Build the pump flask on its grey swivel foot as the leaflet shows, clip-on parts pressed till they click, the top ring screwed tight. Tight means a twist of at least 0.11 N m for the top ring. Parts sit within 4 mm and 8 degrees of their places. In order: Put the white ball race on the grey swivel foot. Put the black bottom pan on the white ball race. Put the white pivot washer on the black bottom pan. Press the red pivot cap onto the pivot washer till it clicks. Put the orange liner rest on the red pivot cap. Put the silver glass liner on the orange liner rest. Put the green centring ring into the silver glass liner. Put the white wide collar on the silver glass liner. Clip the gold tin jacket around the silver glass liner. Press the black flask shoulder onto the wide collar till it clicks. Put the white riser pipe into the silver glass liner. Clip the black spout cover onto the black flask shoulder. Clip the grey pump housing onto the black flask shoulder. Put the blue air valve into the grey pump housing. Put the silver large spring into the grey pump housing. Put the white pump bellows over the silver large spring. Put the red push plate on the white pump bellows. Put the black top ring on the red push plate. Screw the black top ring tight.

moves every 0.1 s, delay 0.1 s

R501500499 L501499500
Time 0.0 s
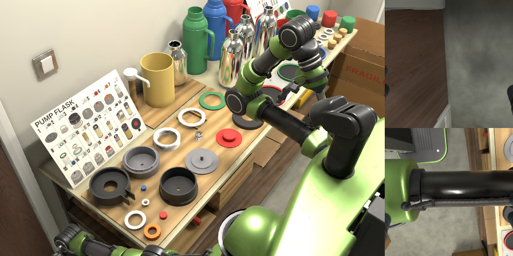C545 R583686459500600500428500570126t500425646i512574647m488574647e547708498 L385849413456588519562545435126t500575645i512426647m488426647e474769377

R501498499 L501497500
R501494499e500497500 L501493500e498493501
R502489500e500491500 L501488499e498487501
R502482500e501485500 L501481499e498479501
R502476500e500479500 L501475499e498474501
R501470499e500472500 L501469499e499472501
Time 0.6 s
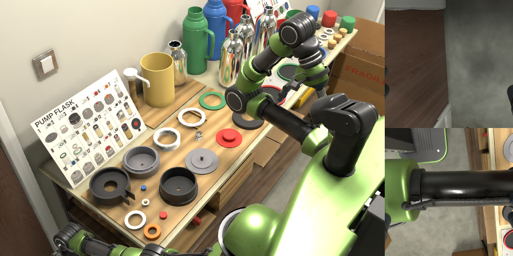C545 R583682459500600500428500570126t500425646i512574647m488574647e547703498 L385846413456588519562545435126t500575645i512426647m488426647e474765377

R501466499e499468500 L501465499e500472500
R501467499e499469500 L501466500e500472500
R502469499e500472500 L501468500e499472501
R502473500e500475500 L502472500e498471501
R501473500e500475500 L502472500e498470501
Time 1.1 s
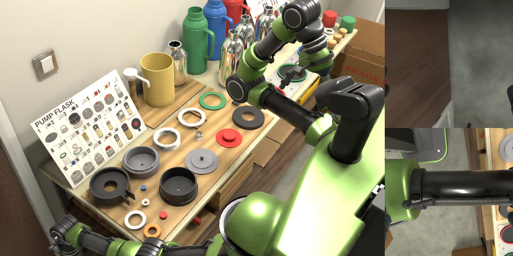C545 R583669459500600500428500570126t500425646i512574647m488574647e547690498 L385833413456588519562545435126t500575645i512426647m488426647e474755377

R501472500e500475500 L501471499e498470501
R501472499e500475500 L501472499e498470501
R502473499e500475500 L501472499e498470501
R502472499e500475500 L501472499e498470501
R501473499e500475500 L501472500e498470501
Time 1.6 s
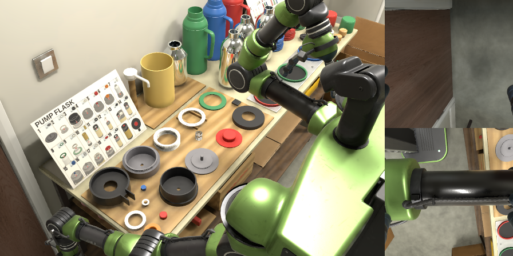C545 R583659459500600500428500570126t500425646i512574647m488574647e547679498 L385822413456588519562545435126t500575645i512426647m488426647e474744377

R501474499e500476499 L501472500e498470501
R501473499e500476499 L501472500e498470501
R501472500e500475500 L501471500e498470501
R502472500e500474500 L501471499e498470501
R502473500e500475500 L501471499e498470501
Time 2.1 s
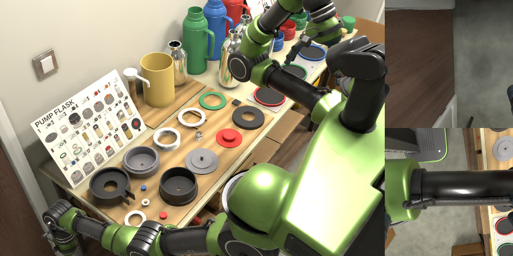C545 R583648459500600500428500570126t500425646i512574647m488574647e547669498 L385811413456588519562545435126t500575645i512426647m488426647e474733377

R502473499e500475500 L502472499e498470501
R502472499e500474500 L502471499e498470501
R501472499e500474499 L501471500e498469501
R501472499e500474500 L501471500e498470501
R501474499e500477499 L501474500e497470502
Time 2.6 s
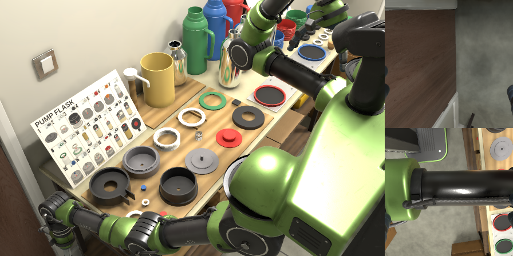C545 R583637459500600500428500570126t500425646i512574647m488574647e547658498 L385800413456588519562545435126t500575645i512426647m488426647e474722377

R501478500e500481499 L501478499e496469502
R502485500e500488500 L501484499e496474502
Le496482502
hold
R501498499
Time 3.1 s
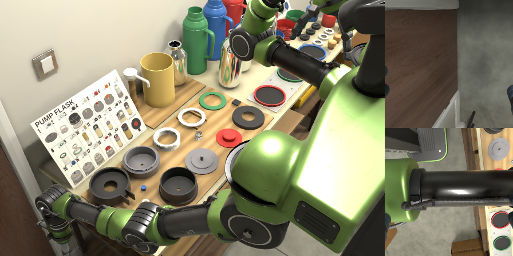C545 R583630459500600500428500570126t500425646i512574647m488574647e547652498 L385794413456588519562545435126t500575645i512426647m488426647e474714377

hold
hold
hold
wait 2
R501500500499500500500
R501500499498500499500
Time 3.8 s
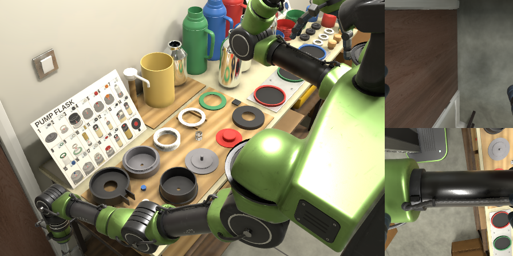C545 R583630459500600500428500570126t500425646i512574647m488574647e547652498 L385794413456588519562545435126t500575645i512426647m488426647e474714377

R500499499496500497500
R499499499493501496500
R498499499491501494500
R496499499489501493500
R495499499487501492500
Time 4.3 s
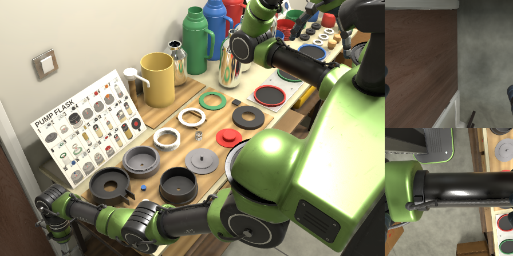C545 R582630458505600492429509570126t500425646i512574647m488574647e547657498 L385794413456588519562545435126t500575645i512426647m488426647e474714377

R494498499485502490500
R492498499483502489500
R490497500481503487500
R488497501479503486500
R485497503477504485500
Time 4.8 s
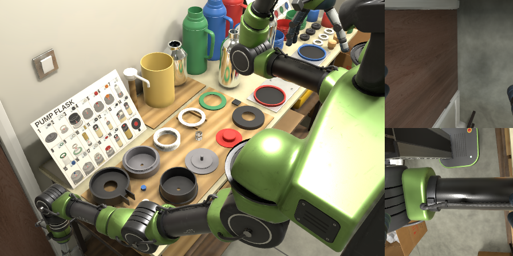C545 R579629458519593470434535567126t500425646i512574647m488574647e549669496 L385794413456588519562545435126t500575645i512426647m488426647e474714377

R482498505475505484500
R479499508473505483500
R475501510471506481500
R471503513470507480500
R467506515469508478500
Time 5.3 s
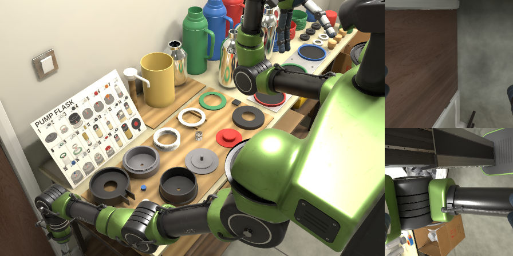C545 R571628460536570438451570551126t500425646i512574647m488574647e554688491 L385794413456588519562545435126t500575645i512426647m488426647e474714377

R464510518468508477500
R460516522467509476500
R456522525466510475500
R453530528465511473500
R450540529465512472500
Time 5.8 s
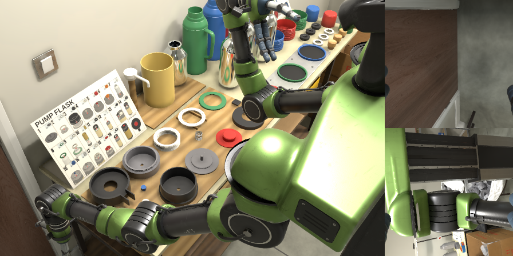C545 R555632468542522412483597516126t500425646i512574647m488574647e563709480 L385794413456588519562545435126t500575645i512426647m488426647e474714377

R449551531465513470500
R449563531465514468500
R450576529466514466500
R452590526466514465500
R456604521467514464500
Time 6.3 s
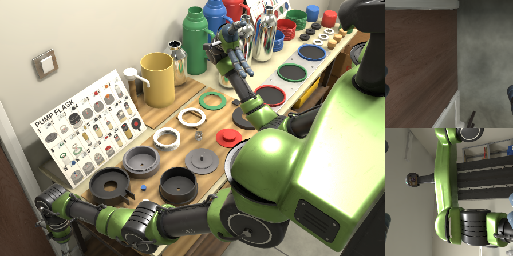C545 R534654480522462410524592468126t500425646i512574647m488574647e579729463 L385794413456588519562545435126t500575645i512426647m488426647e474714377

R462617514467514462500
R470630506468513460500
R480639498466512459500
R491634502457507461500
R499599525443500472500
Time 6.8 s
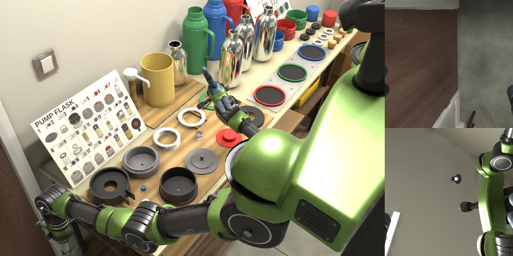C545 R519701485476426437552545427126t500425646i512574647m488574647e599739440 L385794413456588519562545435126t500575645i512426647m488426647e474714377

R503552556432493490500
R503516581427488507500
R500504592425485518500 L501499500
R495511590425482525500
R487525580425479528500
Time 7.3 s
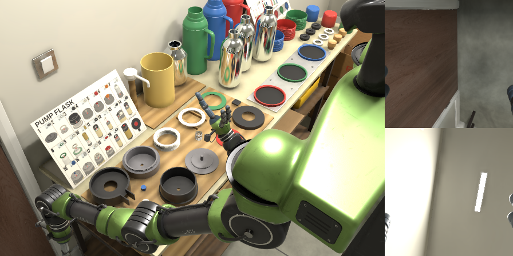C545 R519720511473405516565470431126t500425646i512574647m488574647e604740433 L385794413456588519562545435126t500575645i512426647m488426647e474714377

R476540564425476530500
R464551545425474530500
R450559523425472530500
R436563499426469528500
R425559475429467525500
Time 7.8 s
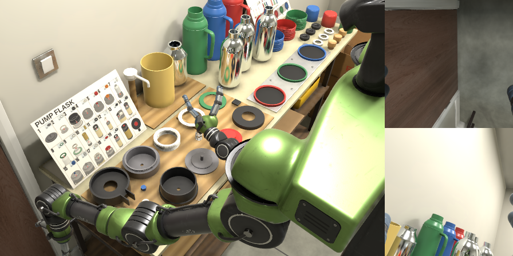C545 R507739535485456588593464498126t500425646i512574647m488574647e600740434 L385794413456588519562545435126t500575645i512426647m488426647e474714377

R423551457436466518500
R429541450445468510500
R441533454454471502500
R457529466461476496500
R473530481464481490500
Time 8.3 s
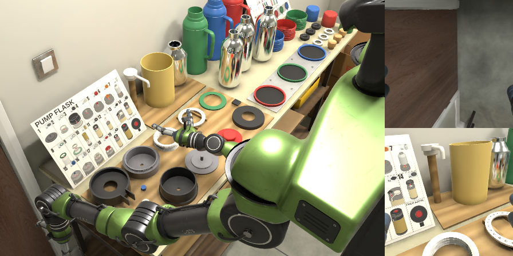C545 R479761519449525582585503552126t500425646i512574647m488574647e595739437 L385794413456588519562545435126t500575645i512426647m488426647e474714377

R488531494466487486500
R500531503467492483500
R511530507468496482500
R519527509470498481500
R526523509472500480500
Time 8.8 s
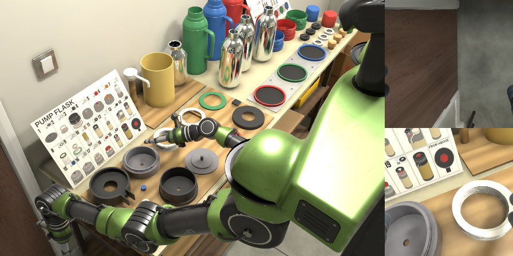C545 R475774516448567553579514560126t500425646i512574647m488574647e587736446 L385794413456588519562545435126t500575645i512426647m488426647e474714377

R530519508474502480500
R533515507475504480500
R534511506477505480500
R534507505479506481500
R533504504482506483500
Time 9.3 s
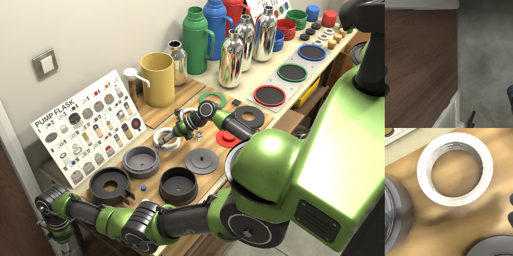C545 R487782519470592526584512552126t500425646i512574647m488574647e582732455 L385794413456588519562545435126t500575645i512426647m488426647e474714377

R532502503484506484500
R530499503486505486500
R527498503487505487500
R523497502489504489500
R519497502492504491500
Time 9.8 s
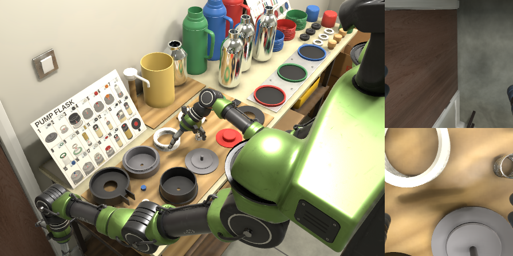C545 R500783520491599507590505544126t500425646i512574647m488574647e580730460 L385794413456588519562545435126t500575645i512426647m488426647e474714377

R515497501494503493500
R511497500496502495500
R507498500
hold
hold
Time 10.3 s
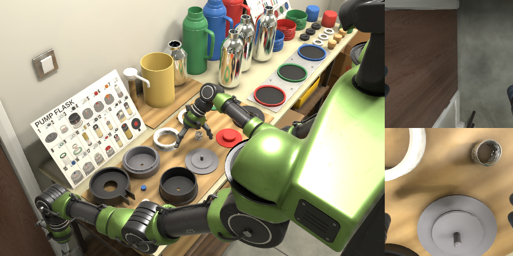C545 R505782520499600500591500541126t500425646i512574647m488574647e579729462 L385794413456588519562545435126t500575645i512426647m488426647e474714377

hold
hold
hold
hold
R502498499
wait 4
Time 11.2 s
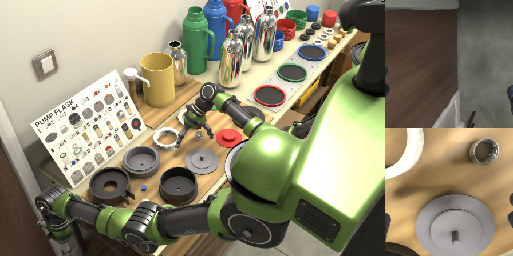C545 R505782520500600500591500541126t500425646i512574647m488574647e579729462 L385794413456588519562545435126t500575645i512426647m488426647e474714377

L504498500500496500500
L507497499500492499500
L512496499499485498500
L516495498499480497500
L519494498499477496500
L520494498499475495500
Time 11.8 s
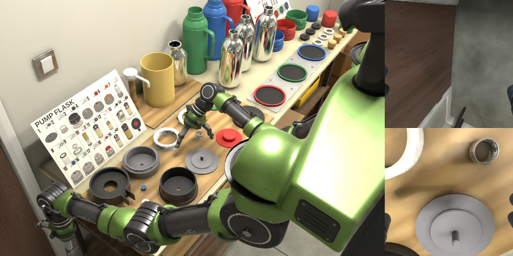C545 R505782520500600500591500541126t500425646i512574647m488574647e579729462 L388793413456589511572543446126t500575645i512426647m488426647e476715378

L520493499499475495500
L519493499500474495500
L519493498500474495500
L519494498501474495500
L520494497501474495500
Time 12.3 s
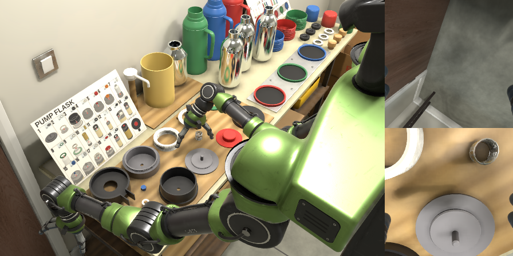C545 R505782520500600500591500541126t500425646i512574647m488574647e579729462 L396791412460592496589537475126t500575645i512426647m488426647e477716378

L520494498501474496500
L520494497501474496500
L520494498502474496500
L519494498502474496500
L519494497503474496500
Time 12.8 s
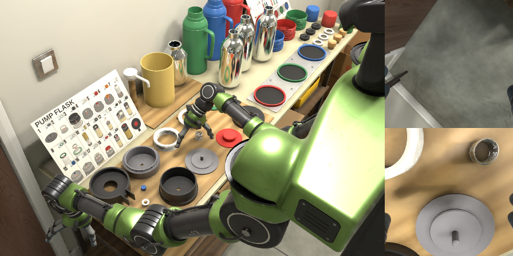C545 R505782520500600500591500541126t500425646i512574647m488574647e579729462 L403789411469594485594532509126t500575645i512426647m488426647e480719377

L519494497503475496500
L519494497503475496500
L519494497503474496500
L519494497503474496500
L519494497504474497500
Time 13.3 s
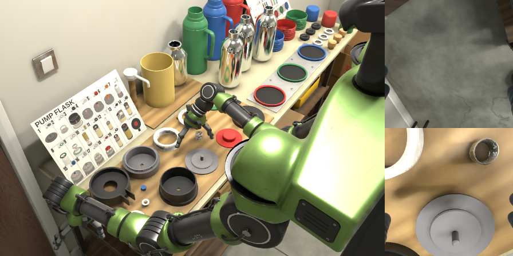C545 R505782520500600500591500541126t500425646i512574647m488574647e579729462 L411787410481596479587526542126t500575645i512426647m488426647e483722374

L520494497504474497500
L520494497504474498500
L520494497504474498500
L519494497505474498500
L519494496505474499500
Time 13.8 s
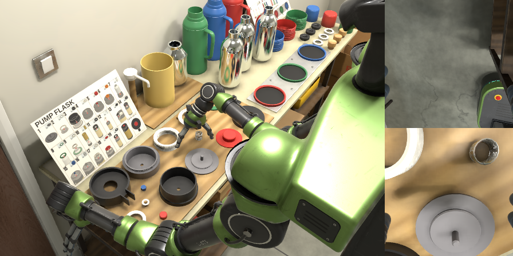C545 R505782520500600500591500541126t500425646i512574647m488574647e579729462 L419784409492598479567521572126t500575645i512426647m488426647e490728369

L520495496505474499500
L520495497505475499500
L520495497505475499500
L519494497505475500500
L520494496504474500500
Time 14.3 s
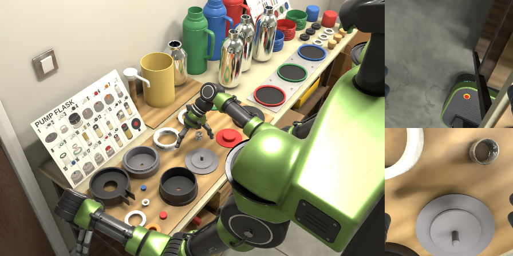C545 R505782520500600500591500541126t500425646i512574647m488574647e579729462 L426783408500599485538514592126t500575645i512426647m488426647e499733364

L520495496504474501500
L520495496504474501500
L520495496505474501500
L520494496505474502500
L520494496505474502500
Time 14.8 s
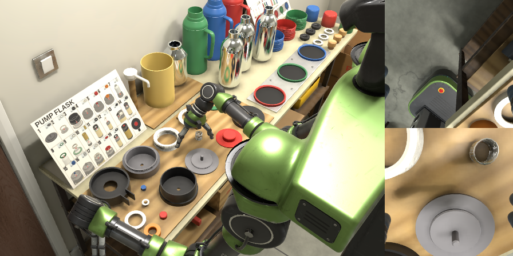C545 R505782520500600500591500541126t500425646i512574647m488574647e579729462 L434781407503600491503509600126t500575645i512426647m488426647e511737358

L520495497504474502500
L520495497504475502500
L520495497503476503500
L518495497503478503500
L515496497502481503500
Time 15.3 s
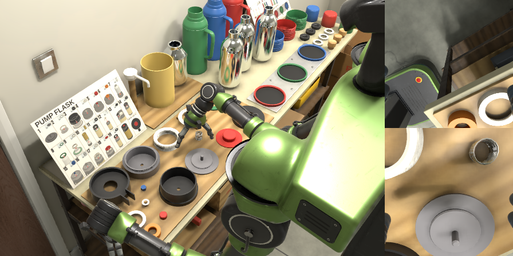C545 R505782520500600500591500541126t500425646i512574647m488574647e579729462 L441779406502600498468503595126t500575645i512426647m488426647e523740353

L511497498502486502500
L508498498501491501500
L505499499501494501500
L503499499
hold
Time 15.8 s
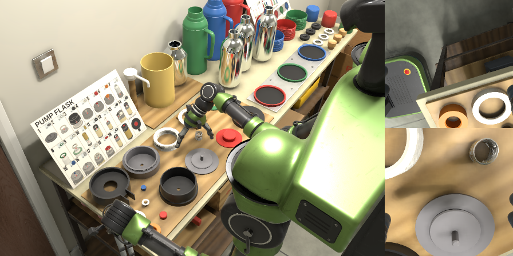C545 R505782520500600500591500541126t500425646i512574647m488574647e579729462 L445778405500600500452500588126t500575645i512426647m488426647e529741350

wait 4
L501499499
hold
hold
Lt500502499i500498499m500498499
Lt500509496i500491496m500491496
Lt500519489i500481489m500481489
Lt500523484i500476485m500476485
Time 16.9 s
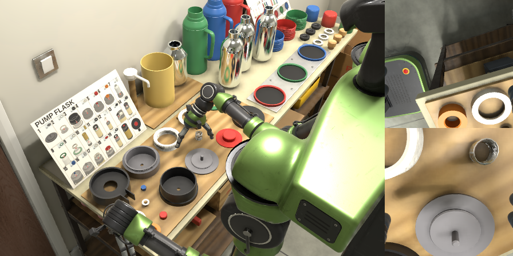C545 R505782520500600500591500541126t500425646i512574647m488574647e579729462 L445778405500600500452500588126t500580643i512421644m488421644e529741350

Lt500519485i500480486m500480486
hold
hold
hold
Li500499499m500499499
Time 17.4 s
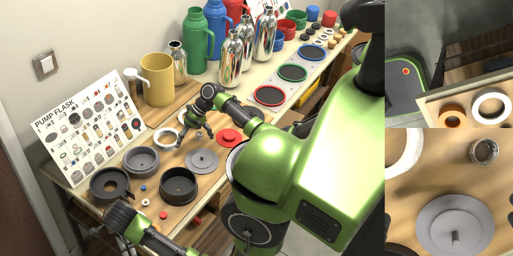C545 R505782520500600500591500541126t500425646i512574647m488574647e579729462 L445778405500600500452500588126t500601628i512398629m488398629e529741350

Rt500498499i500502499m500502499
Rt500491495i500509495m500509495
Rt500481489i500519489m500519489
Rt500476484i500524485m500524485
Rt500480486i500521486m500521486
hold
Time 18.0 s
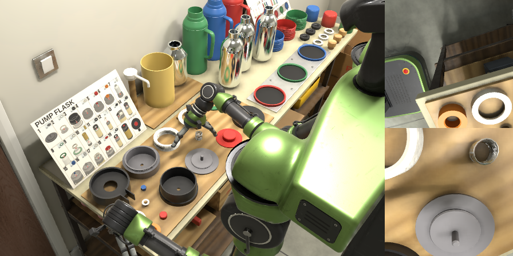C545 R505782520500600500591500541126t500401631i512597633m488597633e579729462 L445778405500600500452500588126t500601628i512398629m488398629e529741350

hold
hold
hold
B502497501
B507489503
B514478507
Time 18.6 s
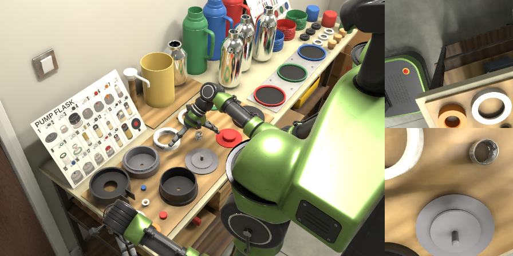C545 R505782521500600501591500541126t500397627i512602629m488602629e579729464 L445778406500600500451499587126t500601628i512398629m488398629e529741352

L502499503 B521466510
R502502504499500500500 B527457513
B532450515
B535446517
R500499499 B535445517
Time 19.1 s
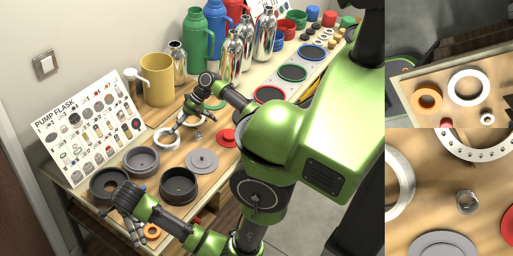C545 R503782544500600500589500545126t500397627i512602629m488602629e579728490 L449778426500600500447500585126t500601628i512398629m488398629e535741375

B534447516
B531452514
B526459512
B519469510
B512480506
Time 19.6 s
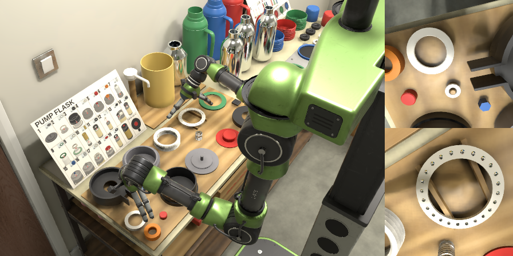C545 R500783567500600499587500549126t500397627i512602629m488602629e579729516 L452778447500600500443500582126t500601628i512398629m488398629e541741400

hold
hold
hold
hold
hold
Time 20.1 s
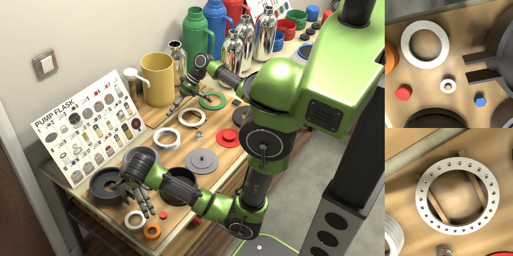C545 R500782567500600500587500550126t500397627i512602629m488602629e579729518 L452778447500600500443499582126t500601628i512398629m488398629e541741402

hold
hold
hold
hold
hold
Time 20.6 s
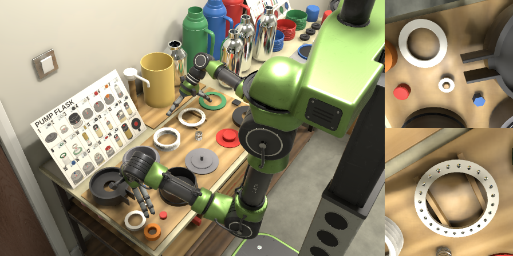C545 R500782568500600500587500550126t500397627i512602629m488602629e579729518 L452778448500600500443500582126t500601628i512398629m488398629e541741402

hold
hold
R501501500t500506503i500494503m500494503 Lt500494504i500506504m500506504
R501502500t500513509i500487508m500487508 Lt500487509i500513508m500513508
R501503499 Lt500487509i500513508m500513508
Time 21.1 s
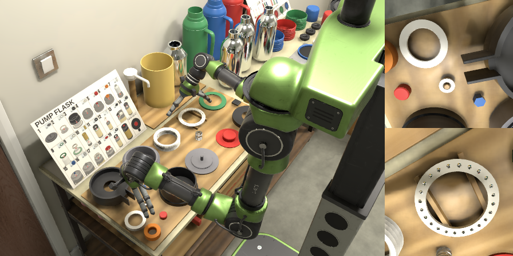C545 R500783568500600500587500550126t500402631i512596632m488596632e579729518 L452778448500600500443500582126t500596632i512403632m488403632e541741402

R501503499t500511508i500488508m500488508 Lt500489508i500512508m500512508
R501503499t500508505i500490507m500490507 Lt500488508i500511507m500511507
R502504499t500507504i500494504m500494504 Lt500488507i500513508m500513508
R506509500t500506504i500494504m500494504 Lt500488505i500512507m500512507
R510514500t500507504i500495502m500495502 Lt500488503i500511505m500511505
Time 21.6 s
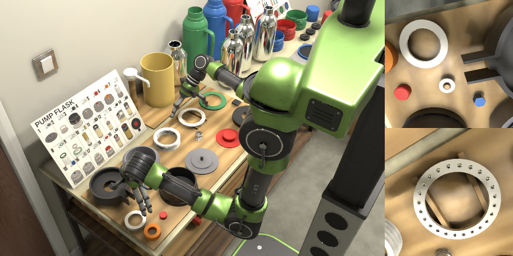C545 R500784568500600500587500550126t500416640i512583641m488583641e579729518 L452778448500600500443500582126t500577644i512422644m488422644e541741402

R510518500t500501501i500497502m500497502 Lt500490502i500511503m500511503
R508520500t500506503i500494503m500494503 Lt500486501i500511501m500511501
R504518500t500515506i500487505m500487505 Lt500488500i500513500m500513500
R502515500t500499500i500501500m500501500 Lt500489500i500511500m500511500
R501510499t500495498 Lt500489500i500511500m500511500
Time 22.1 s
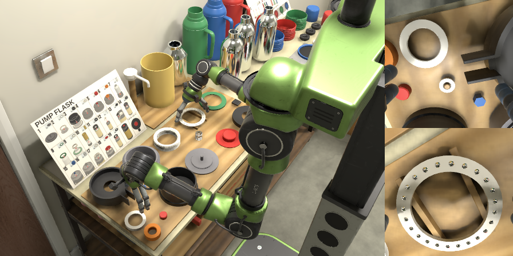C545 R503792568500600500587500550126t500427646i512573646m488573646e581729518 L452778448500600500443500582101t500558646i512440647m488440647e541741402

Lt500489500i500512500m500512500
R501501499 Lt500489500i500512500m500512500
Lt500489500i500512500m500512500
Lt500489500i500512500m500512500
Lt500489500i500512500m500512500
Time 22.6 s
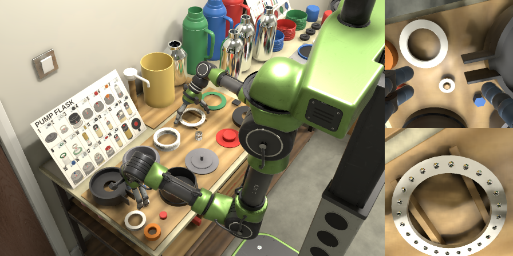C545 R503793568500600500587500550126t500419642i512580643m488580643e581730518 L452778448500600500443500582068t500542646i512457647m488457647e541741402

Lt500488500i500512500m500512500
Lt500495500i500512500m500512500
Lt500494500i500505500m500505500
Rt500505503i500495503m500495503 Li500505500m500505500
Rt500513503i500486503m500486503 Lt500492498i500503499m500503499
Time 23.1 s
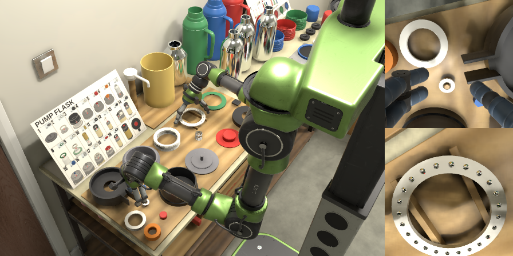C545 R503793568500600500587500550126t500419643i512580644m488580644e581730518 L452778448500600500443500582043t500531646i512470647m488470647e541741402

Rt500513503i500486503m500486503 Lt500498500i500502500m500502500
Rt500511501i500489501m500489501 Li500501500m500501500
Ri500495500m500495500
Rt500505502i500496501m500496501 Lt500501500
R500498499t500512504i500491503m500491503
R500491498t500519505i500486504m500486504
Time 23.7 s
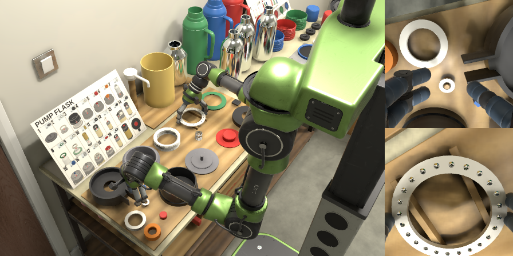C545 R503793568500600500587500550118t500432646i512567646m488567646e581730518 L452778448500600500443500582039t500529646i512472647m488472647e541741402

R501483496
R504473483t500518503i500485503m500485503
R508467467500499500500i500484503m500484503
R511469449
R512474439
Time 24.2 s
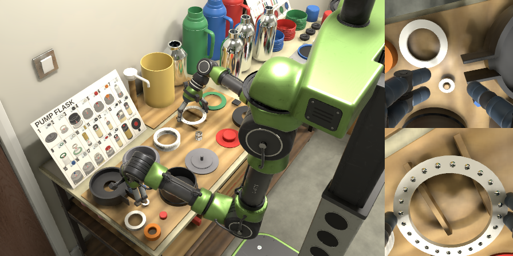C545 R504784560500600500586500550116t500433646i512567647m488567647e585733512 L452778448500600500443500582039t500529646i512472647m488472647e541741402

R512483433
R512489431
R512495430
R511498429
R512502430
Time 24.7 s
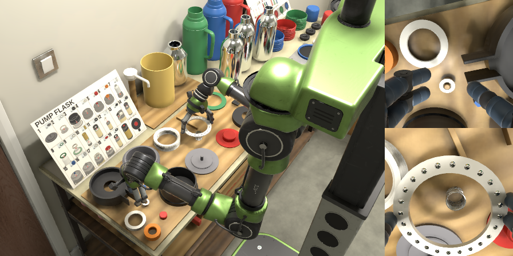C545 R508780533500600500586500550116t500433646i512567647m488567647e596739497 L452778448500600500443500582039t500529646i512472647m488472647e541741402

R512505431
R511509437
R509511445
R507511459
R506508470
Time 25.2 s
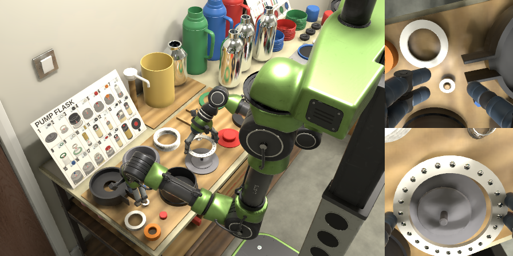C545 R512783509500600501586500550116t500433646i512567647m488567647e608741489 L452778448500600500443500582039t500529646i512472647m488472647e541741402

R504505482
hold
hold
hold
hold
R501504500
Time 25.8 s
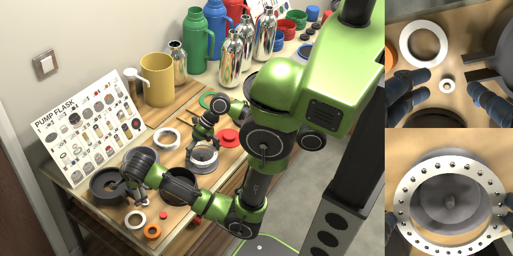C545 R512784505500600500586500550116t500433646i512567647m488567647e610741488 L452778448500600500443500582039t500529646i512472647m488472647e541741402

R500510501
R500515501
R500517501
R501517500
R501517500
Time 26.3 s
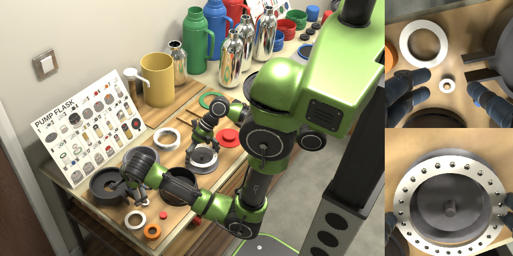C545 R512790505500600500586500550116t500433646i512567647m488567647e610741488 L452778448500600500443500582039t500529646i512472647m488472647e541741402

R501515499
R501512500
R501508500
hold
hold
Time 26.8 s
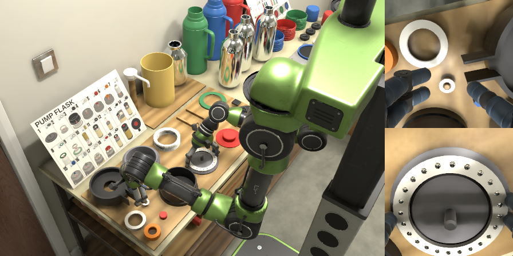C545 R512794505500600500586500550116t500433646i512567647m488567647e610741488 L452778448500600500443500582039t500529646i512472647m488472647e541741402

hold
R501501499500501500500t500509502i500492502m500492502
Rt500501500i500500501m500500501
Rt500499500i500502500m500502500
Rt500497500i500503500m500503500
Rt500496501i500504500m500504500
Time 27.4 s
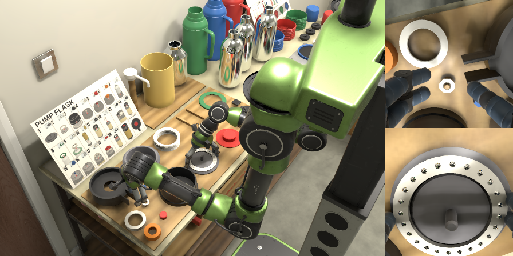C545 R512794505500600500587500550121t500431645i512568647m488569647e610741488 L452778448500600500443500582039t500529646i512472647m488472647e541741402

R502498500t500492499i500509498m500508498
R502487500t500487495i500517493m500517493
R502474500i500517491m500517491
R501460500t500493496i500508495m500509495
R499454498i500501499m500501499
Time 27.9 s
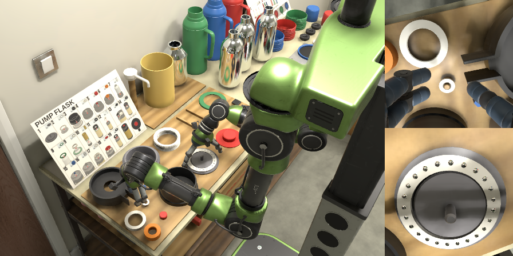C545 R512788505500600500587500550126t500417641i512585640m488585640e610741488 L452778448500600500443500582039t500529646i512472647m488472647e541741402

R493456491502500501500i500498501
R486462481503500502500i500498501
R477471465505499503500
R470480451507498504500
R465488440508498505500
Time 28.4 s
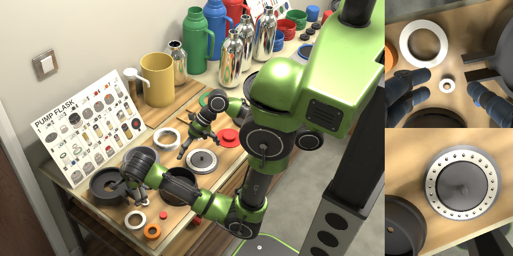C545 R506774497497600505586500550126t500416641i512583641m488584641e605740488 L452778448500600500443500582039t500529646i512472647m488472647e541741402

R464494436508497505500
R467497439507497505500
R471499445506497505500
R477500456505498504500
R483500467
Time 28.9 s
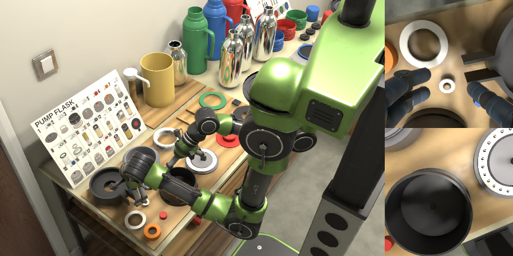C545 R493773474491598515585499553126t500416641i512583641m488584641e596739485 L452778448500600500443500582039t500529646i512472647m488472647e541741402

R490500480502499502500
hold
hold
hold
hold
hold
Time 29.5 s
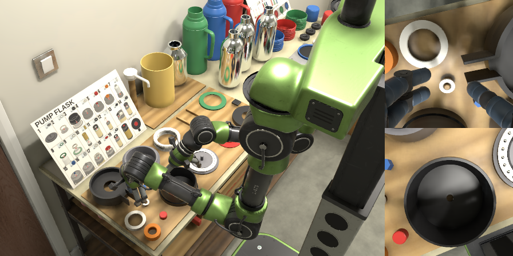C545 R490773469489598517584500554126t500416641i512583641m488584641e593739483 L452778448500600500443500582039t500529646i512472647m488472647e541741402

R501509500t500496497i500503498m500503498
R501518501
R501526501i500503498
R501528501
R501525500
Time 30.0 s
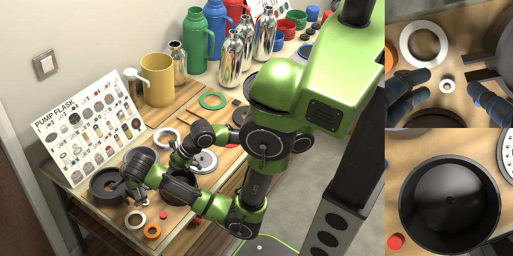C545 R490780469490598517584499554126t500412638i512586639m488586639e594739484 L452778448500600500443500582039t500529646i512472647m488472647e541741402

R501520500
R501512500
hold
hold
hold
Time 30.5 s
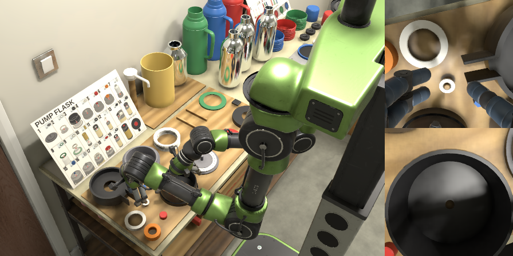C545 R489785469489598517584500554126t500412638i512586639m488587639e595739484 L452778448500600500443500582039t500529646i512472647m488472647e541741402

hold
Rt500508506i500491506m500490506 L508497505
Rt500512508i500487508m500487508 L515497509
R501500500500501500500t500513507i500487507m500487507 L520501513
Rt500510503i500492502m500493502 L520507514
Rt500511504i500493502m500493502 L515512512
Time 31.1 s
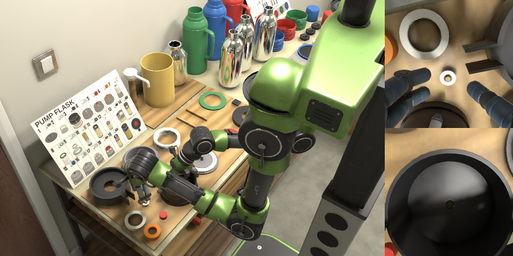C545 R489785469490598517584500554126t500423644i512575646m488576646e595739484 L457778451500600500443500582039t500529646i512472647m488472647e544741401

R501498500t500522507i500486505m500485505 L510513509
R502490501t500533508i500476507m500476507
R504481504i500475507m500475507 L503505502
R511469515i500474507m500474507
R519461528500499500500m500474507
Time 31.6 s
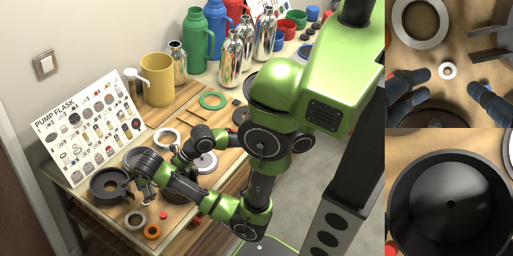C545 R490781470490598517585500553126t500426646i512575646m488575646e596739484 L459782453500600500443500582039t500529646i512472647m488472647e545741400

R528461542
R534467551
R538479556
R539488558
R537498554
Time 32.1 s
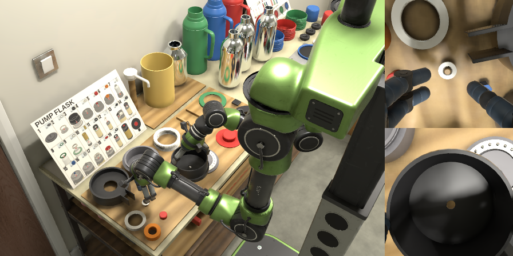C545 R503769489489598516584500554126t500426646i512575646m488575646e606740487 L459782453500600500443500582039t500529646i512472647m488472647e545741400

R532505548
R525508537
R518508527
R511505516
hold
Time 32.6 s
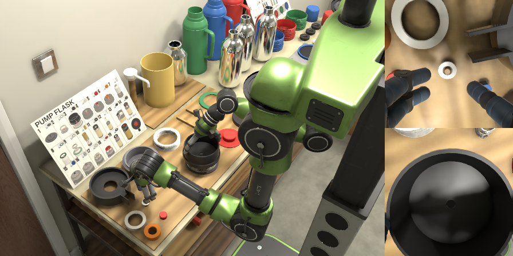C545 R512772504489598516584500554126t500426646i512575646m488575646e614741487 L459782453500600500443500582039t500529646i512472647m488472647e545741400

hold
hold
hold
R501505499 L502509500
R500512498501500500500 L502519500
R500518498 L502527500
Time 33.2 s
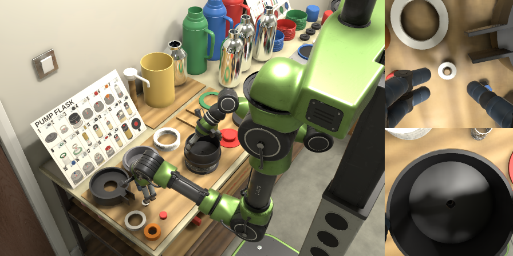C545 R513774505490598517584499554126t500426646i512575646m488575646e615741487 L459784453500600500443500582039t500529646i512472647m488472647e546741400

R500520499 L502529500
R501519500500500501500 L501525500500499500500
R501516500 L501520500
R501510500 L501512500
Rt500529507i500473507m500473507 L501506500500500500500
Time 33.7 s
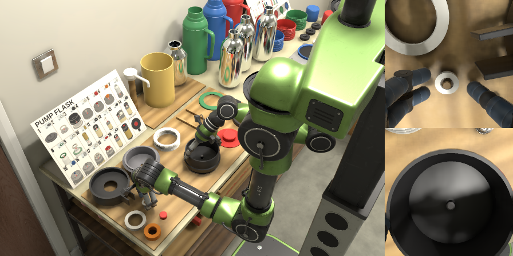C545 R512781505489598517584500554126t500426646i512575646m488575646e617741486 L459794453500600500442500582039t500529646i512472647m488472647e546741399

hold
hold
hold
Rt500522506i500481505m500480505 Lt500495500i500504500m500504500
R501501499500501500500t500507502i500494502m500494502 L501500499t500488500i500512500m500512500
Rt500499500i500501500m500501500 L501500499500501500500t500488500i500512500m500512500
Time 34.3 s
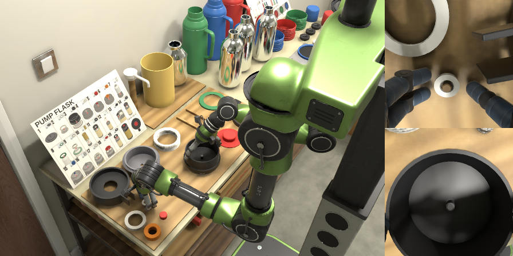C545 R512781505489598517584500554126t500425645i512575646m488575646e617741486 L459794453500600500442500582031t500524646i512476647m488476647e546741399

Rt500498499i500502499m500502499 Lt500495500i500508500m500508500
Rt500497499i500503499m500503499 Lt500496499i500503499m500503499
Rt500497498i500503498m500503498 L501498500t500492497i500504498m500504498
R501500500500501500500t500494496i500506496m500505497 L501489501t500488495i500507497m500507497
R500497500t500495497i500504497 L503479503500501500500
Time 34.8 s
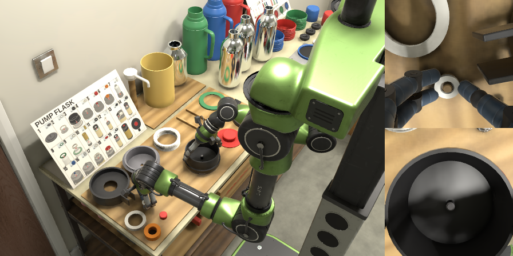C545 R513781505489598517585500553126t500420643i512579644m488580643e617741486 L459794453500600500443500582018t500517645i512482646m488482646e546741399

R501485500m500502499 L511468512500504500500i500508497m500508497
R501472500t500499500 L522464523500508500500t500491497m500509497
R501466501 L533464535500512500500i500509497
R500467505 L540468542500515500500
R497466521501501501500 L543472545500516500500
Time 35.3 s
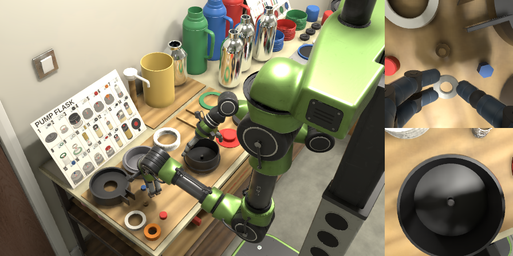C545 R512773505489598518585500553126t500417641i512582642m488582642e615741487 L468781463500600500453500588017t500517645i512482646m488482646e546741399

R493462538503502502500 L545475546500517500500
R489461554504503502500 L546477547500517499500
R487464562505504502500 L547480547500518499500
R486468567505505502500 L548482547501518499500
R486471569505506503500 L550485547501519499500
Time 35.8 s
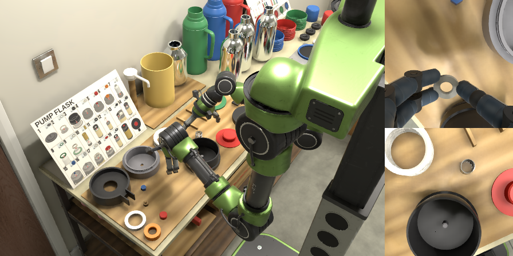C545 R508759525488597522587500549126t500417641i512582642m488582642e603740491 L485772481499600499475501597017t500517645i512482646m488482646e544741401

R486472570505506503500 L551489546501519499500
R486473569506506503500 L552493546500519499500
R485474570506506502500 L552502544500518499500
R485474570506506502500 L549509542500517499500
R485475570506506502500 L540518533501513499500
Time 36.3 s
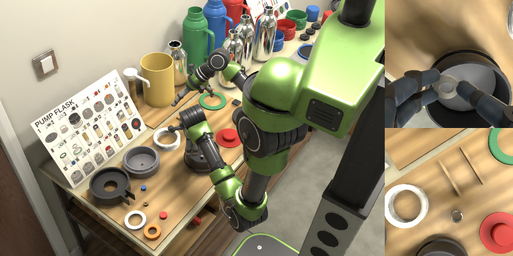C545 R502748553486595530591500542126t500417641i512582642m488582642e589736502 L505771499500600499500501600017t500517645i512482646m488482646e541740408

R485475570506506503500 L529523523501510500500
R484476570506506503500 L517524512
R484476570506506503500 L508522505
R484478570506506502500 L503515501
R484480571506506502500
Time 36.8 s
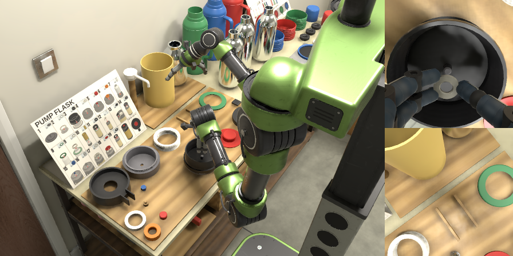C545 R495739581486592537594500534126t500417641i512582642m488582642e578729517 L513779506500600499509501600017t500517645i512482646m488482646e542740409

R484483572506506502500
R484486572507507502500
R484489573507507502500
R484492572507507502500
R484494573507506502500
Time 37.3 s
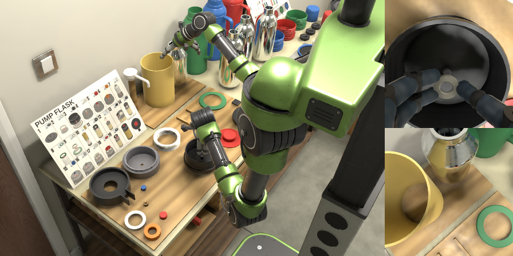C545 R489734611488588546597499526126t500417641i512582642m488582642e569716532 L513780506500600500509500600017t500517645i512482646m488482646e542740409

R484496571506506502500
R485497565506505502500
R487497556505505502500
R491498541505504502500
R494498528
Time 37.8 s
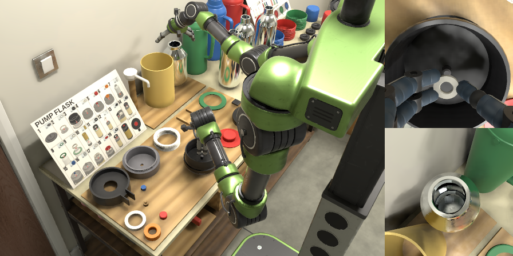C545 R483733637490585552598500518126t500417641i512582642m488582642e562700546 L513780506500600500509500600017t500517645i512482646m488482646e542740409

R496499514
hold
hold
hold
hold
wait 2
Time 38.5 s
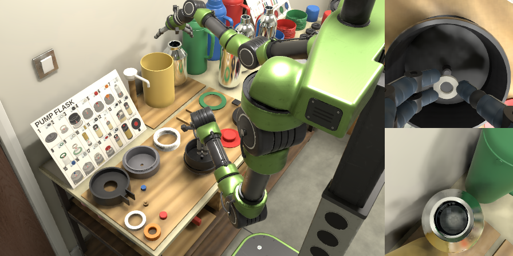C545 R482733641490584554598500518126t500417641i512582642m488582642e561696548 L513780506500600500509500600017t500517645i512482646m488482646e542740409

R501498497
R500498497
hold
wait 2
Rt500506503i500496502m500495503 L500506499
Rt500514504i500489505m500487504 L499512499
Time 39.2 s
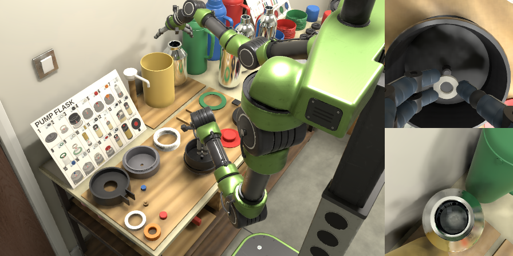C545 R482733640490584554598500518126t500417641i512582642m488582642e561696548 L513780506500600500509500600017t500517645i512482646m488482646e542740409

Rt500513504m500487504 L499518499
Rt500509502i500491503m500489502 L500520499
Rt500512500i500489501m500488500 L500519499
Rt500512500i500487500m500488500 L500516499
Rt500512500i500488500m500488500 L500510499
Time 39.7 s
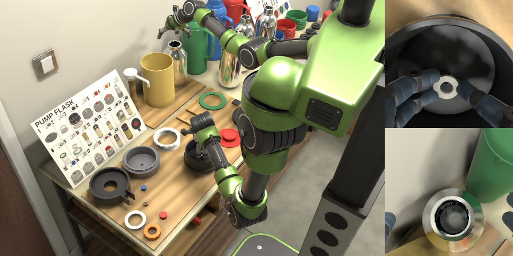C545 R482733640490584554598500518111t500436646i512566647m488563647e561696548 L513787506500600499509501600017t500517645i512482646m488482646e542740408

Ri500488500m500495500
Rt500505500i500495500m500495500
Rt500505500i500495500m500495500
Rt500502500i500499500m500498500 Lt500492498m500509497
Rt500506500i500495500m500496500
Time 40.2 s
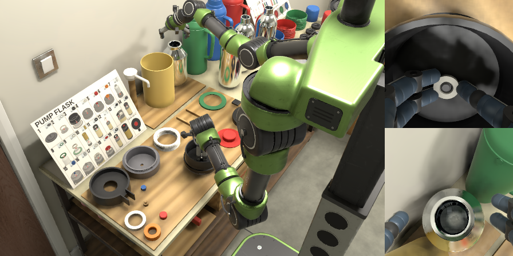C545 R482733640490584554598500518088t500447645i512553647m488552647e561696548 L513789506500600500509500600017t500517645i512482646m488482646e542740408

Rt500502500i500498500m500498500 L501501499t500496499i500504499m500505499
Rt500507500i500495500m500494500 L501502499t500499499i500499500m500499500
Rt500499500i500499500m500500501 L501503499t500501499i500498500m500498500
Rt500498500m500501500 L500502499500501500500t500502500i500497500m500497500
Ri500501500 Lt500503500i500496500m500496500
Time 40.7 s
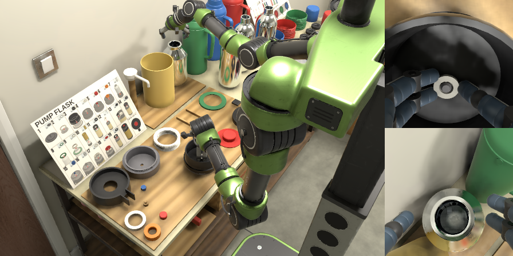C545 R482733640490584554598500518082t500450646i512550647m488550647e561696548 L513790506500600500509501600021t500519645i512480646m488480646e542740408

Lt500503500
L500493499t500503500m500497500
L500481499
L500466499t500502500
L501454499t500502500
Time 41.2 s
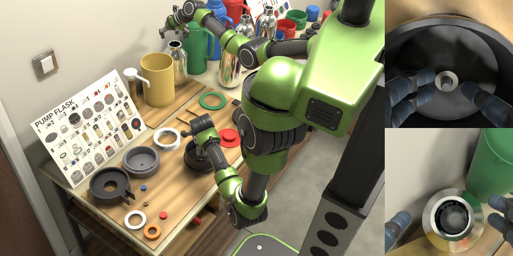C545 R482733640490584554598500518085t500449646i512550647m488551647e561696548 L513786506500600500509500600028t500522645i512477646m488477646e542740408

L501452499
L500459498t500502500
R501499498 L494469487499501500500
L484477470499503500500
L475485453500504500500
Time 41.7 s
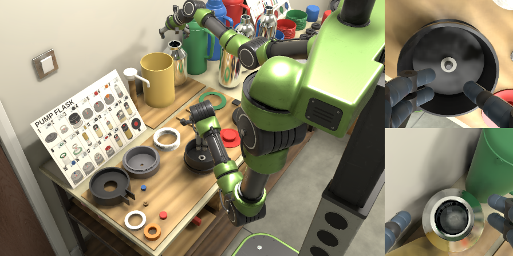C545 R482733640490584554598500518085t500449646i512550647m488551647e561696548 L511770503500600499510501599031t500525645i512477646m488477646e541740409

L470494442500506500500
L468501438500507500500
L467506437500507500500i500499500
L467510438500507500500
L467513438500507500500
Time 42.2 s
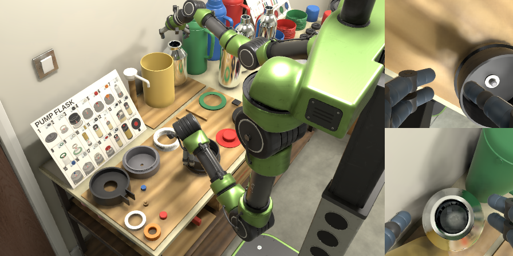C545 R482733640490584554598500518085t500449646i512550647m488551647e561696548 L498770480500600500519500598031t500525645i512476647m488477646e547741398

L467515439500507500500
L467517439499507500500
L468519439499507500500
L469520440499507500500
L471519444499506500500
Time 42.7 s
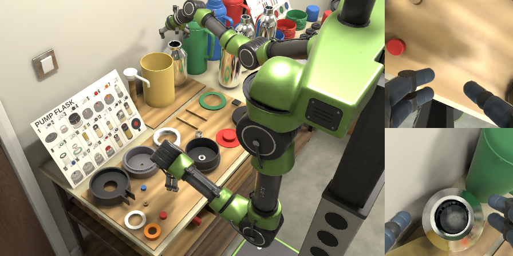C545 R482733640490584554598500518085t500449646i512550647m488551647e561696548 L485777456500600501528499596031t500525645i512476647m488477646e553740396

L474517451499505500500
L479513462499504500500
L486510473499503500500
L492506483
L496503491
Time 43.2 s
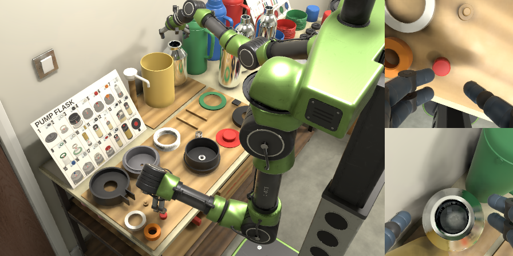C545 R482733640490584554598500518085t500449646i512550647m488551647e561696548 L477782441501600500534499594031t500525645i512476647m488477646e552740398

hold
hold
hold
hold
L501509499t500504500i500496500m500495500
L501519499
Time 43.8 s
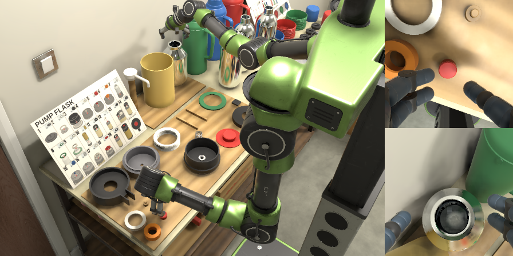C545 R482733640490584554598500518085t500449646i512550647m488551647e561696548 L476783440500600500534500594033t500526645i512475647m488476646e552740398

L502528499
L501529499
L501526499
L501520499
L501513499
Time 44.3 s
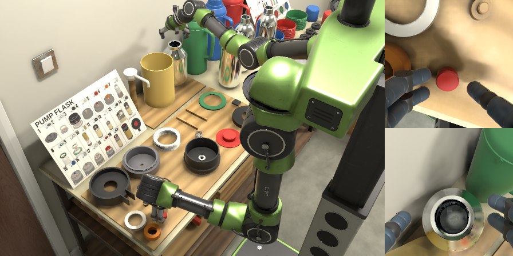C545 R482733640490584554598500518085t500449646i512550647m488551647e561696548 L477794440501600500534500594040t500529645i512472647m488472647e553740398

hold
hold
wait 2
L500499500500501501500t500493500i500508500m500508500
Lt500489500i500512500m500512500
Lt500489500i500512500m500512500
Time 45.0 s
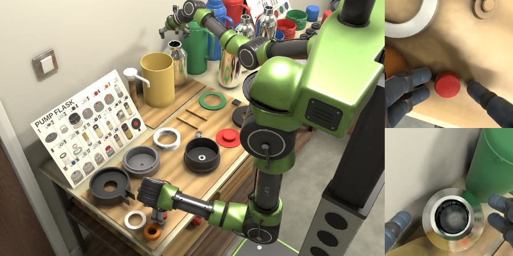C545 R482733640490584554598500518085t500449646i512550647m488551647e561696548 L477795440500600500534500594033t500526645i512475647m488475647e553740397

Lt500498501i500501500m500501500
Lt500494498i500505498m500505498
L501499500t500485494i500512496m500511496
L501493501t500478489i500518493m500518493
L503485504t500480491m500516494
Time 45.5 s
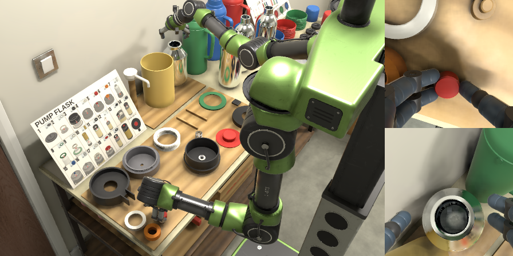C545 R482733640490584554598500518085t500449646i512550647m488551647e561696548 L477795440500600500535501594018t500518644i512482646m488483646e553740397

L510474516i500518493m500517494
L518467531
L526464545
L530464553
L533466557
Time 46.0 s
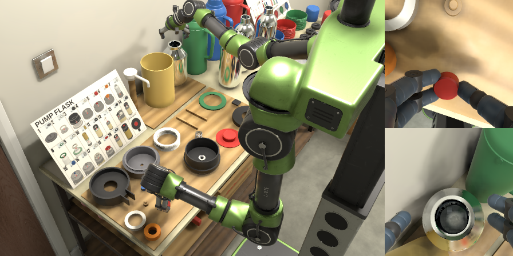C545 R482733640490584554598500518085t500449646i512550647m488551647e561696548 L482784450499600499535501594016t500516643i512483646m488483646e553740396

L534469559
L535471560
L535474561
L536477562500499500500
L536482563
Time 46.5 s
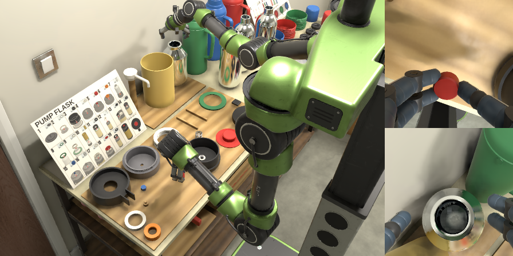C545 R482733640490584554598500518085t500449646i512550647m488551647e561696548 L495773474499600499535501594016t500516643i512483646m488483646e546741399

L537488564
L537495563
L534506558
L529516550
L519527533
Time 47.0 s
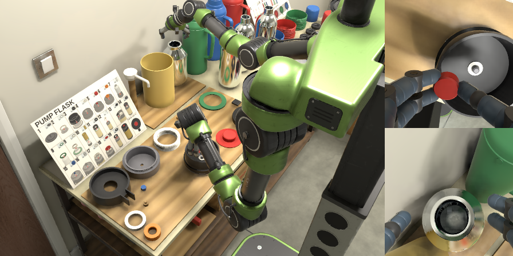C545 R482733640490584554598500518085t500449646i512550647m488551647e561696548 L509770499499600498534502594016t500516643i512483646m488483646e540740410

L510534518
L504532505
L501524500
L500514499
L500506499500500500500
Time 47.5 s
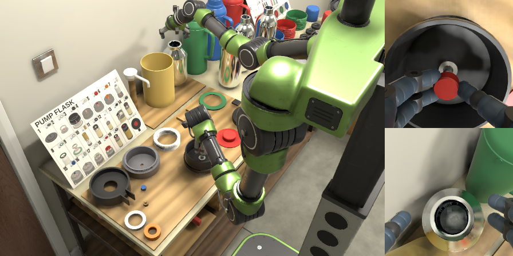C545 R482733640490584554598500518085t500449646i512550647m488551647e561697548 L513782506499600498534502594016t500516643i512483646m488483646e541740411

hold
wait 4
L500500498
Lt500483493i500519492m500517493
hold
hold
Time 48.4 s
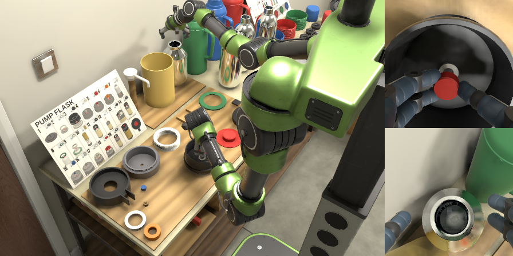C545 R482733640490584554598500518085t500449646i512550647m488551647e561696548 L513783505499600498534502594016t500516643i512483646m488483646e541740411

L500504499
L500509499
L500513499
L500515499
L500514499
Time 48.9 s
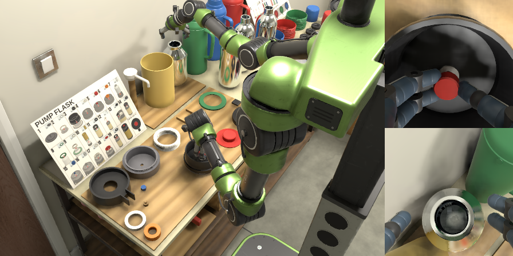C545 R482733640490584554598500518085t500449646i512550647m488551647e561696548 L513786505499600498534502594016t500517644i512483646m488483646e541740411

L500513499
L500511499
L500510499
hold
L500506498
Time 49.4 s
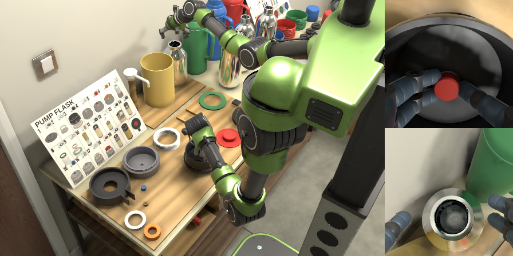C545 R482733640490584554598500518085t500449646i512550647m488551647e561696548 L513790506499600498534502594016t500517644i512484645m488484645e541740411

hold
hold
L500500498
L500496498
L501495498
hold
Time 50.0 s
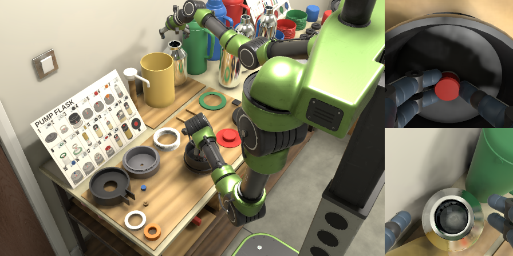C545 R482733640490584554598500518085t500449646i512550647m488551647e561696548 L513789505499600498534502594016t500517644i512484645m488484645e541740410

L501496499
hold
hold
hold
hold
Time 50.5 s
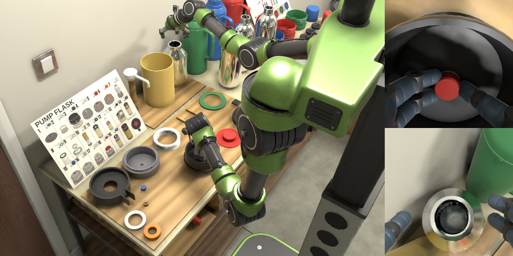C545 R482733640490584554598500518085t500449646i512550647m488551647e561697548 L513789505499600498534502594016t500517644i512484645m488484645e541740410

L500500499t500490496i500509497m500508497
L500502499500501500500t500499500i500501500m500501500
Lt500502500i500499500m500499500
Lt500502500i500497500m500497500
Lt500503500i500497500m500496500
Lt500508500i500491500m500491500
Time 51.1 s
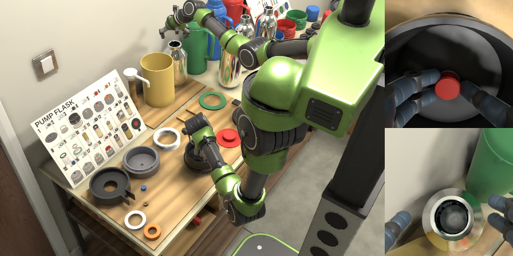C545 R482733640490584554598500518085t500449646i512550647m488551647e561696548 L513789505499600498535502594021t500520644i512481646m488482646e541740411

Lt500512501i500488500m500487501
L500498499500501500500t500509501m500490501
L500486499t500506501
L501472499t500504500
L501457499t500501500
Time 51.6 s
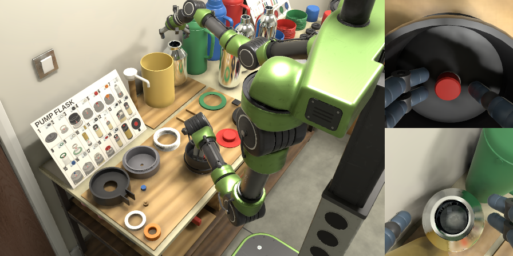C545 R482733640490584554598500518085t500449646i512550647m488551647e561696548 L513788505499600498535502593045t500531645i512469646m488470647e541740411

L500449498
L499454496500499499500
L496465491
L487477475500496500500
L478485457500494500500
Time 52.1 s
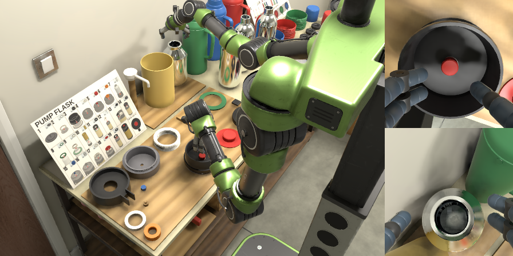C545 R482733640490584554598500518085t500449646i512550647m488551647e561696548 L512771504500600498535502594046t500532645i512469646m488469647e540740412

L470493442500493500500
L467499435501493500500
L465504433501493500500
L465507433500493500500
L465509434500493500500
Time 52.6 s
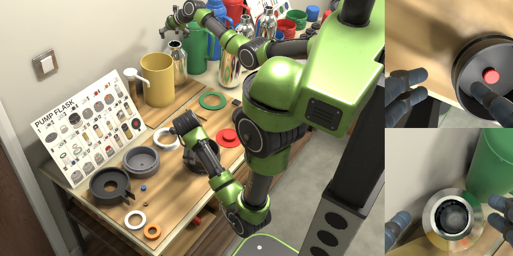C545 R482733640490584554598500518085t500449646i512550647m488551647e561696548 L500769482500600500526500597046t500532645i512469646m488469647e546741399

L465510434500493501500
L465511434500493501500
L465512434499493501500
L465513434499493500500
L465514434499493500500
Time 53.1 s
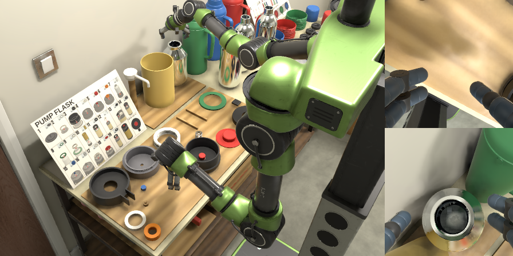C545 R482733640490584554598500518085t500449646i512550647m488551647e561696548 L486773456500600500516500599046t500532645i512469646m488469647e554740395

L465514434500493500500
L466514436500494501500
L469513442499494501500
L474512450499495501500
L480509462
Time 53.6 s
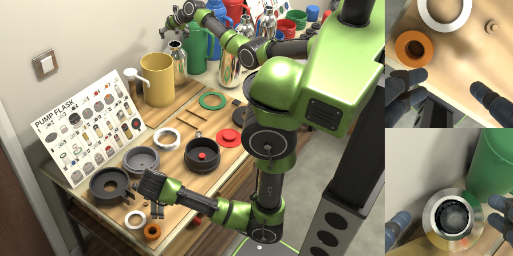C545 R482733640490584554598500518085t500449646i512550647m488551647e561696548 L472779432500600501507499600046t500532645i512469646m488469647e554740399

L486506473499498500500
L492503484
L497501492499499500500
hold
hold
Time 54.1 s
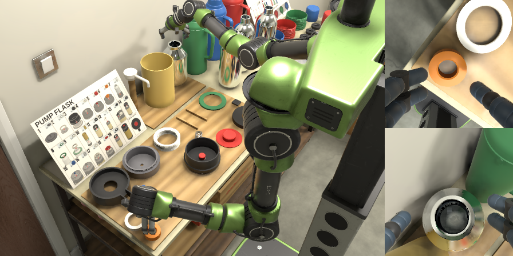C545 R482733640490584554598500518085t500449646i512550647m488551647e561696548 L468781423500600500505500600046t500532645i512469646m488469647e552740400

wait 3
L500500500
hold
hold
L501504500t500509500i500491500m500491500
L501508500t500513500i500487500m500487500
L501515500m500488500
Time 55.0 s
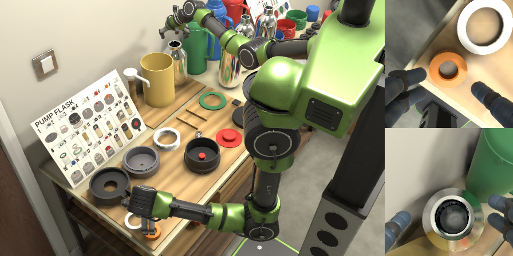C545 R482733640490584554598500518085t500449646i512550647m488551647e561696548 L468782423500600500504500600059t500539645i512462646m488463647e552740399

L501520500
L501524499
L501524499
L501521499
L501517499
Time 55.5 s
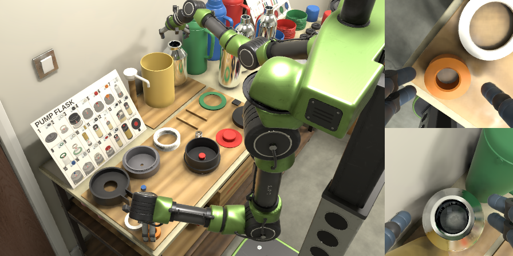C545 R482733640490584554598500518085t500449646i512550647m488551647e561696548 L468791423500600500504500600071t500545645i512456646m488456647e553740399

L501511500
hold
hold
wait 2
Lt500491500i500509500m500508500
Lt500488500i500512501m500512500
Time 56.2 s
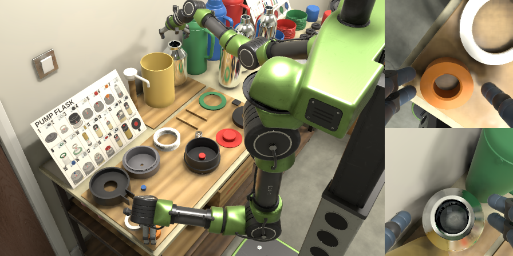C545 R482733640490584554598500518085t500449646i512550647m488551647e561696548 L468794423500600500504500600071t500545645i512456646m488456647e553740399

L501499498t500488500i500512500m500512500
Lt500498500i500501500m500501500
L501500499500501500500t500495499i500503499m500503499
L500499500t500491498i500506499m500506499
L501493501t500489498i500509499m500509499
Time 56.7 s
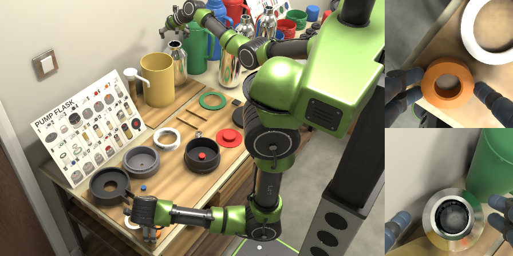C545 R482733640490584554598500518085t500449646i512550647m488551647e561696548 L468793423500600500505500600052t500534645i512465646m488465647e553740399

L503485503
L511475515t500489498i500509498m500510498
L520469528
L527468542
L531470551501501500500
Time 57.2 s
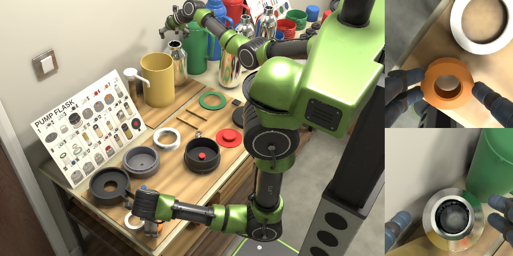C545 R482733640490584554598500518085t500449646i512550647m488551647e561696548 L471786428500600499505501600050t500533645i512467646m488466646e556740398

L533474556501502500500
L533476558
L533479559501502500500
L533480560
L533482561501502500500
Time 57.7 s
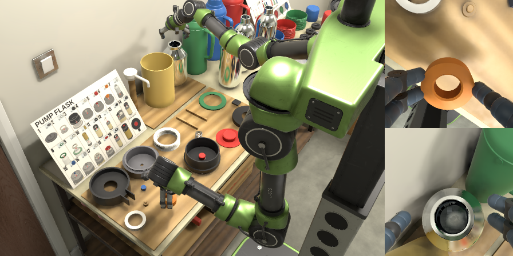C545 R482733640490584554598500518085t500449646i512550647m488551647e561696548 L484776451500600499507501600050t500533645i512467646m488466646e557740393

L533483561
L533484561501502500500
L534485561501502499500
L534486562501502499500
L534489562501502499500
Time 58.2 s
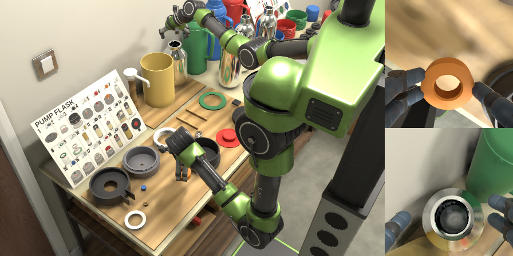C545 R482733640490584554598500518085t500449646i512550647m488551647e561696548 L497770475500600499510501600050t500533645i512467646m488466646e548741396

L534493563501502500500
L533498562501502500500
L530506556
L525514546
L517524530501501500500
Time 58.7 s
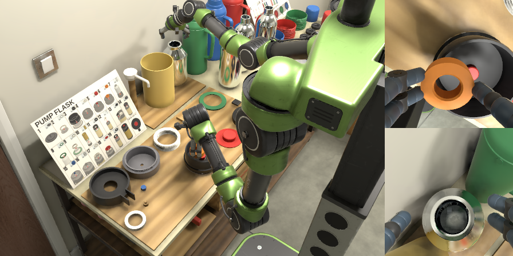C545 R482733640490584554598500518085t500449646i512550647m488551647e561696548 L510769499500600499512501599050t500533645i512467646m488466646e542740409

L509531516
L504531505
L501524500
L500515499
hold
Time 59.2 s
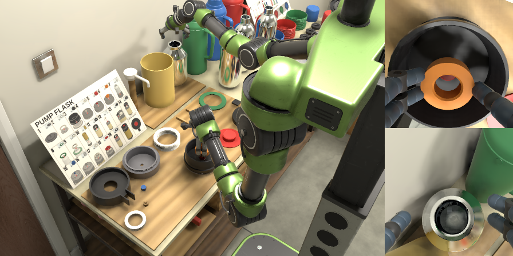C545 R482733640490584554598500518085t500449646i512550647m488551647e561696548 L513780506500600500513501599050t500533645i512467646m488466646e542740409

hold
hold
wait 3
L501499498
hold
L500498498
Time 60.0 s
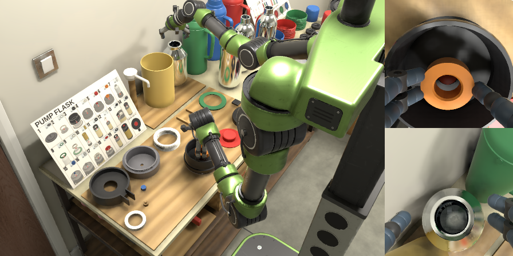C545 R482733640490584554598500518085t500449646i512550647m488551647e561696548 L513781505500600500513500599050t500533645i512467646m488466646e542740409

hold
hold
hold
hold
R501508498 L501505500500500499500
R502518497 L501510500
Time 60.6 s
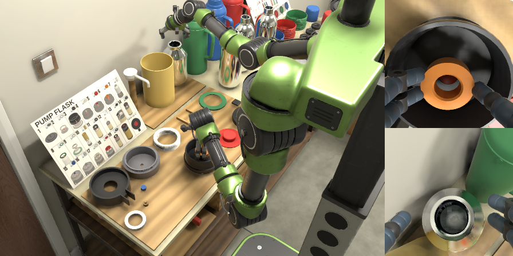C545 R482733640490584554598500518085t500449646i512550647m488551647e561696548 L513781505500600500513500599050t500533645i512467646m488466646e542740409

R502527497 L501514500
R502528497 L500515499
R501525498 L500514499
R501519498 L500512499
R501512498
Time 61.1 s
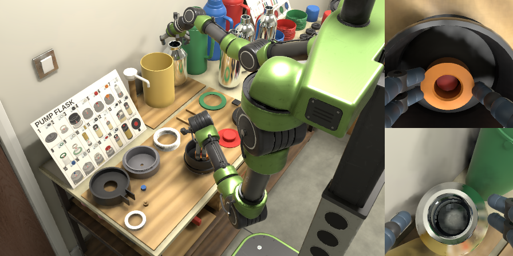C545 R482743640490584554598500518085t500449646i512550647m488551647e562698547 L513786506501600500513500599050t500533645i512467646m488466646e542740408

hold
L501501499
hold
hold
hold
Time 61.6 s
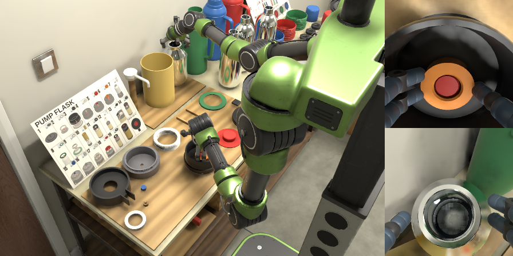C545 R482746640490584554598500518085t500449646i512550647m488551647e562698547 L513788506501600500513500599050t500533645i512467646m488466646e542740408

Rt500508500i500491500m500491500 Lt500495499i500504499m500505499
R500498499500501500500t500512500i500488500m500488500 Lt500501500i500501500m500501500
Rt500512500i500488500m500488500 Lt500502500i500499500m500499500
Rt500511500i500489500m500488500 L500499499500501500500t500503500i500497500m500497500
Rt500505500i500496500m500496500 Lt500503500i500496500m500496500
Rm500496500 L500497499
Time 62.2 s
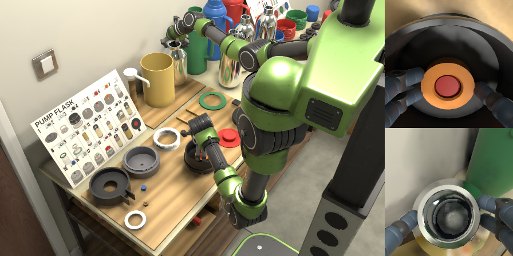C545 R482745640491584554599500517061t500460646i512538647m488540647e562698547 L513788506501600500513500599055t500536645i512465646m488464646e542740408

Rt500508499i500495499m500493499 L500485499t500502500m500498500
Rt500509498i500494499m500492499 L500471499t500502500
R500498498500501501500t500509498i500493499m500491499 L500457499
R501497498t500510498i500492499m500490499 L499451496
R501491497t500511499i500491499m500489499 L491457487
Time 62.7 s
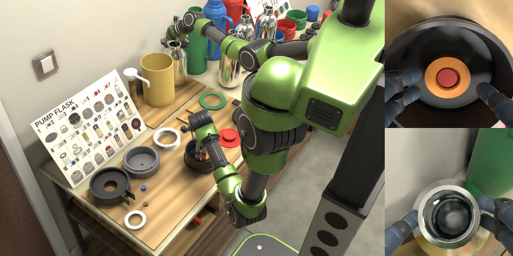C545 R482746640491584554599500516060t500462645i512538647m488540647e562698547 L513779506501600500514500599060t500539645i512462646m488462646e541740410

R504484495500500500500i500490499 L481469475500499501500
R517475487t500512498m500488498 L469483460
R534469475500499499500t500513498i500489498 L460492448500499502500
R546468461t500514497i500488498m500488498 L455499441500500503500
R550471450t500515497i500487498 L454502439
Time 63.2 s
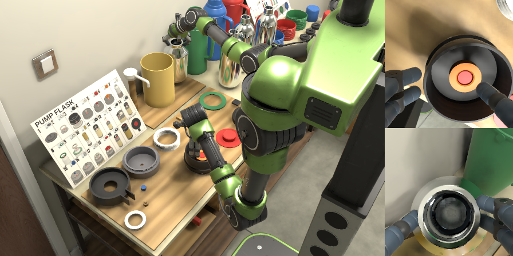C545 R488739636491584554599500517058t500462645i512537647m488538647e567708542 L502769494500600500513500599060t500539645i512462646m488462646e543741404

R545476440 L453506439500500503500
R538480434499501499500t500517497i500486498m500487498 L452508440500500503500
R527482429 L452511440500500503500
R518483426499502499500t500518496i500484497m500485497 L453512440500500503500
R510484424t500519496 L454513439500500503500
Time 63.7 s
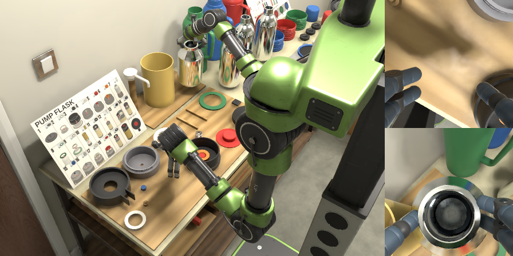C545 R503731612491584553599500517058t500462645i512537647m488538646e578724526 L483772470496600501513499599060t500539645i512462646m488462646e547741398

R505485423499502499500 L454515439500500503500
R502486422t500521495i500482496m500483497 L453516440500500503500
R500486422499502499500 L453518442500500503500
R499487422t500523495i500481496m500482497 L455518447499500503500
R499487422499502499500 L459518453499500503500
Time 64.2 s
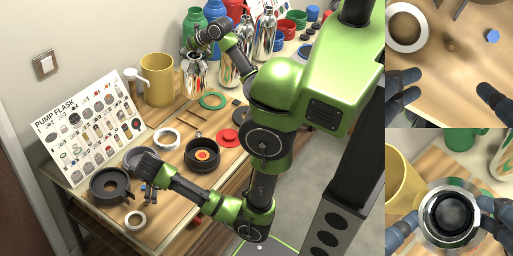C545 R505725582493585553599499514058t500463645i512537647m488538646e580731512 L465778447493600502513499599060t500539645i512462646m488462646e546741400

R501488422t500524494i500480496m500481496 L465514463
R503489422499502499500 L474511473
R505490422 L484506484
R507490423499502500500
R509491423
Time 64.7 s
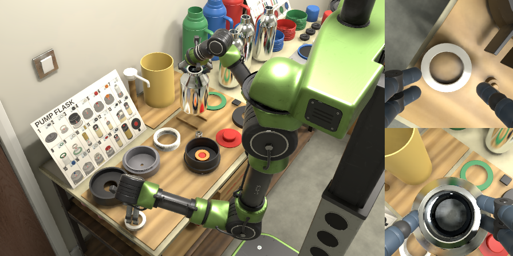C545 R505721552495585553599498512057t500463645i512537647m488538646e583735499 L453783434491600502513500599060t500539645i512462646m488462646e540741401

R511492423499502500500 L500499499500500501500
R512495423 L501499500
R512498424499502499500
R513503429
R512506436
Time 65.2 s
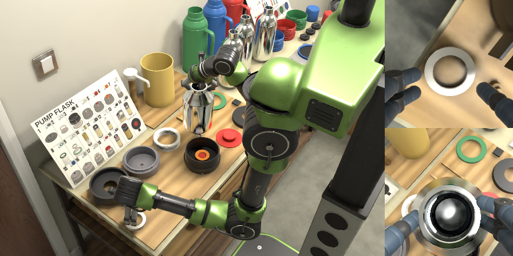C545 R509720522496585552600499510057t500463645i512537647m488538646e586737488 L452783434490599501513500599060t500539645i512462646m488462646e540741401

R511509449
R508508463499501500500
R506505478
R503502489
hold
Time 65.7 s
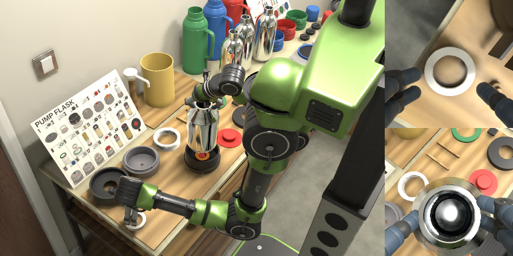C545 R512723505497586551600498509057t500463645i512537647m488538646e590738484 L452783434490599502513500599060t500539645i512462646m488462646e540741401

hold
hold
hold
hold
R502499500
R503499501 L502499501
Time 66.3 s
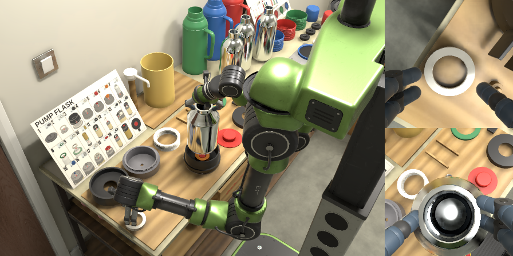C545 R512723504497586551600498509057t500463645i512537647m488538646e590738484 L452783434490599502513500599060t500539645i512462646m488462646e540741401

hold
hold
hold
hold
R502503498 Lt500508500i500491500m500492500
R503508497 Lt500515500i500485500m500485500
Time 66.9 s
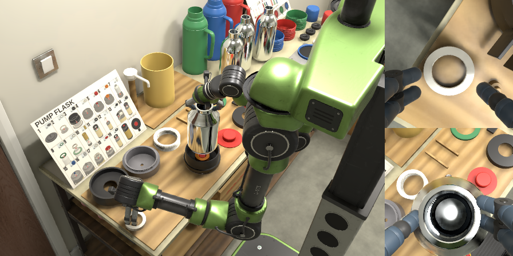C545 R513723504497586551600498509057t500463645i512537647m488538646e591738484 L453783434490599502513500599063t500541645i512461646m488460646e540741401

R503513497
R502515498 Lt500508500i500491500
R502516499
R501517499
R502516499
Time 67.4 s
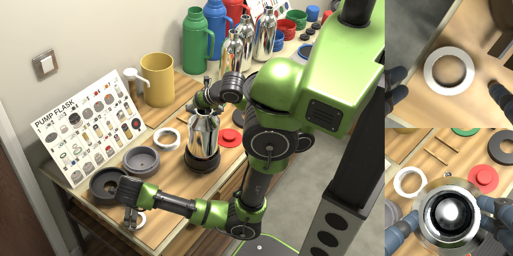C545 R513730504497586551600498508057t500463645i512537647m488538646e596739485 L453783434490599502513500599089t500554645i512447646m488447646e540741401

R502514499
R502511500
R501508500
R500505502499500500500
R500502504498500499500
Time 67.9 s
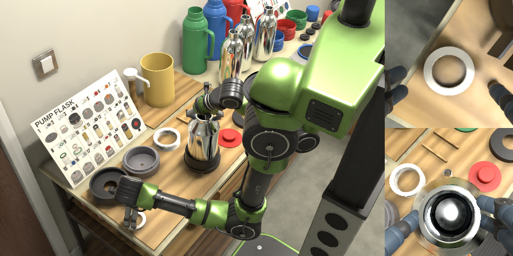C545 R513735504497586551600498509057t500463645i512537647m488538646e600740485 L453783434490599502513500599090t500554645i512447646m488447646e540741401

R500500504
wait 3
R501501501t500517497i500484497m500485498
Rt500506499i500495499m500495499
Rt500499500i500501500m500501500
Rt500498500i500502500m500502500
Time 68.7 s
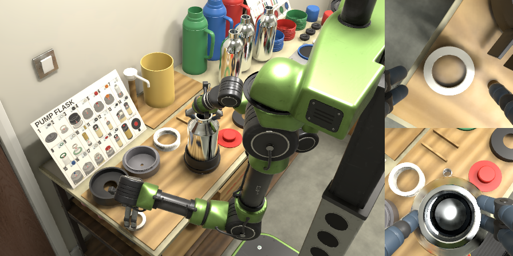C545 R513735505498587550600497509061t500461645i512539646m488539646e599740485 L453783434490599502513500599090t500554645i512447646m488447646e540741401

Rt500497500i500503500m500503500
R501500500500501501500t500496500i500504500m500504500
Rt500488500i500512500m500512500
R502497500t500481501i500518500m500523500
R502486500t500478501i500524500m500526500
R502475500t500473499i500522499m500522499
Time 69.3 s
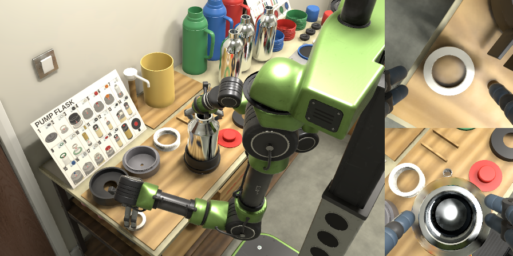C545 R513735505498587550600498508092t500446646i512554647m488556647e599740485 L453783434490599502513500599090t500554645i512447646m488447646e540741401

R501469500t500473494i500524494m500522494
R501471503499500500500i500517494
R503482516497499499500
R506495532495497499500i500505498
R510511548493496499500
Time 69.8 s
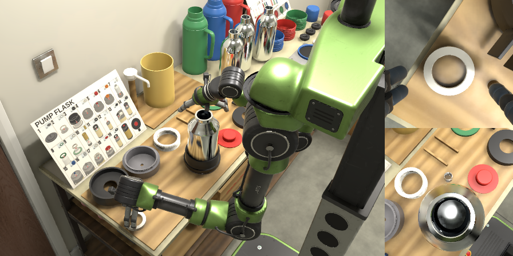C545 R513725507498588548600498508126t500416640i512581642m488582641e592738486 L452783434490599502513500599090t500554645i512447646m488447646e540741401

R511523557492496500500
R512531561491497500500
R511535562491497500500
R511537561491497500500
R511539561491497499500
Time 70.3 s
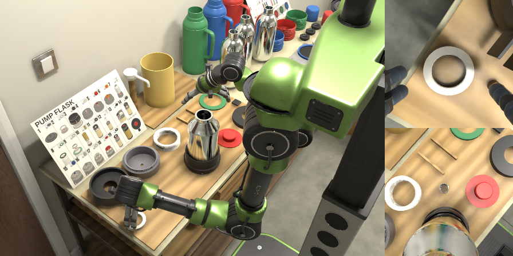C545 R516735529497593537599498514126t500416640i512583641m488583641e599740492 L453783434490599502513500599090t500554645i512447646m488447646e540741401

R511539561491497499500
R511539561491497499500
R511539561491497500500
R511539561491498500500
R511539561491498499500
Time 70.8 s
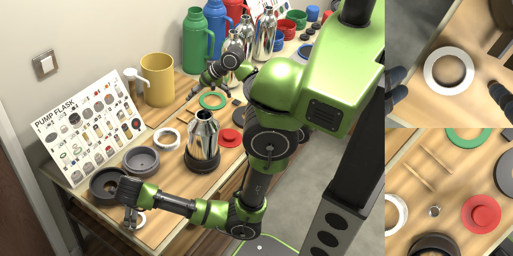C545 R520752553497597525598498518126t500416640i512583641m488583641e599739498 L453783434490599502513500599090t500554645i512447646m488447646e540741401

R510539561491497499500
R510540560492497499500
R510540560492497499500
R511540560492497499500
R511539560492497499500
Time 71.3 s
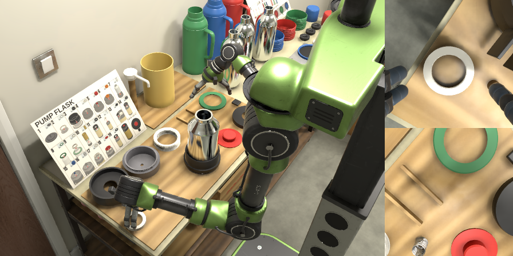C545 R524768577498599512598499522126t500416640i512583641m488583641e594735512 L453783434490599502513500599090t500554645i512447646m488447646e540741401

R510536556492498499500
R509532550493498499500
R507525539494498499500
R506518529
R504510517498499499500
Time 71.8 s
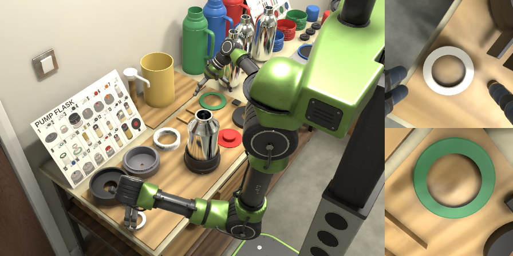C545 R527782598500600501597500526126t500416640i512583641m488583641e589728528 L453783435490599501513500599090t500554645i512447646m488447646e540741401

hold
R501501502
hold
hold
hold
hold
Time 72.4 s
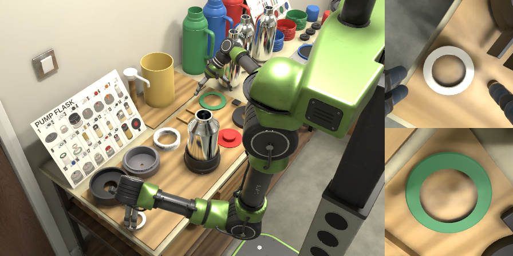C545 R528784601500600500597500526126t500416640i512583641m488583641e588726531 L453783435490599501513500599090t500554645i512447646m488447646e540741401

hold
R500499499
R499499499
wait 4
R501509498
R502519498
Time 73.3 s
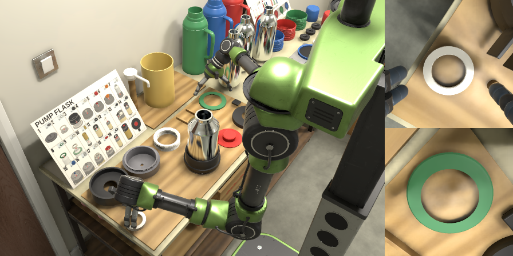C545 R527784601500600500597500526126t500416640i512583641m488583641e588726531 L453783435490599501513500599090t500554645i512447646m488447646e540741401

R502528498
R501529499
R501525500
R501520499
R501512499
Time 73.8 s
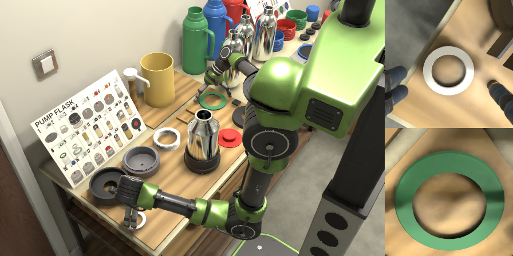C545 R528795601501600500597500526126t500416640i512583641m488583641e588726531 L453783435490599501513500599090t500554645i512447646m488447646e540741401

R501506499
hold
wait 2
R500500499t500504502i500497502m500498502
R500501499500501501500t500512506i500489506m500490506
Rt500511505i500489505m500489505
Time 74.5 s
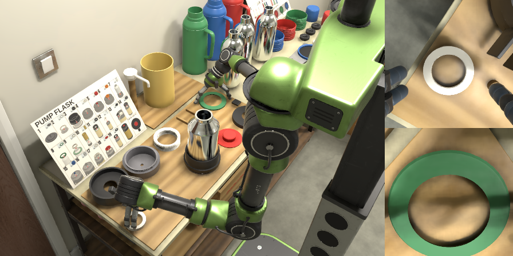C545 R528796601500600500597500526126t500417641i512582642m488582642e588726531 L453783435490599501513500599090t500554645i512447646m488447646e540741401

R500501499t500509504i500489504m500488504
Ri500502499m500499500
Rt500511502i500496502m500495502
R500501499500501500500t500516503i500492504m500491504
R501499499t500518503i500488505m500487505
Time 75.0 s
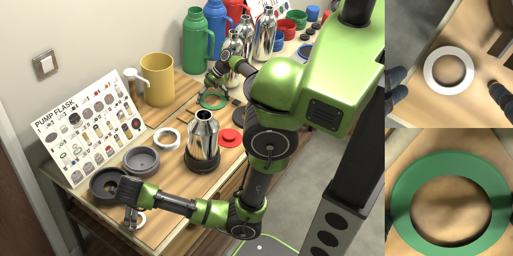C545 R527796601500600500597500525126t500431646i512575646m488575645e588726531 L453783434490599501513500599090t500554645i512447646m488447646e540741401

R501491498t500515503i500487504m500486505
R501481494500500500500i500486505m500485505
R498465485500499500500
R495452473t500515503i500488504
R492444463
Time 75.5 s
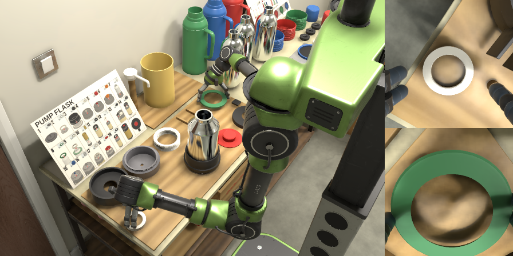C545 R527788597500600500597500525125t500432646i512574647m488574646e589728527 L453783435490599501513500599090t500554645i512447646m488447646e540741401

R491443457
R490443453499501500500
R489445452
R488445451499502500500
R488446450
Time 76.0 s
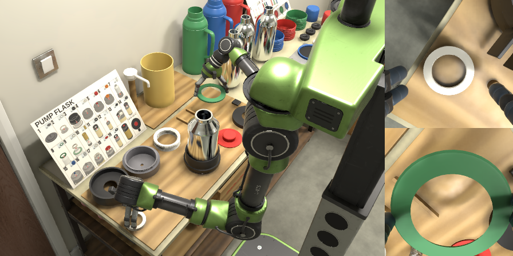C545 R522766580500600500597500524125t500432646i512574647m488574646e590733517 L453783434490599501513500599090t500554645i512447646m488447646e540741401

R489447449500502500500
R488447449500502500500
R488448448499502500500
R488449448499502499500
R488451447499502499500
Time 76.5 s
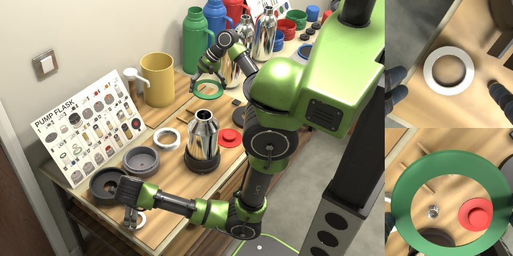C545 R517745560500600501598500521125t500432646i512574647m488574646e588734511 L453783434490599501513500599090t500554645i512447646m488447646e540741401

R488452446499503500500
R488455443499503500500
R488458441499503500500
R489465437
R491473434499502500500t500516503i500490503
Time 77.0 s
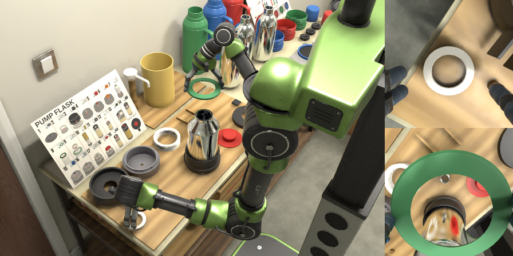C545 R512728537500600500598500518125t500432646i512574647m488574646e581733507 L453783434490599501513500599090t500554645i512447646m488447646e540741401

R495484430
R499492430500499500500
R505499435500497500500
R509503444500495500500
R509508461
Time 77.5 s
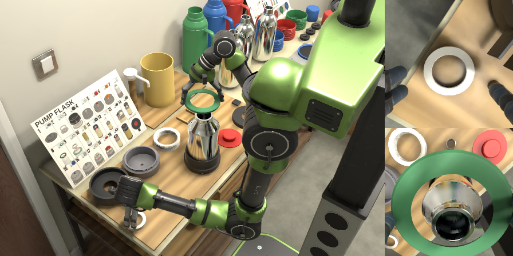C545 R511724511500600501598500519125t500432646i512574646m488574646e582735497 L453783434490599501513500599090t500554645i512447646m488447646e540741401

R506512477499497500500
R504511490
hold
hold
hold
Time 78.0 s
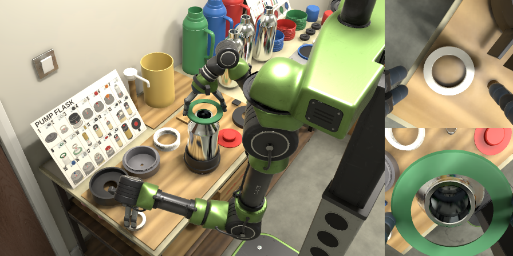C545 R513728505500600500598500522125t500432646i512574646m488574646e586736494 L453783434490599501513500599090t500554645i512447646m488447646e540741401

hold
R501499500
hold
hold
R502499501
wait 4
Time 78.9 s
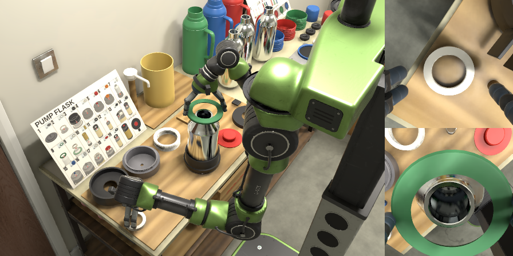C545 R513728505500600500598500522125t500432646i512574646m488574646e586736494 L453783434490599502513500599090t500554645i512447646m488447646e540741401

R500504499 L500509501
R499510498501500500500 L500519501
R499515498 L500527501
R499517499 L500529501
R501518500 L500525501
R501518500 L501520500
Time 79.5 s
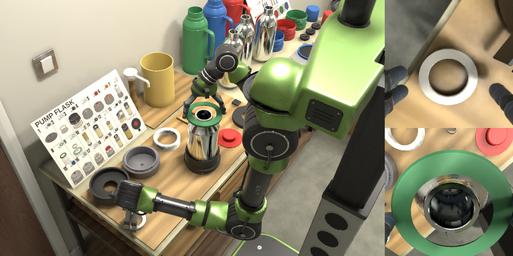C545 R512732505500600501598499522125t500432646i512574646m488574646e589737493 L452791435490600501513500599090t500554645i512447646m488447646e540741401

R501518500 L501512500
R501518500
R501515500
R501513500
R501508500
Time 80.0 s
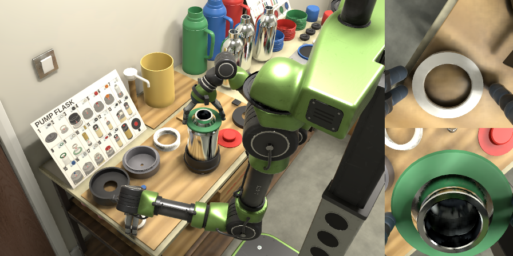C545 R512739505500600501598499522125t500432646i512574646m488574646e594739492 L452795435490599501513500599090t500554645i512447646m488447646e540741401

hold
Rt500517503i500491503m500487504
hold
Lm500500501
hold
Rt500508502i500495502m500493503 Lt500491500i500509500m500510500
Rt500499500i500499500m500499500 Lt500487500i500513500m500512500
Rt500498500i500501499m500501499 L501502500t500487500i500513500m500512500
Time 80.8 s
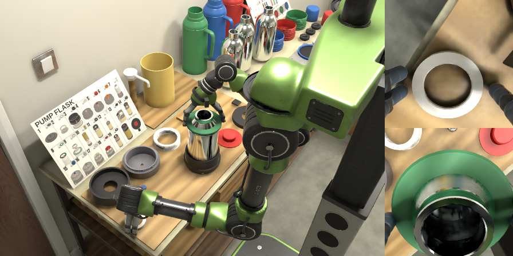C545 R512741505500600501598500522126t500432646i512575646m488576646e595739492 L452795435490599501513501599083t500550645i512451646m488448646e540741401

R501500500500501500500t500497500i500503498m500502498 Lt500495500i500506500m500511500
Rt500497501i500504498m500504498 Lt500501500i500500501m500506500
Rt500489496i500508495m500508495 Lt500501500
R501493500t500482491i500515490m500516490 L502497500m500506501
R501480499t500479487i500518488m500519488 L504489500i500500499
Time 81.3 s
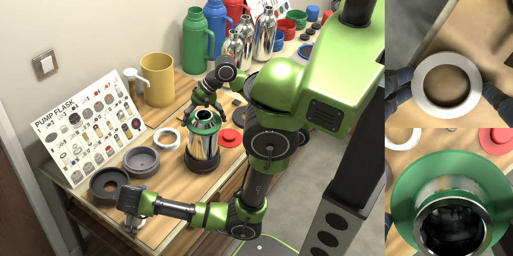C545 R512741505500600501598500521126t500424644i512581642m488581642e595739492 L452795435490599501513501599073t500544645i512455647m488453646e540741401

R501465500i500511492m500512492 L511476503
R501452500i500504497m500503497 L523461508501499500500t500497500i500501499m500501500
R496454510501500500500m500499500 L534451518500498500500t500491500i500505500m500504500
R486465528504500501500 L541448528t500485499i500509500m500508499
R477481546506500501500 L541449538500498500500t500485498i500510500m500511499
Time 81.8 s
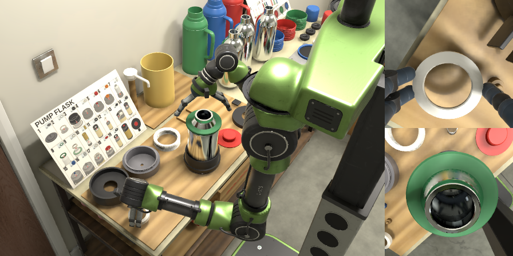C545 R511727506500600501598500521126t500405632i512594634m488594634e583735495 L459784438490599501512500599069t500543645i512456646m488457647e547741400

R471494558508500501500 L539452545t500486498i500512500m500513499
R469501563508500502500 L537453549500498499500i500512499
R469505564509500502500 L535453550
R470507564509500503500 L534452551501498500500
R470508564509500503500 L533451551501498500500
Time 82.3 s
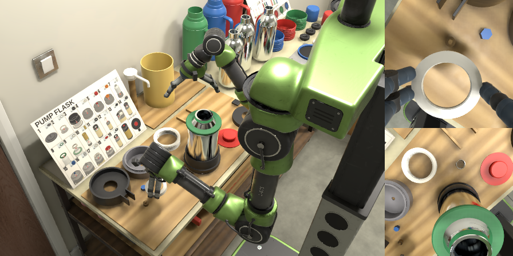C545 R500725529499599511598499521126t500405632i512594634m488594634e573730504 L474765456490599500510501600067t500541645i512457646m488457647e547741399

R471509565509500503500 L532450550501498500500
R470509565509500503500 L531447549501498499500
R470509565509500502500 L529445546501497499500
R470509565509500502500 L528443544
R470509565509500503500 L529443543500498500500
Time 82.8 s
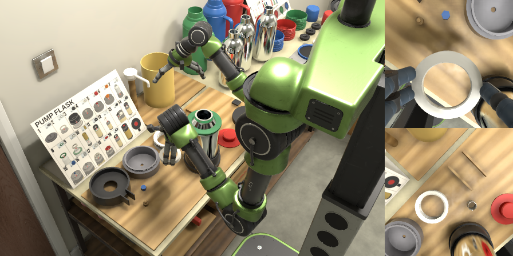C545 R487729555496597522598499521126t500405632i512594634m488594634e567724514 L486744476490599500507500600067t500541645i512457646m488457647e537740409

R470509564509500503500 L532444543
R471509564509500503500 L537451543
R471509564509500503500 L542463544
R471509564509499503500 L545478543500501499500
R471509563508499503500 L545493540501502499500
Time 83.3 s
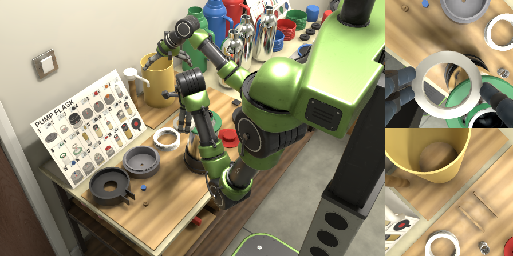C545 R475732581494594533598499521126t500405632i512594634m488594634e560715524 L499725493489599500505501600067t500541645i512457646m488457647e531735428

R473508558508499503500 L540503534501503500500
R476507551507500503500 L532508526
R481505539506500502500 L522507517500502500500
R487503527505500502500 L513504508
R492502516
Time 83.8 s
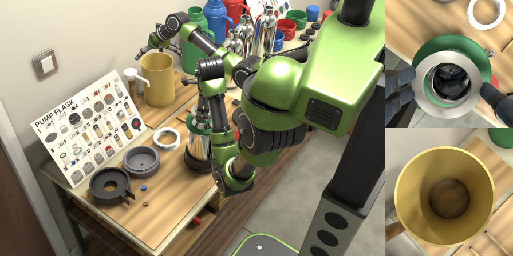C545 R465736603491591541598500521126t500405632i512594634m488594634e554704533 L513726505489599500508501600067t500541645i512457646m488457647e535734432

hold
hold
L500500499501500500500
hold
hold
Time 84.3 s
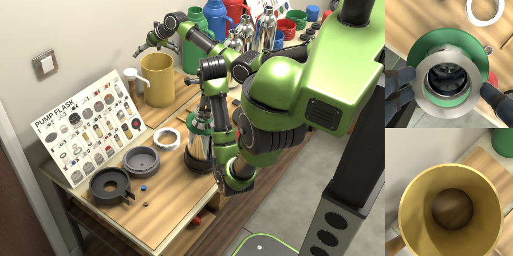C545 R464736606490590543598500522126t500405632i512594634m488594634e553702534 L513726506490599500509500600067t500541645i512457646m488457647e535735432

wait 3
R500499498 L500499498
R500498497
hold
L500500498
hold
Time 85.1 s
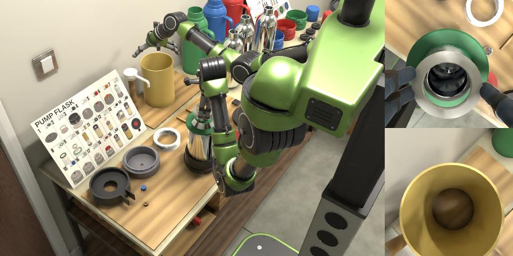C545 R463736606490590543598500522126t500405632i512594634m488594634e553703534 L513727506490599501508500600067t500541645i512457646m488457647e535735432

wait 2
R501508499 L501505499499500501500
R501518499 L502511500499500502500
R501525499 L503516500
R501526500 L502515499
R501523499 L501510499
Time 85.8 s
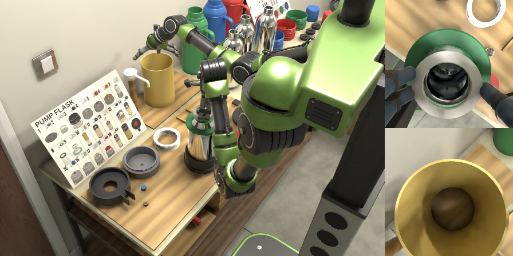C545 R463741606490590542598500522126t500405632i512594634m488594634e554704533 L513730506488599500508501600067t500541645i512457646m488457647e537736429

R501518499
R501511498
R501505499500500500500
hold
hold
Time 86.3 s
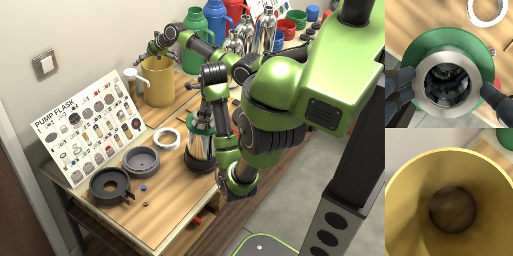C545 R464748606490590543598500522126t500405632i512594634m488594634e554704533 L513732506488599500508501600067t500541645i512457646m488457647e537736428

hold
R500498498t500505504i500495503m500495503 Lt500490499i500509499m500509499
Rt500513510i500488509m500488509 Lt500497500i500503500m500503500
Rt500512509i500488509m500488509 L501500499500501500500t500501500i500499500m500499500
R500498499500501500500t500513508i500488508m500487508 Lt500502500i500498500m500498500
R501499499t500505502i500496502m500495502 Lt500503500i500497500m500497500
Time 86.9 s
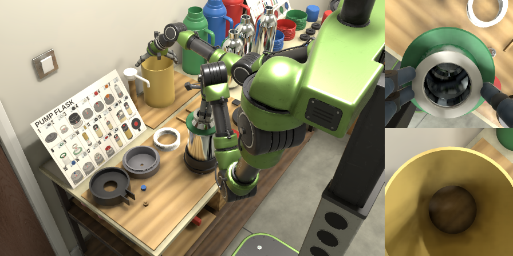C545 R463747606490590542598500522126t500416641i512584641m488584641e554704533 L513732506488599500509501600070t500543645i512455646m488456647e537736428

R501499499t500513505i500491503m500491503 L501497499t500504500i500496500m500496500
Rt500523508i500484506m500484506 L501486499t500513500i500489500m500488500
R501498499t500531509i500477507m500478507 L500474499t500519500i500481500m500481500
R502492498 L499471498t500523500i500477500m500478500
R505484496m500478507 L495477496t500523497i500477496m500477496
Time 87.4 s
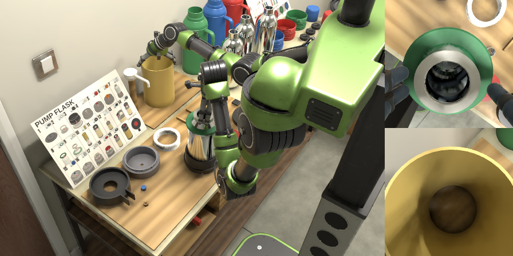C545 R463747606490590542598501521126t500421643i512580643m488580643e554704533 L513728506488599500509501600101t500559646i512440647m488441647e536734432

R514473484 L478492489500500501500t500527490i500473489m500473489
R526465471501499500500i500478507 L460505481500500502500t500523489i500479489m500478489
R537464457 L445518474500500503500t500515491
R542467448 L440526471
R542471442 L440532471501501503500m500498498
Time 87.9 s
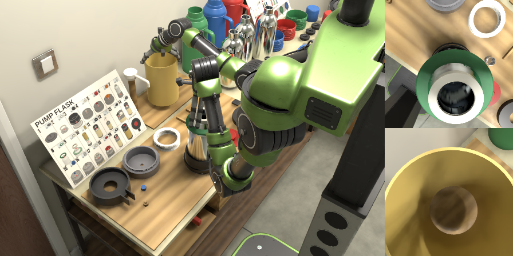C545 R471737597490590543598501522126t500421643i512580643m488580642e561715526 L501727501486599500509501600126t500592635i512410636m488410636e531735428

R540474439 L440535472
R535476436499500499500 L441537473501501503500
R530477434 L441537474501500503500
R525478431 L441537473501500503500
R521479431 L441537473501501504500
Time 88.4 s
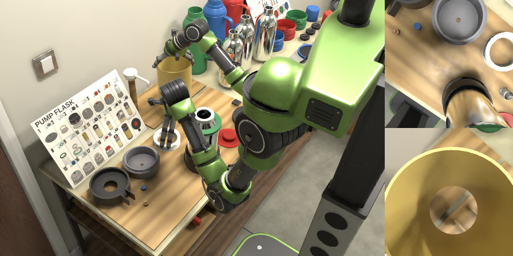C545 R485728573490590543598501522126t500421643i512580643m488580642e570726513 L477741490484599501510501599126t500593634i512409635m488409635e529737418

R518481435 L441537473
R515483443 L442537473500501504500
R511486455 L442537474
R508490468 L442537474501501503500
R505494481 L442538474501501503500
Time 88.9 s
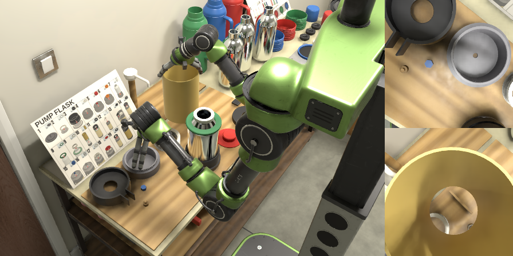C545 R491721551490590543598500522126t500421643i512580643m488580642e572730505 L453756480480598502512501599126t500593634i512408635m488409635e525737414

L443537474501501504500
L447534476
L453530478500500503500
R501498499 L463523483
L473517487501500502500
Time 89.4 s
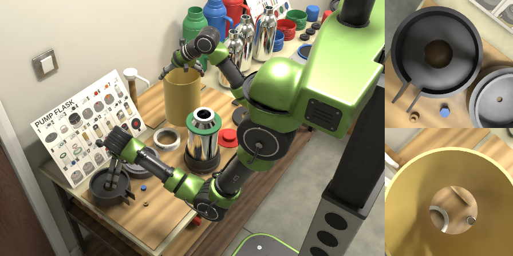C545 R492720547491590542598500522126t500421643i512580643m488580642e572730504 L431771471477597503513500599126t500593634i512408635m488409635e517735414

L485509492
hold
hold
hold
L501499500
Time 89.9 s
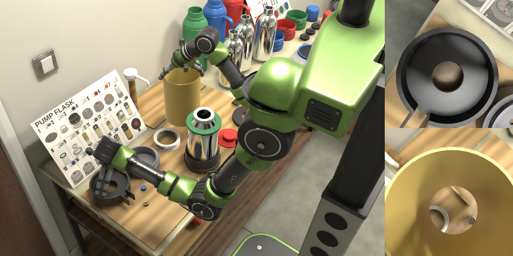C545 R492720547491590542598500522126t500421643i512580643m488580642e572730504 L426774468476597504513499599126t500593634i512408635m488409635e515735414

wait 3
R502499500t500527508i500477508m500477508 L502499501
hold
R502499501
hold
hold
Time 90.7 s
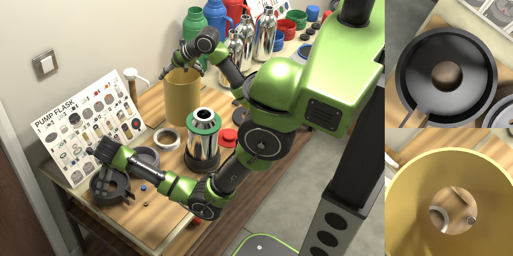C545 R492720547491590542598500522126t500421643i512580643m488580643e572730504 L426774468476597504513499599126t500593634i512408635m488409635e515735414

hold
L501498500
R501495499e499496500 L501495500e498496501
R502490499e499491500 L501490500e498490501
R502482499e499483500 L501483500e498483501
R502475499e498476501 L501475499e498477501
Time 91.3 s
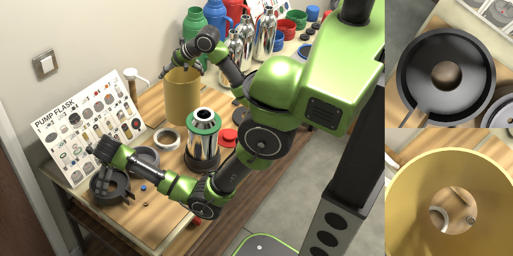C545 R492718548491590542598500522126t500421643i512580643m488580643e572728504 L426772469476597504513499599126t500593634i512408635m488409635e515733414

R501468499e496472502 L501468499e498473501
R501466500e496470502 L501466499e498471501
R501466500e496469502 L501467500e498471501
R502468500e498470501 L501469500e498471501
R502469500e498471501 L501470500e498471501
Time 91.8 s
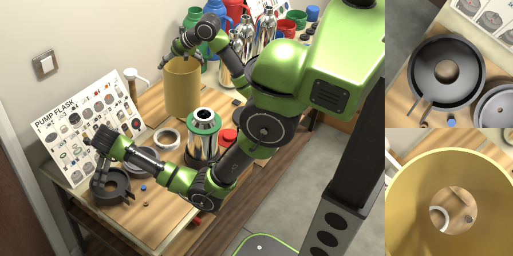C545 R492706548491590542598500522126t500421643i512580643m488580643e571716504 L426760468476597504513499599126t500593634i512408635m488409635e515722414

R502471499e499472500 L501471500e498471501
R501471499e499472500 L501471500e498471501
R501471499e499471500 L501471500e498471501
R501470499e499471501 L501471500e499471501
R501470500e499471501 L501471499e499471501
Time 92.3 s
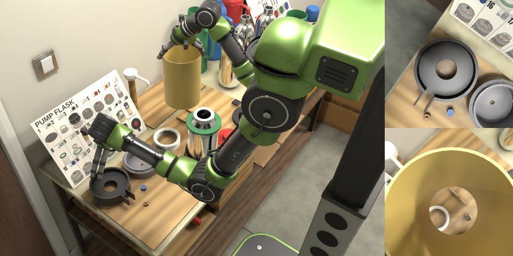C545 R492695547491590542598500522126t500421643i512580643m488580643e571705504 L425748469476597504513499599126t500593634i512408635m488409635e515711414

R502470500e499471501 L502471499e499471501
R502470500e499471501 L502471499e499471501
R502470499e499471501 L502471500e499471501
R502471499e500471500 L501471500e498471501
R501473499e501472500 L501473500e498471501
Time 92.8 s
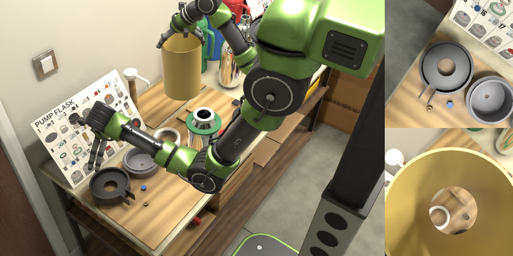C545 R492683547491590542598500522126t500421643i512580643m488580643e571694504 L426737468476597504513499599126t500593634i512408635m488409635e515699414

R501478500e503473499 L501477500e499471501
R501484500e503481499 L501484500e499479501
hold
L502497499
hold
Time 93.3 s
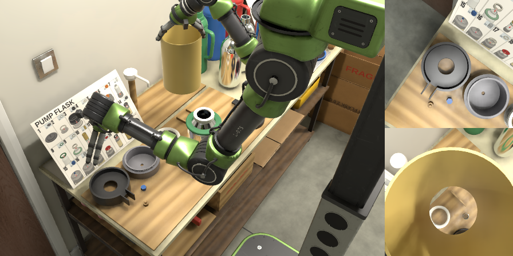C545 R492678548491590542598500522126t500421643i512580643m488580643e573687504 L426731469476597504513499599126t500593634i512408635m488409635e515692414

hold
R507494489 L501512500
R513489477 L501527500
R520485461 L502547499
R525483450501500500500 L502559499
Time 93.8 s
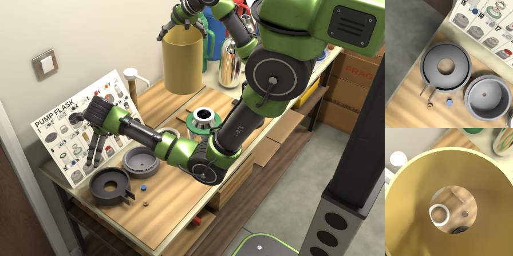C545 R495676542490590542598500522126t500421643i512580643m488580643e573688502 L425738469476597504513500599126t500593634i512408635m488409635e515692413

R529486442 L502567498
R531490439 L502569499
R531498439500500500500 L502565499
R530505441 L502559500
R528510447500500500500 L501546500500500501500
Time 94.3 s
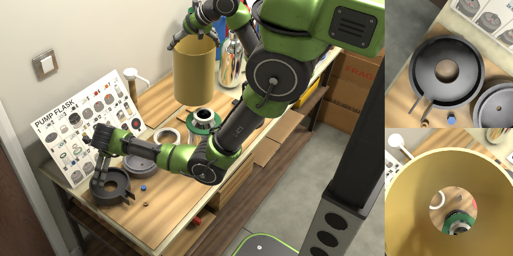C545 R506673519490589543598501522126t500421643i512580643m488580643e580692491 L426765468476597504513500599126t500593634i512408635m488409635e514692414

R524512454 L501533500
R519510465 L502519500
R514507475500500500500
R509504486
hold
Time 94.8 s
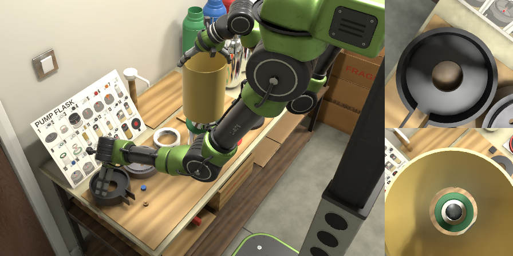C545 R512677505490589544598501522126t500421643i512580643m488580643e589695486 L426774468475597503513500599126t500593634i512408635m488409635e511690415

L501499500
hold
hold
R502508499
R502518499
R502530499
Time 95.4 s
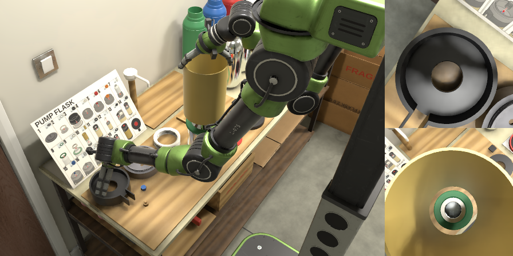C545 R513678505490589544598500522126t500421643i512580643m488580643e591696486 L426774468475597503513500599126t500593634i512408635m488409635e511690415

R502537500
R502545500
R502552500t500526508i500476507m500476508
R501558499
R502563499
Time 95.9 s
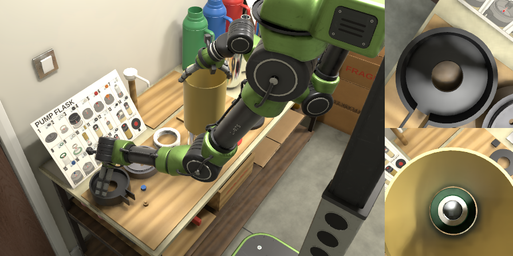C545 R513695505490589544598500522126t500421643i512579643m488580643e606698487 L426774468475597503513500599126t500593634i512408635m488409635e511690415

R502565499
R502564500
R502555500
R502545500
R502535500
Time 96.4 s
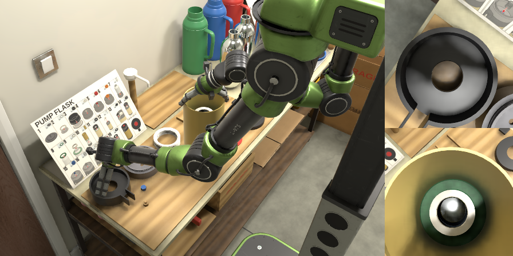C545 R513720505490589544598500522126t500420642i512579644m488579643e618698487 L426774468475597503513500599126t500593634i512408635m488409635e511690415

R501529499
R501527499
R501527499
R502527499
R502526500
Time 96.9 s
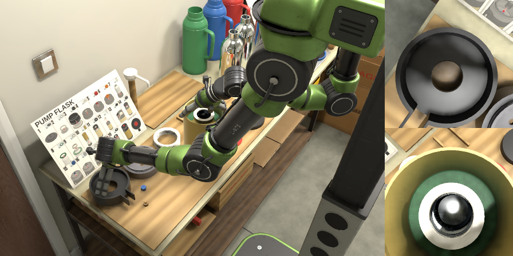C545 R512732505490589544598500522126t500420642i512579644m488579643e621698487 L426774468475597503513500599126t500593634i512408635m488409635e511690415

R502522500
R501518500
R501515499
R502513499
R502514500
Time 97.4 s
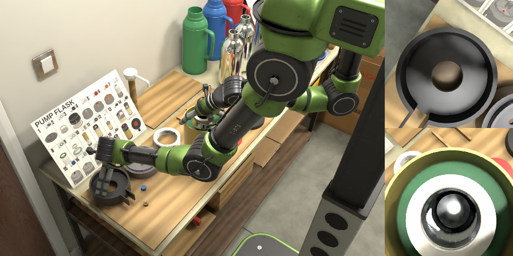C545 R512739505489589544598501522126t500420642i512579643m488580643e621698487 L426774468475597504513500599126t500593634i512408635m488409635e511690415

Rt500530508i500478507m500478507
hold
hold
Rt500527508i500479508m500479508
Rt500523507i500481507m500481507
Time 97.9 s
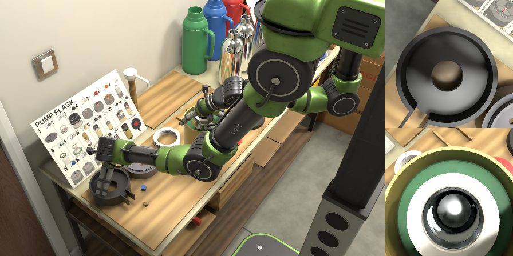C545 R512740504489589544597501522126t500422643i512582642m488582642e621698487 L426774468475597504513500599126t500593634i512408635m488409635e511690416

R504509500t500520507i500483507m500483507 L500505500
R504505500t500519506i500484506m500484506 L500514500
R504500500t500518506 L500523499
R503497501t500517506i500485506m500485506 L500528499
R503495500 L500527499
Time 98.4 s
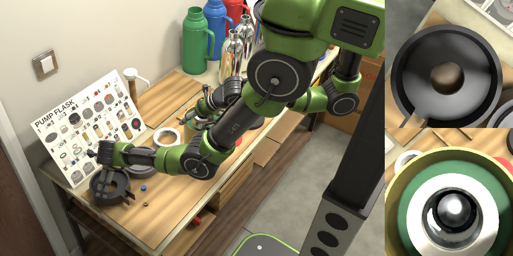C545 R512739505489589544597501522126t500422643i512581642m488581642e622698487 L425780468476597503513500599126t500593634i512408635m488409635e508689417

Rt500518507 L501522499
L502515499
Rt500523508i500484506m500484506 L502508499
Rt500529508i500480507m500480507
Rt500530508
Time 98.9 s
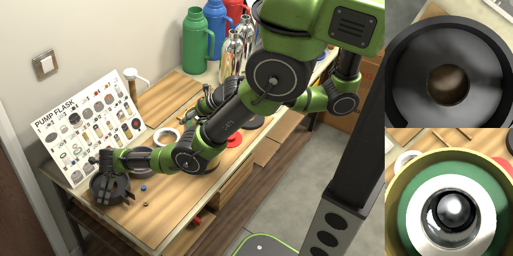C545 R512739505489589544598501522126t500421643i512580643m488580643e622698487 L425787468475597503513500599126t500593634i512408635m488409635e504687418

Rt500530508m500480507
Ri500479507m500479507
hold
Rt500527508i500480507m500480507
Rt500529508i500479507m500479507
L503499500
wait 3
L501498499
hold
Rt500522507i500485506m500484506 Lt500496503i500506504m500504503
Rt500507503i500495502m500495502 Lt500489508i500513509m500512508
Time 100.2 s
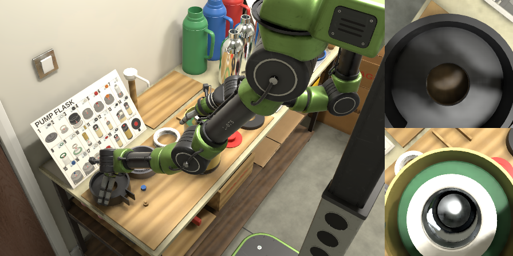C545 R512739505489589544598501522126t500422643i512580643m488581642e622698487 L426787468475597503513500599126t500593634i512409635m488409635e504687418

R502497500500501499500t500499500i500501500m500501500 Lt500489508i500513509m500512508
Rt500498499i500502499m500502499 L501498500499501500500t500489507i500511507m500511507
R502498499500501500500t500497498i500503498m500503498 Lt500498501m500504502
Rt500496497i500504497m500504497 L501499500t500494503i500506503
R501501500t500494496i500505497m500504497 L501498500t500481507i500516505m500512504
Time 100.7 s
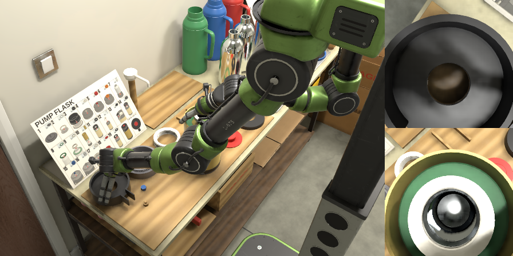C545 R513738505489589544598501521126t500419642i512583641m488583641e622698487 L426786468475597503514500599126t500584640i512420644m488419643e504686419

Rt500494496i500504497 L501488498t500466510i500526507m500522507
R501498500m500502499 L502476496t500463510i500529508m500525508
R502486499 L506458491
R502472499 L513443488500499500500i500529508
R502460500t500499500 L523435489
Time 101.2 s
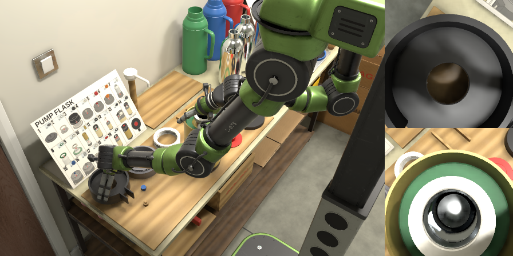C545 R512736505489589544598501521126t500412637i512587638m488587638e622698487 L426779467476597503514500599126t500581642i512421644m488420643e512691414

R499454503 L532433495
R489453515501496500500 L540436502
R477455528501493500500 L545439508500500500500
R466460540501489500500 L548443513
R459465547502488500500 L551446515
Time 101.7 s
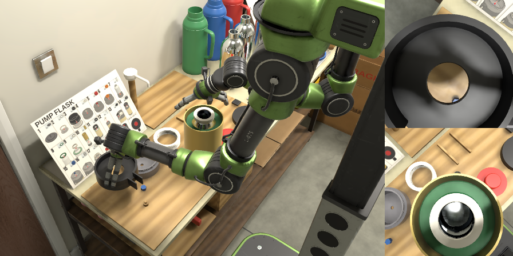C545 R508719510487589544597501525126t500411637i512587638m488588638e612698487 L439753466475597503513500599126t500581642i512421644m488420643e530696408

R455469550502487500500 L553448517
R453472551503487501500 L555449517
R453474551503487501500 L557451518
R453476551503487502500 L559453518
R453476551503487502500 L560456519
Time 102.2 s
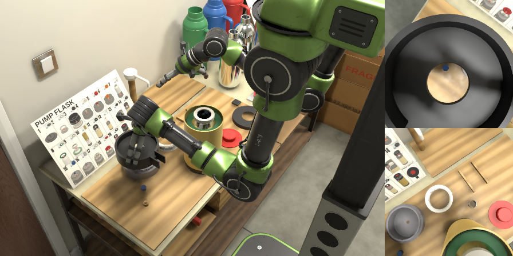C545 R490708529480588543591500542126t500411637i512587638m488588638e591695493 L460733472475597503513500599126t500581642i512421644m488420643e541698403

R452476552502487502500 L562458519
R452476552502487502500 L563461519
R452477552502487502500 L565464519
R453477551503487502500 L567471519
R453477551503487502500 L569479518
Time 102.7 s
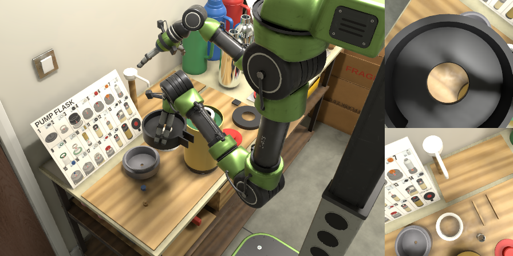C545 R470699550471586541582500558126t500411637i512587638m488588638e571686506 L484718480475597503513500599126t500581642i512421644m488420643e546698399

R453476551503487503500 L565490517
R452477551502487503500 L559500515
R452477551502487503500 L546506512
R453478550502487502500 L534508508
R458479545502489502500 L520506504
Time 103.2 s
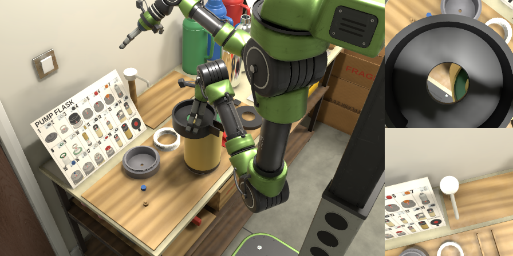C545 R450691571461584538570500571126t500411637i512587638m488588638e554668522 L507715486475597503513500599126t500581642i512421644m488420643e548698394

R465482538502490502500
R474486527501493502500
R483490518501495502500
hold
R497497503
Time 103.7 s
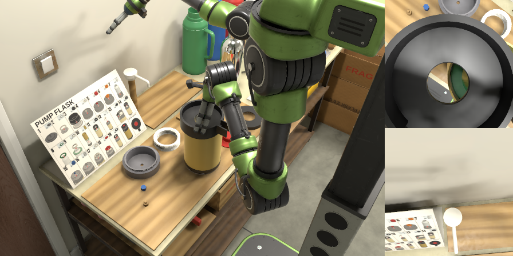C545 R437685584456583535561500579126t500411637i512587638m488588638e545651532 L511717487475597503513500599126t500581642i512421644m488420643e548698393

hold
Lt500466509i500530508
hold
hold
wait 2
R502499498 L500500499
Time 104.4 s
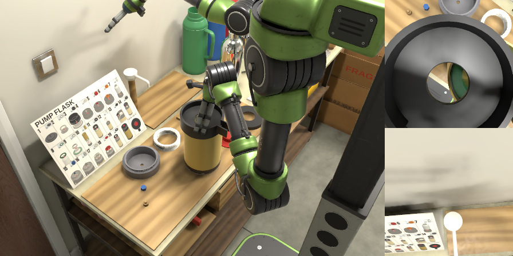C545 R437685584455582535561500579126t500411637i512587638m488588638e545651532 L511717487475597503513500599126t500581642i512421644m488420643e548698393

hold
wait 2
Rt500506504i500496503m500495503 L503499512
Rt500514508i500488507m500487508 L505499527
Rt500514508i500488508m500487508 L507498542501500499500
Rt500513505i500489506m500488506 L508499549
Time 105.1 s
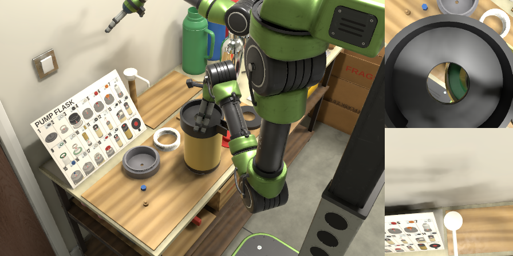C545 R437685584455582535561500579126t500419642i512581642m488581643e545651532 L511717491475597503513500599126t500581642i512421644m488420643e546698399

Rt500511502i500489503m500488502 L507501541
Rt500513500i500488501m500488500 L505504528
Rt500511500i500487501m500488500 L503510514
Rt500511500i500488500m500488500 L502515506
Rt500511500i500488500m500488500 L501519502
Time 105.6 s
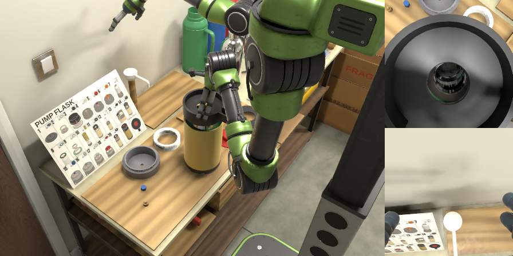C545 R437685585455582534561500579107t500438646i512563647m488562647e545651532 L513719505476597503513500599126t500581642i512421644m488420643e543698407

R501498498t500511500i500489500m500488500 L501520500
Rt500511500i500489500m500488500 L501518499
Rt500501500i500499500m500499500 L501516499
Rt500508500i500493500m500493500 L501514499
Rt500503500i500497500m500497500 L501513499
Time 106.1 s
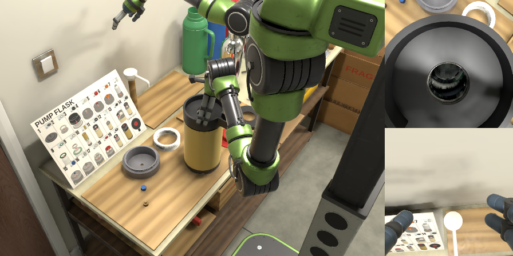C545 R437685584455582535561500579081t500451646i512550647m488548647e545651532 L513726505476597504513499599126t500581642i512421644m488420643e544698405

Rt500504500i500496500m500495500 L501514499
Rt500503500i500498500m500497500 L501517499t500467509i500532509m500526508
Rt500515498i500489499m500489499 L500517499t500465509i500530509
Rt500501500i500497500m500499500
Rt500497500m500502500 L500516498
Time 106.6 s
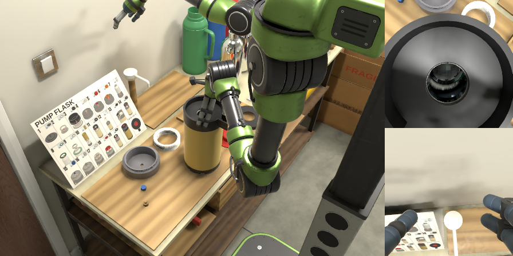C545 R437684584455582535561500579061t500462645i512541646m488539646e545650532 L513727506476597504513499599126t500580642i512419643m488419642e544698406

hold
hold
hold
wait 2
R499500502
hold
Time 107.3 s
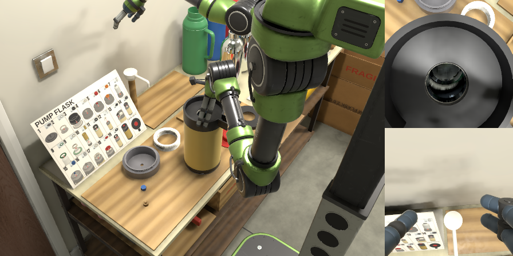C545 R437684584455582535561500579070t500456646i512543647m488543646e545650532 L513727506476597505513499599126t500580642i512419643m488419642e544698406

hold
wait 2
L500510497
L500504497
L500499497
L500495498
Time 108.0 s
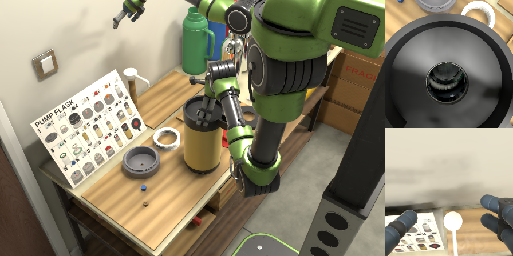C545 R437685585455582535561500579070t500456646i512543647m488543646e544650532 L513727506476597504513499599126t500580642i512419643m488419642e544698406

L501495498
hold
L501496498
hold
hold
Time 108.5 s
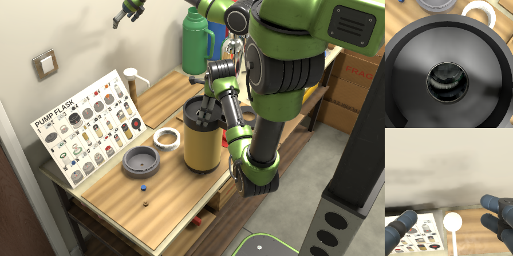C545 R437685585455582535561500579070t500456646i512543647m488543646e545650532 L513727505476597504513499599126t500580642i512420643m488420642e544698405

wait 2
Lt500483506i500515505m500512505
Lt500501500i500500501m500500501
Lt500502499i500499499m500499499
Lt500503498i500498498m500498498
L501500499500501500500t500504497i500497497m500497497
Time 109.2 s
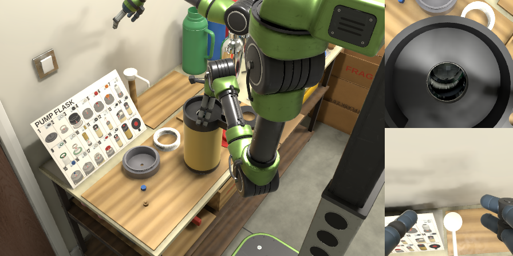C545 R437684585455582535561500579070t500456646i512543647m488543646e545650532 L513726505476597504513499599126t500582641i512418642m488418641e544698405

L501501499t500509494i500489492m500492494
Li500490493
L501499499t500506496i500493495m500494496
L501488499t500503498
L501477498t500502498
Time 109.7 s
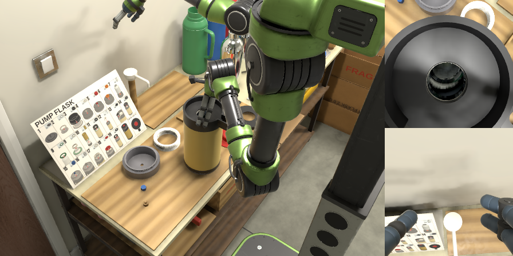C545 R437685585455582535561500579070t500456646i512543647m488543646e545650532 L513725505476597504514499599126t500591635i512408635m488410636e544698406

L500471499t500502499
L495473498
L478481497
L458489496499499499500
L443498494
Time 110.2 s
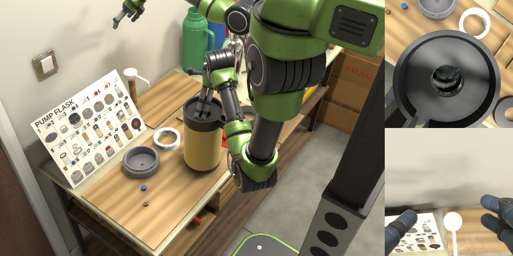C545 R437685585455582535561500579070t500456646i512543647m488543646e545650532 L508716505477597504514499599126t500593634i512408635m488409635e542698410

L435506493
L433511493500499499500
L433514493500500499500
L434515493500500499500
L434516493500500499500
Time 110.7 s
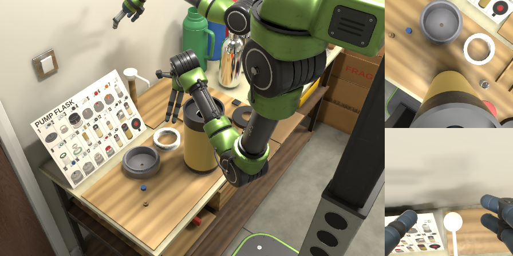C545 R437685585455582535561500579070t500456646i512543647m488543646e545650532 L482720503479598503513499599126t500593634i512408635m488409635e535696415

L435516493
L438515493
L445514493500500500500
L454511494
L467508496500500500500
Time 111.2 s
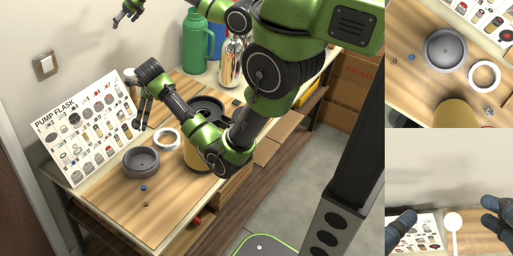C545 R436685585455582535561500579070t500456646i512543647m488543646e545650532 L458726501480598503513499599126t500593634i512408635m488409635e525693421

L479505497
L489502498
R502499499 L496500499
hold
hold
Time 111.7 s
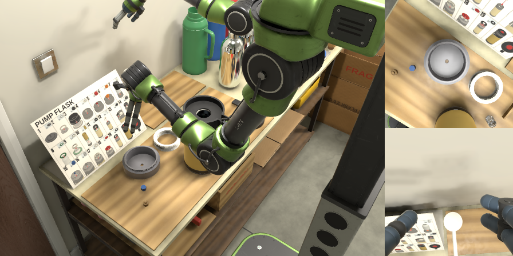C545 R437685585455582535561500579070t500456646i512543647m488543646e545651532 L452728500480598503513499599126t500593634i512408635m488409635e522692422

hold
L501500499
R501502499 L501503499
R501507499e498503502 L501507499e497506502
R502514499e498510502 L501514499e497514502
R502521499e498518502 L501521499e497521503
R502527499e498522501 L501527500e498525502
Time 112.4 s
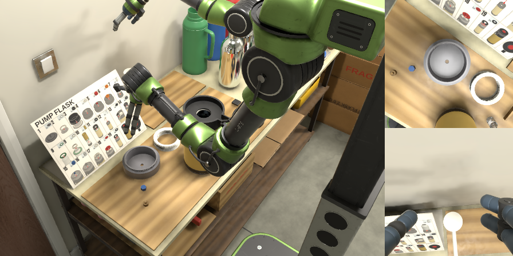C545 R437689585455582535561500579070t500456646i512543647m488543646e545654532 L452732500480598503513500599126t500593634i512408635m488409635e522696422

R501532499e498524501 L501532500e498526502
R501531499e498524501 L501531500e498527502
R501529499e498524501 L501529499500500500500e498527502
R502526499e498524501 L501527499e498527502
R502525499e498524501 L501526499e498527502
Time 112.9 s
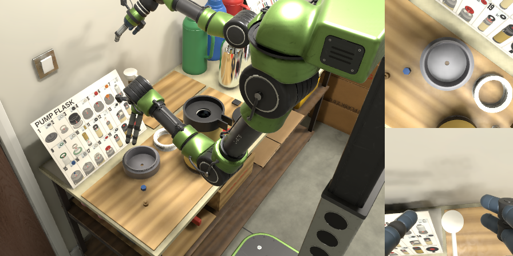C545 R436701585455582535561500579070t500456646i512543647m488543646e545665532 L452744500480598503513500599126t500593634i512408635m488409635e522707422

R502526499e498524501 L501527499e498527502
R502527499e498524501 L501527499e498527502
R501527499e498523501 L500527500e498527502
R501527499e498524501 L500527500e498527502
R501526499e498524501 L501526500e498527502
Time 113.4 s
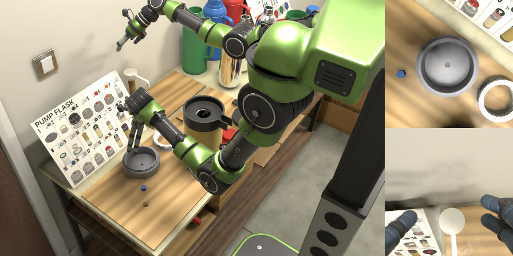C545 R436712585455582535561500579070t500456646i512543647m488543646e545676532 L452755500480598503513500599126t500593634i512408635m488409635e522718422

R502526499e498524501 L501526499e498527502
R502526499e498524501 L501526499e498527502
R502526499e498524501 L501526499e498527502
R501526499e498524501 L501527499e498527502
R501527499e498524501 L501527499e498527502
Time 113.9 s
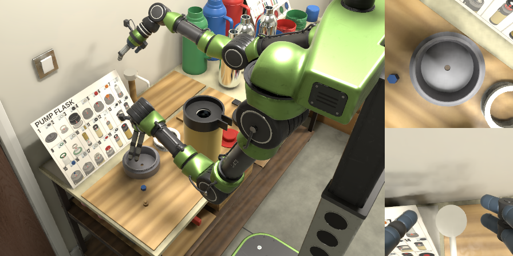C545 R437723585455582535561500579070t500456646i512543647m488543646e545687532 L452766500480598503513500599126t500593634i512408635m488409635e522729422

R501526499e498524501 L501527499e498527502
R502526499e498524501 L501527499e498527502
R502523499e498523501 L501524500e498527502
R502519499e498522502 L501519500e497525503
R501512499e498514502 L501512500e497518503
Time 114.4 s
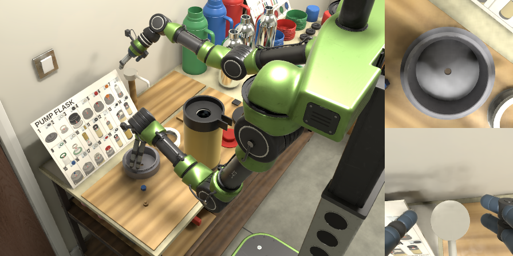C545 R437733585455582535561500579070t500456646i512543647m488543646e545698532 L452776500480598503513500599126t500593634i512408635m488409635e522740422

hold
hold
hold
L501500499
hold
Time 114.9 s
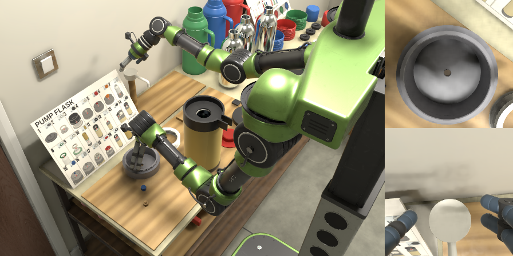C545 R436734585455582535561500579070t500456646i512543647m488543646e545700532 L452778500480598503513500599126t500593634i512408635m488409635e522742422

hold
R503508498
R505515497
R505522497
R504522497500500499500
R503520498
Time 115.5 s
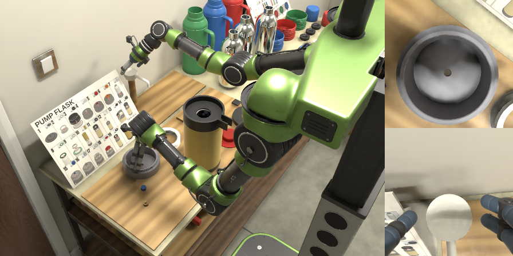C545 R437740584455582534561500579070t500456646i512543647m488543646e546702531 L452778500480598503513500599126t500593634i512408635m488409635e522742422

R502515499
R501510499
hold
hold
hold
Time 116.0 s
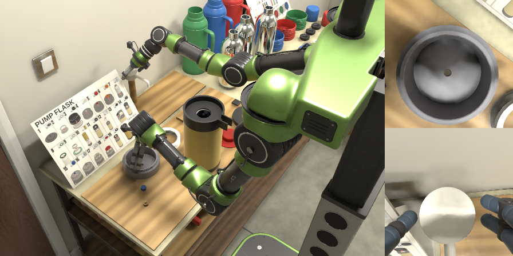C545 R437745584456583534561499579070t500456646i512543647m488543646e546702531 L452778500480598503513500599126t500593634i512408635m488409635e522742422

hold
R502499499
Rt500508500i500492500m500491500
R501499498t500512500i500488500m500488500
Rt500512500i500488500m500488500
R500499498499500501500t500505499i500496499m500496499
Rt500512497i500491498m500491498
Rt500521494i500485496m500485497
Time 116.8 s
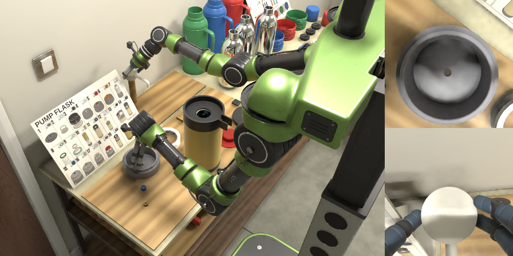C545 R437745584456583534561500579053t500464646i512535647m488535646e546702531 L452778500480598503513500599126t500593634i512408635m488409635e522742422

R502496499500501500500t500522494i500484497m500484497
R502491499t500522494i500482496m500482496
R502489499i500481496m500481496
R501491499
hold
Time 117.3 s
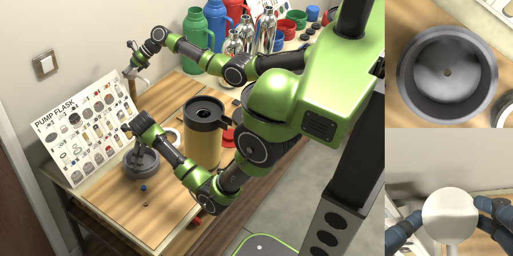C545 R437743584456583534562500579051t500466645i512534646m488534646e546703531 L452778500480598503513500599126t500593634i512408635m488409635e522742422

hold
hold
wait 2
R502498498
R503497497
hold
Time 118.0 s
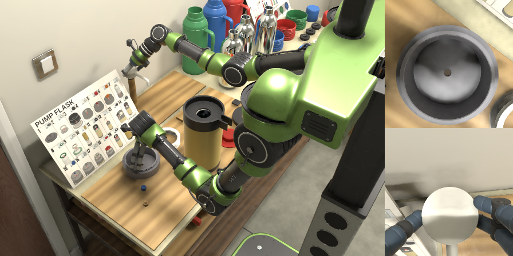C545 R437742584456583534562500579051t500466645i512534646m488534646e546703531 L452778500480598503513500599126t500593634i512408635m488409635e522742422

R502498498
hold
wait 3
R501496499 L501496499
R501491499e499489501 L501491499e498491502
R501484499e499482501 L501484499e498484502
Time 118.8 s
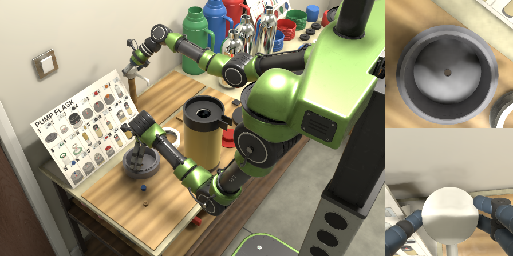C545 R438741583456583534562500579051t500466645i512534646m488534646e546703531 L452777500480598503513500599126t500593634i512408635m488409635e522742422

R502476499e499475501 L501477499e498476502
R502470499e499471501 L501471499e498473502
R502466499e499469502 L501467499e497471503
R502466499e498468502 L501466500e497471503
R501469499e499469502 L500469500e497471502
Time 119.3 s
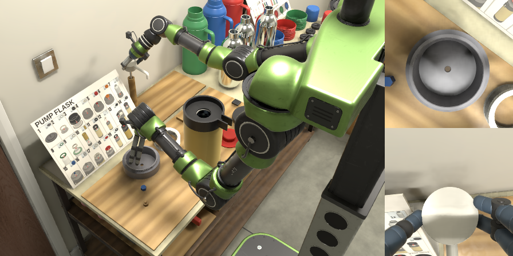C545 R438730583456583534562500579051t500466645i512534646m488534646e546693531 L452766500480598503513500599126t500593634i512408635m488409635e522732423

R501471499e499469501 L501471500e498471502
R501471499e499469501 L501472499e498471502
R501470499e499469501 L501471499e498471502
R501471499e499469501 L501472499e498471502
R502472499e499469501 L501473499e498471502
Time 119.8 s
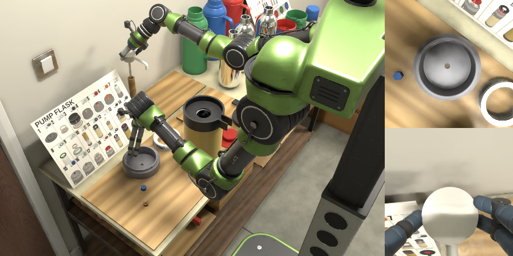C545 R438719583456583534562500579051t500466645i512534646m488534646e546682531 L452755500480598503513500599126t500593634i512408635m488409635e522721423

R501471499e499469501 L501472499e498471502
R502471499e499469502 L501471499e498471502
R501470499e499469502 L501470499e498471502
R501470499e499469502 L501471500e498471502
R501471499e499469501 L501472500e498471502
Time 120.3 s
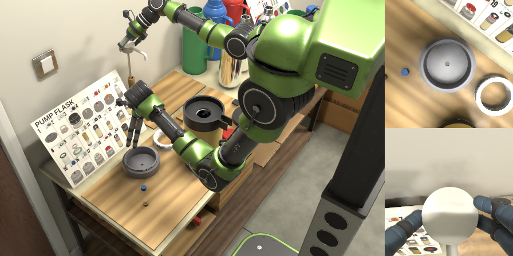C545 R438708583456583534562500579051t500466645i512534646m488534646e546671531 L452744500480598503513500599126t500593634i512408635m488409635e522710423

R502471499e499469501 L501472500e498471502
R502472499e499469501 L501472499e498471502
R502471499e499469501 L501472499e498471502
R501472499e499469501 L501472499e498471502
R501474499e499469501 L501475499e498471501
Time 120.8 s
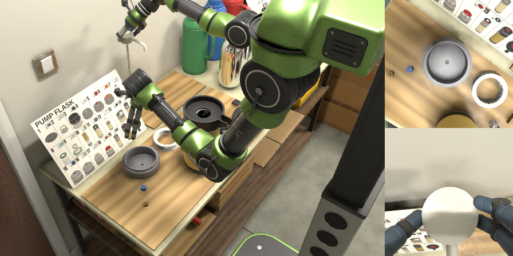C545 R438697583456583534562500579051t500466645i512534646m488534646e546660531 L452733500480598503513500599126t500593634i512408635m488409635e522699423

R501480499e499471501 L501480499e499473501
R502487499e499479501 L501487499e499481501
hold
hold
hold
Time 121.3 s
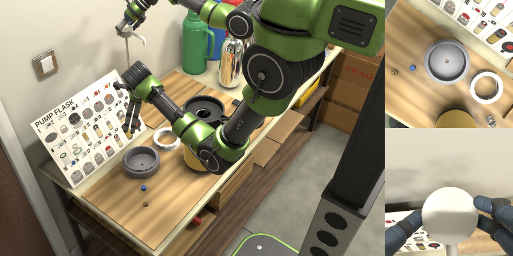C545 R438692583456583534562500579051t500466645i512534646m488534646e546653531 L452728500480598503513500599126t500593634i512408635m488409635e522692422

R502497497 L501501499
R510493489500502500500 L501511499
R520488478500505500500 L501525499
R533483464500508500500 L501543499
R543478454500511500500 L501554499500500500500
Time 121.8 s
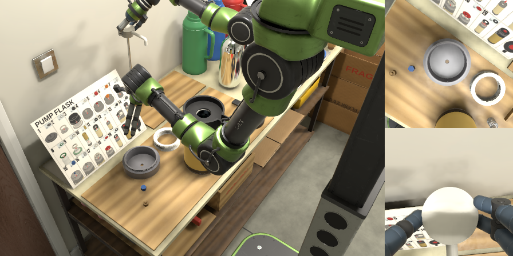C545 R442690579457583536565500576051t500466645i512534646m488534646e550661527 L452735500480598503513500599126t500593634i512408635m488409635e523693422

R549476448500513500500 L502557499
R552475446500513499500 L502553499
R552475446499514499500 L501542499
R552476446499514499500 L501530499
R552477446499514499500 L501517499
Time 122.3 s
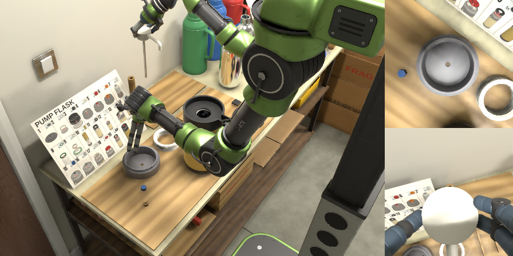C545 R462680558464583543577500564051t500466645i512534646m488534646e562679512 L452754500481598502513500599126t500593634i512408635m488409635e523693421

R552477445499514499500
R552477445499514499500
R552478445499514499500
R552479445500514499500
R552480445500514499500
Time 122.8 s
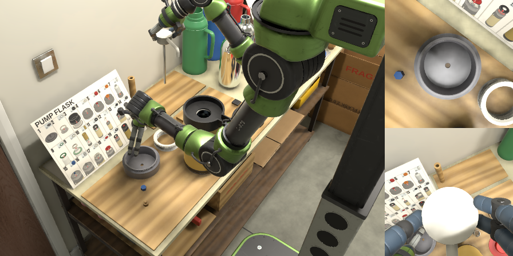C545 R482672537473583548588501548051t500466645i512534646m488534646e571687500 L452757500481598503513500599126t500593634i512408635m488409635e523693421

R553482445499514499500
R553484445499514499500
R553487445499514499500
R552491445499514499500 L501499500
R547499450499512499500
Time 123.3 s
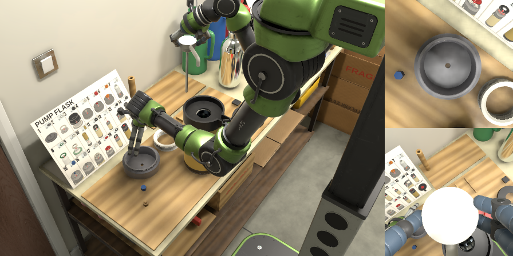C545 R502666515482584552595501531051t500466645i512534646m488534646e577691489 L452757500481598503513500599126t500593634i512408635m488409635e523693421

R540506458499510499500
R527512473500507498500
R515514485
R506510494500502499500
R503506498
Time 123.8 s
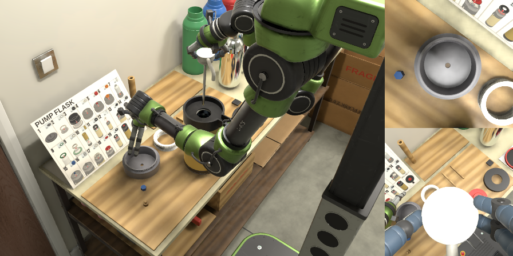C545 R513670504489584553598499522051t500466645i512534646m488534646e585694484 L452756500481598503513500599126t500593634i512408635m488409635e523693421

hold
hold
hold
R501507499500499500500
R501515499500497500500
R501525499500494500500
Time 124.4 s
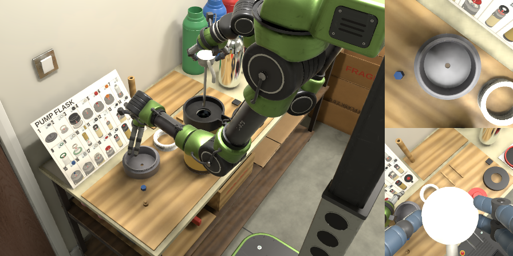C545 R513671504488584552597500522051t500466645i512534646m488534646e588694484 L452756500481598503513500599126t500593634i512408635m488409635e523693421

R502531500500490500500
R503537500500484500500
R503541500499480501500
R504544500499477501500
R504545500499476501500
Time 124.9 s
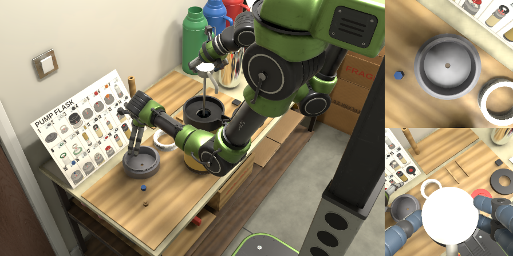C545 R513685504479584550592499540051t500466645i512534646m488534646e605698487 L452757500481598503513500599126t500593634i512408635m488409635e523693421

R504546500500476501500
R503546500500476501500
R503545500500476501500
R502544500500476500500
R502542500500479500500
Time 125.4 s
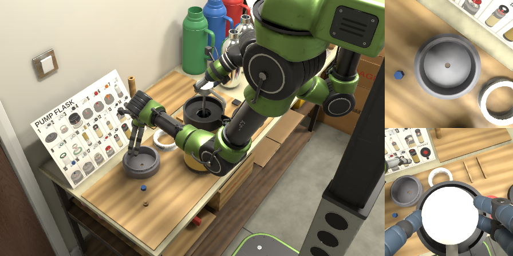C545 R513703504464584540574500567051t500466645i512534646m488534646e623697486 L452756500481598503513500599126t500593634i512408635m488409635e523693421

R502539500500483500500
R502532500500489500500
R502524499
R502515499
Rt500521496
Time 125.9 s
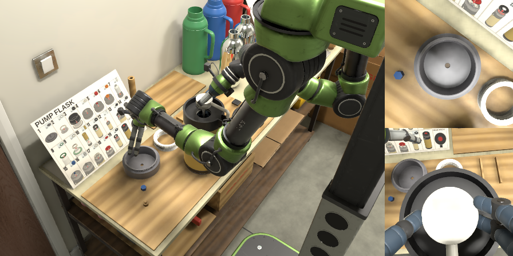C545 R513717504457584533560499580051t500466645i512534646m488534646e629697484 L452757500481598503513500599126t500593634i512408635m488409635e523693421

hold
hold
hold
hold
R500505499
R500511499
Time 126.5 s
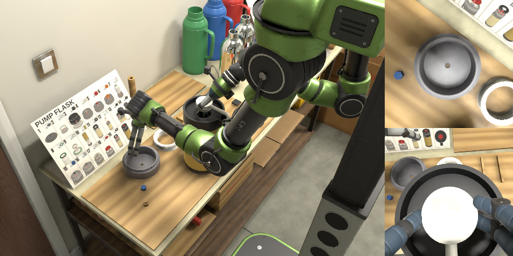C545 R514719504457584532560499580051t500466645i512534646m488534646e629697484 L452757500481598503513500599126t500593634i512408635m488409635e523693421

R500516499
R501518499
R501516499
R502514499
R501509499500500501500
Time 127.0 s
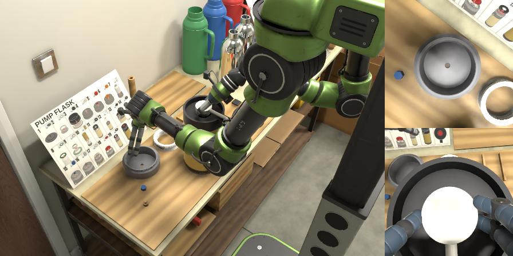C545 R513725504457584532560499580051t500466645i512534646m488534646e631696484 L452756500481598503513500599126t500593634i512408635m488409635e523693421

hold
hold
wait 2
Rt500511498i500491499m500491499
Rt500501500i500499500m500500501
R501500500499500500500t500499500i500501500m500502500
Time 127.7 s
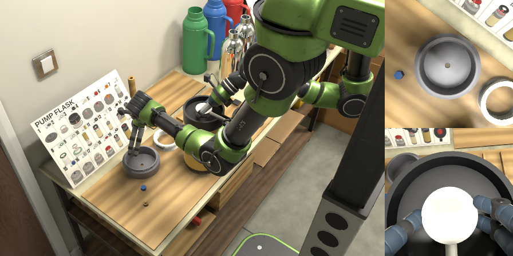C545 R513726504457584533560499580052t500465646i512534647m488534646e631696483 L452757500481598503513500599126t500593634i512408635m488409635e523693422

Rt500498500i500503500m500503500
R501501500t500497500i500504500m500504500
Rt500493500i500507500m500508500
Rt500493500i500505500m500509501
R501498500500501501500t500496500m500510501
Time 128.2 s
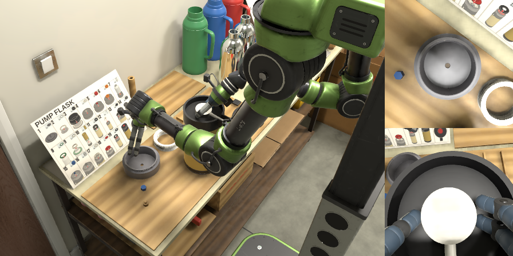C545 R513727504457584532560500580062t500459646i512540647m488536646e631696483 L452756500481598503513500599126t500593634i512408635m488409635e523693422

R501487500m500510501
R501475500m500509500
R501469500m500502500
R503471503499500500500m500497500
R508476517499499498500
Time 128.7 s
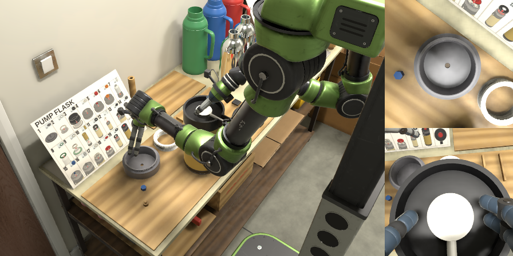C545 R513720504457584532560500580070t500457646i512541647m488546647e630697484 L452756500481598503513500599126t500593634i512408635m488409635e523693422

R514480534498499496500m500496500
R520487552497500495500m500498500
R524495562497501495500
R527503567496501494500
R528509568496501494500
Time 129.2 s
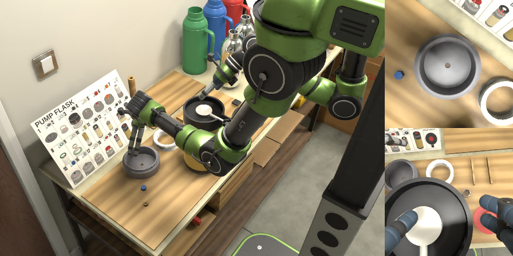C545 R520714521461587529560500580068t500457646i512541647m488542647e623697482 L452756500481598503513500599126t500593634i512408635m488409635e523693421

R529517567496500493500
R528523565496500493500
R528531561495500493500
R528536558495500492500
R528540556495500492500
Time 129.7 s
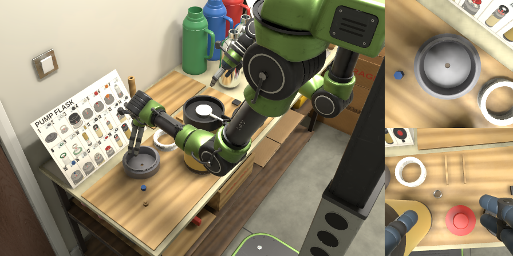C545 R531723546469592523560501580068t500457646i512541647m488542647e613698487 L452756500481598503513500599126t500593634i512408635m488409635e523693421

R528542555495499492500
R528543554495499492500
R528543554495499492500
R528543553495499492500
R528543553495499492500
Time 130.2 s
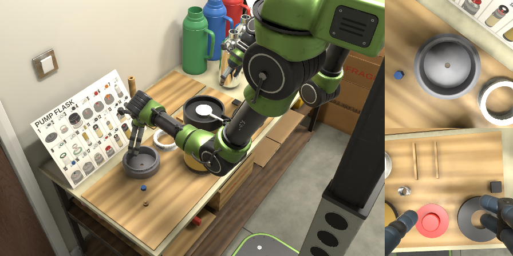C545 R542740568478596515559501581068t500457646i512541647m488542647e606697501 L452756500481598503513500599126t500593634i512408635m488409635e523693421

R528543553495499492500
R527541552496499492500
R525537547496500493500
R522531540497500494500
R517523530498500495500
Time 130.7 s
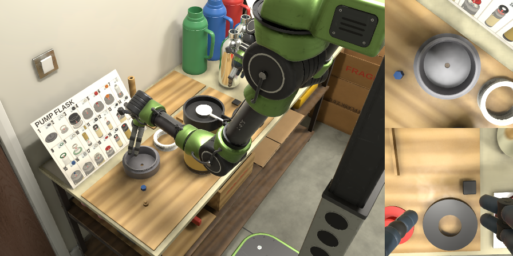C545 R552757589488599507558501582068t500457646i512541647m488542647e600691521 L452756500480598503513500599126t500593634i512408635m488409635e523693421

R512515520
R507508510499500498500
hold
hold
hold
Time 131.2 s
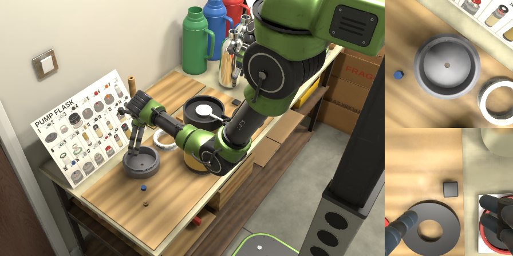C545 R556762596492600505558501582068t500457646i512541647m488542647e599688528 L452756500480598503513500599126t500593634i512408635m488409635e523693421

R500499499
hold
R500501499 L500501499
R500507499e499508501 L500507499e498507502
R500516499e499517501 L500516499e498517502
R500525499e499525501 L500526499e498525502
R500532499e499528502 L500533499e498528502
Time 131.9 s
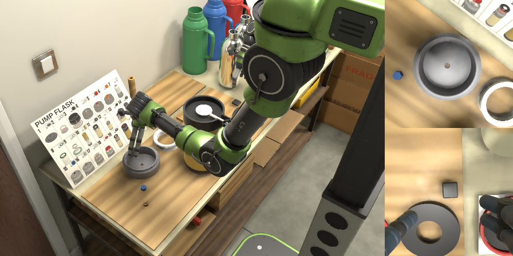C545 R556765596492600505558501582068t500457646i512541647m488542647e599692528 L452760500481598503513500599126t500593634i512408635m488409635e523697421

R500534499e499528502 L500534499e498528502
R501532499e499528502 L500532499e499528501
R501529498e499528501 L500529499e499528501
R501527498e499528500 L501527498e499528501
R500522498e500529499 L501523498e499528501
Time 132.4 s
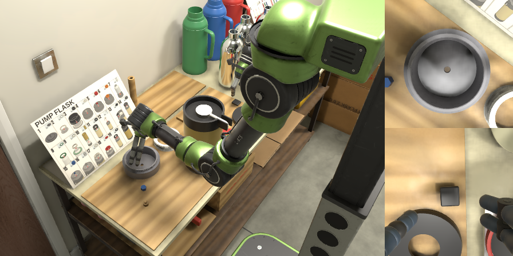C545 R556778596492600505558501582068t500457646i512541647m488542647e599703528 L452773500480598503513500599126t500593634i512408635m488409635e523708422

R500515499e500523499 L501515498e499523501
L500507499
hold
hold
hold
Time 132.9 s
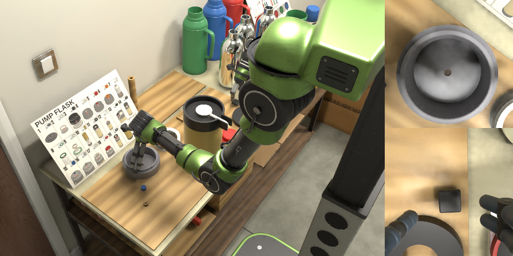C545 R556784596492600505558501582068t500457646i512541647m488542647e599709528 L452778500480598503513500599126t500593634i512408635m488409635e523714421

R501501498t500506500i500495500m500494500
R500503499t500510500m500490500
R500505499t500505500i500495500m500495500
R500506499t500505500i500495500m500495500
R500511499t500503500i500495500m500497500
R501518499501499500500t500504499i500498499
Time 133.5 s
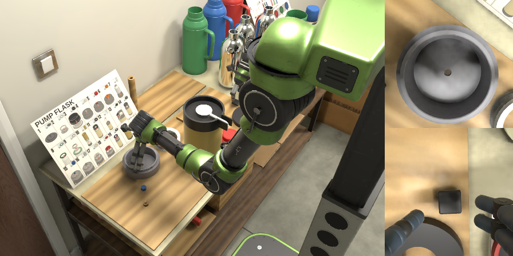C545 R556785596492600505558501582053t500464646i512535647m488535647e599709528 L452778500480598503513500599126t500593634i512408635m488409635e523714421

R501522499t500511498i500493499m500492499
R501523499501500500500t500503500i500498500m500497500
R500520499t500498501m500501500
R501516498t500495501m500503500
R501510498
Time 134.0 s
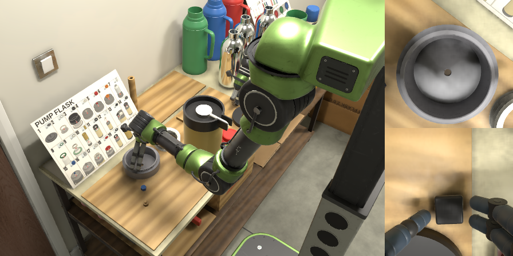C545 R556794596492599506558500582045t500469646i512531646m488531647e598707531 L452778500480598503513500599126t500593634i512408635m488409635e523714421

hold
R500501499
hold
R500500499
hold
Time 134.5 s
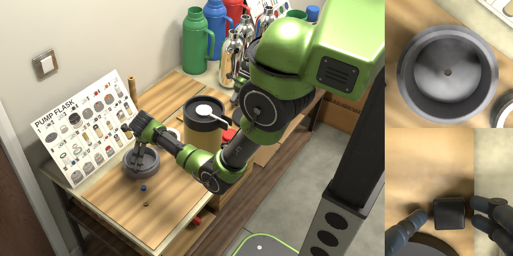C545 R556796596491599506558500582047t500467645i512531646m488532646e598707532 L452778500480598503513500599126t500593634i512408635m488409635e523714421

Rt500508500i500492500m500492500
Rt500512500i500488500m500488500
Rt500512500i500488500m500488500
R500501499t500503499i500499499m500496499
Rt500510496i500493497m500489497
R499501498500501500500t500519491i500485494m500482494
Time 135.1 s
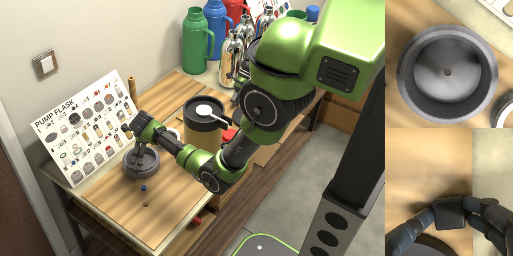C545 R557796596492599506558500582033t500476645i512524647m488528647e598706532 L452778500480598503513500599126t500593634i512408635m488409635e523714421

R499495497t500521490i500483494m500479493
R498486494t500521491i500477492m500476492
R496471488500501500500t500518493i500476492
R494455478500503500500i500475492m500478493
R492445467500506500500i500477492
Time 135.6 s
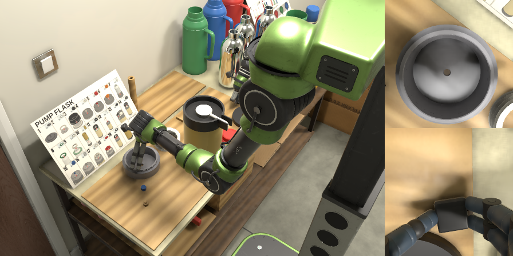C545 R556791595492599506559500581028t500480643i512524646m488525646e599710526 L452778500480598503513500599126t500593634i512408635m488409635e523714421

R491440460500508500500t500520492m500480494
R490439455500509500500
R489440453500510500500
R488441451500510500500
R487442450500511500500
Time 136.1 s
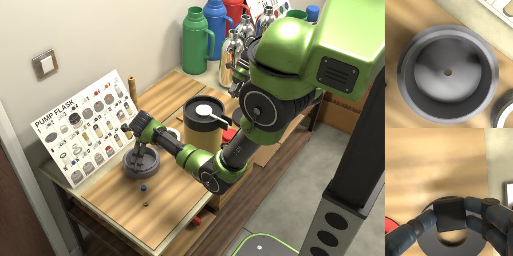C545 R552768580493599508568499574028t500479643i512523646m488524646e604717508 L452778500481598503513500599126t500593634i512408635m488409635e523714421

R487443449499511500500
R487444448499511500500
R487445448499511500500
R486446447500512500500
R485447447500512500500
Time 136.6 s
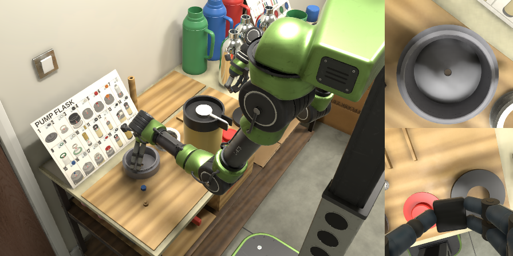C545 R546746560495599509578498563028t500479643i512523646m488524646e607719496 L452778500481598503513500599126t500593634i512408635m488409635e523714421

R485448446500511500500
R484449445499510500500
R484451444499509500500
R483455442499507500500
R482460439500505500500
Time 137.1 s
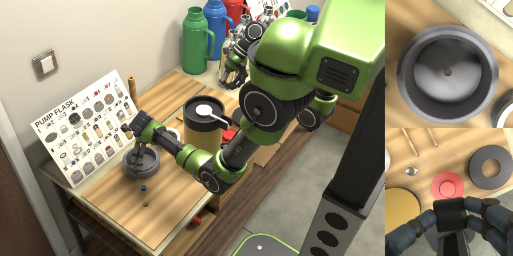C545 R540726539497599511586498550028t500479643i512523646m488524646e607719492 L452778500481598503513500599126t500593634i512408635m488409635e523714421

R481467435500500500500
R481476432500495499500
R482485430499488499500
R485493431499482499500
R491500435499478500500
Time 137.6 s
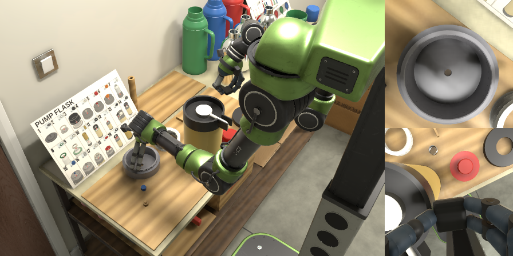C545 R532715513497599511584496554028t500479643i512523646m488524646e604719491 L452778500481598503513500599126t500593634i512408635m488409635e523714421

R498506443500476500500
R503510454500477500500
R506511465499479500500
R506510475499484500500
R505508484499489500500
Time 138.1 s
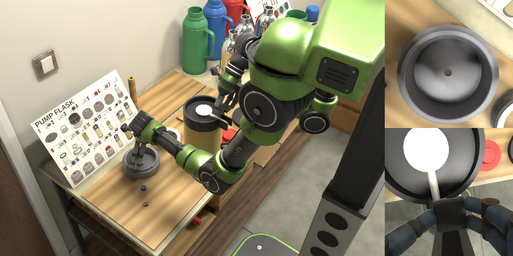C545 R531717493495599510564496576028t500479643i512523646m488524646e608719488 L452778500481598503513500599126t500593634i512408635m488409635e523714421

R503505490
R502503495500497500500
R502501498
hold
hold
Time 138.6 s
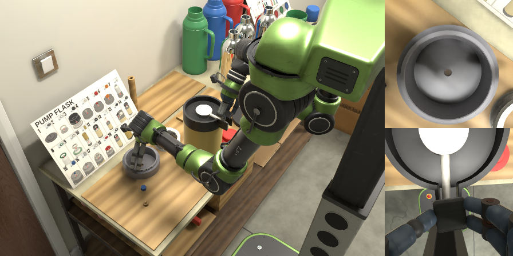C545 R532719490494599510558496581028t500479643i512523646m488524646e610719488 L452778500481598503513500599126t500593634i512408635m488409635e523714422

hold
hold
hold
R500500500
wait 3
Rt500520493i500477491m500481493
hold
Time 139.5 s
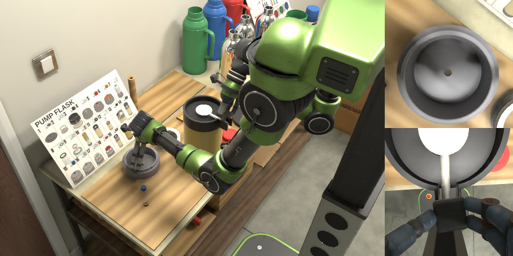C545 R532719490494599509558496581028t500479643i512523646m488524646e610719488 L452778500481598503513500599126t500593634i512408635m488409635e523714421

hold
R501502499500503500500
R500504499500505500500
R500507499499506500500
R500509500500505500500
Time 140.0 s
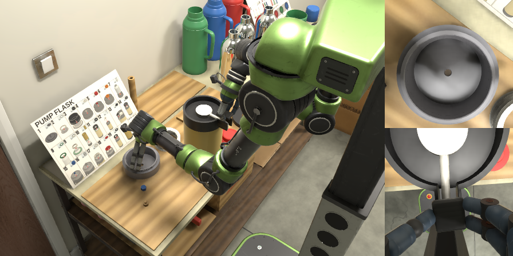C545 R532720490494599510561496579028t500478644i512522646m488523646e611719487 L452778500481598503513500599126t500593634i512408635m488409635e523714421

R501511500
R501512499
R501512499
R501511499
R501509499
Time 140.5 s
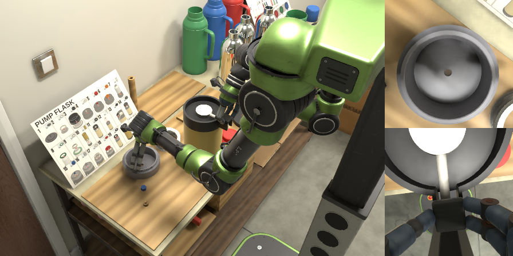C545 R532724490494599510564496577028t500478644i512522645m488523646e614719487 L452778500481598503513500599126t500593634i512408635m488409635e523714422

R500509500500500500500
R500507500
Rt500523490i500481494
hold
hold
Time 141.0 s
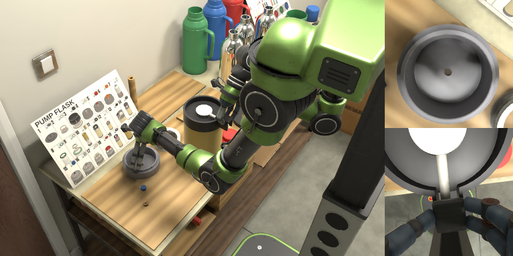C545 R531724490494599510564496577027t500479643i512523645m488524645e615719487 L452778500481598503513500599126t500593634i512408635m488409635e522714422

R501504500 L500509500
R501501500 L500519500
R501498500 L500527500
R501496500 L501529500
L501525499
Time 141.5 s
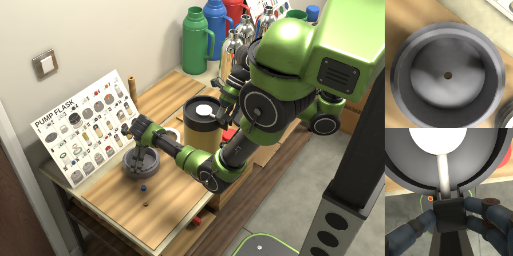C545 R531724490494599510564496577028t500479643i512524646m488524646e614719487 L451785500481598503513500599126t500593634i512408635m488409635e522714423

L502520499
L502512499
hold
R501497499
hold
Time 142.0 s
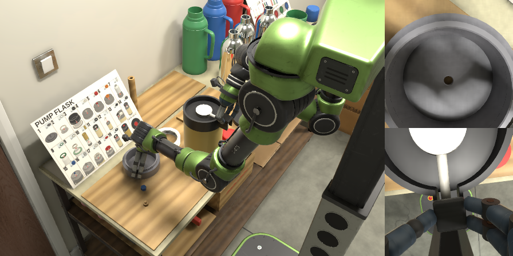C545 R531724490494599510564496577028t500479643i512524646m488524646e614719487 L452790500481598503513500599126t500593634i512408635m488409635e521713423

hold
Rt500511496i500489497m500490497 Lt500491507i500508506m500507506
Rt500499500i500499500m500499500 Lt500487509i500511508m500511508
R501498499500501500500t500499500i500501500m500501500 Lt500486509i500513509m500512508
Rt500498500i500503500m500503500 L501499499499501500500t500493504i500508505m500507504
Rt500498500i500504500m500504500 Lt500498501i500502501m500501501
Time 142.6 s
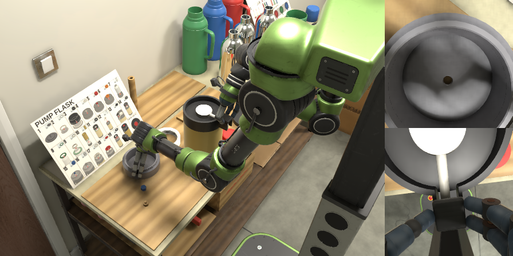C545 R531723490494599510564496577032t500476644i512525646m488526646e614719487 L452790500480598503513500599126t500582642i512417642m488418642e521713423

Rt500495500i500505500m500505500 L500498499t500486506i500510504m500510504
Rt500494501m500503500 L501487499t500472509i500520507m500520507
R501498500499501500500t500495501 L503473497t500461510i500529509m500528509
R502486499t500496501 L508455493500499501500t500462509m500528508
R502473500 L513441488i500529509
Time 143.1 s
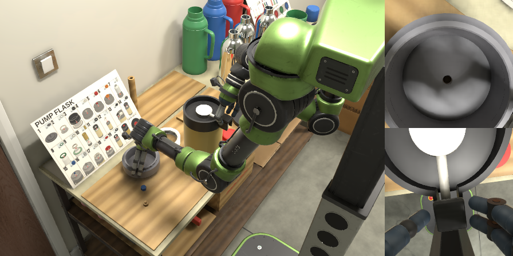C545 R531722490495599509565497576043t500470645i512530646m488530646e613719487 L452784499480598502514501599126t500579643i512418642m488419642e523714422

R501469504501502501500m500501500 L517434484m500529508
R499474513501505500500 L518431481i500530509
R498486531501511500500 L519431480500500499500
R498496550500518501500 L520431480
R504502564500521501500 L521431480
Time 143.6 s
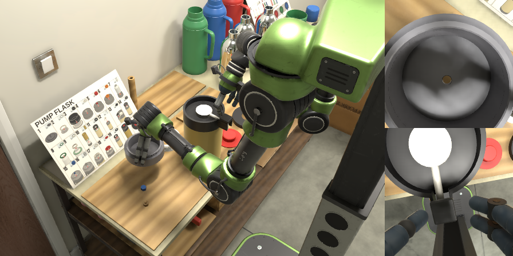C545 R531714498495599510572497569045t500468645i512530646m488531646e605719489 L459758493480598503513500599126t500579643i512418642m488419642e530717415

R511504571501522502500 L523432480
R516507573500521501500 L524432479
R516514571499519500500 L525432479
R506527565497516498500 L527433480
R495540558495513497500 L530435482
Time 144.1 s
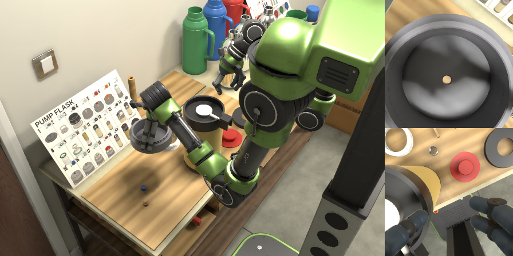C545 R535718526497600509588499547045t500468645i512530646m488531646e606719492 L468731485480598503513500599126t500579643i512418642m488419642e532717413

R483552546494511497500 L536438485
R477560536494510498500 L543443488
R473565526495509499500 L553454495
R473569518496509499500 L561465502
R472570511498508500500 L568478509
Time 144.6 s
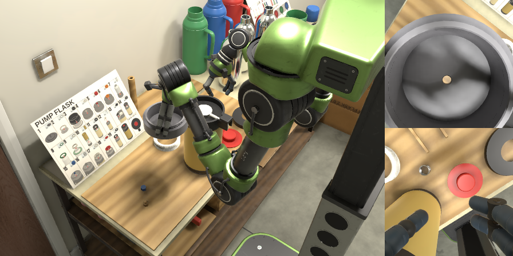C545 R526741541501600500594499534045t500468645i512530646m488531646e603718495 L485710481480598502513500599126t500579643i512418642m488419642e533717415

R471571504499508501500 L569487513
R471571498500507501500 L563497514
R471570493501506501500 L554503513
R473563490501505501500 L536509509
R477554489502505502500 L521512505t500465508m500530509
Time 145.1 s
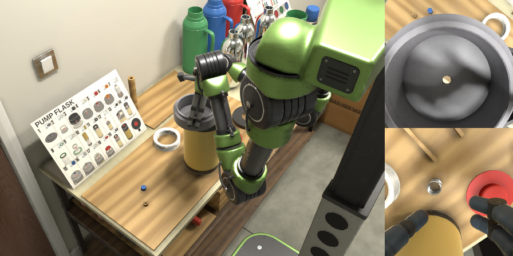C545 R515768541502600499597499525045t500468645i512530646m488531646e601718496 L509709486480598502513501599126t500579643i512418642m488419642e539718414

R483540489 L509510501
R489528491
R494516494501501501500
L501500499
hold
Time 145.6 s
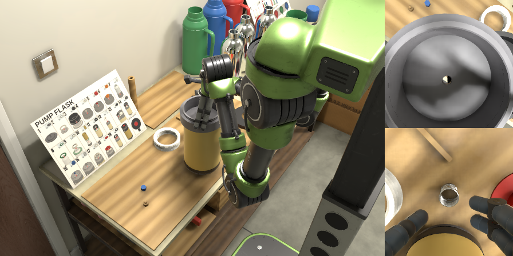C545 R510780539500600500598500522045t500468645i512530646m488531646e600718496 L511711487481598502513500599126t500579643i512418642m488419642e541719412

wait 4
R500499499
hold
hold
R500499499 L502499513
L504499528501500501500
L507499543
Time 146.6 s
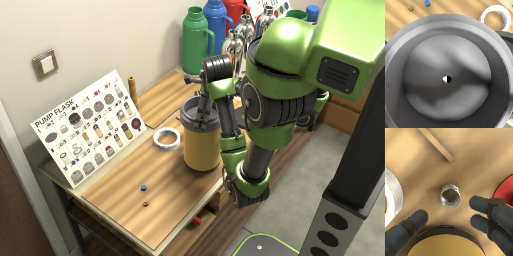C545 R510780538500600500598500522045t500468645i512530646m488531646e600718496 L511712488481598502513500599126t500579643i512418642m488419642e540718414

L508499549
L507499541501500501500
L505502528
L503507515
L502514506
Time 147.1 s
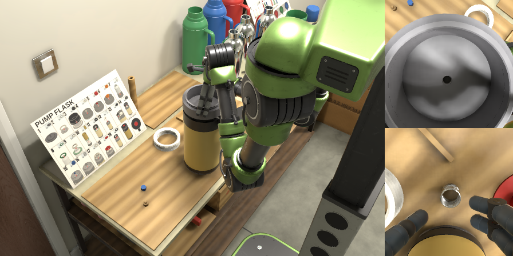C545 R510780539500600500598500522045t500468645i512530646m488531646e600718496 L513712504479598503513500599126t500579643i512418642m488419642e539716424

L501516502
L501516500
L501514499
L501513499
L501513499
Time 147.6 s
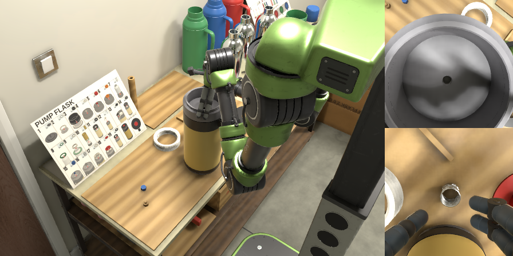C545 R510780538500600500598500522045t500468645i512530646m488531646e600718496 L513718506479598503513499599126t500579643i512418642m488419642e540717421

L500515499m500531509
L500515499t500463509i500530509m500529509
hold
hold
Lt500466509i500528509m500527509
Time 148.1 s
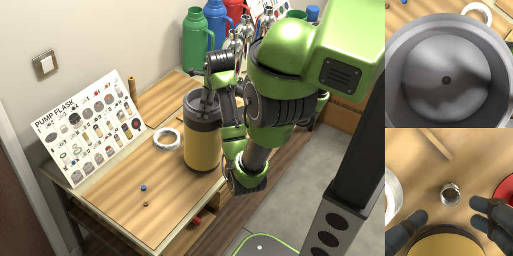C545 R510780538500600500598500522045t500468645i512530646m488531646e599718496 L513718506479598504513499599126t500579643i512417641m488418641e540717421

Lt500474508i500522508m500521508
Lt500479507i500519507m500517507
L500511498t500484506i500516506m500514506
L500506498t500474508i500523508m500522508
L500501498t500464509i500530510m500529510
L500496498t500463509i500531510m500530510
L501495498
L501495499t500470508i500525508m500524508
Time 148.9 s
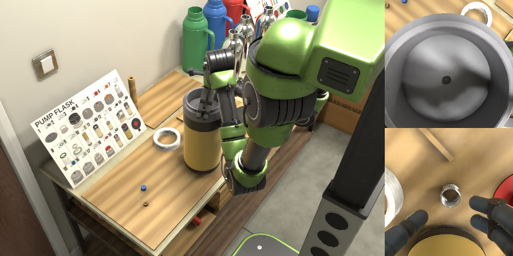C545 R510780539500600500598500522045t500468645i512530646m488531646e599718496 L513718506480598503513499599126t500579643i512418642m488419642e540717421

Lt500476508i500520508m500519507
Lt500480507i500517507m500516506
Lt500477508i500519507m500518507
L501496499t500465508i500528508m500526508
L501497499t500473508i500521507m500520507
Lt500491503i500507503m500507503
Lt500501499i500499499m500499499
Lt500503499i500498499m500498499
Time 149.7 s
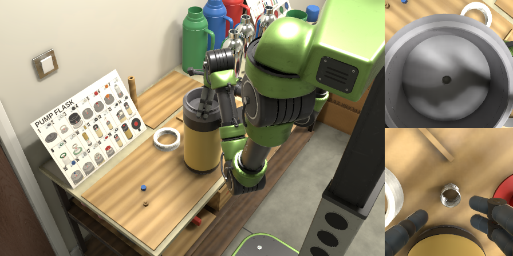C545 R510780538500600500598500522045t500468645i512530646m488531646e600718496 L513717506479598504513499599126t500580642i512417642m488418642e540717421

Lt500504498i500497498m500497498
L501499499499501500500t500505497i500496497m500496497
Lt500506495i500495496m500495496
Lt500506496m500497497
L500499499
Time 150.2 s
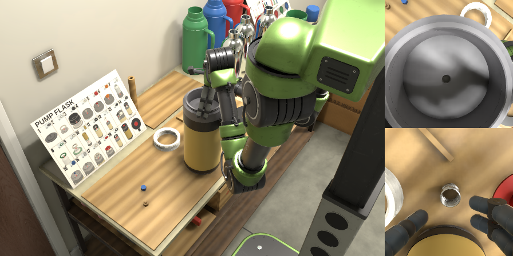C545 R510780538500600500598500522045t500468645i512530646m488531646e600718496 L513717506479598503514500599126t500587638i512412638m488413638e540717422

L501491498m500499500
L501483498m500499500
L501474499
L501471499
L500473499i500501500
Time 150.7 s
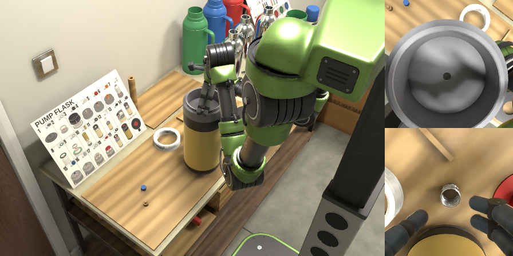C545 R510780538500600500598500522045t500468645i512530646m488531646e600718496 L513710506479598503514500599126t500589637i512411637m488411637e538715426

L500479499
L500486499
hold
hold
hold
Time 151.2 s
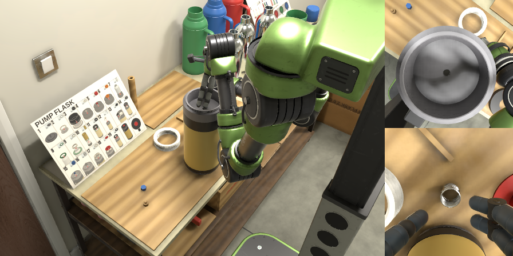C545 R510780538500600500598500522045t500468645i512530646m488531646e600718496 L513705506479598503514500599126t500589637i512412637m488411637e537714430

hold
L488501497500499499500t500496503i500501502m500504503
L474503496500498497500t500488508i500509507m500512508
L456508493500497496500t500488508i500510507m500512508
R500499499 L445513491500496495500t500487506i500513508m500513507
L440522486500497494500t500486503i500513505m500513504
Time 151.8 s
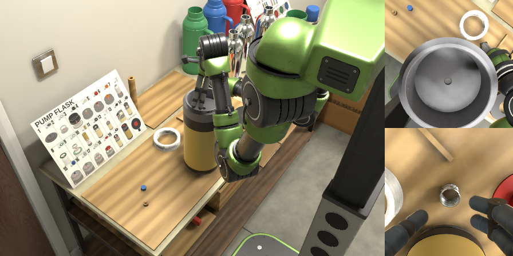C545 R510780538500600500598500522045t500468645i512530646m488531646e600718496 L505706505482598502512500599126t500579644i512419643m488421644e533714430

L443531482500497494500t500488501i500512503m500513502
L451542478499499495500t500488500i500511501m500512500
L459550475500500496500t500489500i500512500m500511500
L467555474500502497500t500489500i500511500m500511500
L473559473500502497500t500489500i500511500m500511500
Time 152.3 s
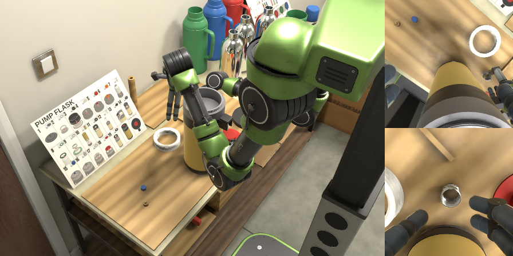C545 R510780538500600500598500522045t500468645i512530646m488531646e600718496 L484721498490599501510500600103t500560646i512438647m488440647e530716421

L476560473500502497500t500489500i500511500m500511500
L477561472500502498500t500489500i500511500m500511500
L477561472500502498500t500489500i500511500m500511500
L476561472500502498500t500489500i500511500m500511500
L475560472500501498500t500489500i500512500m500512500
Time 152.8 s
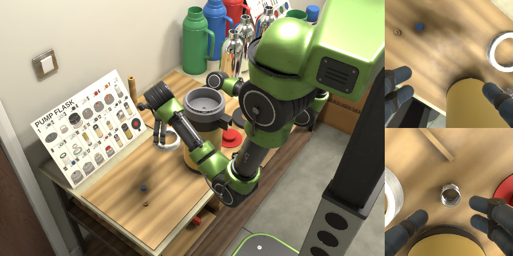C545 R510780538500600500598500522045t500468645i512530646m488531646e600718496 L474745487494600501513500599070t500543646i512455647m488457647e533718411

L474559473500500498500t500488500i500512500m500512500
L473559473499500498500t500488500i500512500m500512500
L472558473499500498500t500494500i500512500m500505500
L473553475499500498500t500495500i500506500m500506500
L476546478500500498500t500499500i500502500m500501500
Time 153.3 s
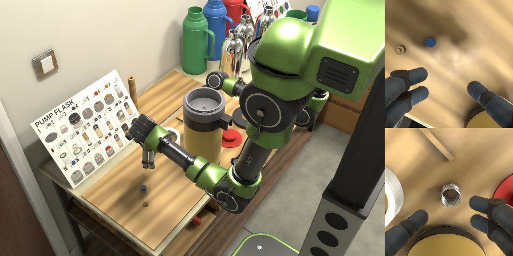C545 R510780538500600500598500522045t500468645i512530646m488531646e600718496 L463769476498600500513500599040t500528646i512472647m488471647e532718409

L481536483t500493498i500503499m500505499
L487526487500500499500t500499500i500502500m500502500
L493516492
Li500501500
Lt500501500
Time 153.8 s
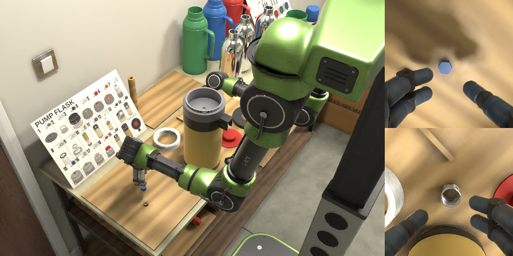C545 R510780538500600500598500522045t500468645i512530646m488531646e600718496 L456782471500600500513500599034t500525646i512474647m488475647e528717410

hold
hold
L500509499
L500518499
L501526499
L501528499
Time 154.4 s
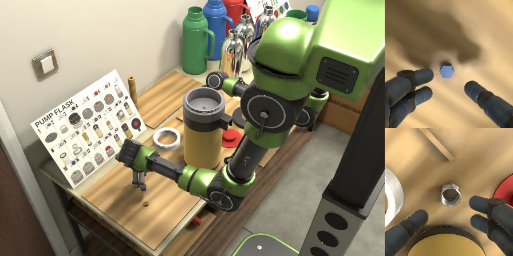C545 R510780538500600500598500522045t500468645i512530646m488531646e600718496 L456785470500600500513500599034t500526646i512475647m488475647e528717410

L501525499
L501520499
L501512499
hold
hold
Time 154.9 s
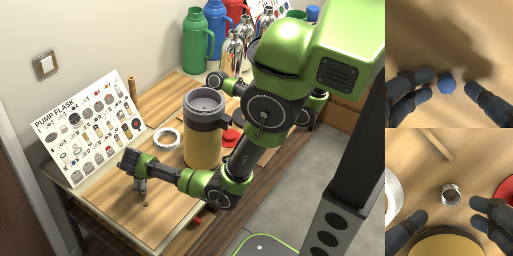C545 R510780538500600500598500522045t500468645i512530646m488531646e600718496 L456794470500600500513500599034t500526646i512475647m488475647e526717411

hold
Lt500496500i500504500m500505500
L501499500t500495500i500505500m500506500
Lt500495500i500505500m500506500
Lt500495500i500505500m500506500
Lt500495500i500505500m500506500
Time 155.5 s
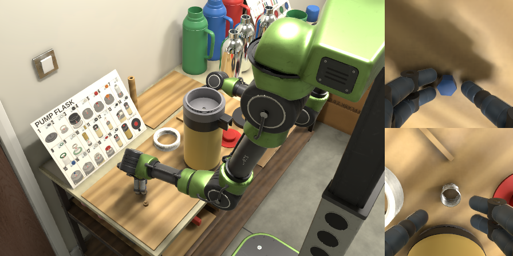C545 R510780538500600500598500522045t500468645i512530646m488531646e600718496 L456794470500600500513500599024t500521646i512480647m488480647e526717411

L501497500t500495500i500505500m500506500
L503485502t500495500i500505500m500506500
L506470504t500495500i500505500m500506500
L511452508500499500500t500499500i500501500m500502500
L516439511t500495497i500504498m500505497
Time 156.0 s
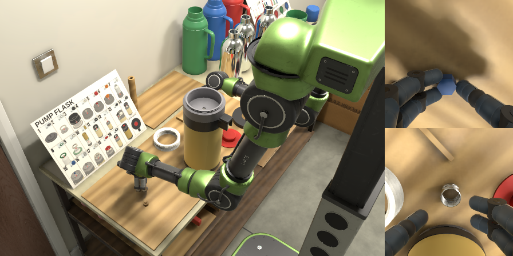C545 R510780538500600500598500522045t500468645i512530646m488531646e600718496 L457789471500600500513500599013t500516646i512485647m488487648e529717410

L520431514499498500500t500490495i500507497m500508496
L522429516499498500500t500486494i500510496m500510495
L523428517
L524429518499498500500t500488495
L524429518i500510496
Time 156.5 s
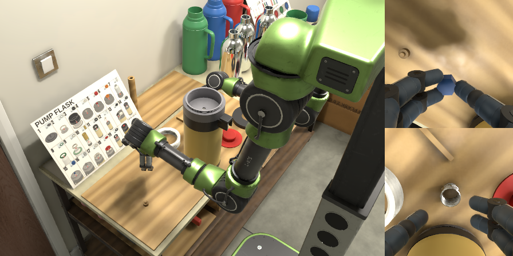C545 R510780538500600500598500522045t500468645i512530646m488531646e600718496 L464762477499600500511501599010t500514645i512485646m488488646e532718410

L525429518t500489496
L525429519500499499500
L525429519500498499500
L526430520
L527430520499498500500
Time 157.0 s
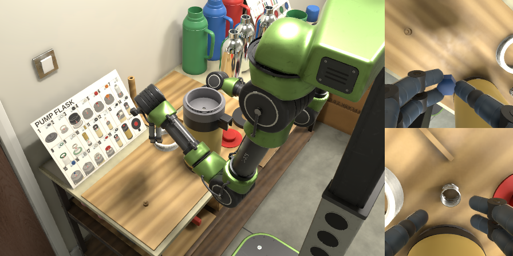C545 R510780538500600500598500522045t500468645i512530646m488531646e600718496 L474734485499600499509501600010t500514645i512485646m488488646e529717416

L530432521
L534435523
L540443525
L546454526499501499500
L555469528499502499500
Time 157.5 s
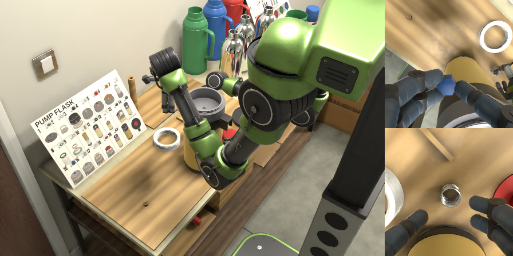C545 R510780538500600500598500522045t500468645i512530646m488531646e600718496 L487709494499600498508502600010t500514645i512485646m488488646e524712429

L562483528499503499500
L563498526499504500500
L557511522499504500500
L540526514500503500500
L522536507
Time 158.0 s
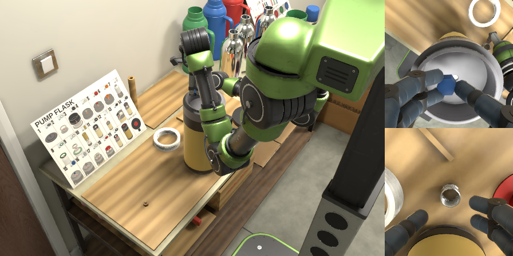C545 R510780538500600500598500522045t500468645i512530646m488531646e600718496 L510705505499600496512504599010t500514645i512485646m488488646e532712434

L509535501
L502528499
L501517498
hold
hold
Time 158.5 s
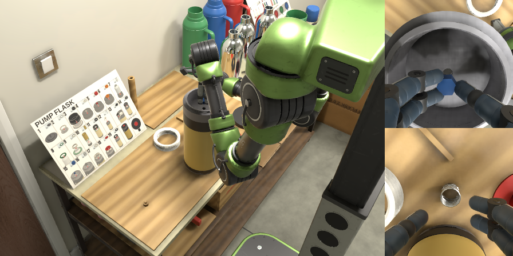C545 R510780538500600500598500522045t500468645i512530646m488531646e600718496 L513716506499600497513503599010t500514645i512485646m488488646e535715427

hold
hold
L500499499
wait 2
L500499499
hold
L500499499
hold
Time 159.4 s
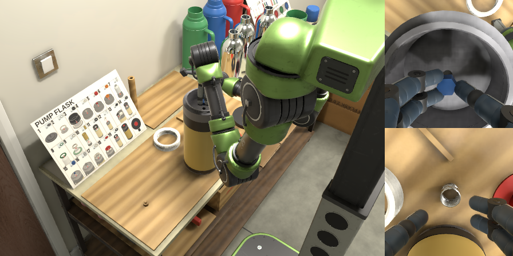C545 R510780538500600500598500522045t500468645i512530646m488531646e600718496 L513717506499600497513503599010t500514645i512485646m488488646e535715427

hold
R501509500 L500501499501503500500i500511496m500508498
R501519501 L501504498501506501500
R501527501 L501508498501508501500
R500529501500501500500 L501512498501508501500
R500525500 L501514498501506501500
R500520500 L501513498
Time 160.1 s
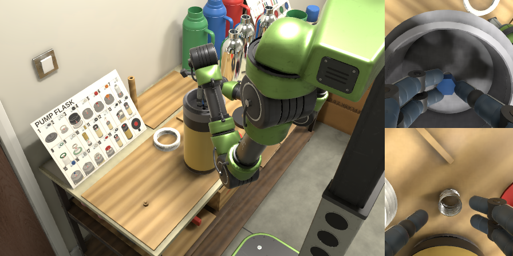C545 R510788539500600500598500522045t500468645i512530646m488531646e598718497 L513719506498600498521502598010t500514645i512485646m488488647e536715425

R501512499 L501509499
L501505499
hold
hold
hold
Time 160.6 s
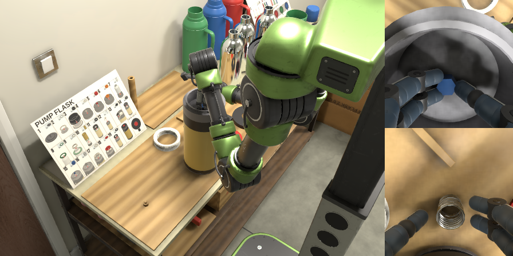C545 R510792539500600500598500521045t500468645i512530646m488531646e598718497 L513722505498600498523502597010t500514645i512486646m488488647e536716424

Rt500503500i500496500m500496500 Lt500492497i500508497m500506498
R500500500t500511500i500489500m500489500 Lt500497499i500503499m500502499
Rt500511500i500489500m500489500 Lt500501500i500499500m500499500
Rt500511500i500489500m500489500 L501501499500501500500t500502500i500498500m500498500
Rt500501500i500499500m500499500 Lt500503500i500497500m500496500
R501498499500501500500t500504499i500497499m500496499 L501499499t500505500i500496500m500495500
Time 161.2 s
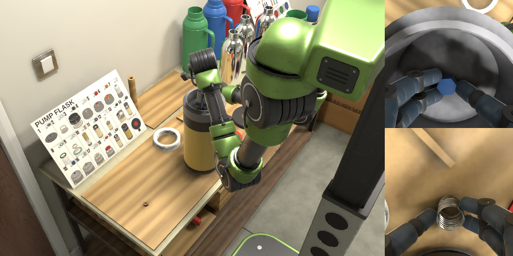C545 R510792539500600500598500521024t500479646i512520647m488521647e598718497 L513722506498600498523502597014t500516645i512483647m488487646e536716424

R502492499t500508497i500494498m500494498 L501487499t500515501i500488500m500483500
R504483501t500510496m500492497 L500472499t500526500i500482500m500473499
R512467505500501500500t500510497i500492498m500491498 L500455500t500519500i500485500m500480500
R520452510500502500500 L497447500t500508500m500491500
R522438512500503500500 L483452504500503501500
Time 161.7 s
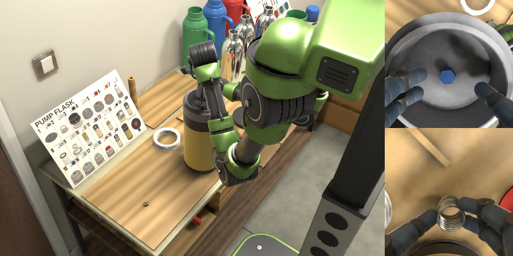C545 R512784540500600500598500520022t500481645i512519646m488520647e601718495 L513711506498600499524502597057t500539645i512466647m488463646e533714430

R519431511500505500500m500491497 L465464509501506501500
R511426506500505500500 L447482515501509501500t500499500m500501500
R504424502500506499500 L437498519501511501500
R498423498500505499500 L437517520501513502500
R495422496500505499500 L444532520501513502500
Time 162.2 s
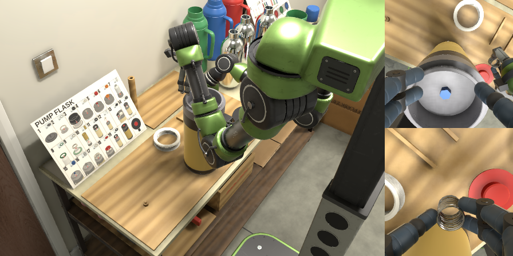C545 R517756543499600500599501513022t500480645i512518646m488520646e602718495 L494704512496600500535502594056t500537645i512465647m488464646e522707441

R493423493 L455548519502513502500
R491423490500503500500 L466559518502512502500
R489424488 L475567517502512502500
R488424485 L480571516502512502500
R487426482 L484573516503513502500
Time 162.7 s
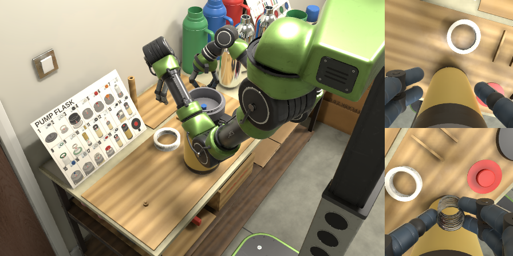C545 R513726540499600500600501509022t500480645i512518646m488520646e592716501 L479727520495600502550501586055t500537645i512465647m488464646e518707439

R487429477 L486575515503513502500
R488438469499499499500 L490575515503513503500
R490450460500498499500 L492575516503513503500
R495467447500496499500 L497574517503513503500
R501483436500494500500 L500571518504512503500
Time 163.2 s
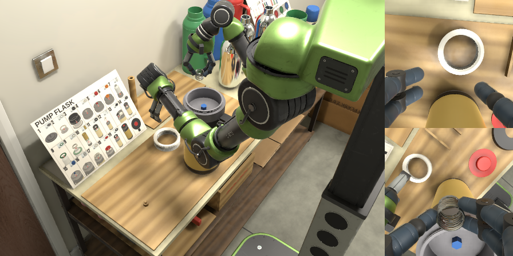C545 R508702528500600500599500511022t500480645i512518646m488520646e578711504 L474756527493600506565500576055t500537645i512465647m488464646e517706440

R510499432499492500500 L505564517504510504500
R516510435499490500500 L507554516504508503500
R516521453 L508539512503506503500
R511527472500495500500 L506526508502504502500
R506528489 L504513504
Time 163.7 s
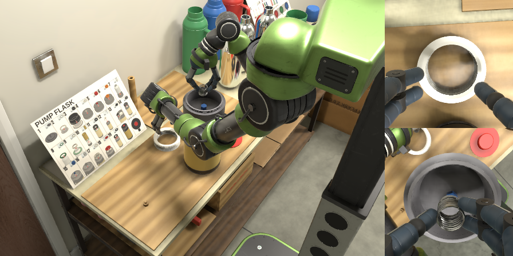C545 R512706506500600500598500521022t500480645i512518646m488520646e585715494 L476776533490599511573500568055t500537645i512465647m488464646e515703445

R503524496
R501516499
R500508499499500500500
hold
R501500499
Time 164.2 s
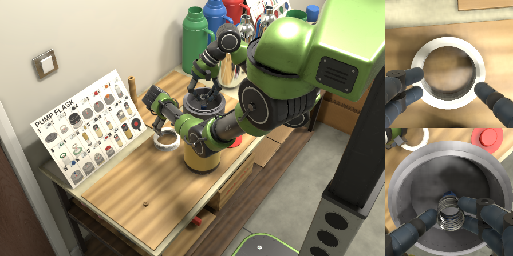C545 R512713505500600500598500521022t500480645i512518646m488520646e590716493 L476778533490599511573500568055t500537645i512465647m488464646e515702445

hold
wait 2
R500504500500500499500 L501500500t500504500i500495500m500496500
R500509501499500498500 L501501500t500513500i500487500m500487500
R500513501 L501502500t500520500i500479500m500479500
R500514500 L501502499t500525500i500475500m500475500
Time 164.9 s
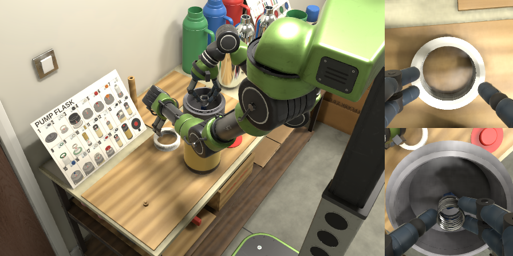C545 R512715505501600499598499521022t500480645i512518646m488520646e591717493 L476779534490599511573500568077t500548646i512453647m488453647e515702445

R501513499 L501502499t500527500i500474500m500473500
R501511499 L501502499i500484500
R501507499 L501502499t500511499i500489499
L500503499m500497499
L500510499
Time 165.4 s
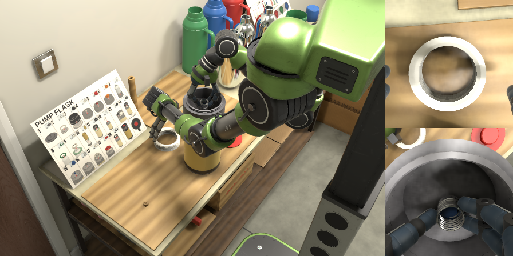C545 R512719505502600499598499521022t500480645i512518646m488520646e594717492 L476780533490599511573500568126t500575645i512426647m488426647e515702446

L500517499
L501523499
L501524499
L501521499
L501516499
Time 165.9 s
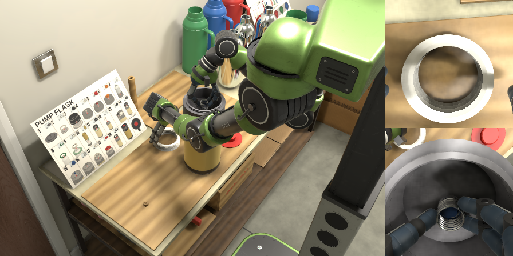C545 R512719505502600499598499521022t500480645i512518646m488520646e594717492 L476788534490599511573500568126t500576645i512426646m488426646e513699449

L501510499
hold
hold
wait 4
L501499498
L502499498
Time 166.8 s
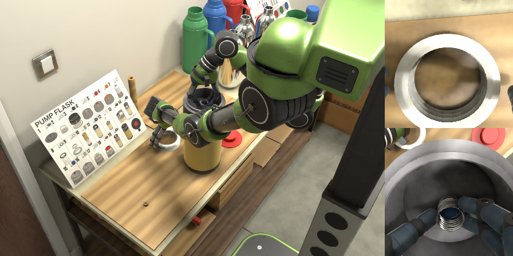C545 R512719505502600499598499521022t500480645i512518646m488520646e594717492 L476791534490599511573500568126t500576645i512426646m488426646e512697451

hold
hold
hold
Rt500507498i500495499m500493498 L501499499500501500500t500495500i500504500m500505500
Rt500502499i500498499m500498499 Lt500487500i500512500m500513500
Rt500499500i500501500m500501500 Li500512500m500513500
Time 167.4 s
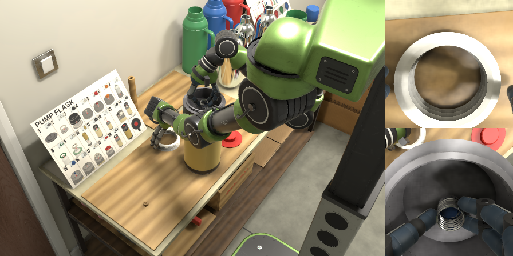C545 R512719505502600499598499521022t500480645i512519646m488520646e594717492 L476791533490599511574500567122t500570646i512431647m488431647e512697450

Rt500498500i500502500m500502500 Lt500488500i500511500m500511500
Rt500497500i500503500m500503500 Lt500498501i500501501m500502501
R501498499500501500500t500496500i500504500m500504500 L500497499t500493502i500504501m500505501
R501487499t500488500i500513500m500512500 L499488498t500488503i500508502m500510502
R501475499t500485500i500516500m500515500 L497476497t500486502i500510502m500511502
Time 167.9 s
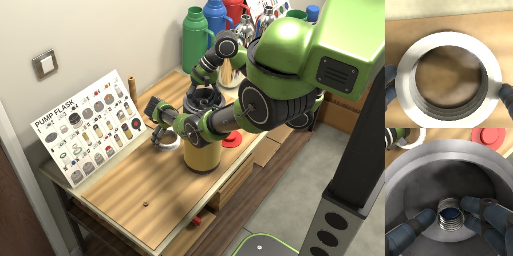C545 R512718505502600498598499521034t500474645i512524646m488526647e593717492 L476790533490599511574500567107t500563646i512438647m488438647e512698450

R500464499501500500500m500512500 L492460492500498500500t500486502i500511502m500512502
R501461502t500493500 L487446486500497500500
R503466513502501500500 L484437482500495500500m500513502
R507474528503503500500 L485432482500494500500
R513484544505506501500i500501500 L488429484500492500500
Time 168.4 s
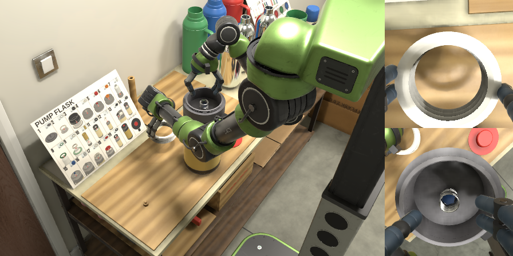C545 R513705509501600500598499520058t500462645i512537646m488538647e584714496 L471770529490599511571500570106t500562646i512438647m488438647e516705441

R518494556506508501500 L492428487499491500500
R524504559507508501500 L496427491499490500500
R529515556507506501500 L500427493499490500500
R532530546506504501500 L503426494500489500500
R533543535505502501500 L506426494500488500500
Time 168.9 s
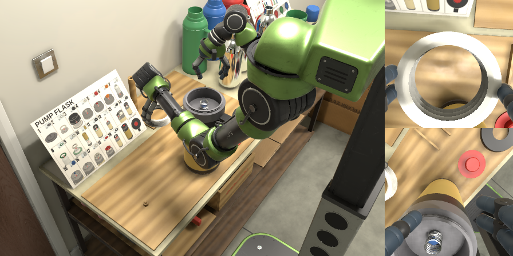C545 R522708531500600508599499511059t500461645i512538646m488538647e590716500 L469742525488599510561500579106t500562646i512438647m488438647e516706438

R531554523504501501500 L509426495500488500500
R529560515504500501500 L511427495499487500500
R526564509 L515428494499487500500
R524566506 L520431492500486500500
R522568504502499500500 L527439489500485500500
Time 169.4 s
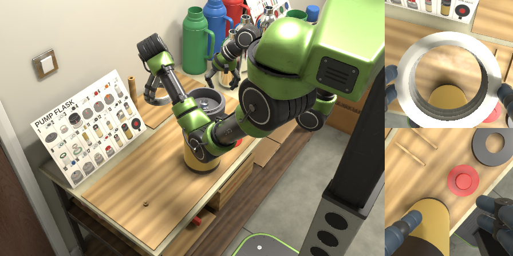C545 R533731538500599512599499510059t500461645i512538646m488538647e611719489 L474713523486599507546500589106t500562646i512438647m488438647e515703443

R520568502502499501500 L534449485500485500500
R518568500502499501500 L546464479500485499500
R516568498502499501500 L556479474500485499500
R514568497 L563492470500486499500
R513567497 L564502470499487500500
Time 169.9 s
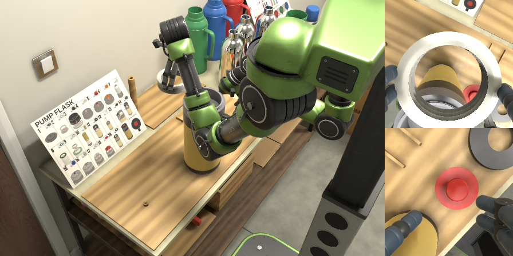C545 R539759539499599514599500512059t500461645i512538646m488538647e623718479 L492699515485599505527499596106t500562646i512438647m488438647e523706442

R511562498501499501500 L560507471499489500500
R509554498 L552510474499490500500
R507541498 L541509480500493500500
R505529498 L529507485500495499500
R503516498501500500500 L517504491500497499500
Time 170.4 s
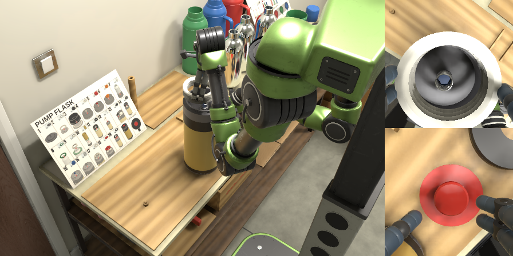C545 R543779538498599514599500513059t500461645i512538646m488538647e626718476 L511702506485599503515499599106t500562646i512438647m488438647e534713433

L509502495
R501502499
hold
hold
hold
R500503499t500492500i500508500m500508500 L501505498
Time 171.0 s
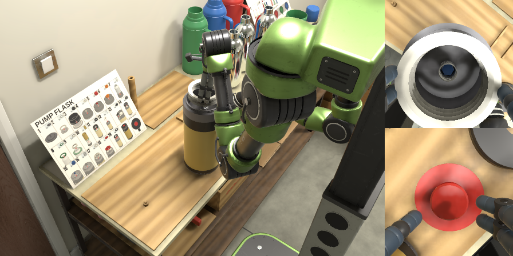C545 R543781538498599515599500513059t500461645i512538646m488538647e627718475 L513703505485599502513500599106t500562646i512438647m488438647e536713432

R500508499 L501511498500500501500
R499515500 L501516498
R499520500 L500518499
R499523500 L500517499
R500523500 L500514499
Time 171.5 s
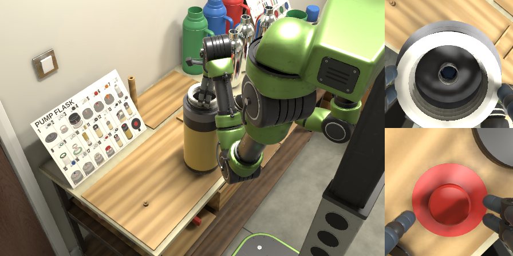C545 R543787538498599515599500513074t500454645i512545646m488545647e626718476 L513708505485599502513500599106t500562646i512438647m488438647e537715428

R500521500 L501510499
R501517500
hold
R501505499
hold
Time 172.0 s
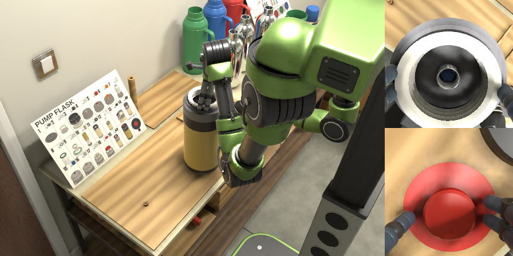C545 R543793538498599515599500513074t500454645i512545646m488545647e625718477 L513711505485599502513500599106t500562646i512438647m488438647e537715426

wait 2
R500499499
hold
Rt500505500i500495500m500496500 Lt500490501i500508501m500510501
Rt500513500i500488500m500488500 Lt500497501i500503501m500503501
Ri500488500m500488500 Lt500501500i500499500m500499500
R500499499t500512500i500488500m500488500 Lt500502500i500498500m500498500
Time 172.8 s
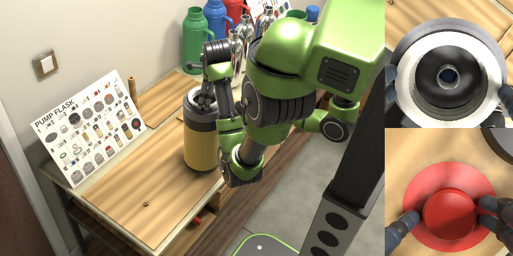C545 R543794538498599515599500513056t500463645i512536646m488537647e625718477 L513711505485599502513500599109t500563646i512437647m488437647e537715426

Rt500502500i500498500m500498500 L500499498500501500500t500503500i500497500m500497500
Rt500508499i500495499m500495499 Lt500504500i500496500m500495500
R500497499500501500500t500514497i500490498m500490498 L500498498t500512499i500488498m500488499
R499486500t500517496i500488498m500488498 L500489498t500519493i500480492m500477492
R498471500t500517496i500486498m500486498 L498478496t500525487i500474487m500475487
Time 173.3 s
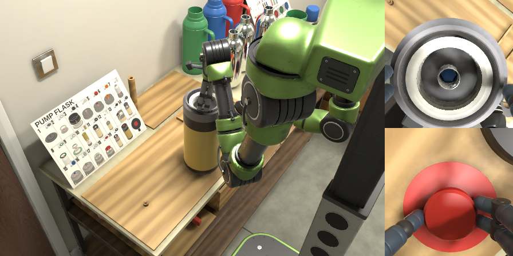C545 R543793538498599515599500512051t500467645i512534646m488534647e625718477 L513710505485599502514500599126t500576644i512425645m488424645e537715427

R496453502m500486497 L487472485t500527482i500473483m500473483
R495440503 L475474472501500501500
R493431505500501500500i500486497 L462485459
R492428505500502500500 L455495452500501502500i500496497
R490427505 L451505448500502502500
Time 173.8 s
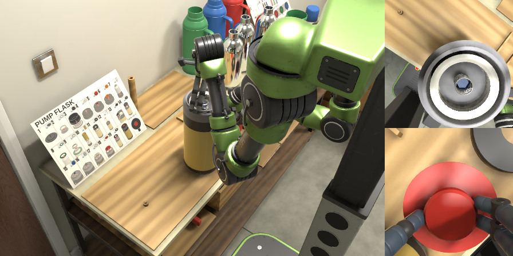C545 R540770540498599515599500511050t500467645i512534646m488534647e624718477 L503702495484599503514499599126t500600629i512400630m488398629e533715426

R490427505500503500500 L451512447500503503500
R490428505 L453519448500504503500
R491427506500503499500 L456524449500504503500
R490428505 L460532450500505503500
R490427504500502499500 L463538451500506503500
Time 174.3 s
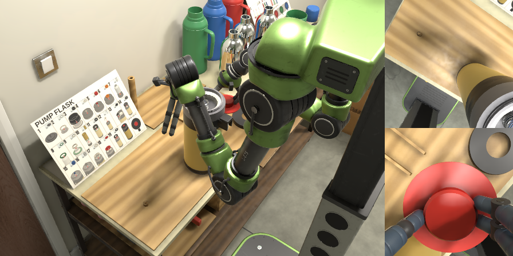C545 R536742543499599515600500508050t500467645i512534646m488534647e616719484 L484710475481598505520499598126t500600629i512398629m488398629e533718412

R488428502500502500500 L467544453500507502500
R487428500500502500500 L469547454500508502500
R484429496500502500500 L471549456500508503500
R482432490 L473550457500508503500
R479443481 L476547461500507503500
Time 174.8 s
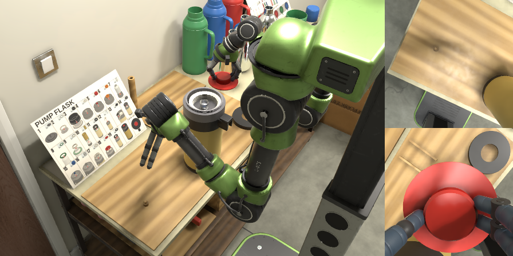C545 R530714542499599515600500505050t500467645i512534646m488534647e599718497 L471729457479597507530500595126t500600629i512398629m488398629e543719401

R478456471 L480542465500506502500
R476472458500499499500 L485533473500505502500
R474485446500498500500 L490523480
R474496437500496500500 L495513488500502501500
R476503435499495500500 L498506494
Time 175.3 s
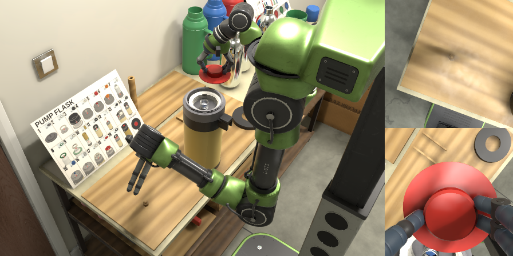C545 R520702526499599515600500507050t500467645i512534646m488534647e587715498 L465742446477597509536500593126t500600629i512398629m488398629e547719399

R480507439499495500500
R483509448499495500500
R488508461
R492506473
R497503485500498501500
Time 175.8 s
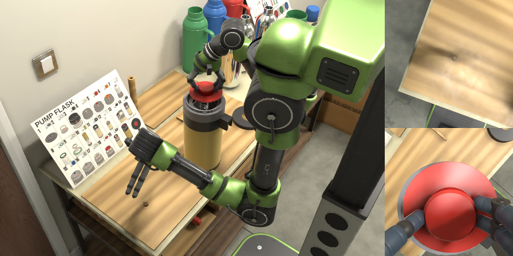C545 R513705506499599515599499512050t500467645i512534646m488534647e587715491 L464742446477597509537500593126t500600629i512398629m488398629e547719399

hold
R501500497
hold
hold
hold
hold
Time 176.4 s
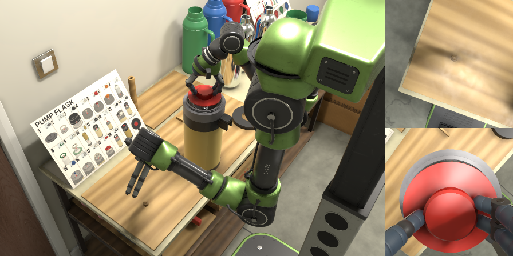C545 R512706504498599515599500514050t500467645i512534646m488534647e587716491 L464742446477597509537500593126t500600629i512398629m488398629e547719399

hold
R502500501
L501499501
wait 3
R501504500
R501508500
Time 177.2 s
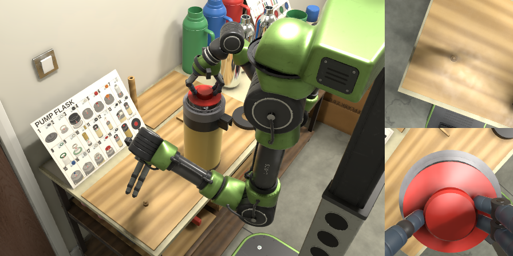C545 R513706505498599515599500514050t500467645i512534646m488534647e588716491 L464742446477597509537500593126t500600629i512398629m488398629e547719399

R501513500
R501514500
R501514500
R501512500
hold
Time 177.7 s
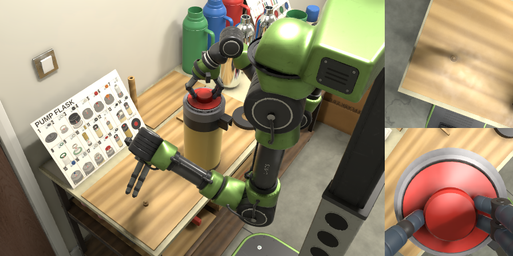C545 R512711505498599515599500514050t500467645i512534646m488534647e592717490 L464742446477597509537500593126t500600629i512398629m488398629e547719399

hold
hold
hold
R502500500501501500500t500508499i500493499m500493499
Rt500501500i500500501m500500501
Rt500499500i500502500m500502500
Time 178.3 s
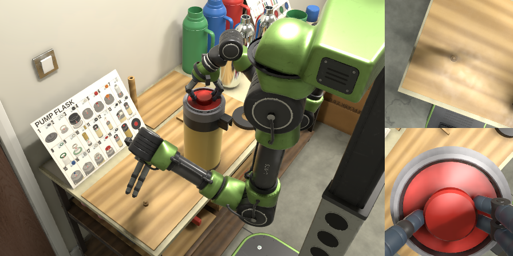C545 R512712505498599516599500513052t500466645i512534647m488535647e592717490 L464742446477597509537500593126t500600629i512398629m488398629e547719399

Rt500498500i500503500m500503500
Rt500497500i500504500m500504500
R501498500t500491500i500507500m500507500
R501486499t500483500i500515500m500515500
R501474499m500514500
R501469500
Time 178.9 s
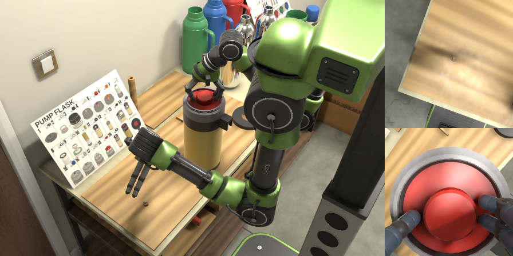C545 R513711505498599516599500513076t500453645i512546647m488546647e590716490 L464742446477597509537500593126t500600629i512398629m488398629e547719399

R502472503m500503499
R509479515500499500500
R516486530501497500500
R525494546502496500500
R531502556502495500500
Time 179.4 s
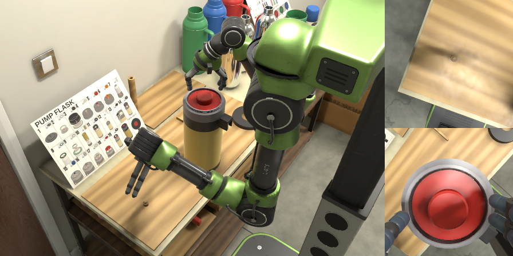C545 R515701510498599516599500514087t500447645i512552647m488551646e585715494 L464742446477597509537500593126t500600629i512398629m488398629e547719399

R537511561501494500500
R539518560500493500500
R540528555500492500500
R540536549499491500500
R539545542499491500500
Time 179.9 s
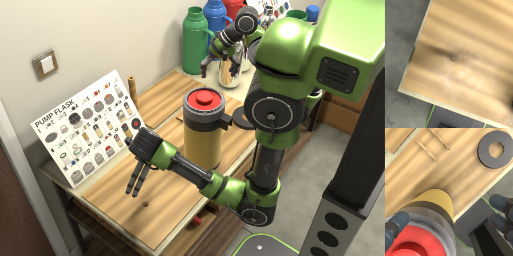C545 R529708533496599516597500523087t500447645i512552647m488552646e598718497 L464742446477597509537500593126t500600629i512398629m488398629e547719399

R538551537499491500500
R536556533500492500500
R535559530500492500500
R533560528501493500500
R532562527501493500500
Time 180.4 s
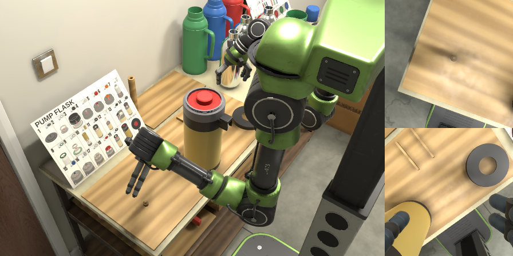C545 R543729548494599514594500535087t500447645i512552647m488552646e611719489 L464742446477597509537500593126t500600629i512398629m488398629e547719399

R531562526501494500500
R530563526501494500500
R530564525502495501500
R529564524502495501500
R529564524503495501500
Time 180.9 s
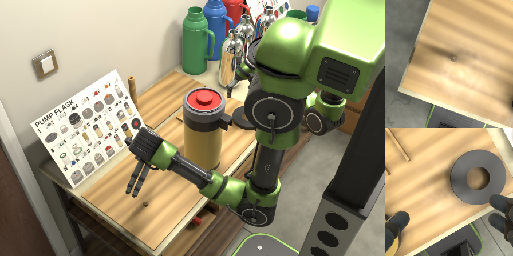C545 R555754559493599514590501543087t500447645i512552647m488552646e615719484 L464742446477597509537500593126t500600629i512398629m488398629e547719399

R528563523503495501500
R526559522503496501500 L501500499
R523553519502497501500
R519541515502497500500
R514530510
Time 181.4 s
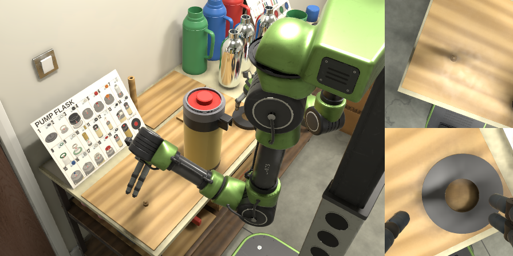C545 R565778568490598516587501549087t500447645i512552647m488552646e614719486 L464742446477597509537500593126t500600629i512398629m488398629e547719399

R509517506
hold
hold
hold
hold
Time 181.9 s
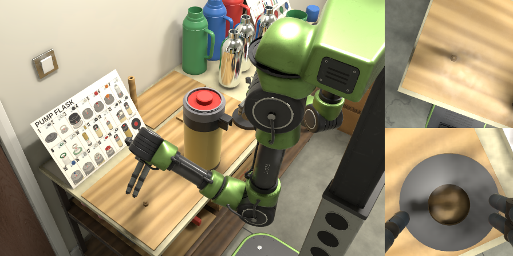C545 R568784570490598517587500550087t500447645i512552647m488552646e613719487 L465742446477597509537500593126t500600629i512398629m488398629e547719399

R500500499
Rt500496500i500504500m500504500
R500501499t500488500i500512500m500512500
Rt500480500i500519500m500520500
R501502500t500475496i500525496m500525496
R501502500t500474490i500526490m500526490
R501503500t500480489i500521489m500521489
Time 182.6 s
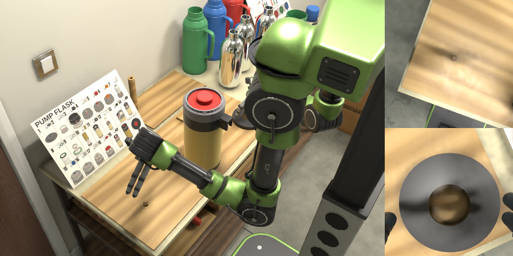C545 R568785570490598517587500550126t500424644i512575645m488575645e613719487 L465742446477597509537500593126t500600629i512398629m488398629e547719399

R501503499i500513491
R500503499
R500504499
R500510499
R500516499
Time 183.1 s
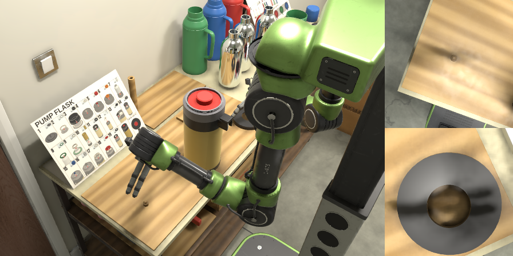C545 R568786570490598517587500550126t500408634i512591635m488591635e613719487 L465742446477597509537500593126t500600629i512398629m488398629e547719399

R500522500
R500523499
R500521500
R500517499
R501511500
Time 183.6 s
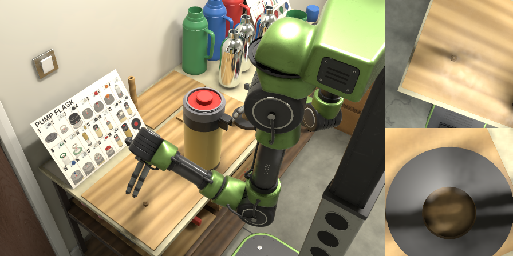C545 R568795570490598517587500550126t500408634i512591635m488592635e613719489 L464742446477597509537500593126t500600629i512398629m488398629e547719399

R501505499
hold
hold
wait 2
Rt500508506i500492506m500491506 L503501501501503502500
R500500500t500512508i500489508m500487508 L506503503502507505500
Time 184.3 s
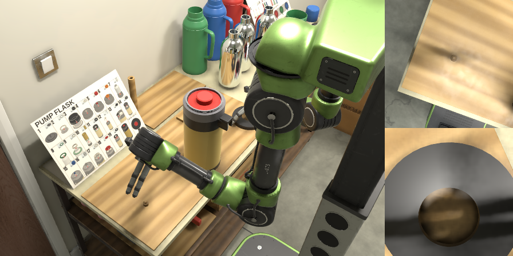C545 R568797570490598517587500550126t500408634i512591635m488591635e613719489 L465742446477597509537500593126t500600629i512398629m488398629e547719399

Rt500512508i500489508m500488508 L509505506504512508500
Ri500492505 L512507509506516511500
R501500499t500504502i500498501m500498501 L514509510507518512500
R501500499500501501500t500511504i500493502m500492503 L515511511508519513500
Rt500520507i500487505m500485505 L515511511509520513500
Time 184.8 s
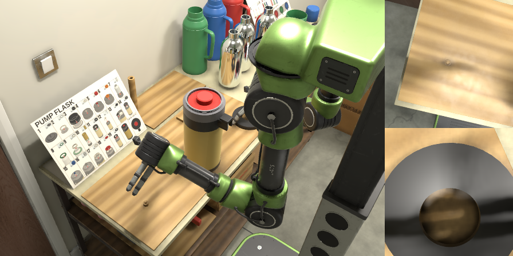C545 R567797570490598517587500550126t500418642i512581643m488581642e612719489 L468745450468593520553500585126t500600629i512398629m488398629e555719396

R500498499t500520507i500485505m500484506 L515511512510520513500
R499487499t500521507i500484506m500483506 L515511511511520512500
R496473497t500520507i500484506m500483506 L515511511512520511500
R490454495500501500500 L515511511512520510500
R483441490500502499500 L515512511513520510500
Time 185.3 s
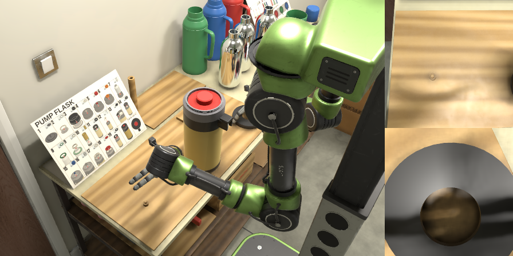C545 R567792570490598517587501549126t500421642i512580643m488580642e613719487 L474749455462582542574500567126t500600629i512398629m488398629e564717394

R477434488500503499500 L515512510513520509500
R474431486500504500500 L516512510514520509500
R472431486500504501500 L517512510515520508500
R472432485500505501500 L519512511516519508500
R471432485499505500500 L521512511517519507500
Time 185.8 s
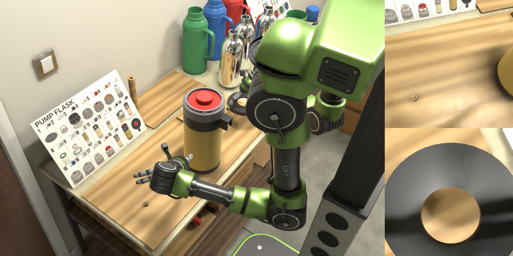C545 R557766565491598518589500545126t500421643i512580643m488580642e614719485 L480754460468568566590500544126t500600629i512398629m488398629e566717395

R471432484499505500500 L524513511517518507500
R470432484499505500500 L526513511518517506500
R470433483500505501500 L529514511519516505500
R470434482500504500500 L532514511520515504500
R469434481500504500500 L536514511521514504500
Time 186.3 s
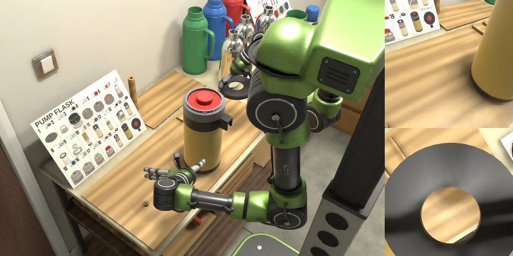C545 R545740559493598519592500538126t500421643i512580643m488580642e610719491 L490759465481546586598500522126t500600629i512398629m488398629e566717395

R468435479500504500500 L539514513522513503500
R466437476499504501500 L543513515523512502500
R465441470499504501500t500519506i500483506m500482506 L546513521523511502500
R464446464 L545512529521509501500
R463455455500502500500 L534508540515506501500
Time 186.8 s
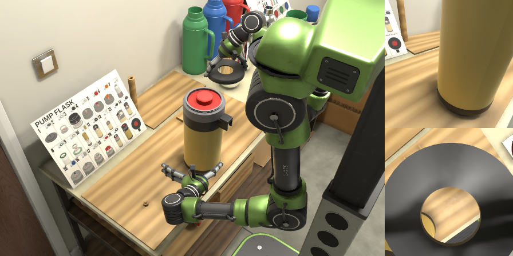C545 R532715550493598519594500533126t500421642i512580643m488580643e597717501 L506764472495517598600500505126t500600629i512398629m488398629e565717393

R463464448 L520504549
R465474440500499500500 L508501555
R469481435500496500500 L503500555
R475488431499492500500 L501499549
R481494430499489501500 L501499540
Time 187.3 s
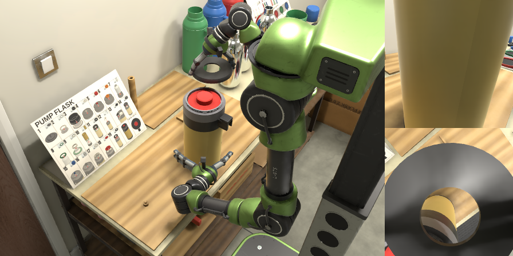C545 R517703529494598519594499534126t500421642i512579643m488580643e586715499 L513765492499507600600500501126t500600629i512398629m488398629e555719392

R488499435499486501500 L501499526
R494504443500486501500 L500499515500500500500
R499509460499489500500
R501513477 L500499503
R501511491499497500500
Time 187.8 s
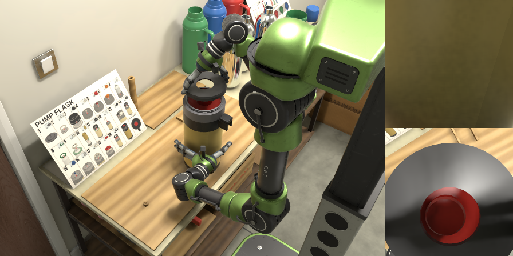C545 R513703506490598518587500549126t500421642i512579643m488580643e588716493 L513765501499507600600500501126t500600629i512398629m488398629e551719394

hold
hold
hold
hold
R501504499501500501500
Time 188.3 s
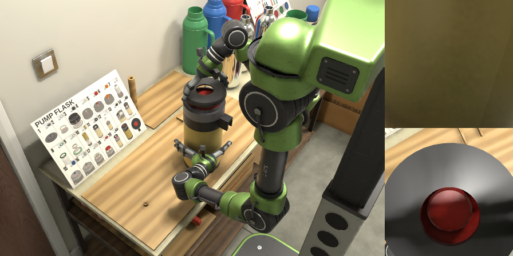C545 R513706505490598517587500550126t500421642i512579643m488580643e589716492 L513765501499507600600500501126t500600629i512398629m488398629e551719394

R501509498502500502500
R501514498
R501516499
R501515499501500501500
R501512499501501500500
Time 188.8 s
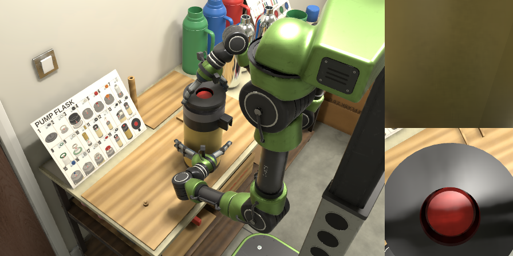C545 R513711505489598519587501550126t500421642i512579643m488580643e594717491 L513765501499507600600500501126t500600629i512398629m488398629e551719394

R500507499501506500500
R500503499500513500500
R500501500500518500500
R501501500500520500500
R500501500500521500500
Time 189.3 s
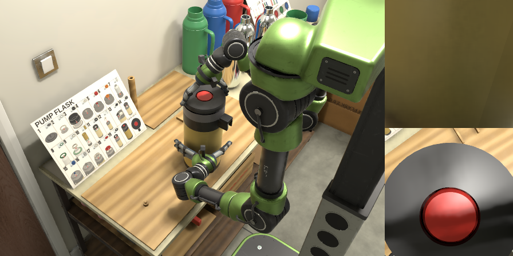C545 R513713505492598521594500535126t500420642i512579643m488580643e596718490 L513765501499507600600500501126t500600629i512398629m488398629e551719394

R500501500500521500500
R500501500500522500500t500518507i500483506
R501501500500520500500
R501501500500515500500
hold
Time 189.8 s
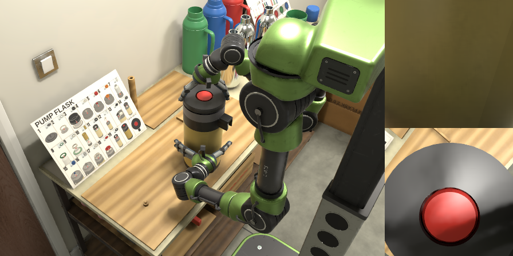C545 R513713505497598522600501509126t500420642i512579643m488579643e594717489 L513765501499507600600500501126t500600629i512398629m488398629e551719395

hold
hold
hold
Rt500514505i500488504m500488505 Lt500495503i500505503m500505503
Rt500505502i500496502m500496502 Lt500487509i500513509m500513509
R501501500500501500500t500499500i500501500m500501500 Lt500487509i500513508m500513508
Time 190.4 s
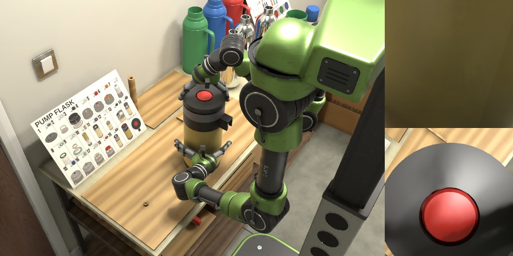C545 R513713505498598522600501506126t500419642i512579643m488580643e594717489 L513765501499507600600500501126t500595632i512403632m488403632e551719395

Rt500498499i500502499m500502499 Lt500488509i500512508m500512508
Rt500497498i500503498m500503498 Lt500488508i500509506m500509506
Rt500496497i500504497m500504497 Lt500488507i500513508m500513508
Rt500490493i500509493m500509493 Lt500487505i500513507m500513507
R501498499i500509494 Lt500500499i500513505m500513505
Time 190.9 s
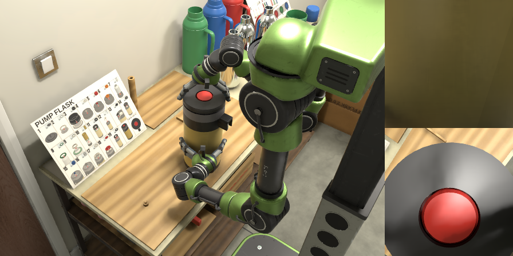C545 R513713505498598522600501505126t500413638i512585640m488585639e594717488 L513765501499507600600500501126t500580643i512419643m488420643e551719394

R501490499i500507495m500506496 Lt500496502i500503501m500502501
R499482497501499500500m500503498 Lt500485506i500509503m500508503
R495480490503494501500 Lt500472509i500515505m500514505
R489485481505488501500 Lt500470509i500519507m500518506
R485493474507483502500m500501500 Lt500472508i500520507m500519506
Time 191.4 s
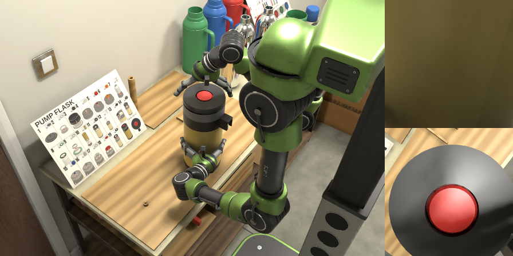C545 R511708503496597524600501510126t500407634i512592635m488591635e590716488 L513765501499507600600500501126t500578643i512420643m488421643e551719394

R482497470508481502500
R482500469509480502500 Lt500474508i500521507
R482500470508480502500
R484502473507482502500
R487504477506485502500
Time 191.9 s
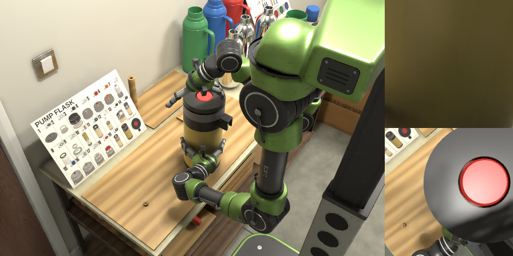C545 R503708491487593533593501536126t500407634i512592635m488592635e588716485 L513765501499507600600500501126t500578643i512420643m488421643e551719394

R491509484504490501500
R493512490502494501500
R484510489
R472506486
R459503489
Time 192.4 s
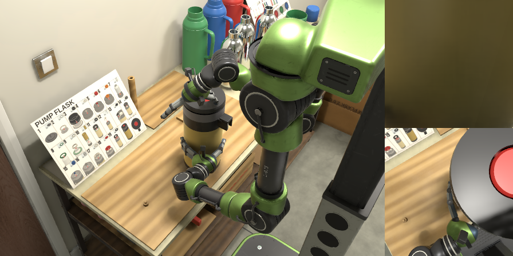C545 R497711486483592535590500544126t500407634i512592635m488595633e587716483 L513765501499507600600500501126t500578644i512420643m488421643e551719394

R452502497m500496502
R452501511m500495503
R457501524m500495503
R467501537m500495503
R478501545m500495503
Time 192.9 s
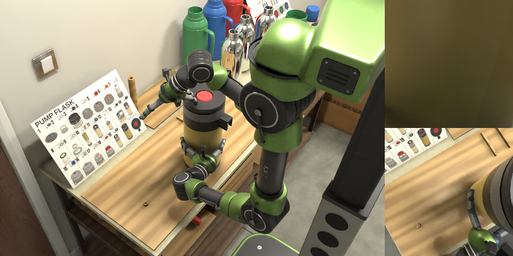C545 R480711489484592535590499544126t500407634i512592635m488594634e574711484 L513765501499507600600500501126t500578643i512421643m488421643e551719394

R492501550m500495503
R506502551m500495503
R521502547
R533502540m500495503
R544502528
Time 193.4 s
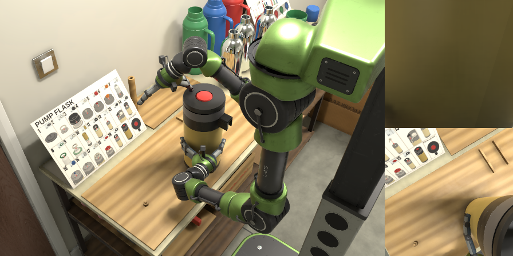C545 R481711508484592535590499544126t500407634i512592635m488593634e575711490 L513765501500507600600500500126t500578643i512421643m488421643e551719394

R550502515
R552502500m500494503
R549502487
R542503473
R533503462
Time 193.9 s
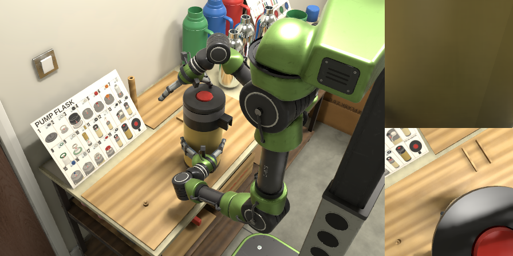C545 R500711508484592535590499544126t500407634i512592635m488590635e589716489 L513765501500507600600500500126t500578643i512421643m488421643e551719394

R520504454m500497502
R507503451
R492503452m500498502
R479503457
R467503466m500498502
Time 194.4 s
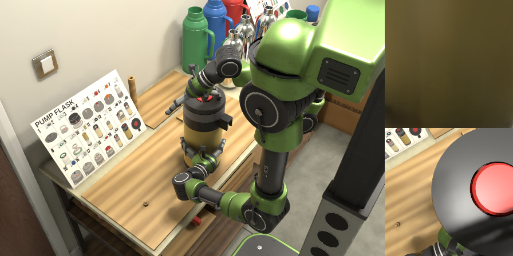C545 R501712490484592536590498544126t500407634i512592635m488592634e591717485 L513765501500507600600500500126t500578643i512420643m488421643e551719394

R458502476
R453502491
R451501504
R456501520m500494504
R463501532m500493504
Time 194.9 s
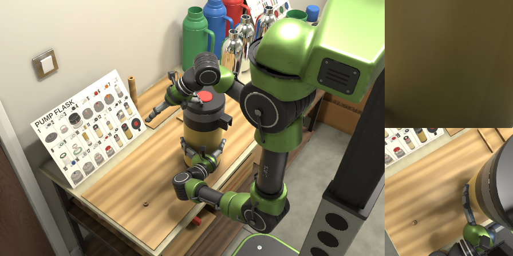C545 R483712486484592536590498544126t500407634i512592635m488594634e577712483 L513765501500507600600500500126t500578643i512421643m488421643e551719394

R475501543
R487501549m500493504
R503502551m500493504
R517502549
R531502542
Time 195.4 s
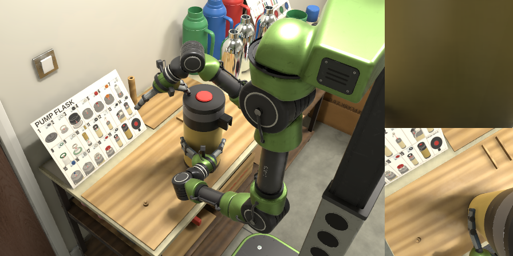C545 R478712503484592535590499544126t500407634i512592635m488592635e573711489 L513765501500507600600500500126t500578643i512421643m488421643e551719394

R538501533
R533496521
R524491511
R525489501496499500500m500498502
R533489494494498498500m500502500
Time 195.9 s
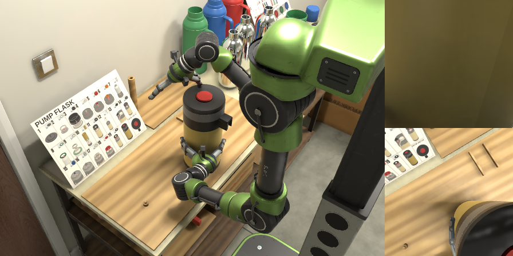C545 R489710512483592534590500544126t500407634i512592635m488587638e580713491 L513765501500507600600500500126t500578643i512421643m488421643e551719394

R543493489491497496500m500504498
R549496487490496495500m500504497
R549498487490496494500
R546500488491496494500m500502498
R535506490493497495500
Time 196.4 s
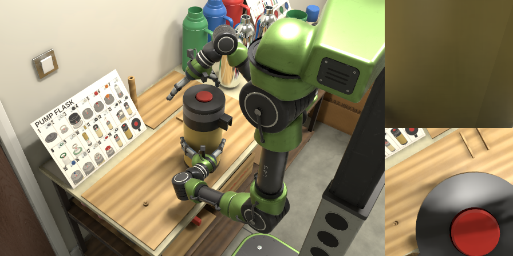C545 R507708507487597522587500549126t500407634i512592635m488591635e589716492 L513765501500507600600500500126t500578643i512421643m488421643e551719394

R524513493495498497500
R513517496
R506516499
R502511500
R501506500
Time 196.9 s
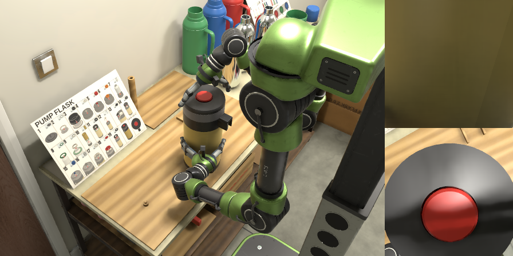C545 R513714505490598517586500550126t500407634i512592635m488591635e596718491 L513765501500507600600500500126t500578643i512421643m488421643e551719394

hold
hold
hold
Rt500505503i500496503m500497503
R501499500500501500500t500512509i500488509m500489509
Rt500512508m500489508
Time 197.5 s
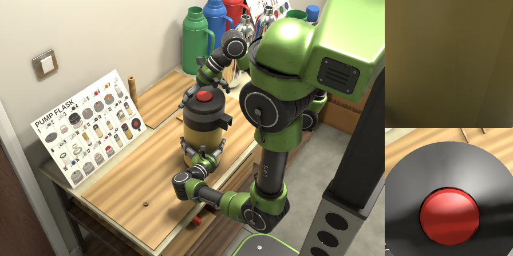C545 R513714505490598517586500550126t500411637i512588638m488589637e596718491 L513765501500507600600500500126t500578643i512421643m488421643e551719394

Rt500511507i500488508m500487508
R500500500t500503502i500496502m500495502
R501500500500502500500t500506502i500496501m500495502
R500500500500507500500t500510504i500493502m500493503
R501500500500512500500t500511505i500492503m500492504
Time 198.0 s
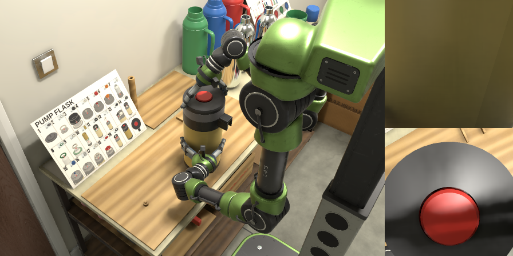C545 R513714505490598518588500548126t500419642i512580643m488580643e596718491 L513765501500507600600500500126t500578643i512421643m488421643e551719395

R500500500500517500500
R501500500500520500500t500510504m500492503
R501501500500522500500
R501501499500521500500
R501501499500517500500
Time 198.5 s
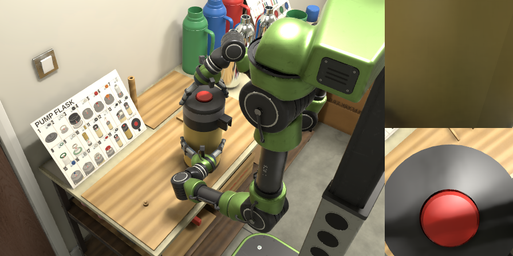C545 R513714505494598519596500528126t500420642i512580643m488580643e596718490 L513765501501507600600500499126t500578644i512421643m488421643e551719395

hold
hold
hold
hold
Rt500506503i500494502m500493503 Lt500481506i500516506m500514505
Rt500502501i500498501m500498501 Lt500494502i500505502m500505502
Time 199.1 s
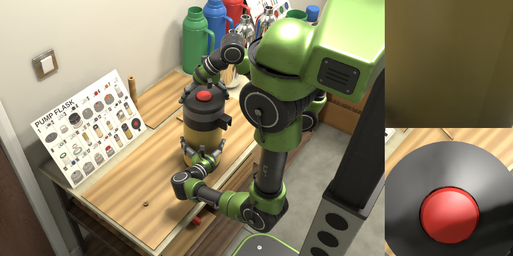C545 R512714505496598520598500520126t500420642i512579643m488580643e595718489 L513765501501507600600500499126t500578644i512421643m488421643e551719395

Rt500499500i500501500m500501500 Lt500501500i500499500m500499500
R501501500t500498499i500503499m500502499 Lt500502499i500498499m500498499
R501501500500502500500t500497498i500504498m500503498 L501500500500499501500t500503498i500497497m500496497
Rt500496497i500504497m500504497 Lt500503498i500496497m500496497
Rt500486491i500513491m500513491 Lt500514490i500488491m500487491
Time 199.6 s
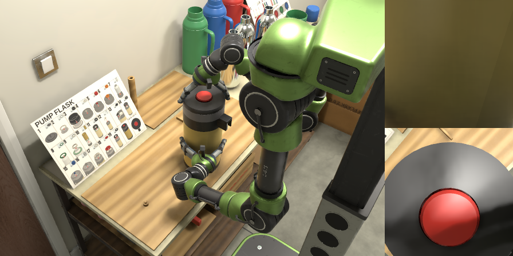C545 R512714505496598520598500518126t500416640i512583641m488584641e595718489 L513765501500507600600501500126t500582641i512418641m488418641e551719395

R501497499500501500500t500482488i500519488m500518488 L501499498t500521486i500480488m500480488
R501487499t500484489i500516489 L501499488i500483489m500483489
R501475499 L501499476
R502466500i500503497 L501500462t500503497
R503464502 L501500453500500499500
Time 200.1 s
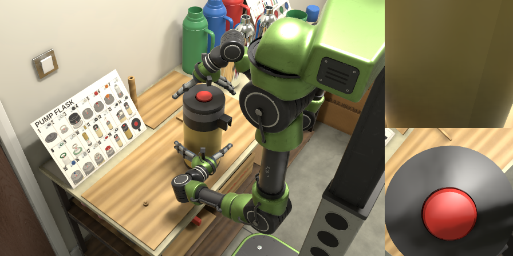C545 R513709505496598520598500517126t500397627i512601630m488601629e591717490 L513765495500507600600501500126t500603627i512398629m488398629e554719393

R509470513500498500500m500501499 L502500448
R517479527501496500500 L502499450
R526491542502495500500 L502499458
R532500552502494500500 L502499469
R535507556502494501500 L501499481
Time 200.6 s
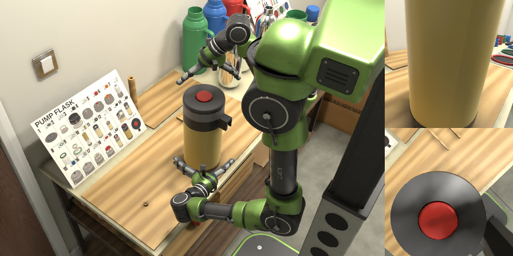C545 R519701516495598521598500522126t500397627i512601629m488602629e588716494 L513765477500507600600500500126t500602627i512398629m488398629e564717392

R536510558502494501500
R536512558502494501500
R536512557503494500500 L501500499
R535513557502494500500
R535512556502494500500
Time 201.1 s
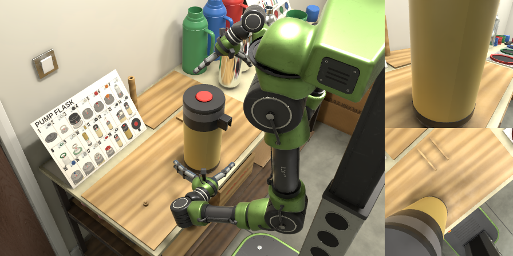C545 R533706539492597522595500531126t500397627i512601629m488602629e598717498 L513765475500507600600500500126t500602627i512398629m488398629e565717392

R532510551501494500500
R529508544501495500500
R522506534501496500500
R517504525
R510502514501498500500
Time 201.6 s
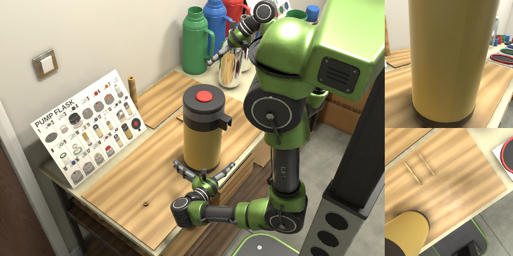C545 R543709557490597522593501537126t500397627i512601629m488602629e601717503 L513765475500507600600500500126t500602627i512398629m488398629e565717392

hold
hold
hold
hold
hold
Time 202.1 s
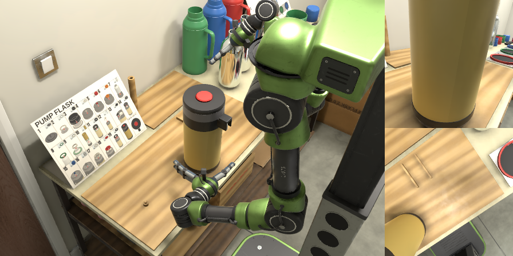C545 R544710558490597523592500538126t500397627i512601629m488602629e601717503 L513765475500507600600500500126t500602627i512398629m488398629e565717392

hold
L500500499
hold
R500499499
hold
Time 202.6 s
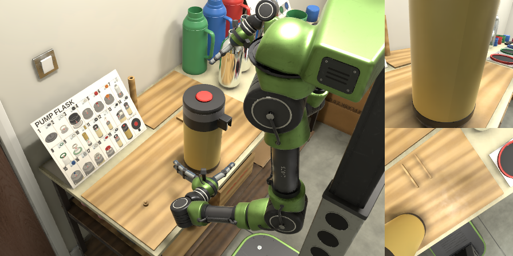C545 R544710558490597523592500538126t500397627i512601629m488602629e601717503 L513765475500507600600500500126t500602627i512398629m488398629e565717393

hold
hold
hold
hold
hold
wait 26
done
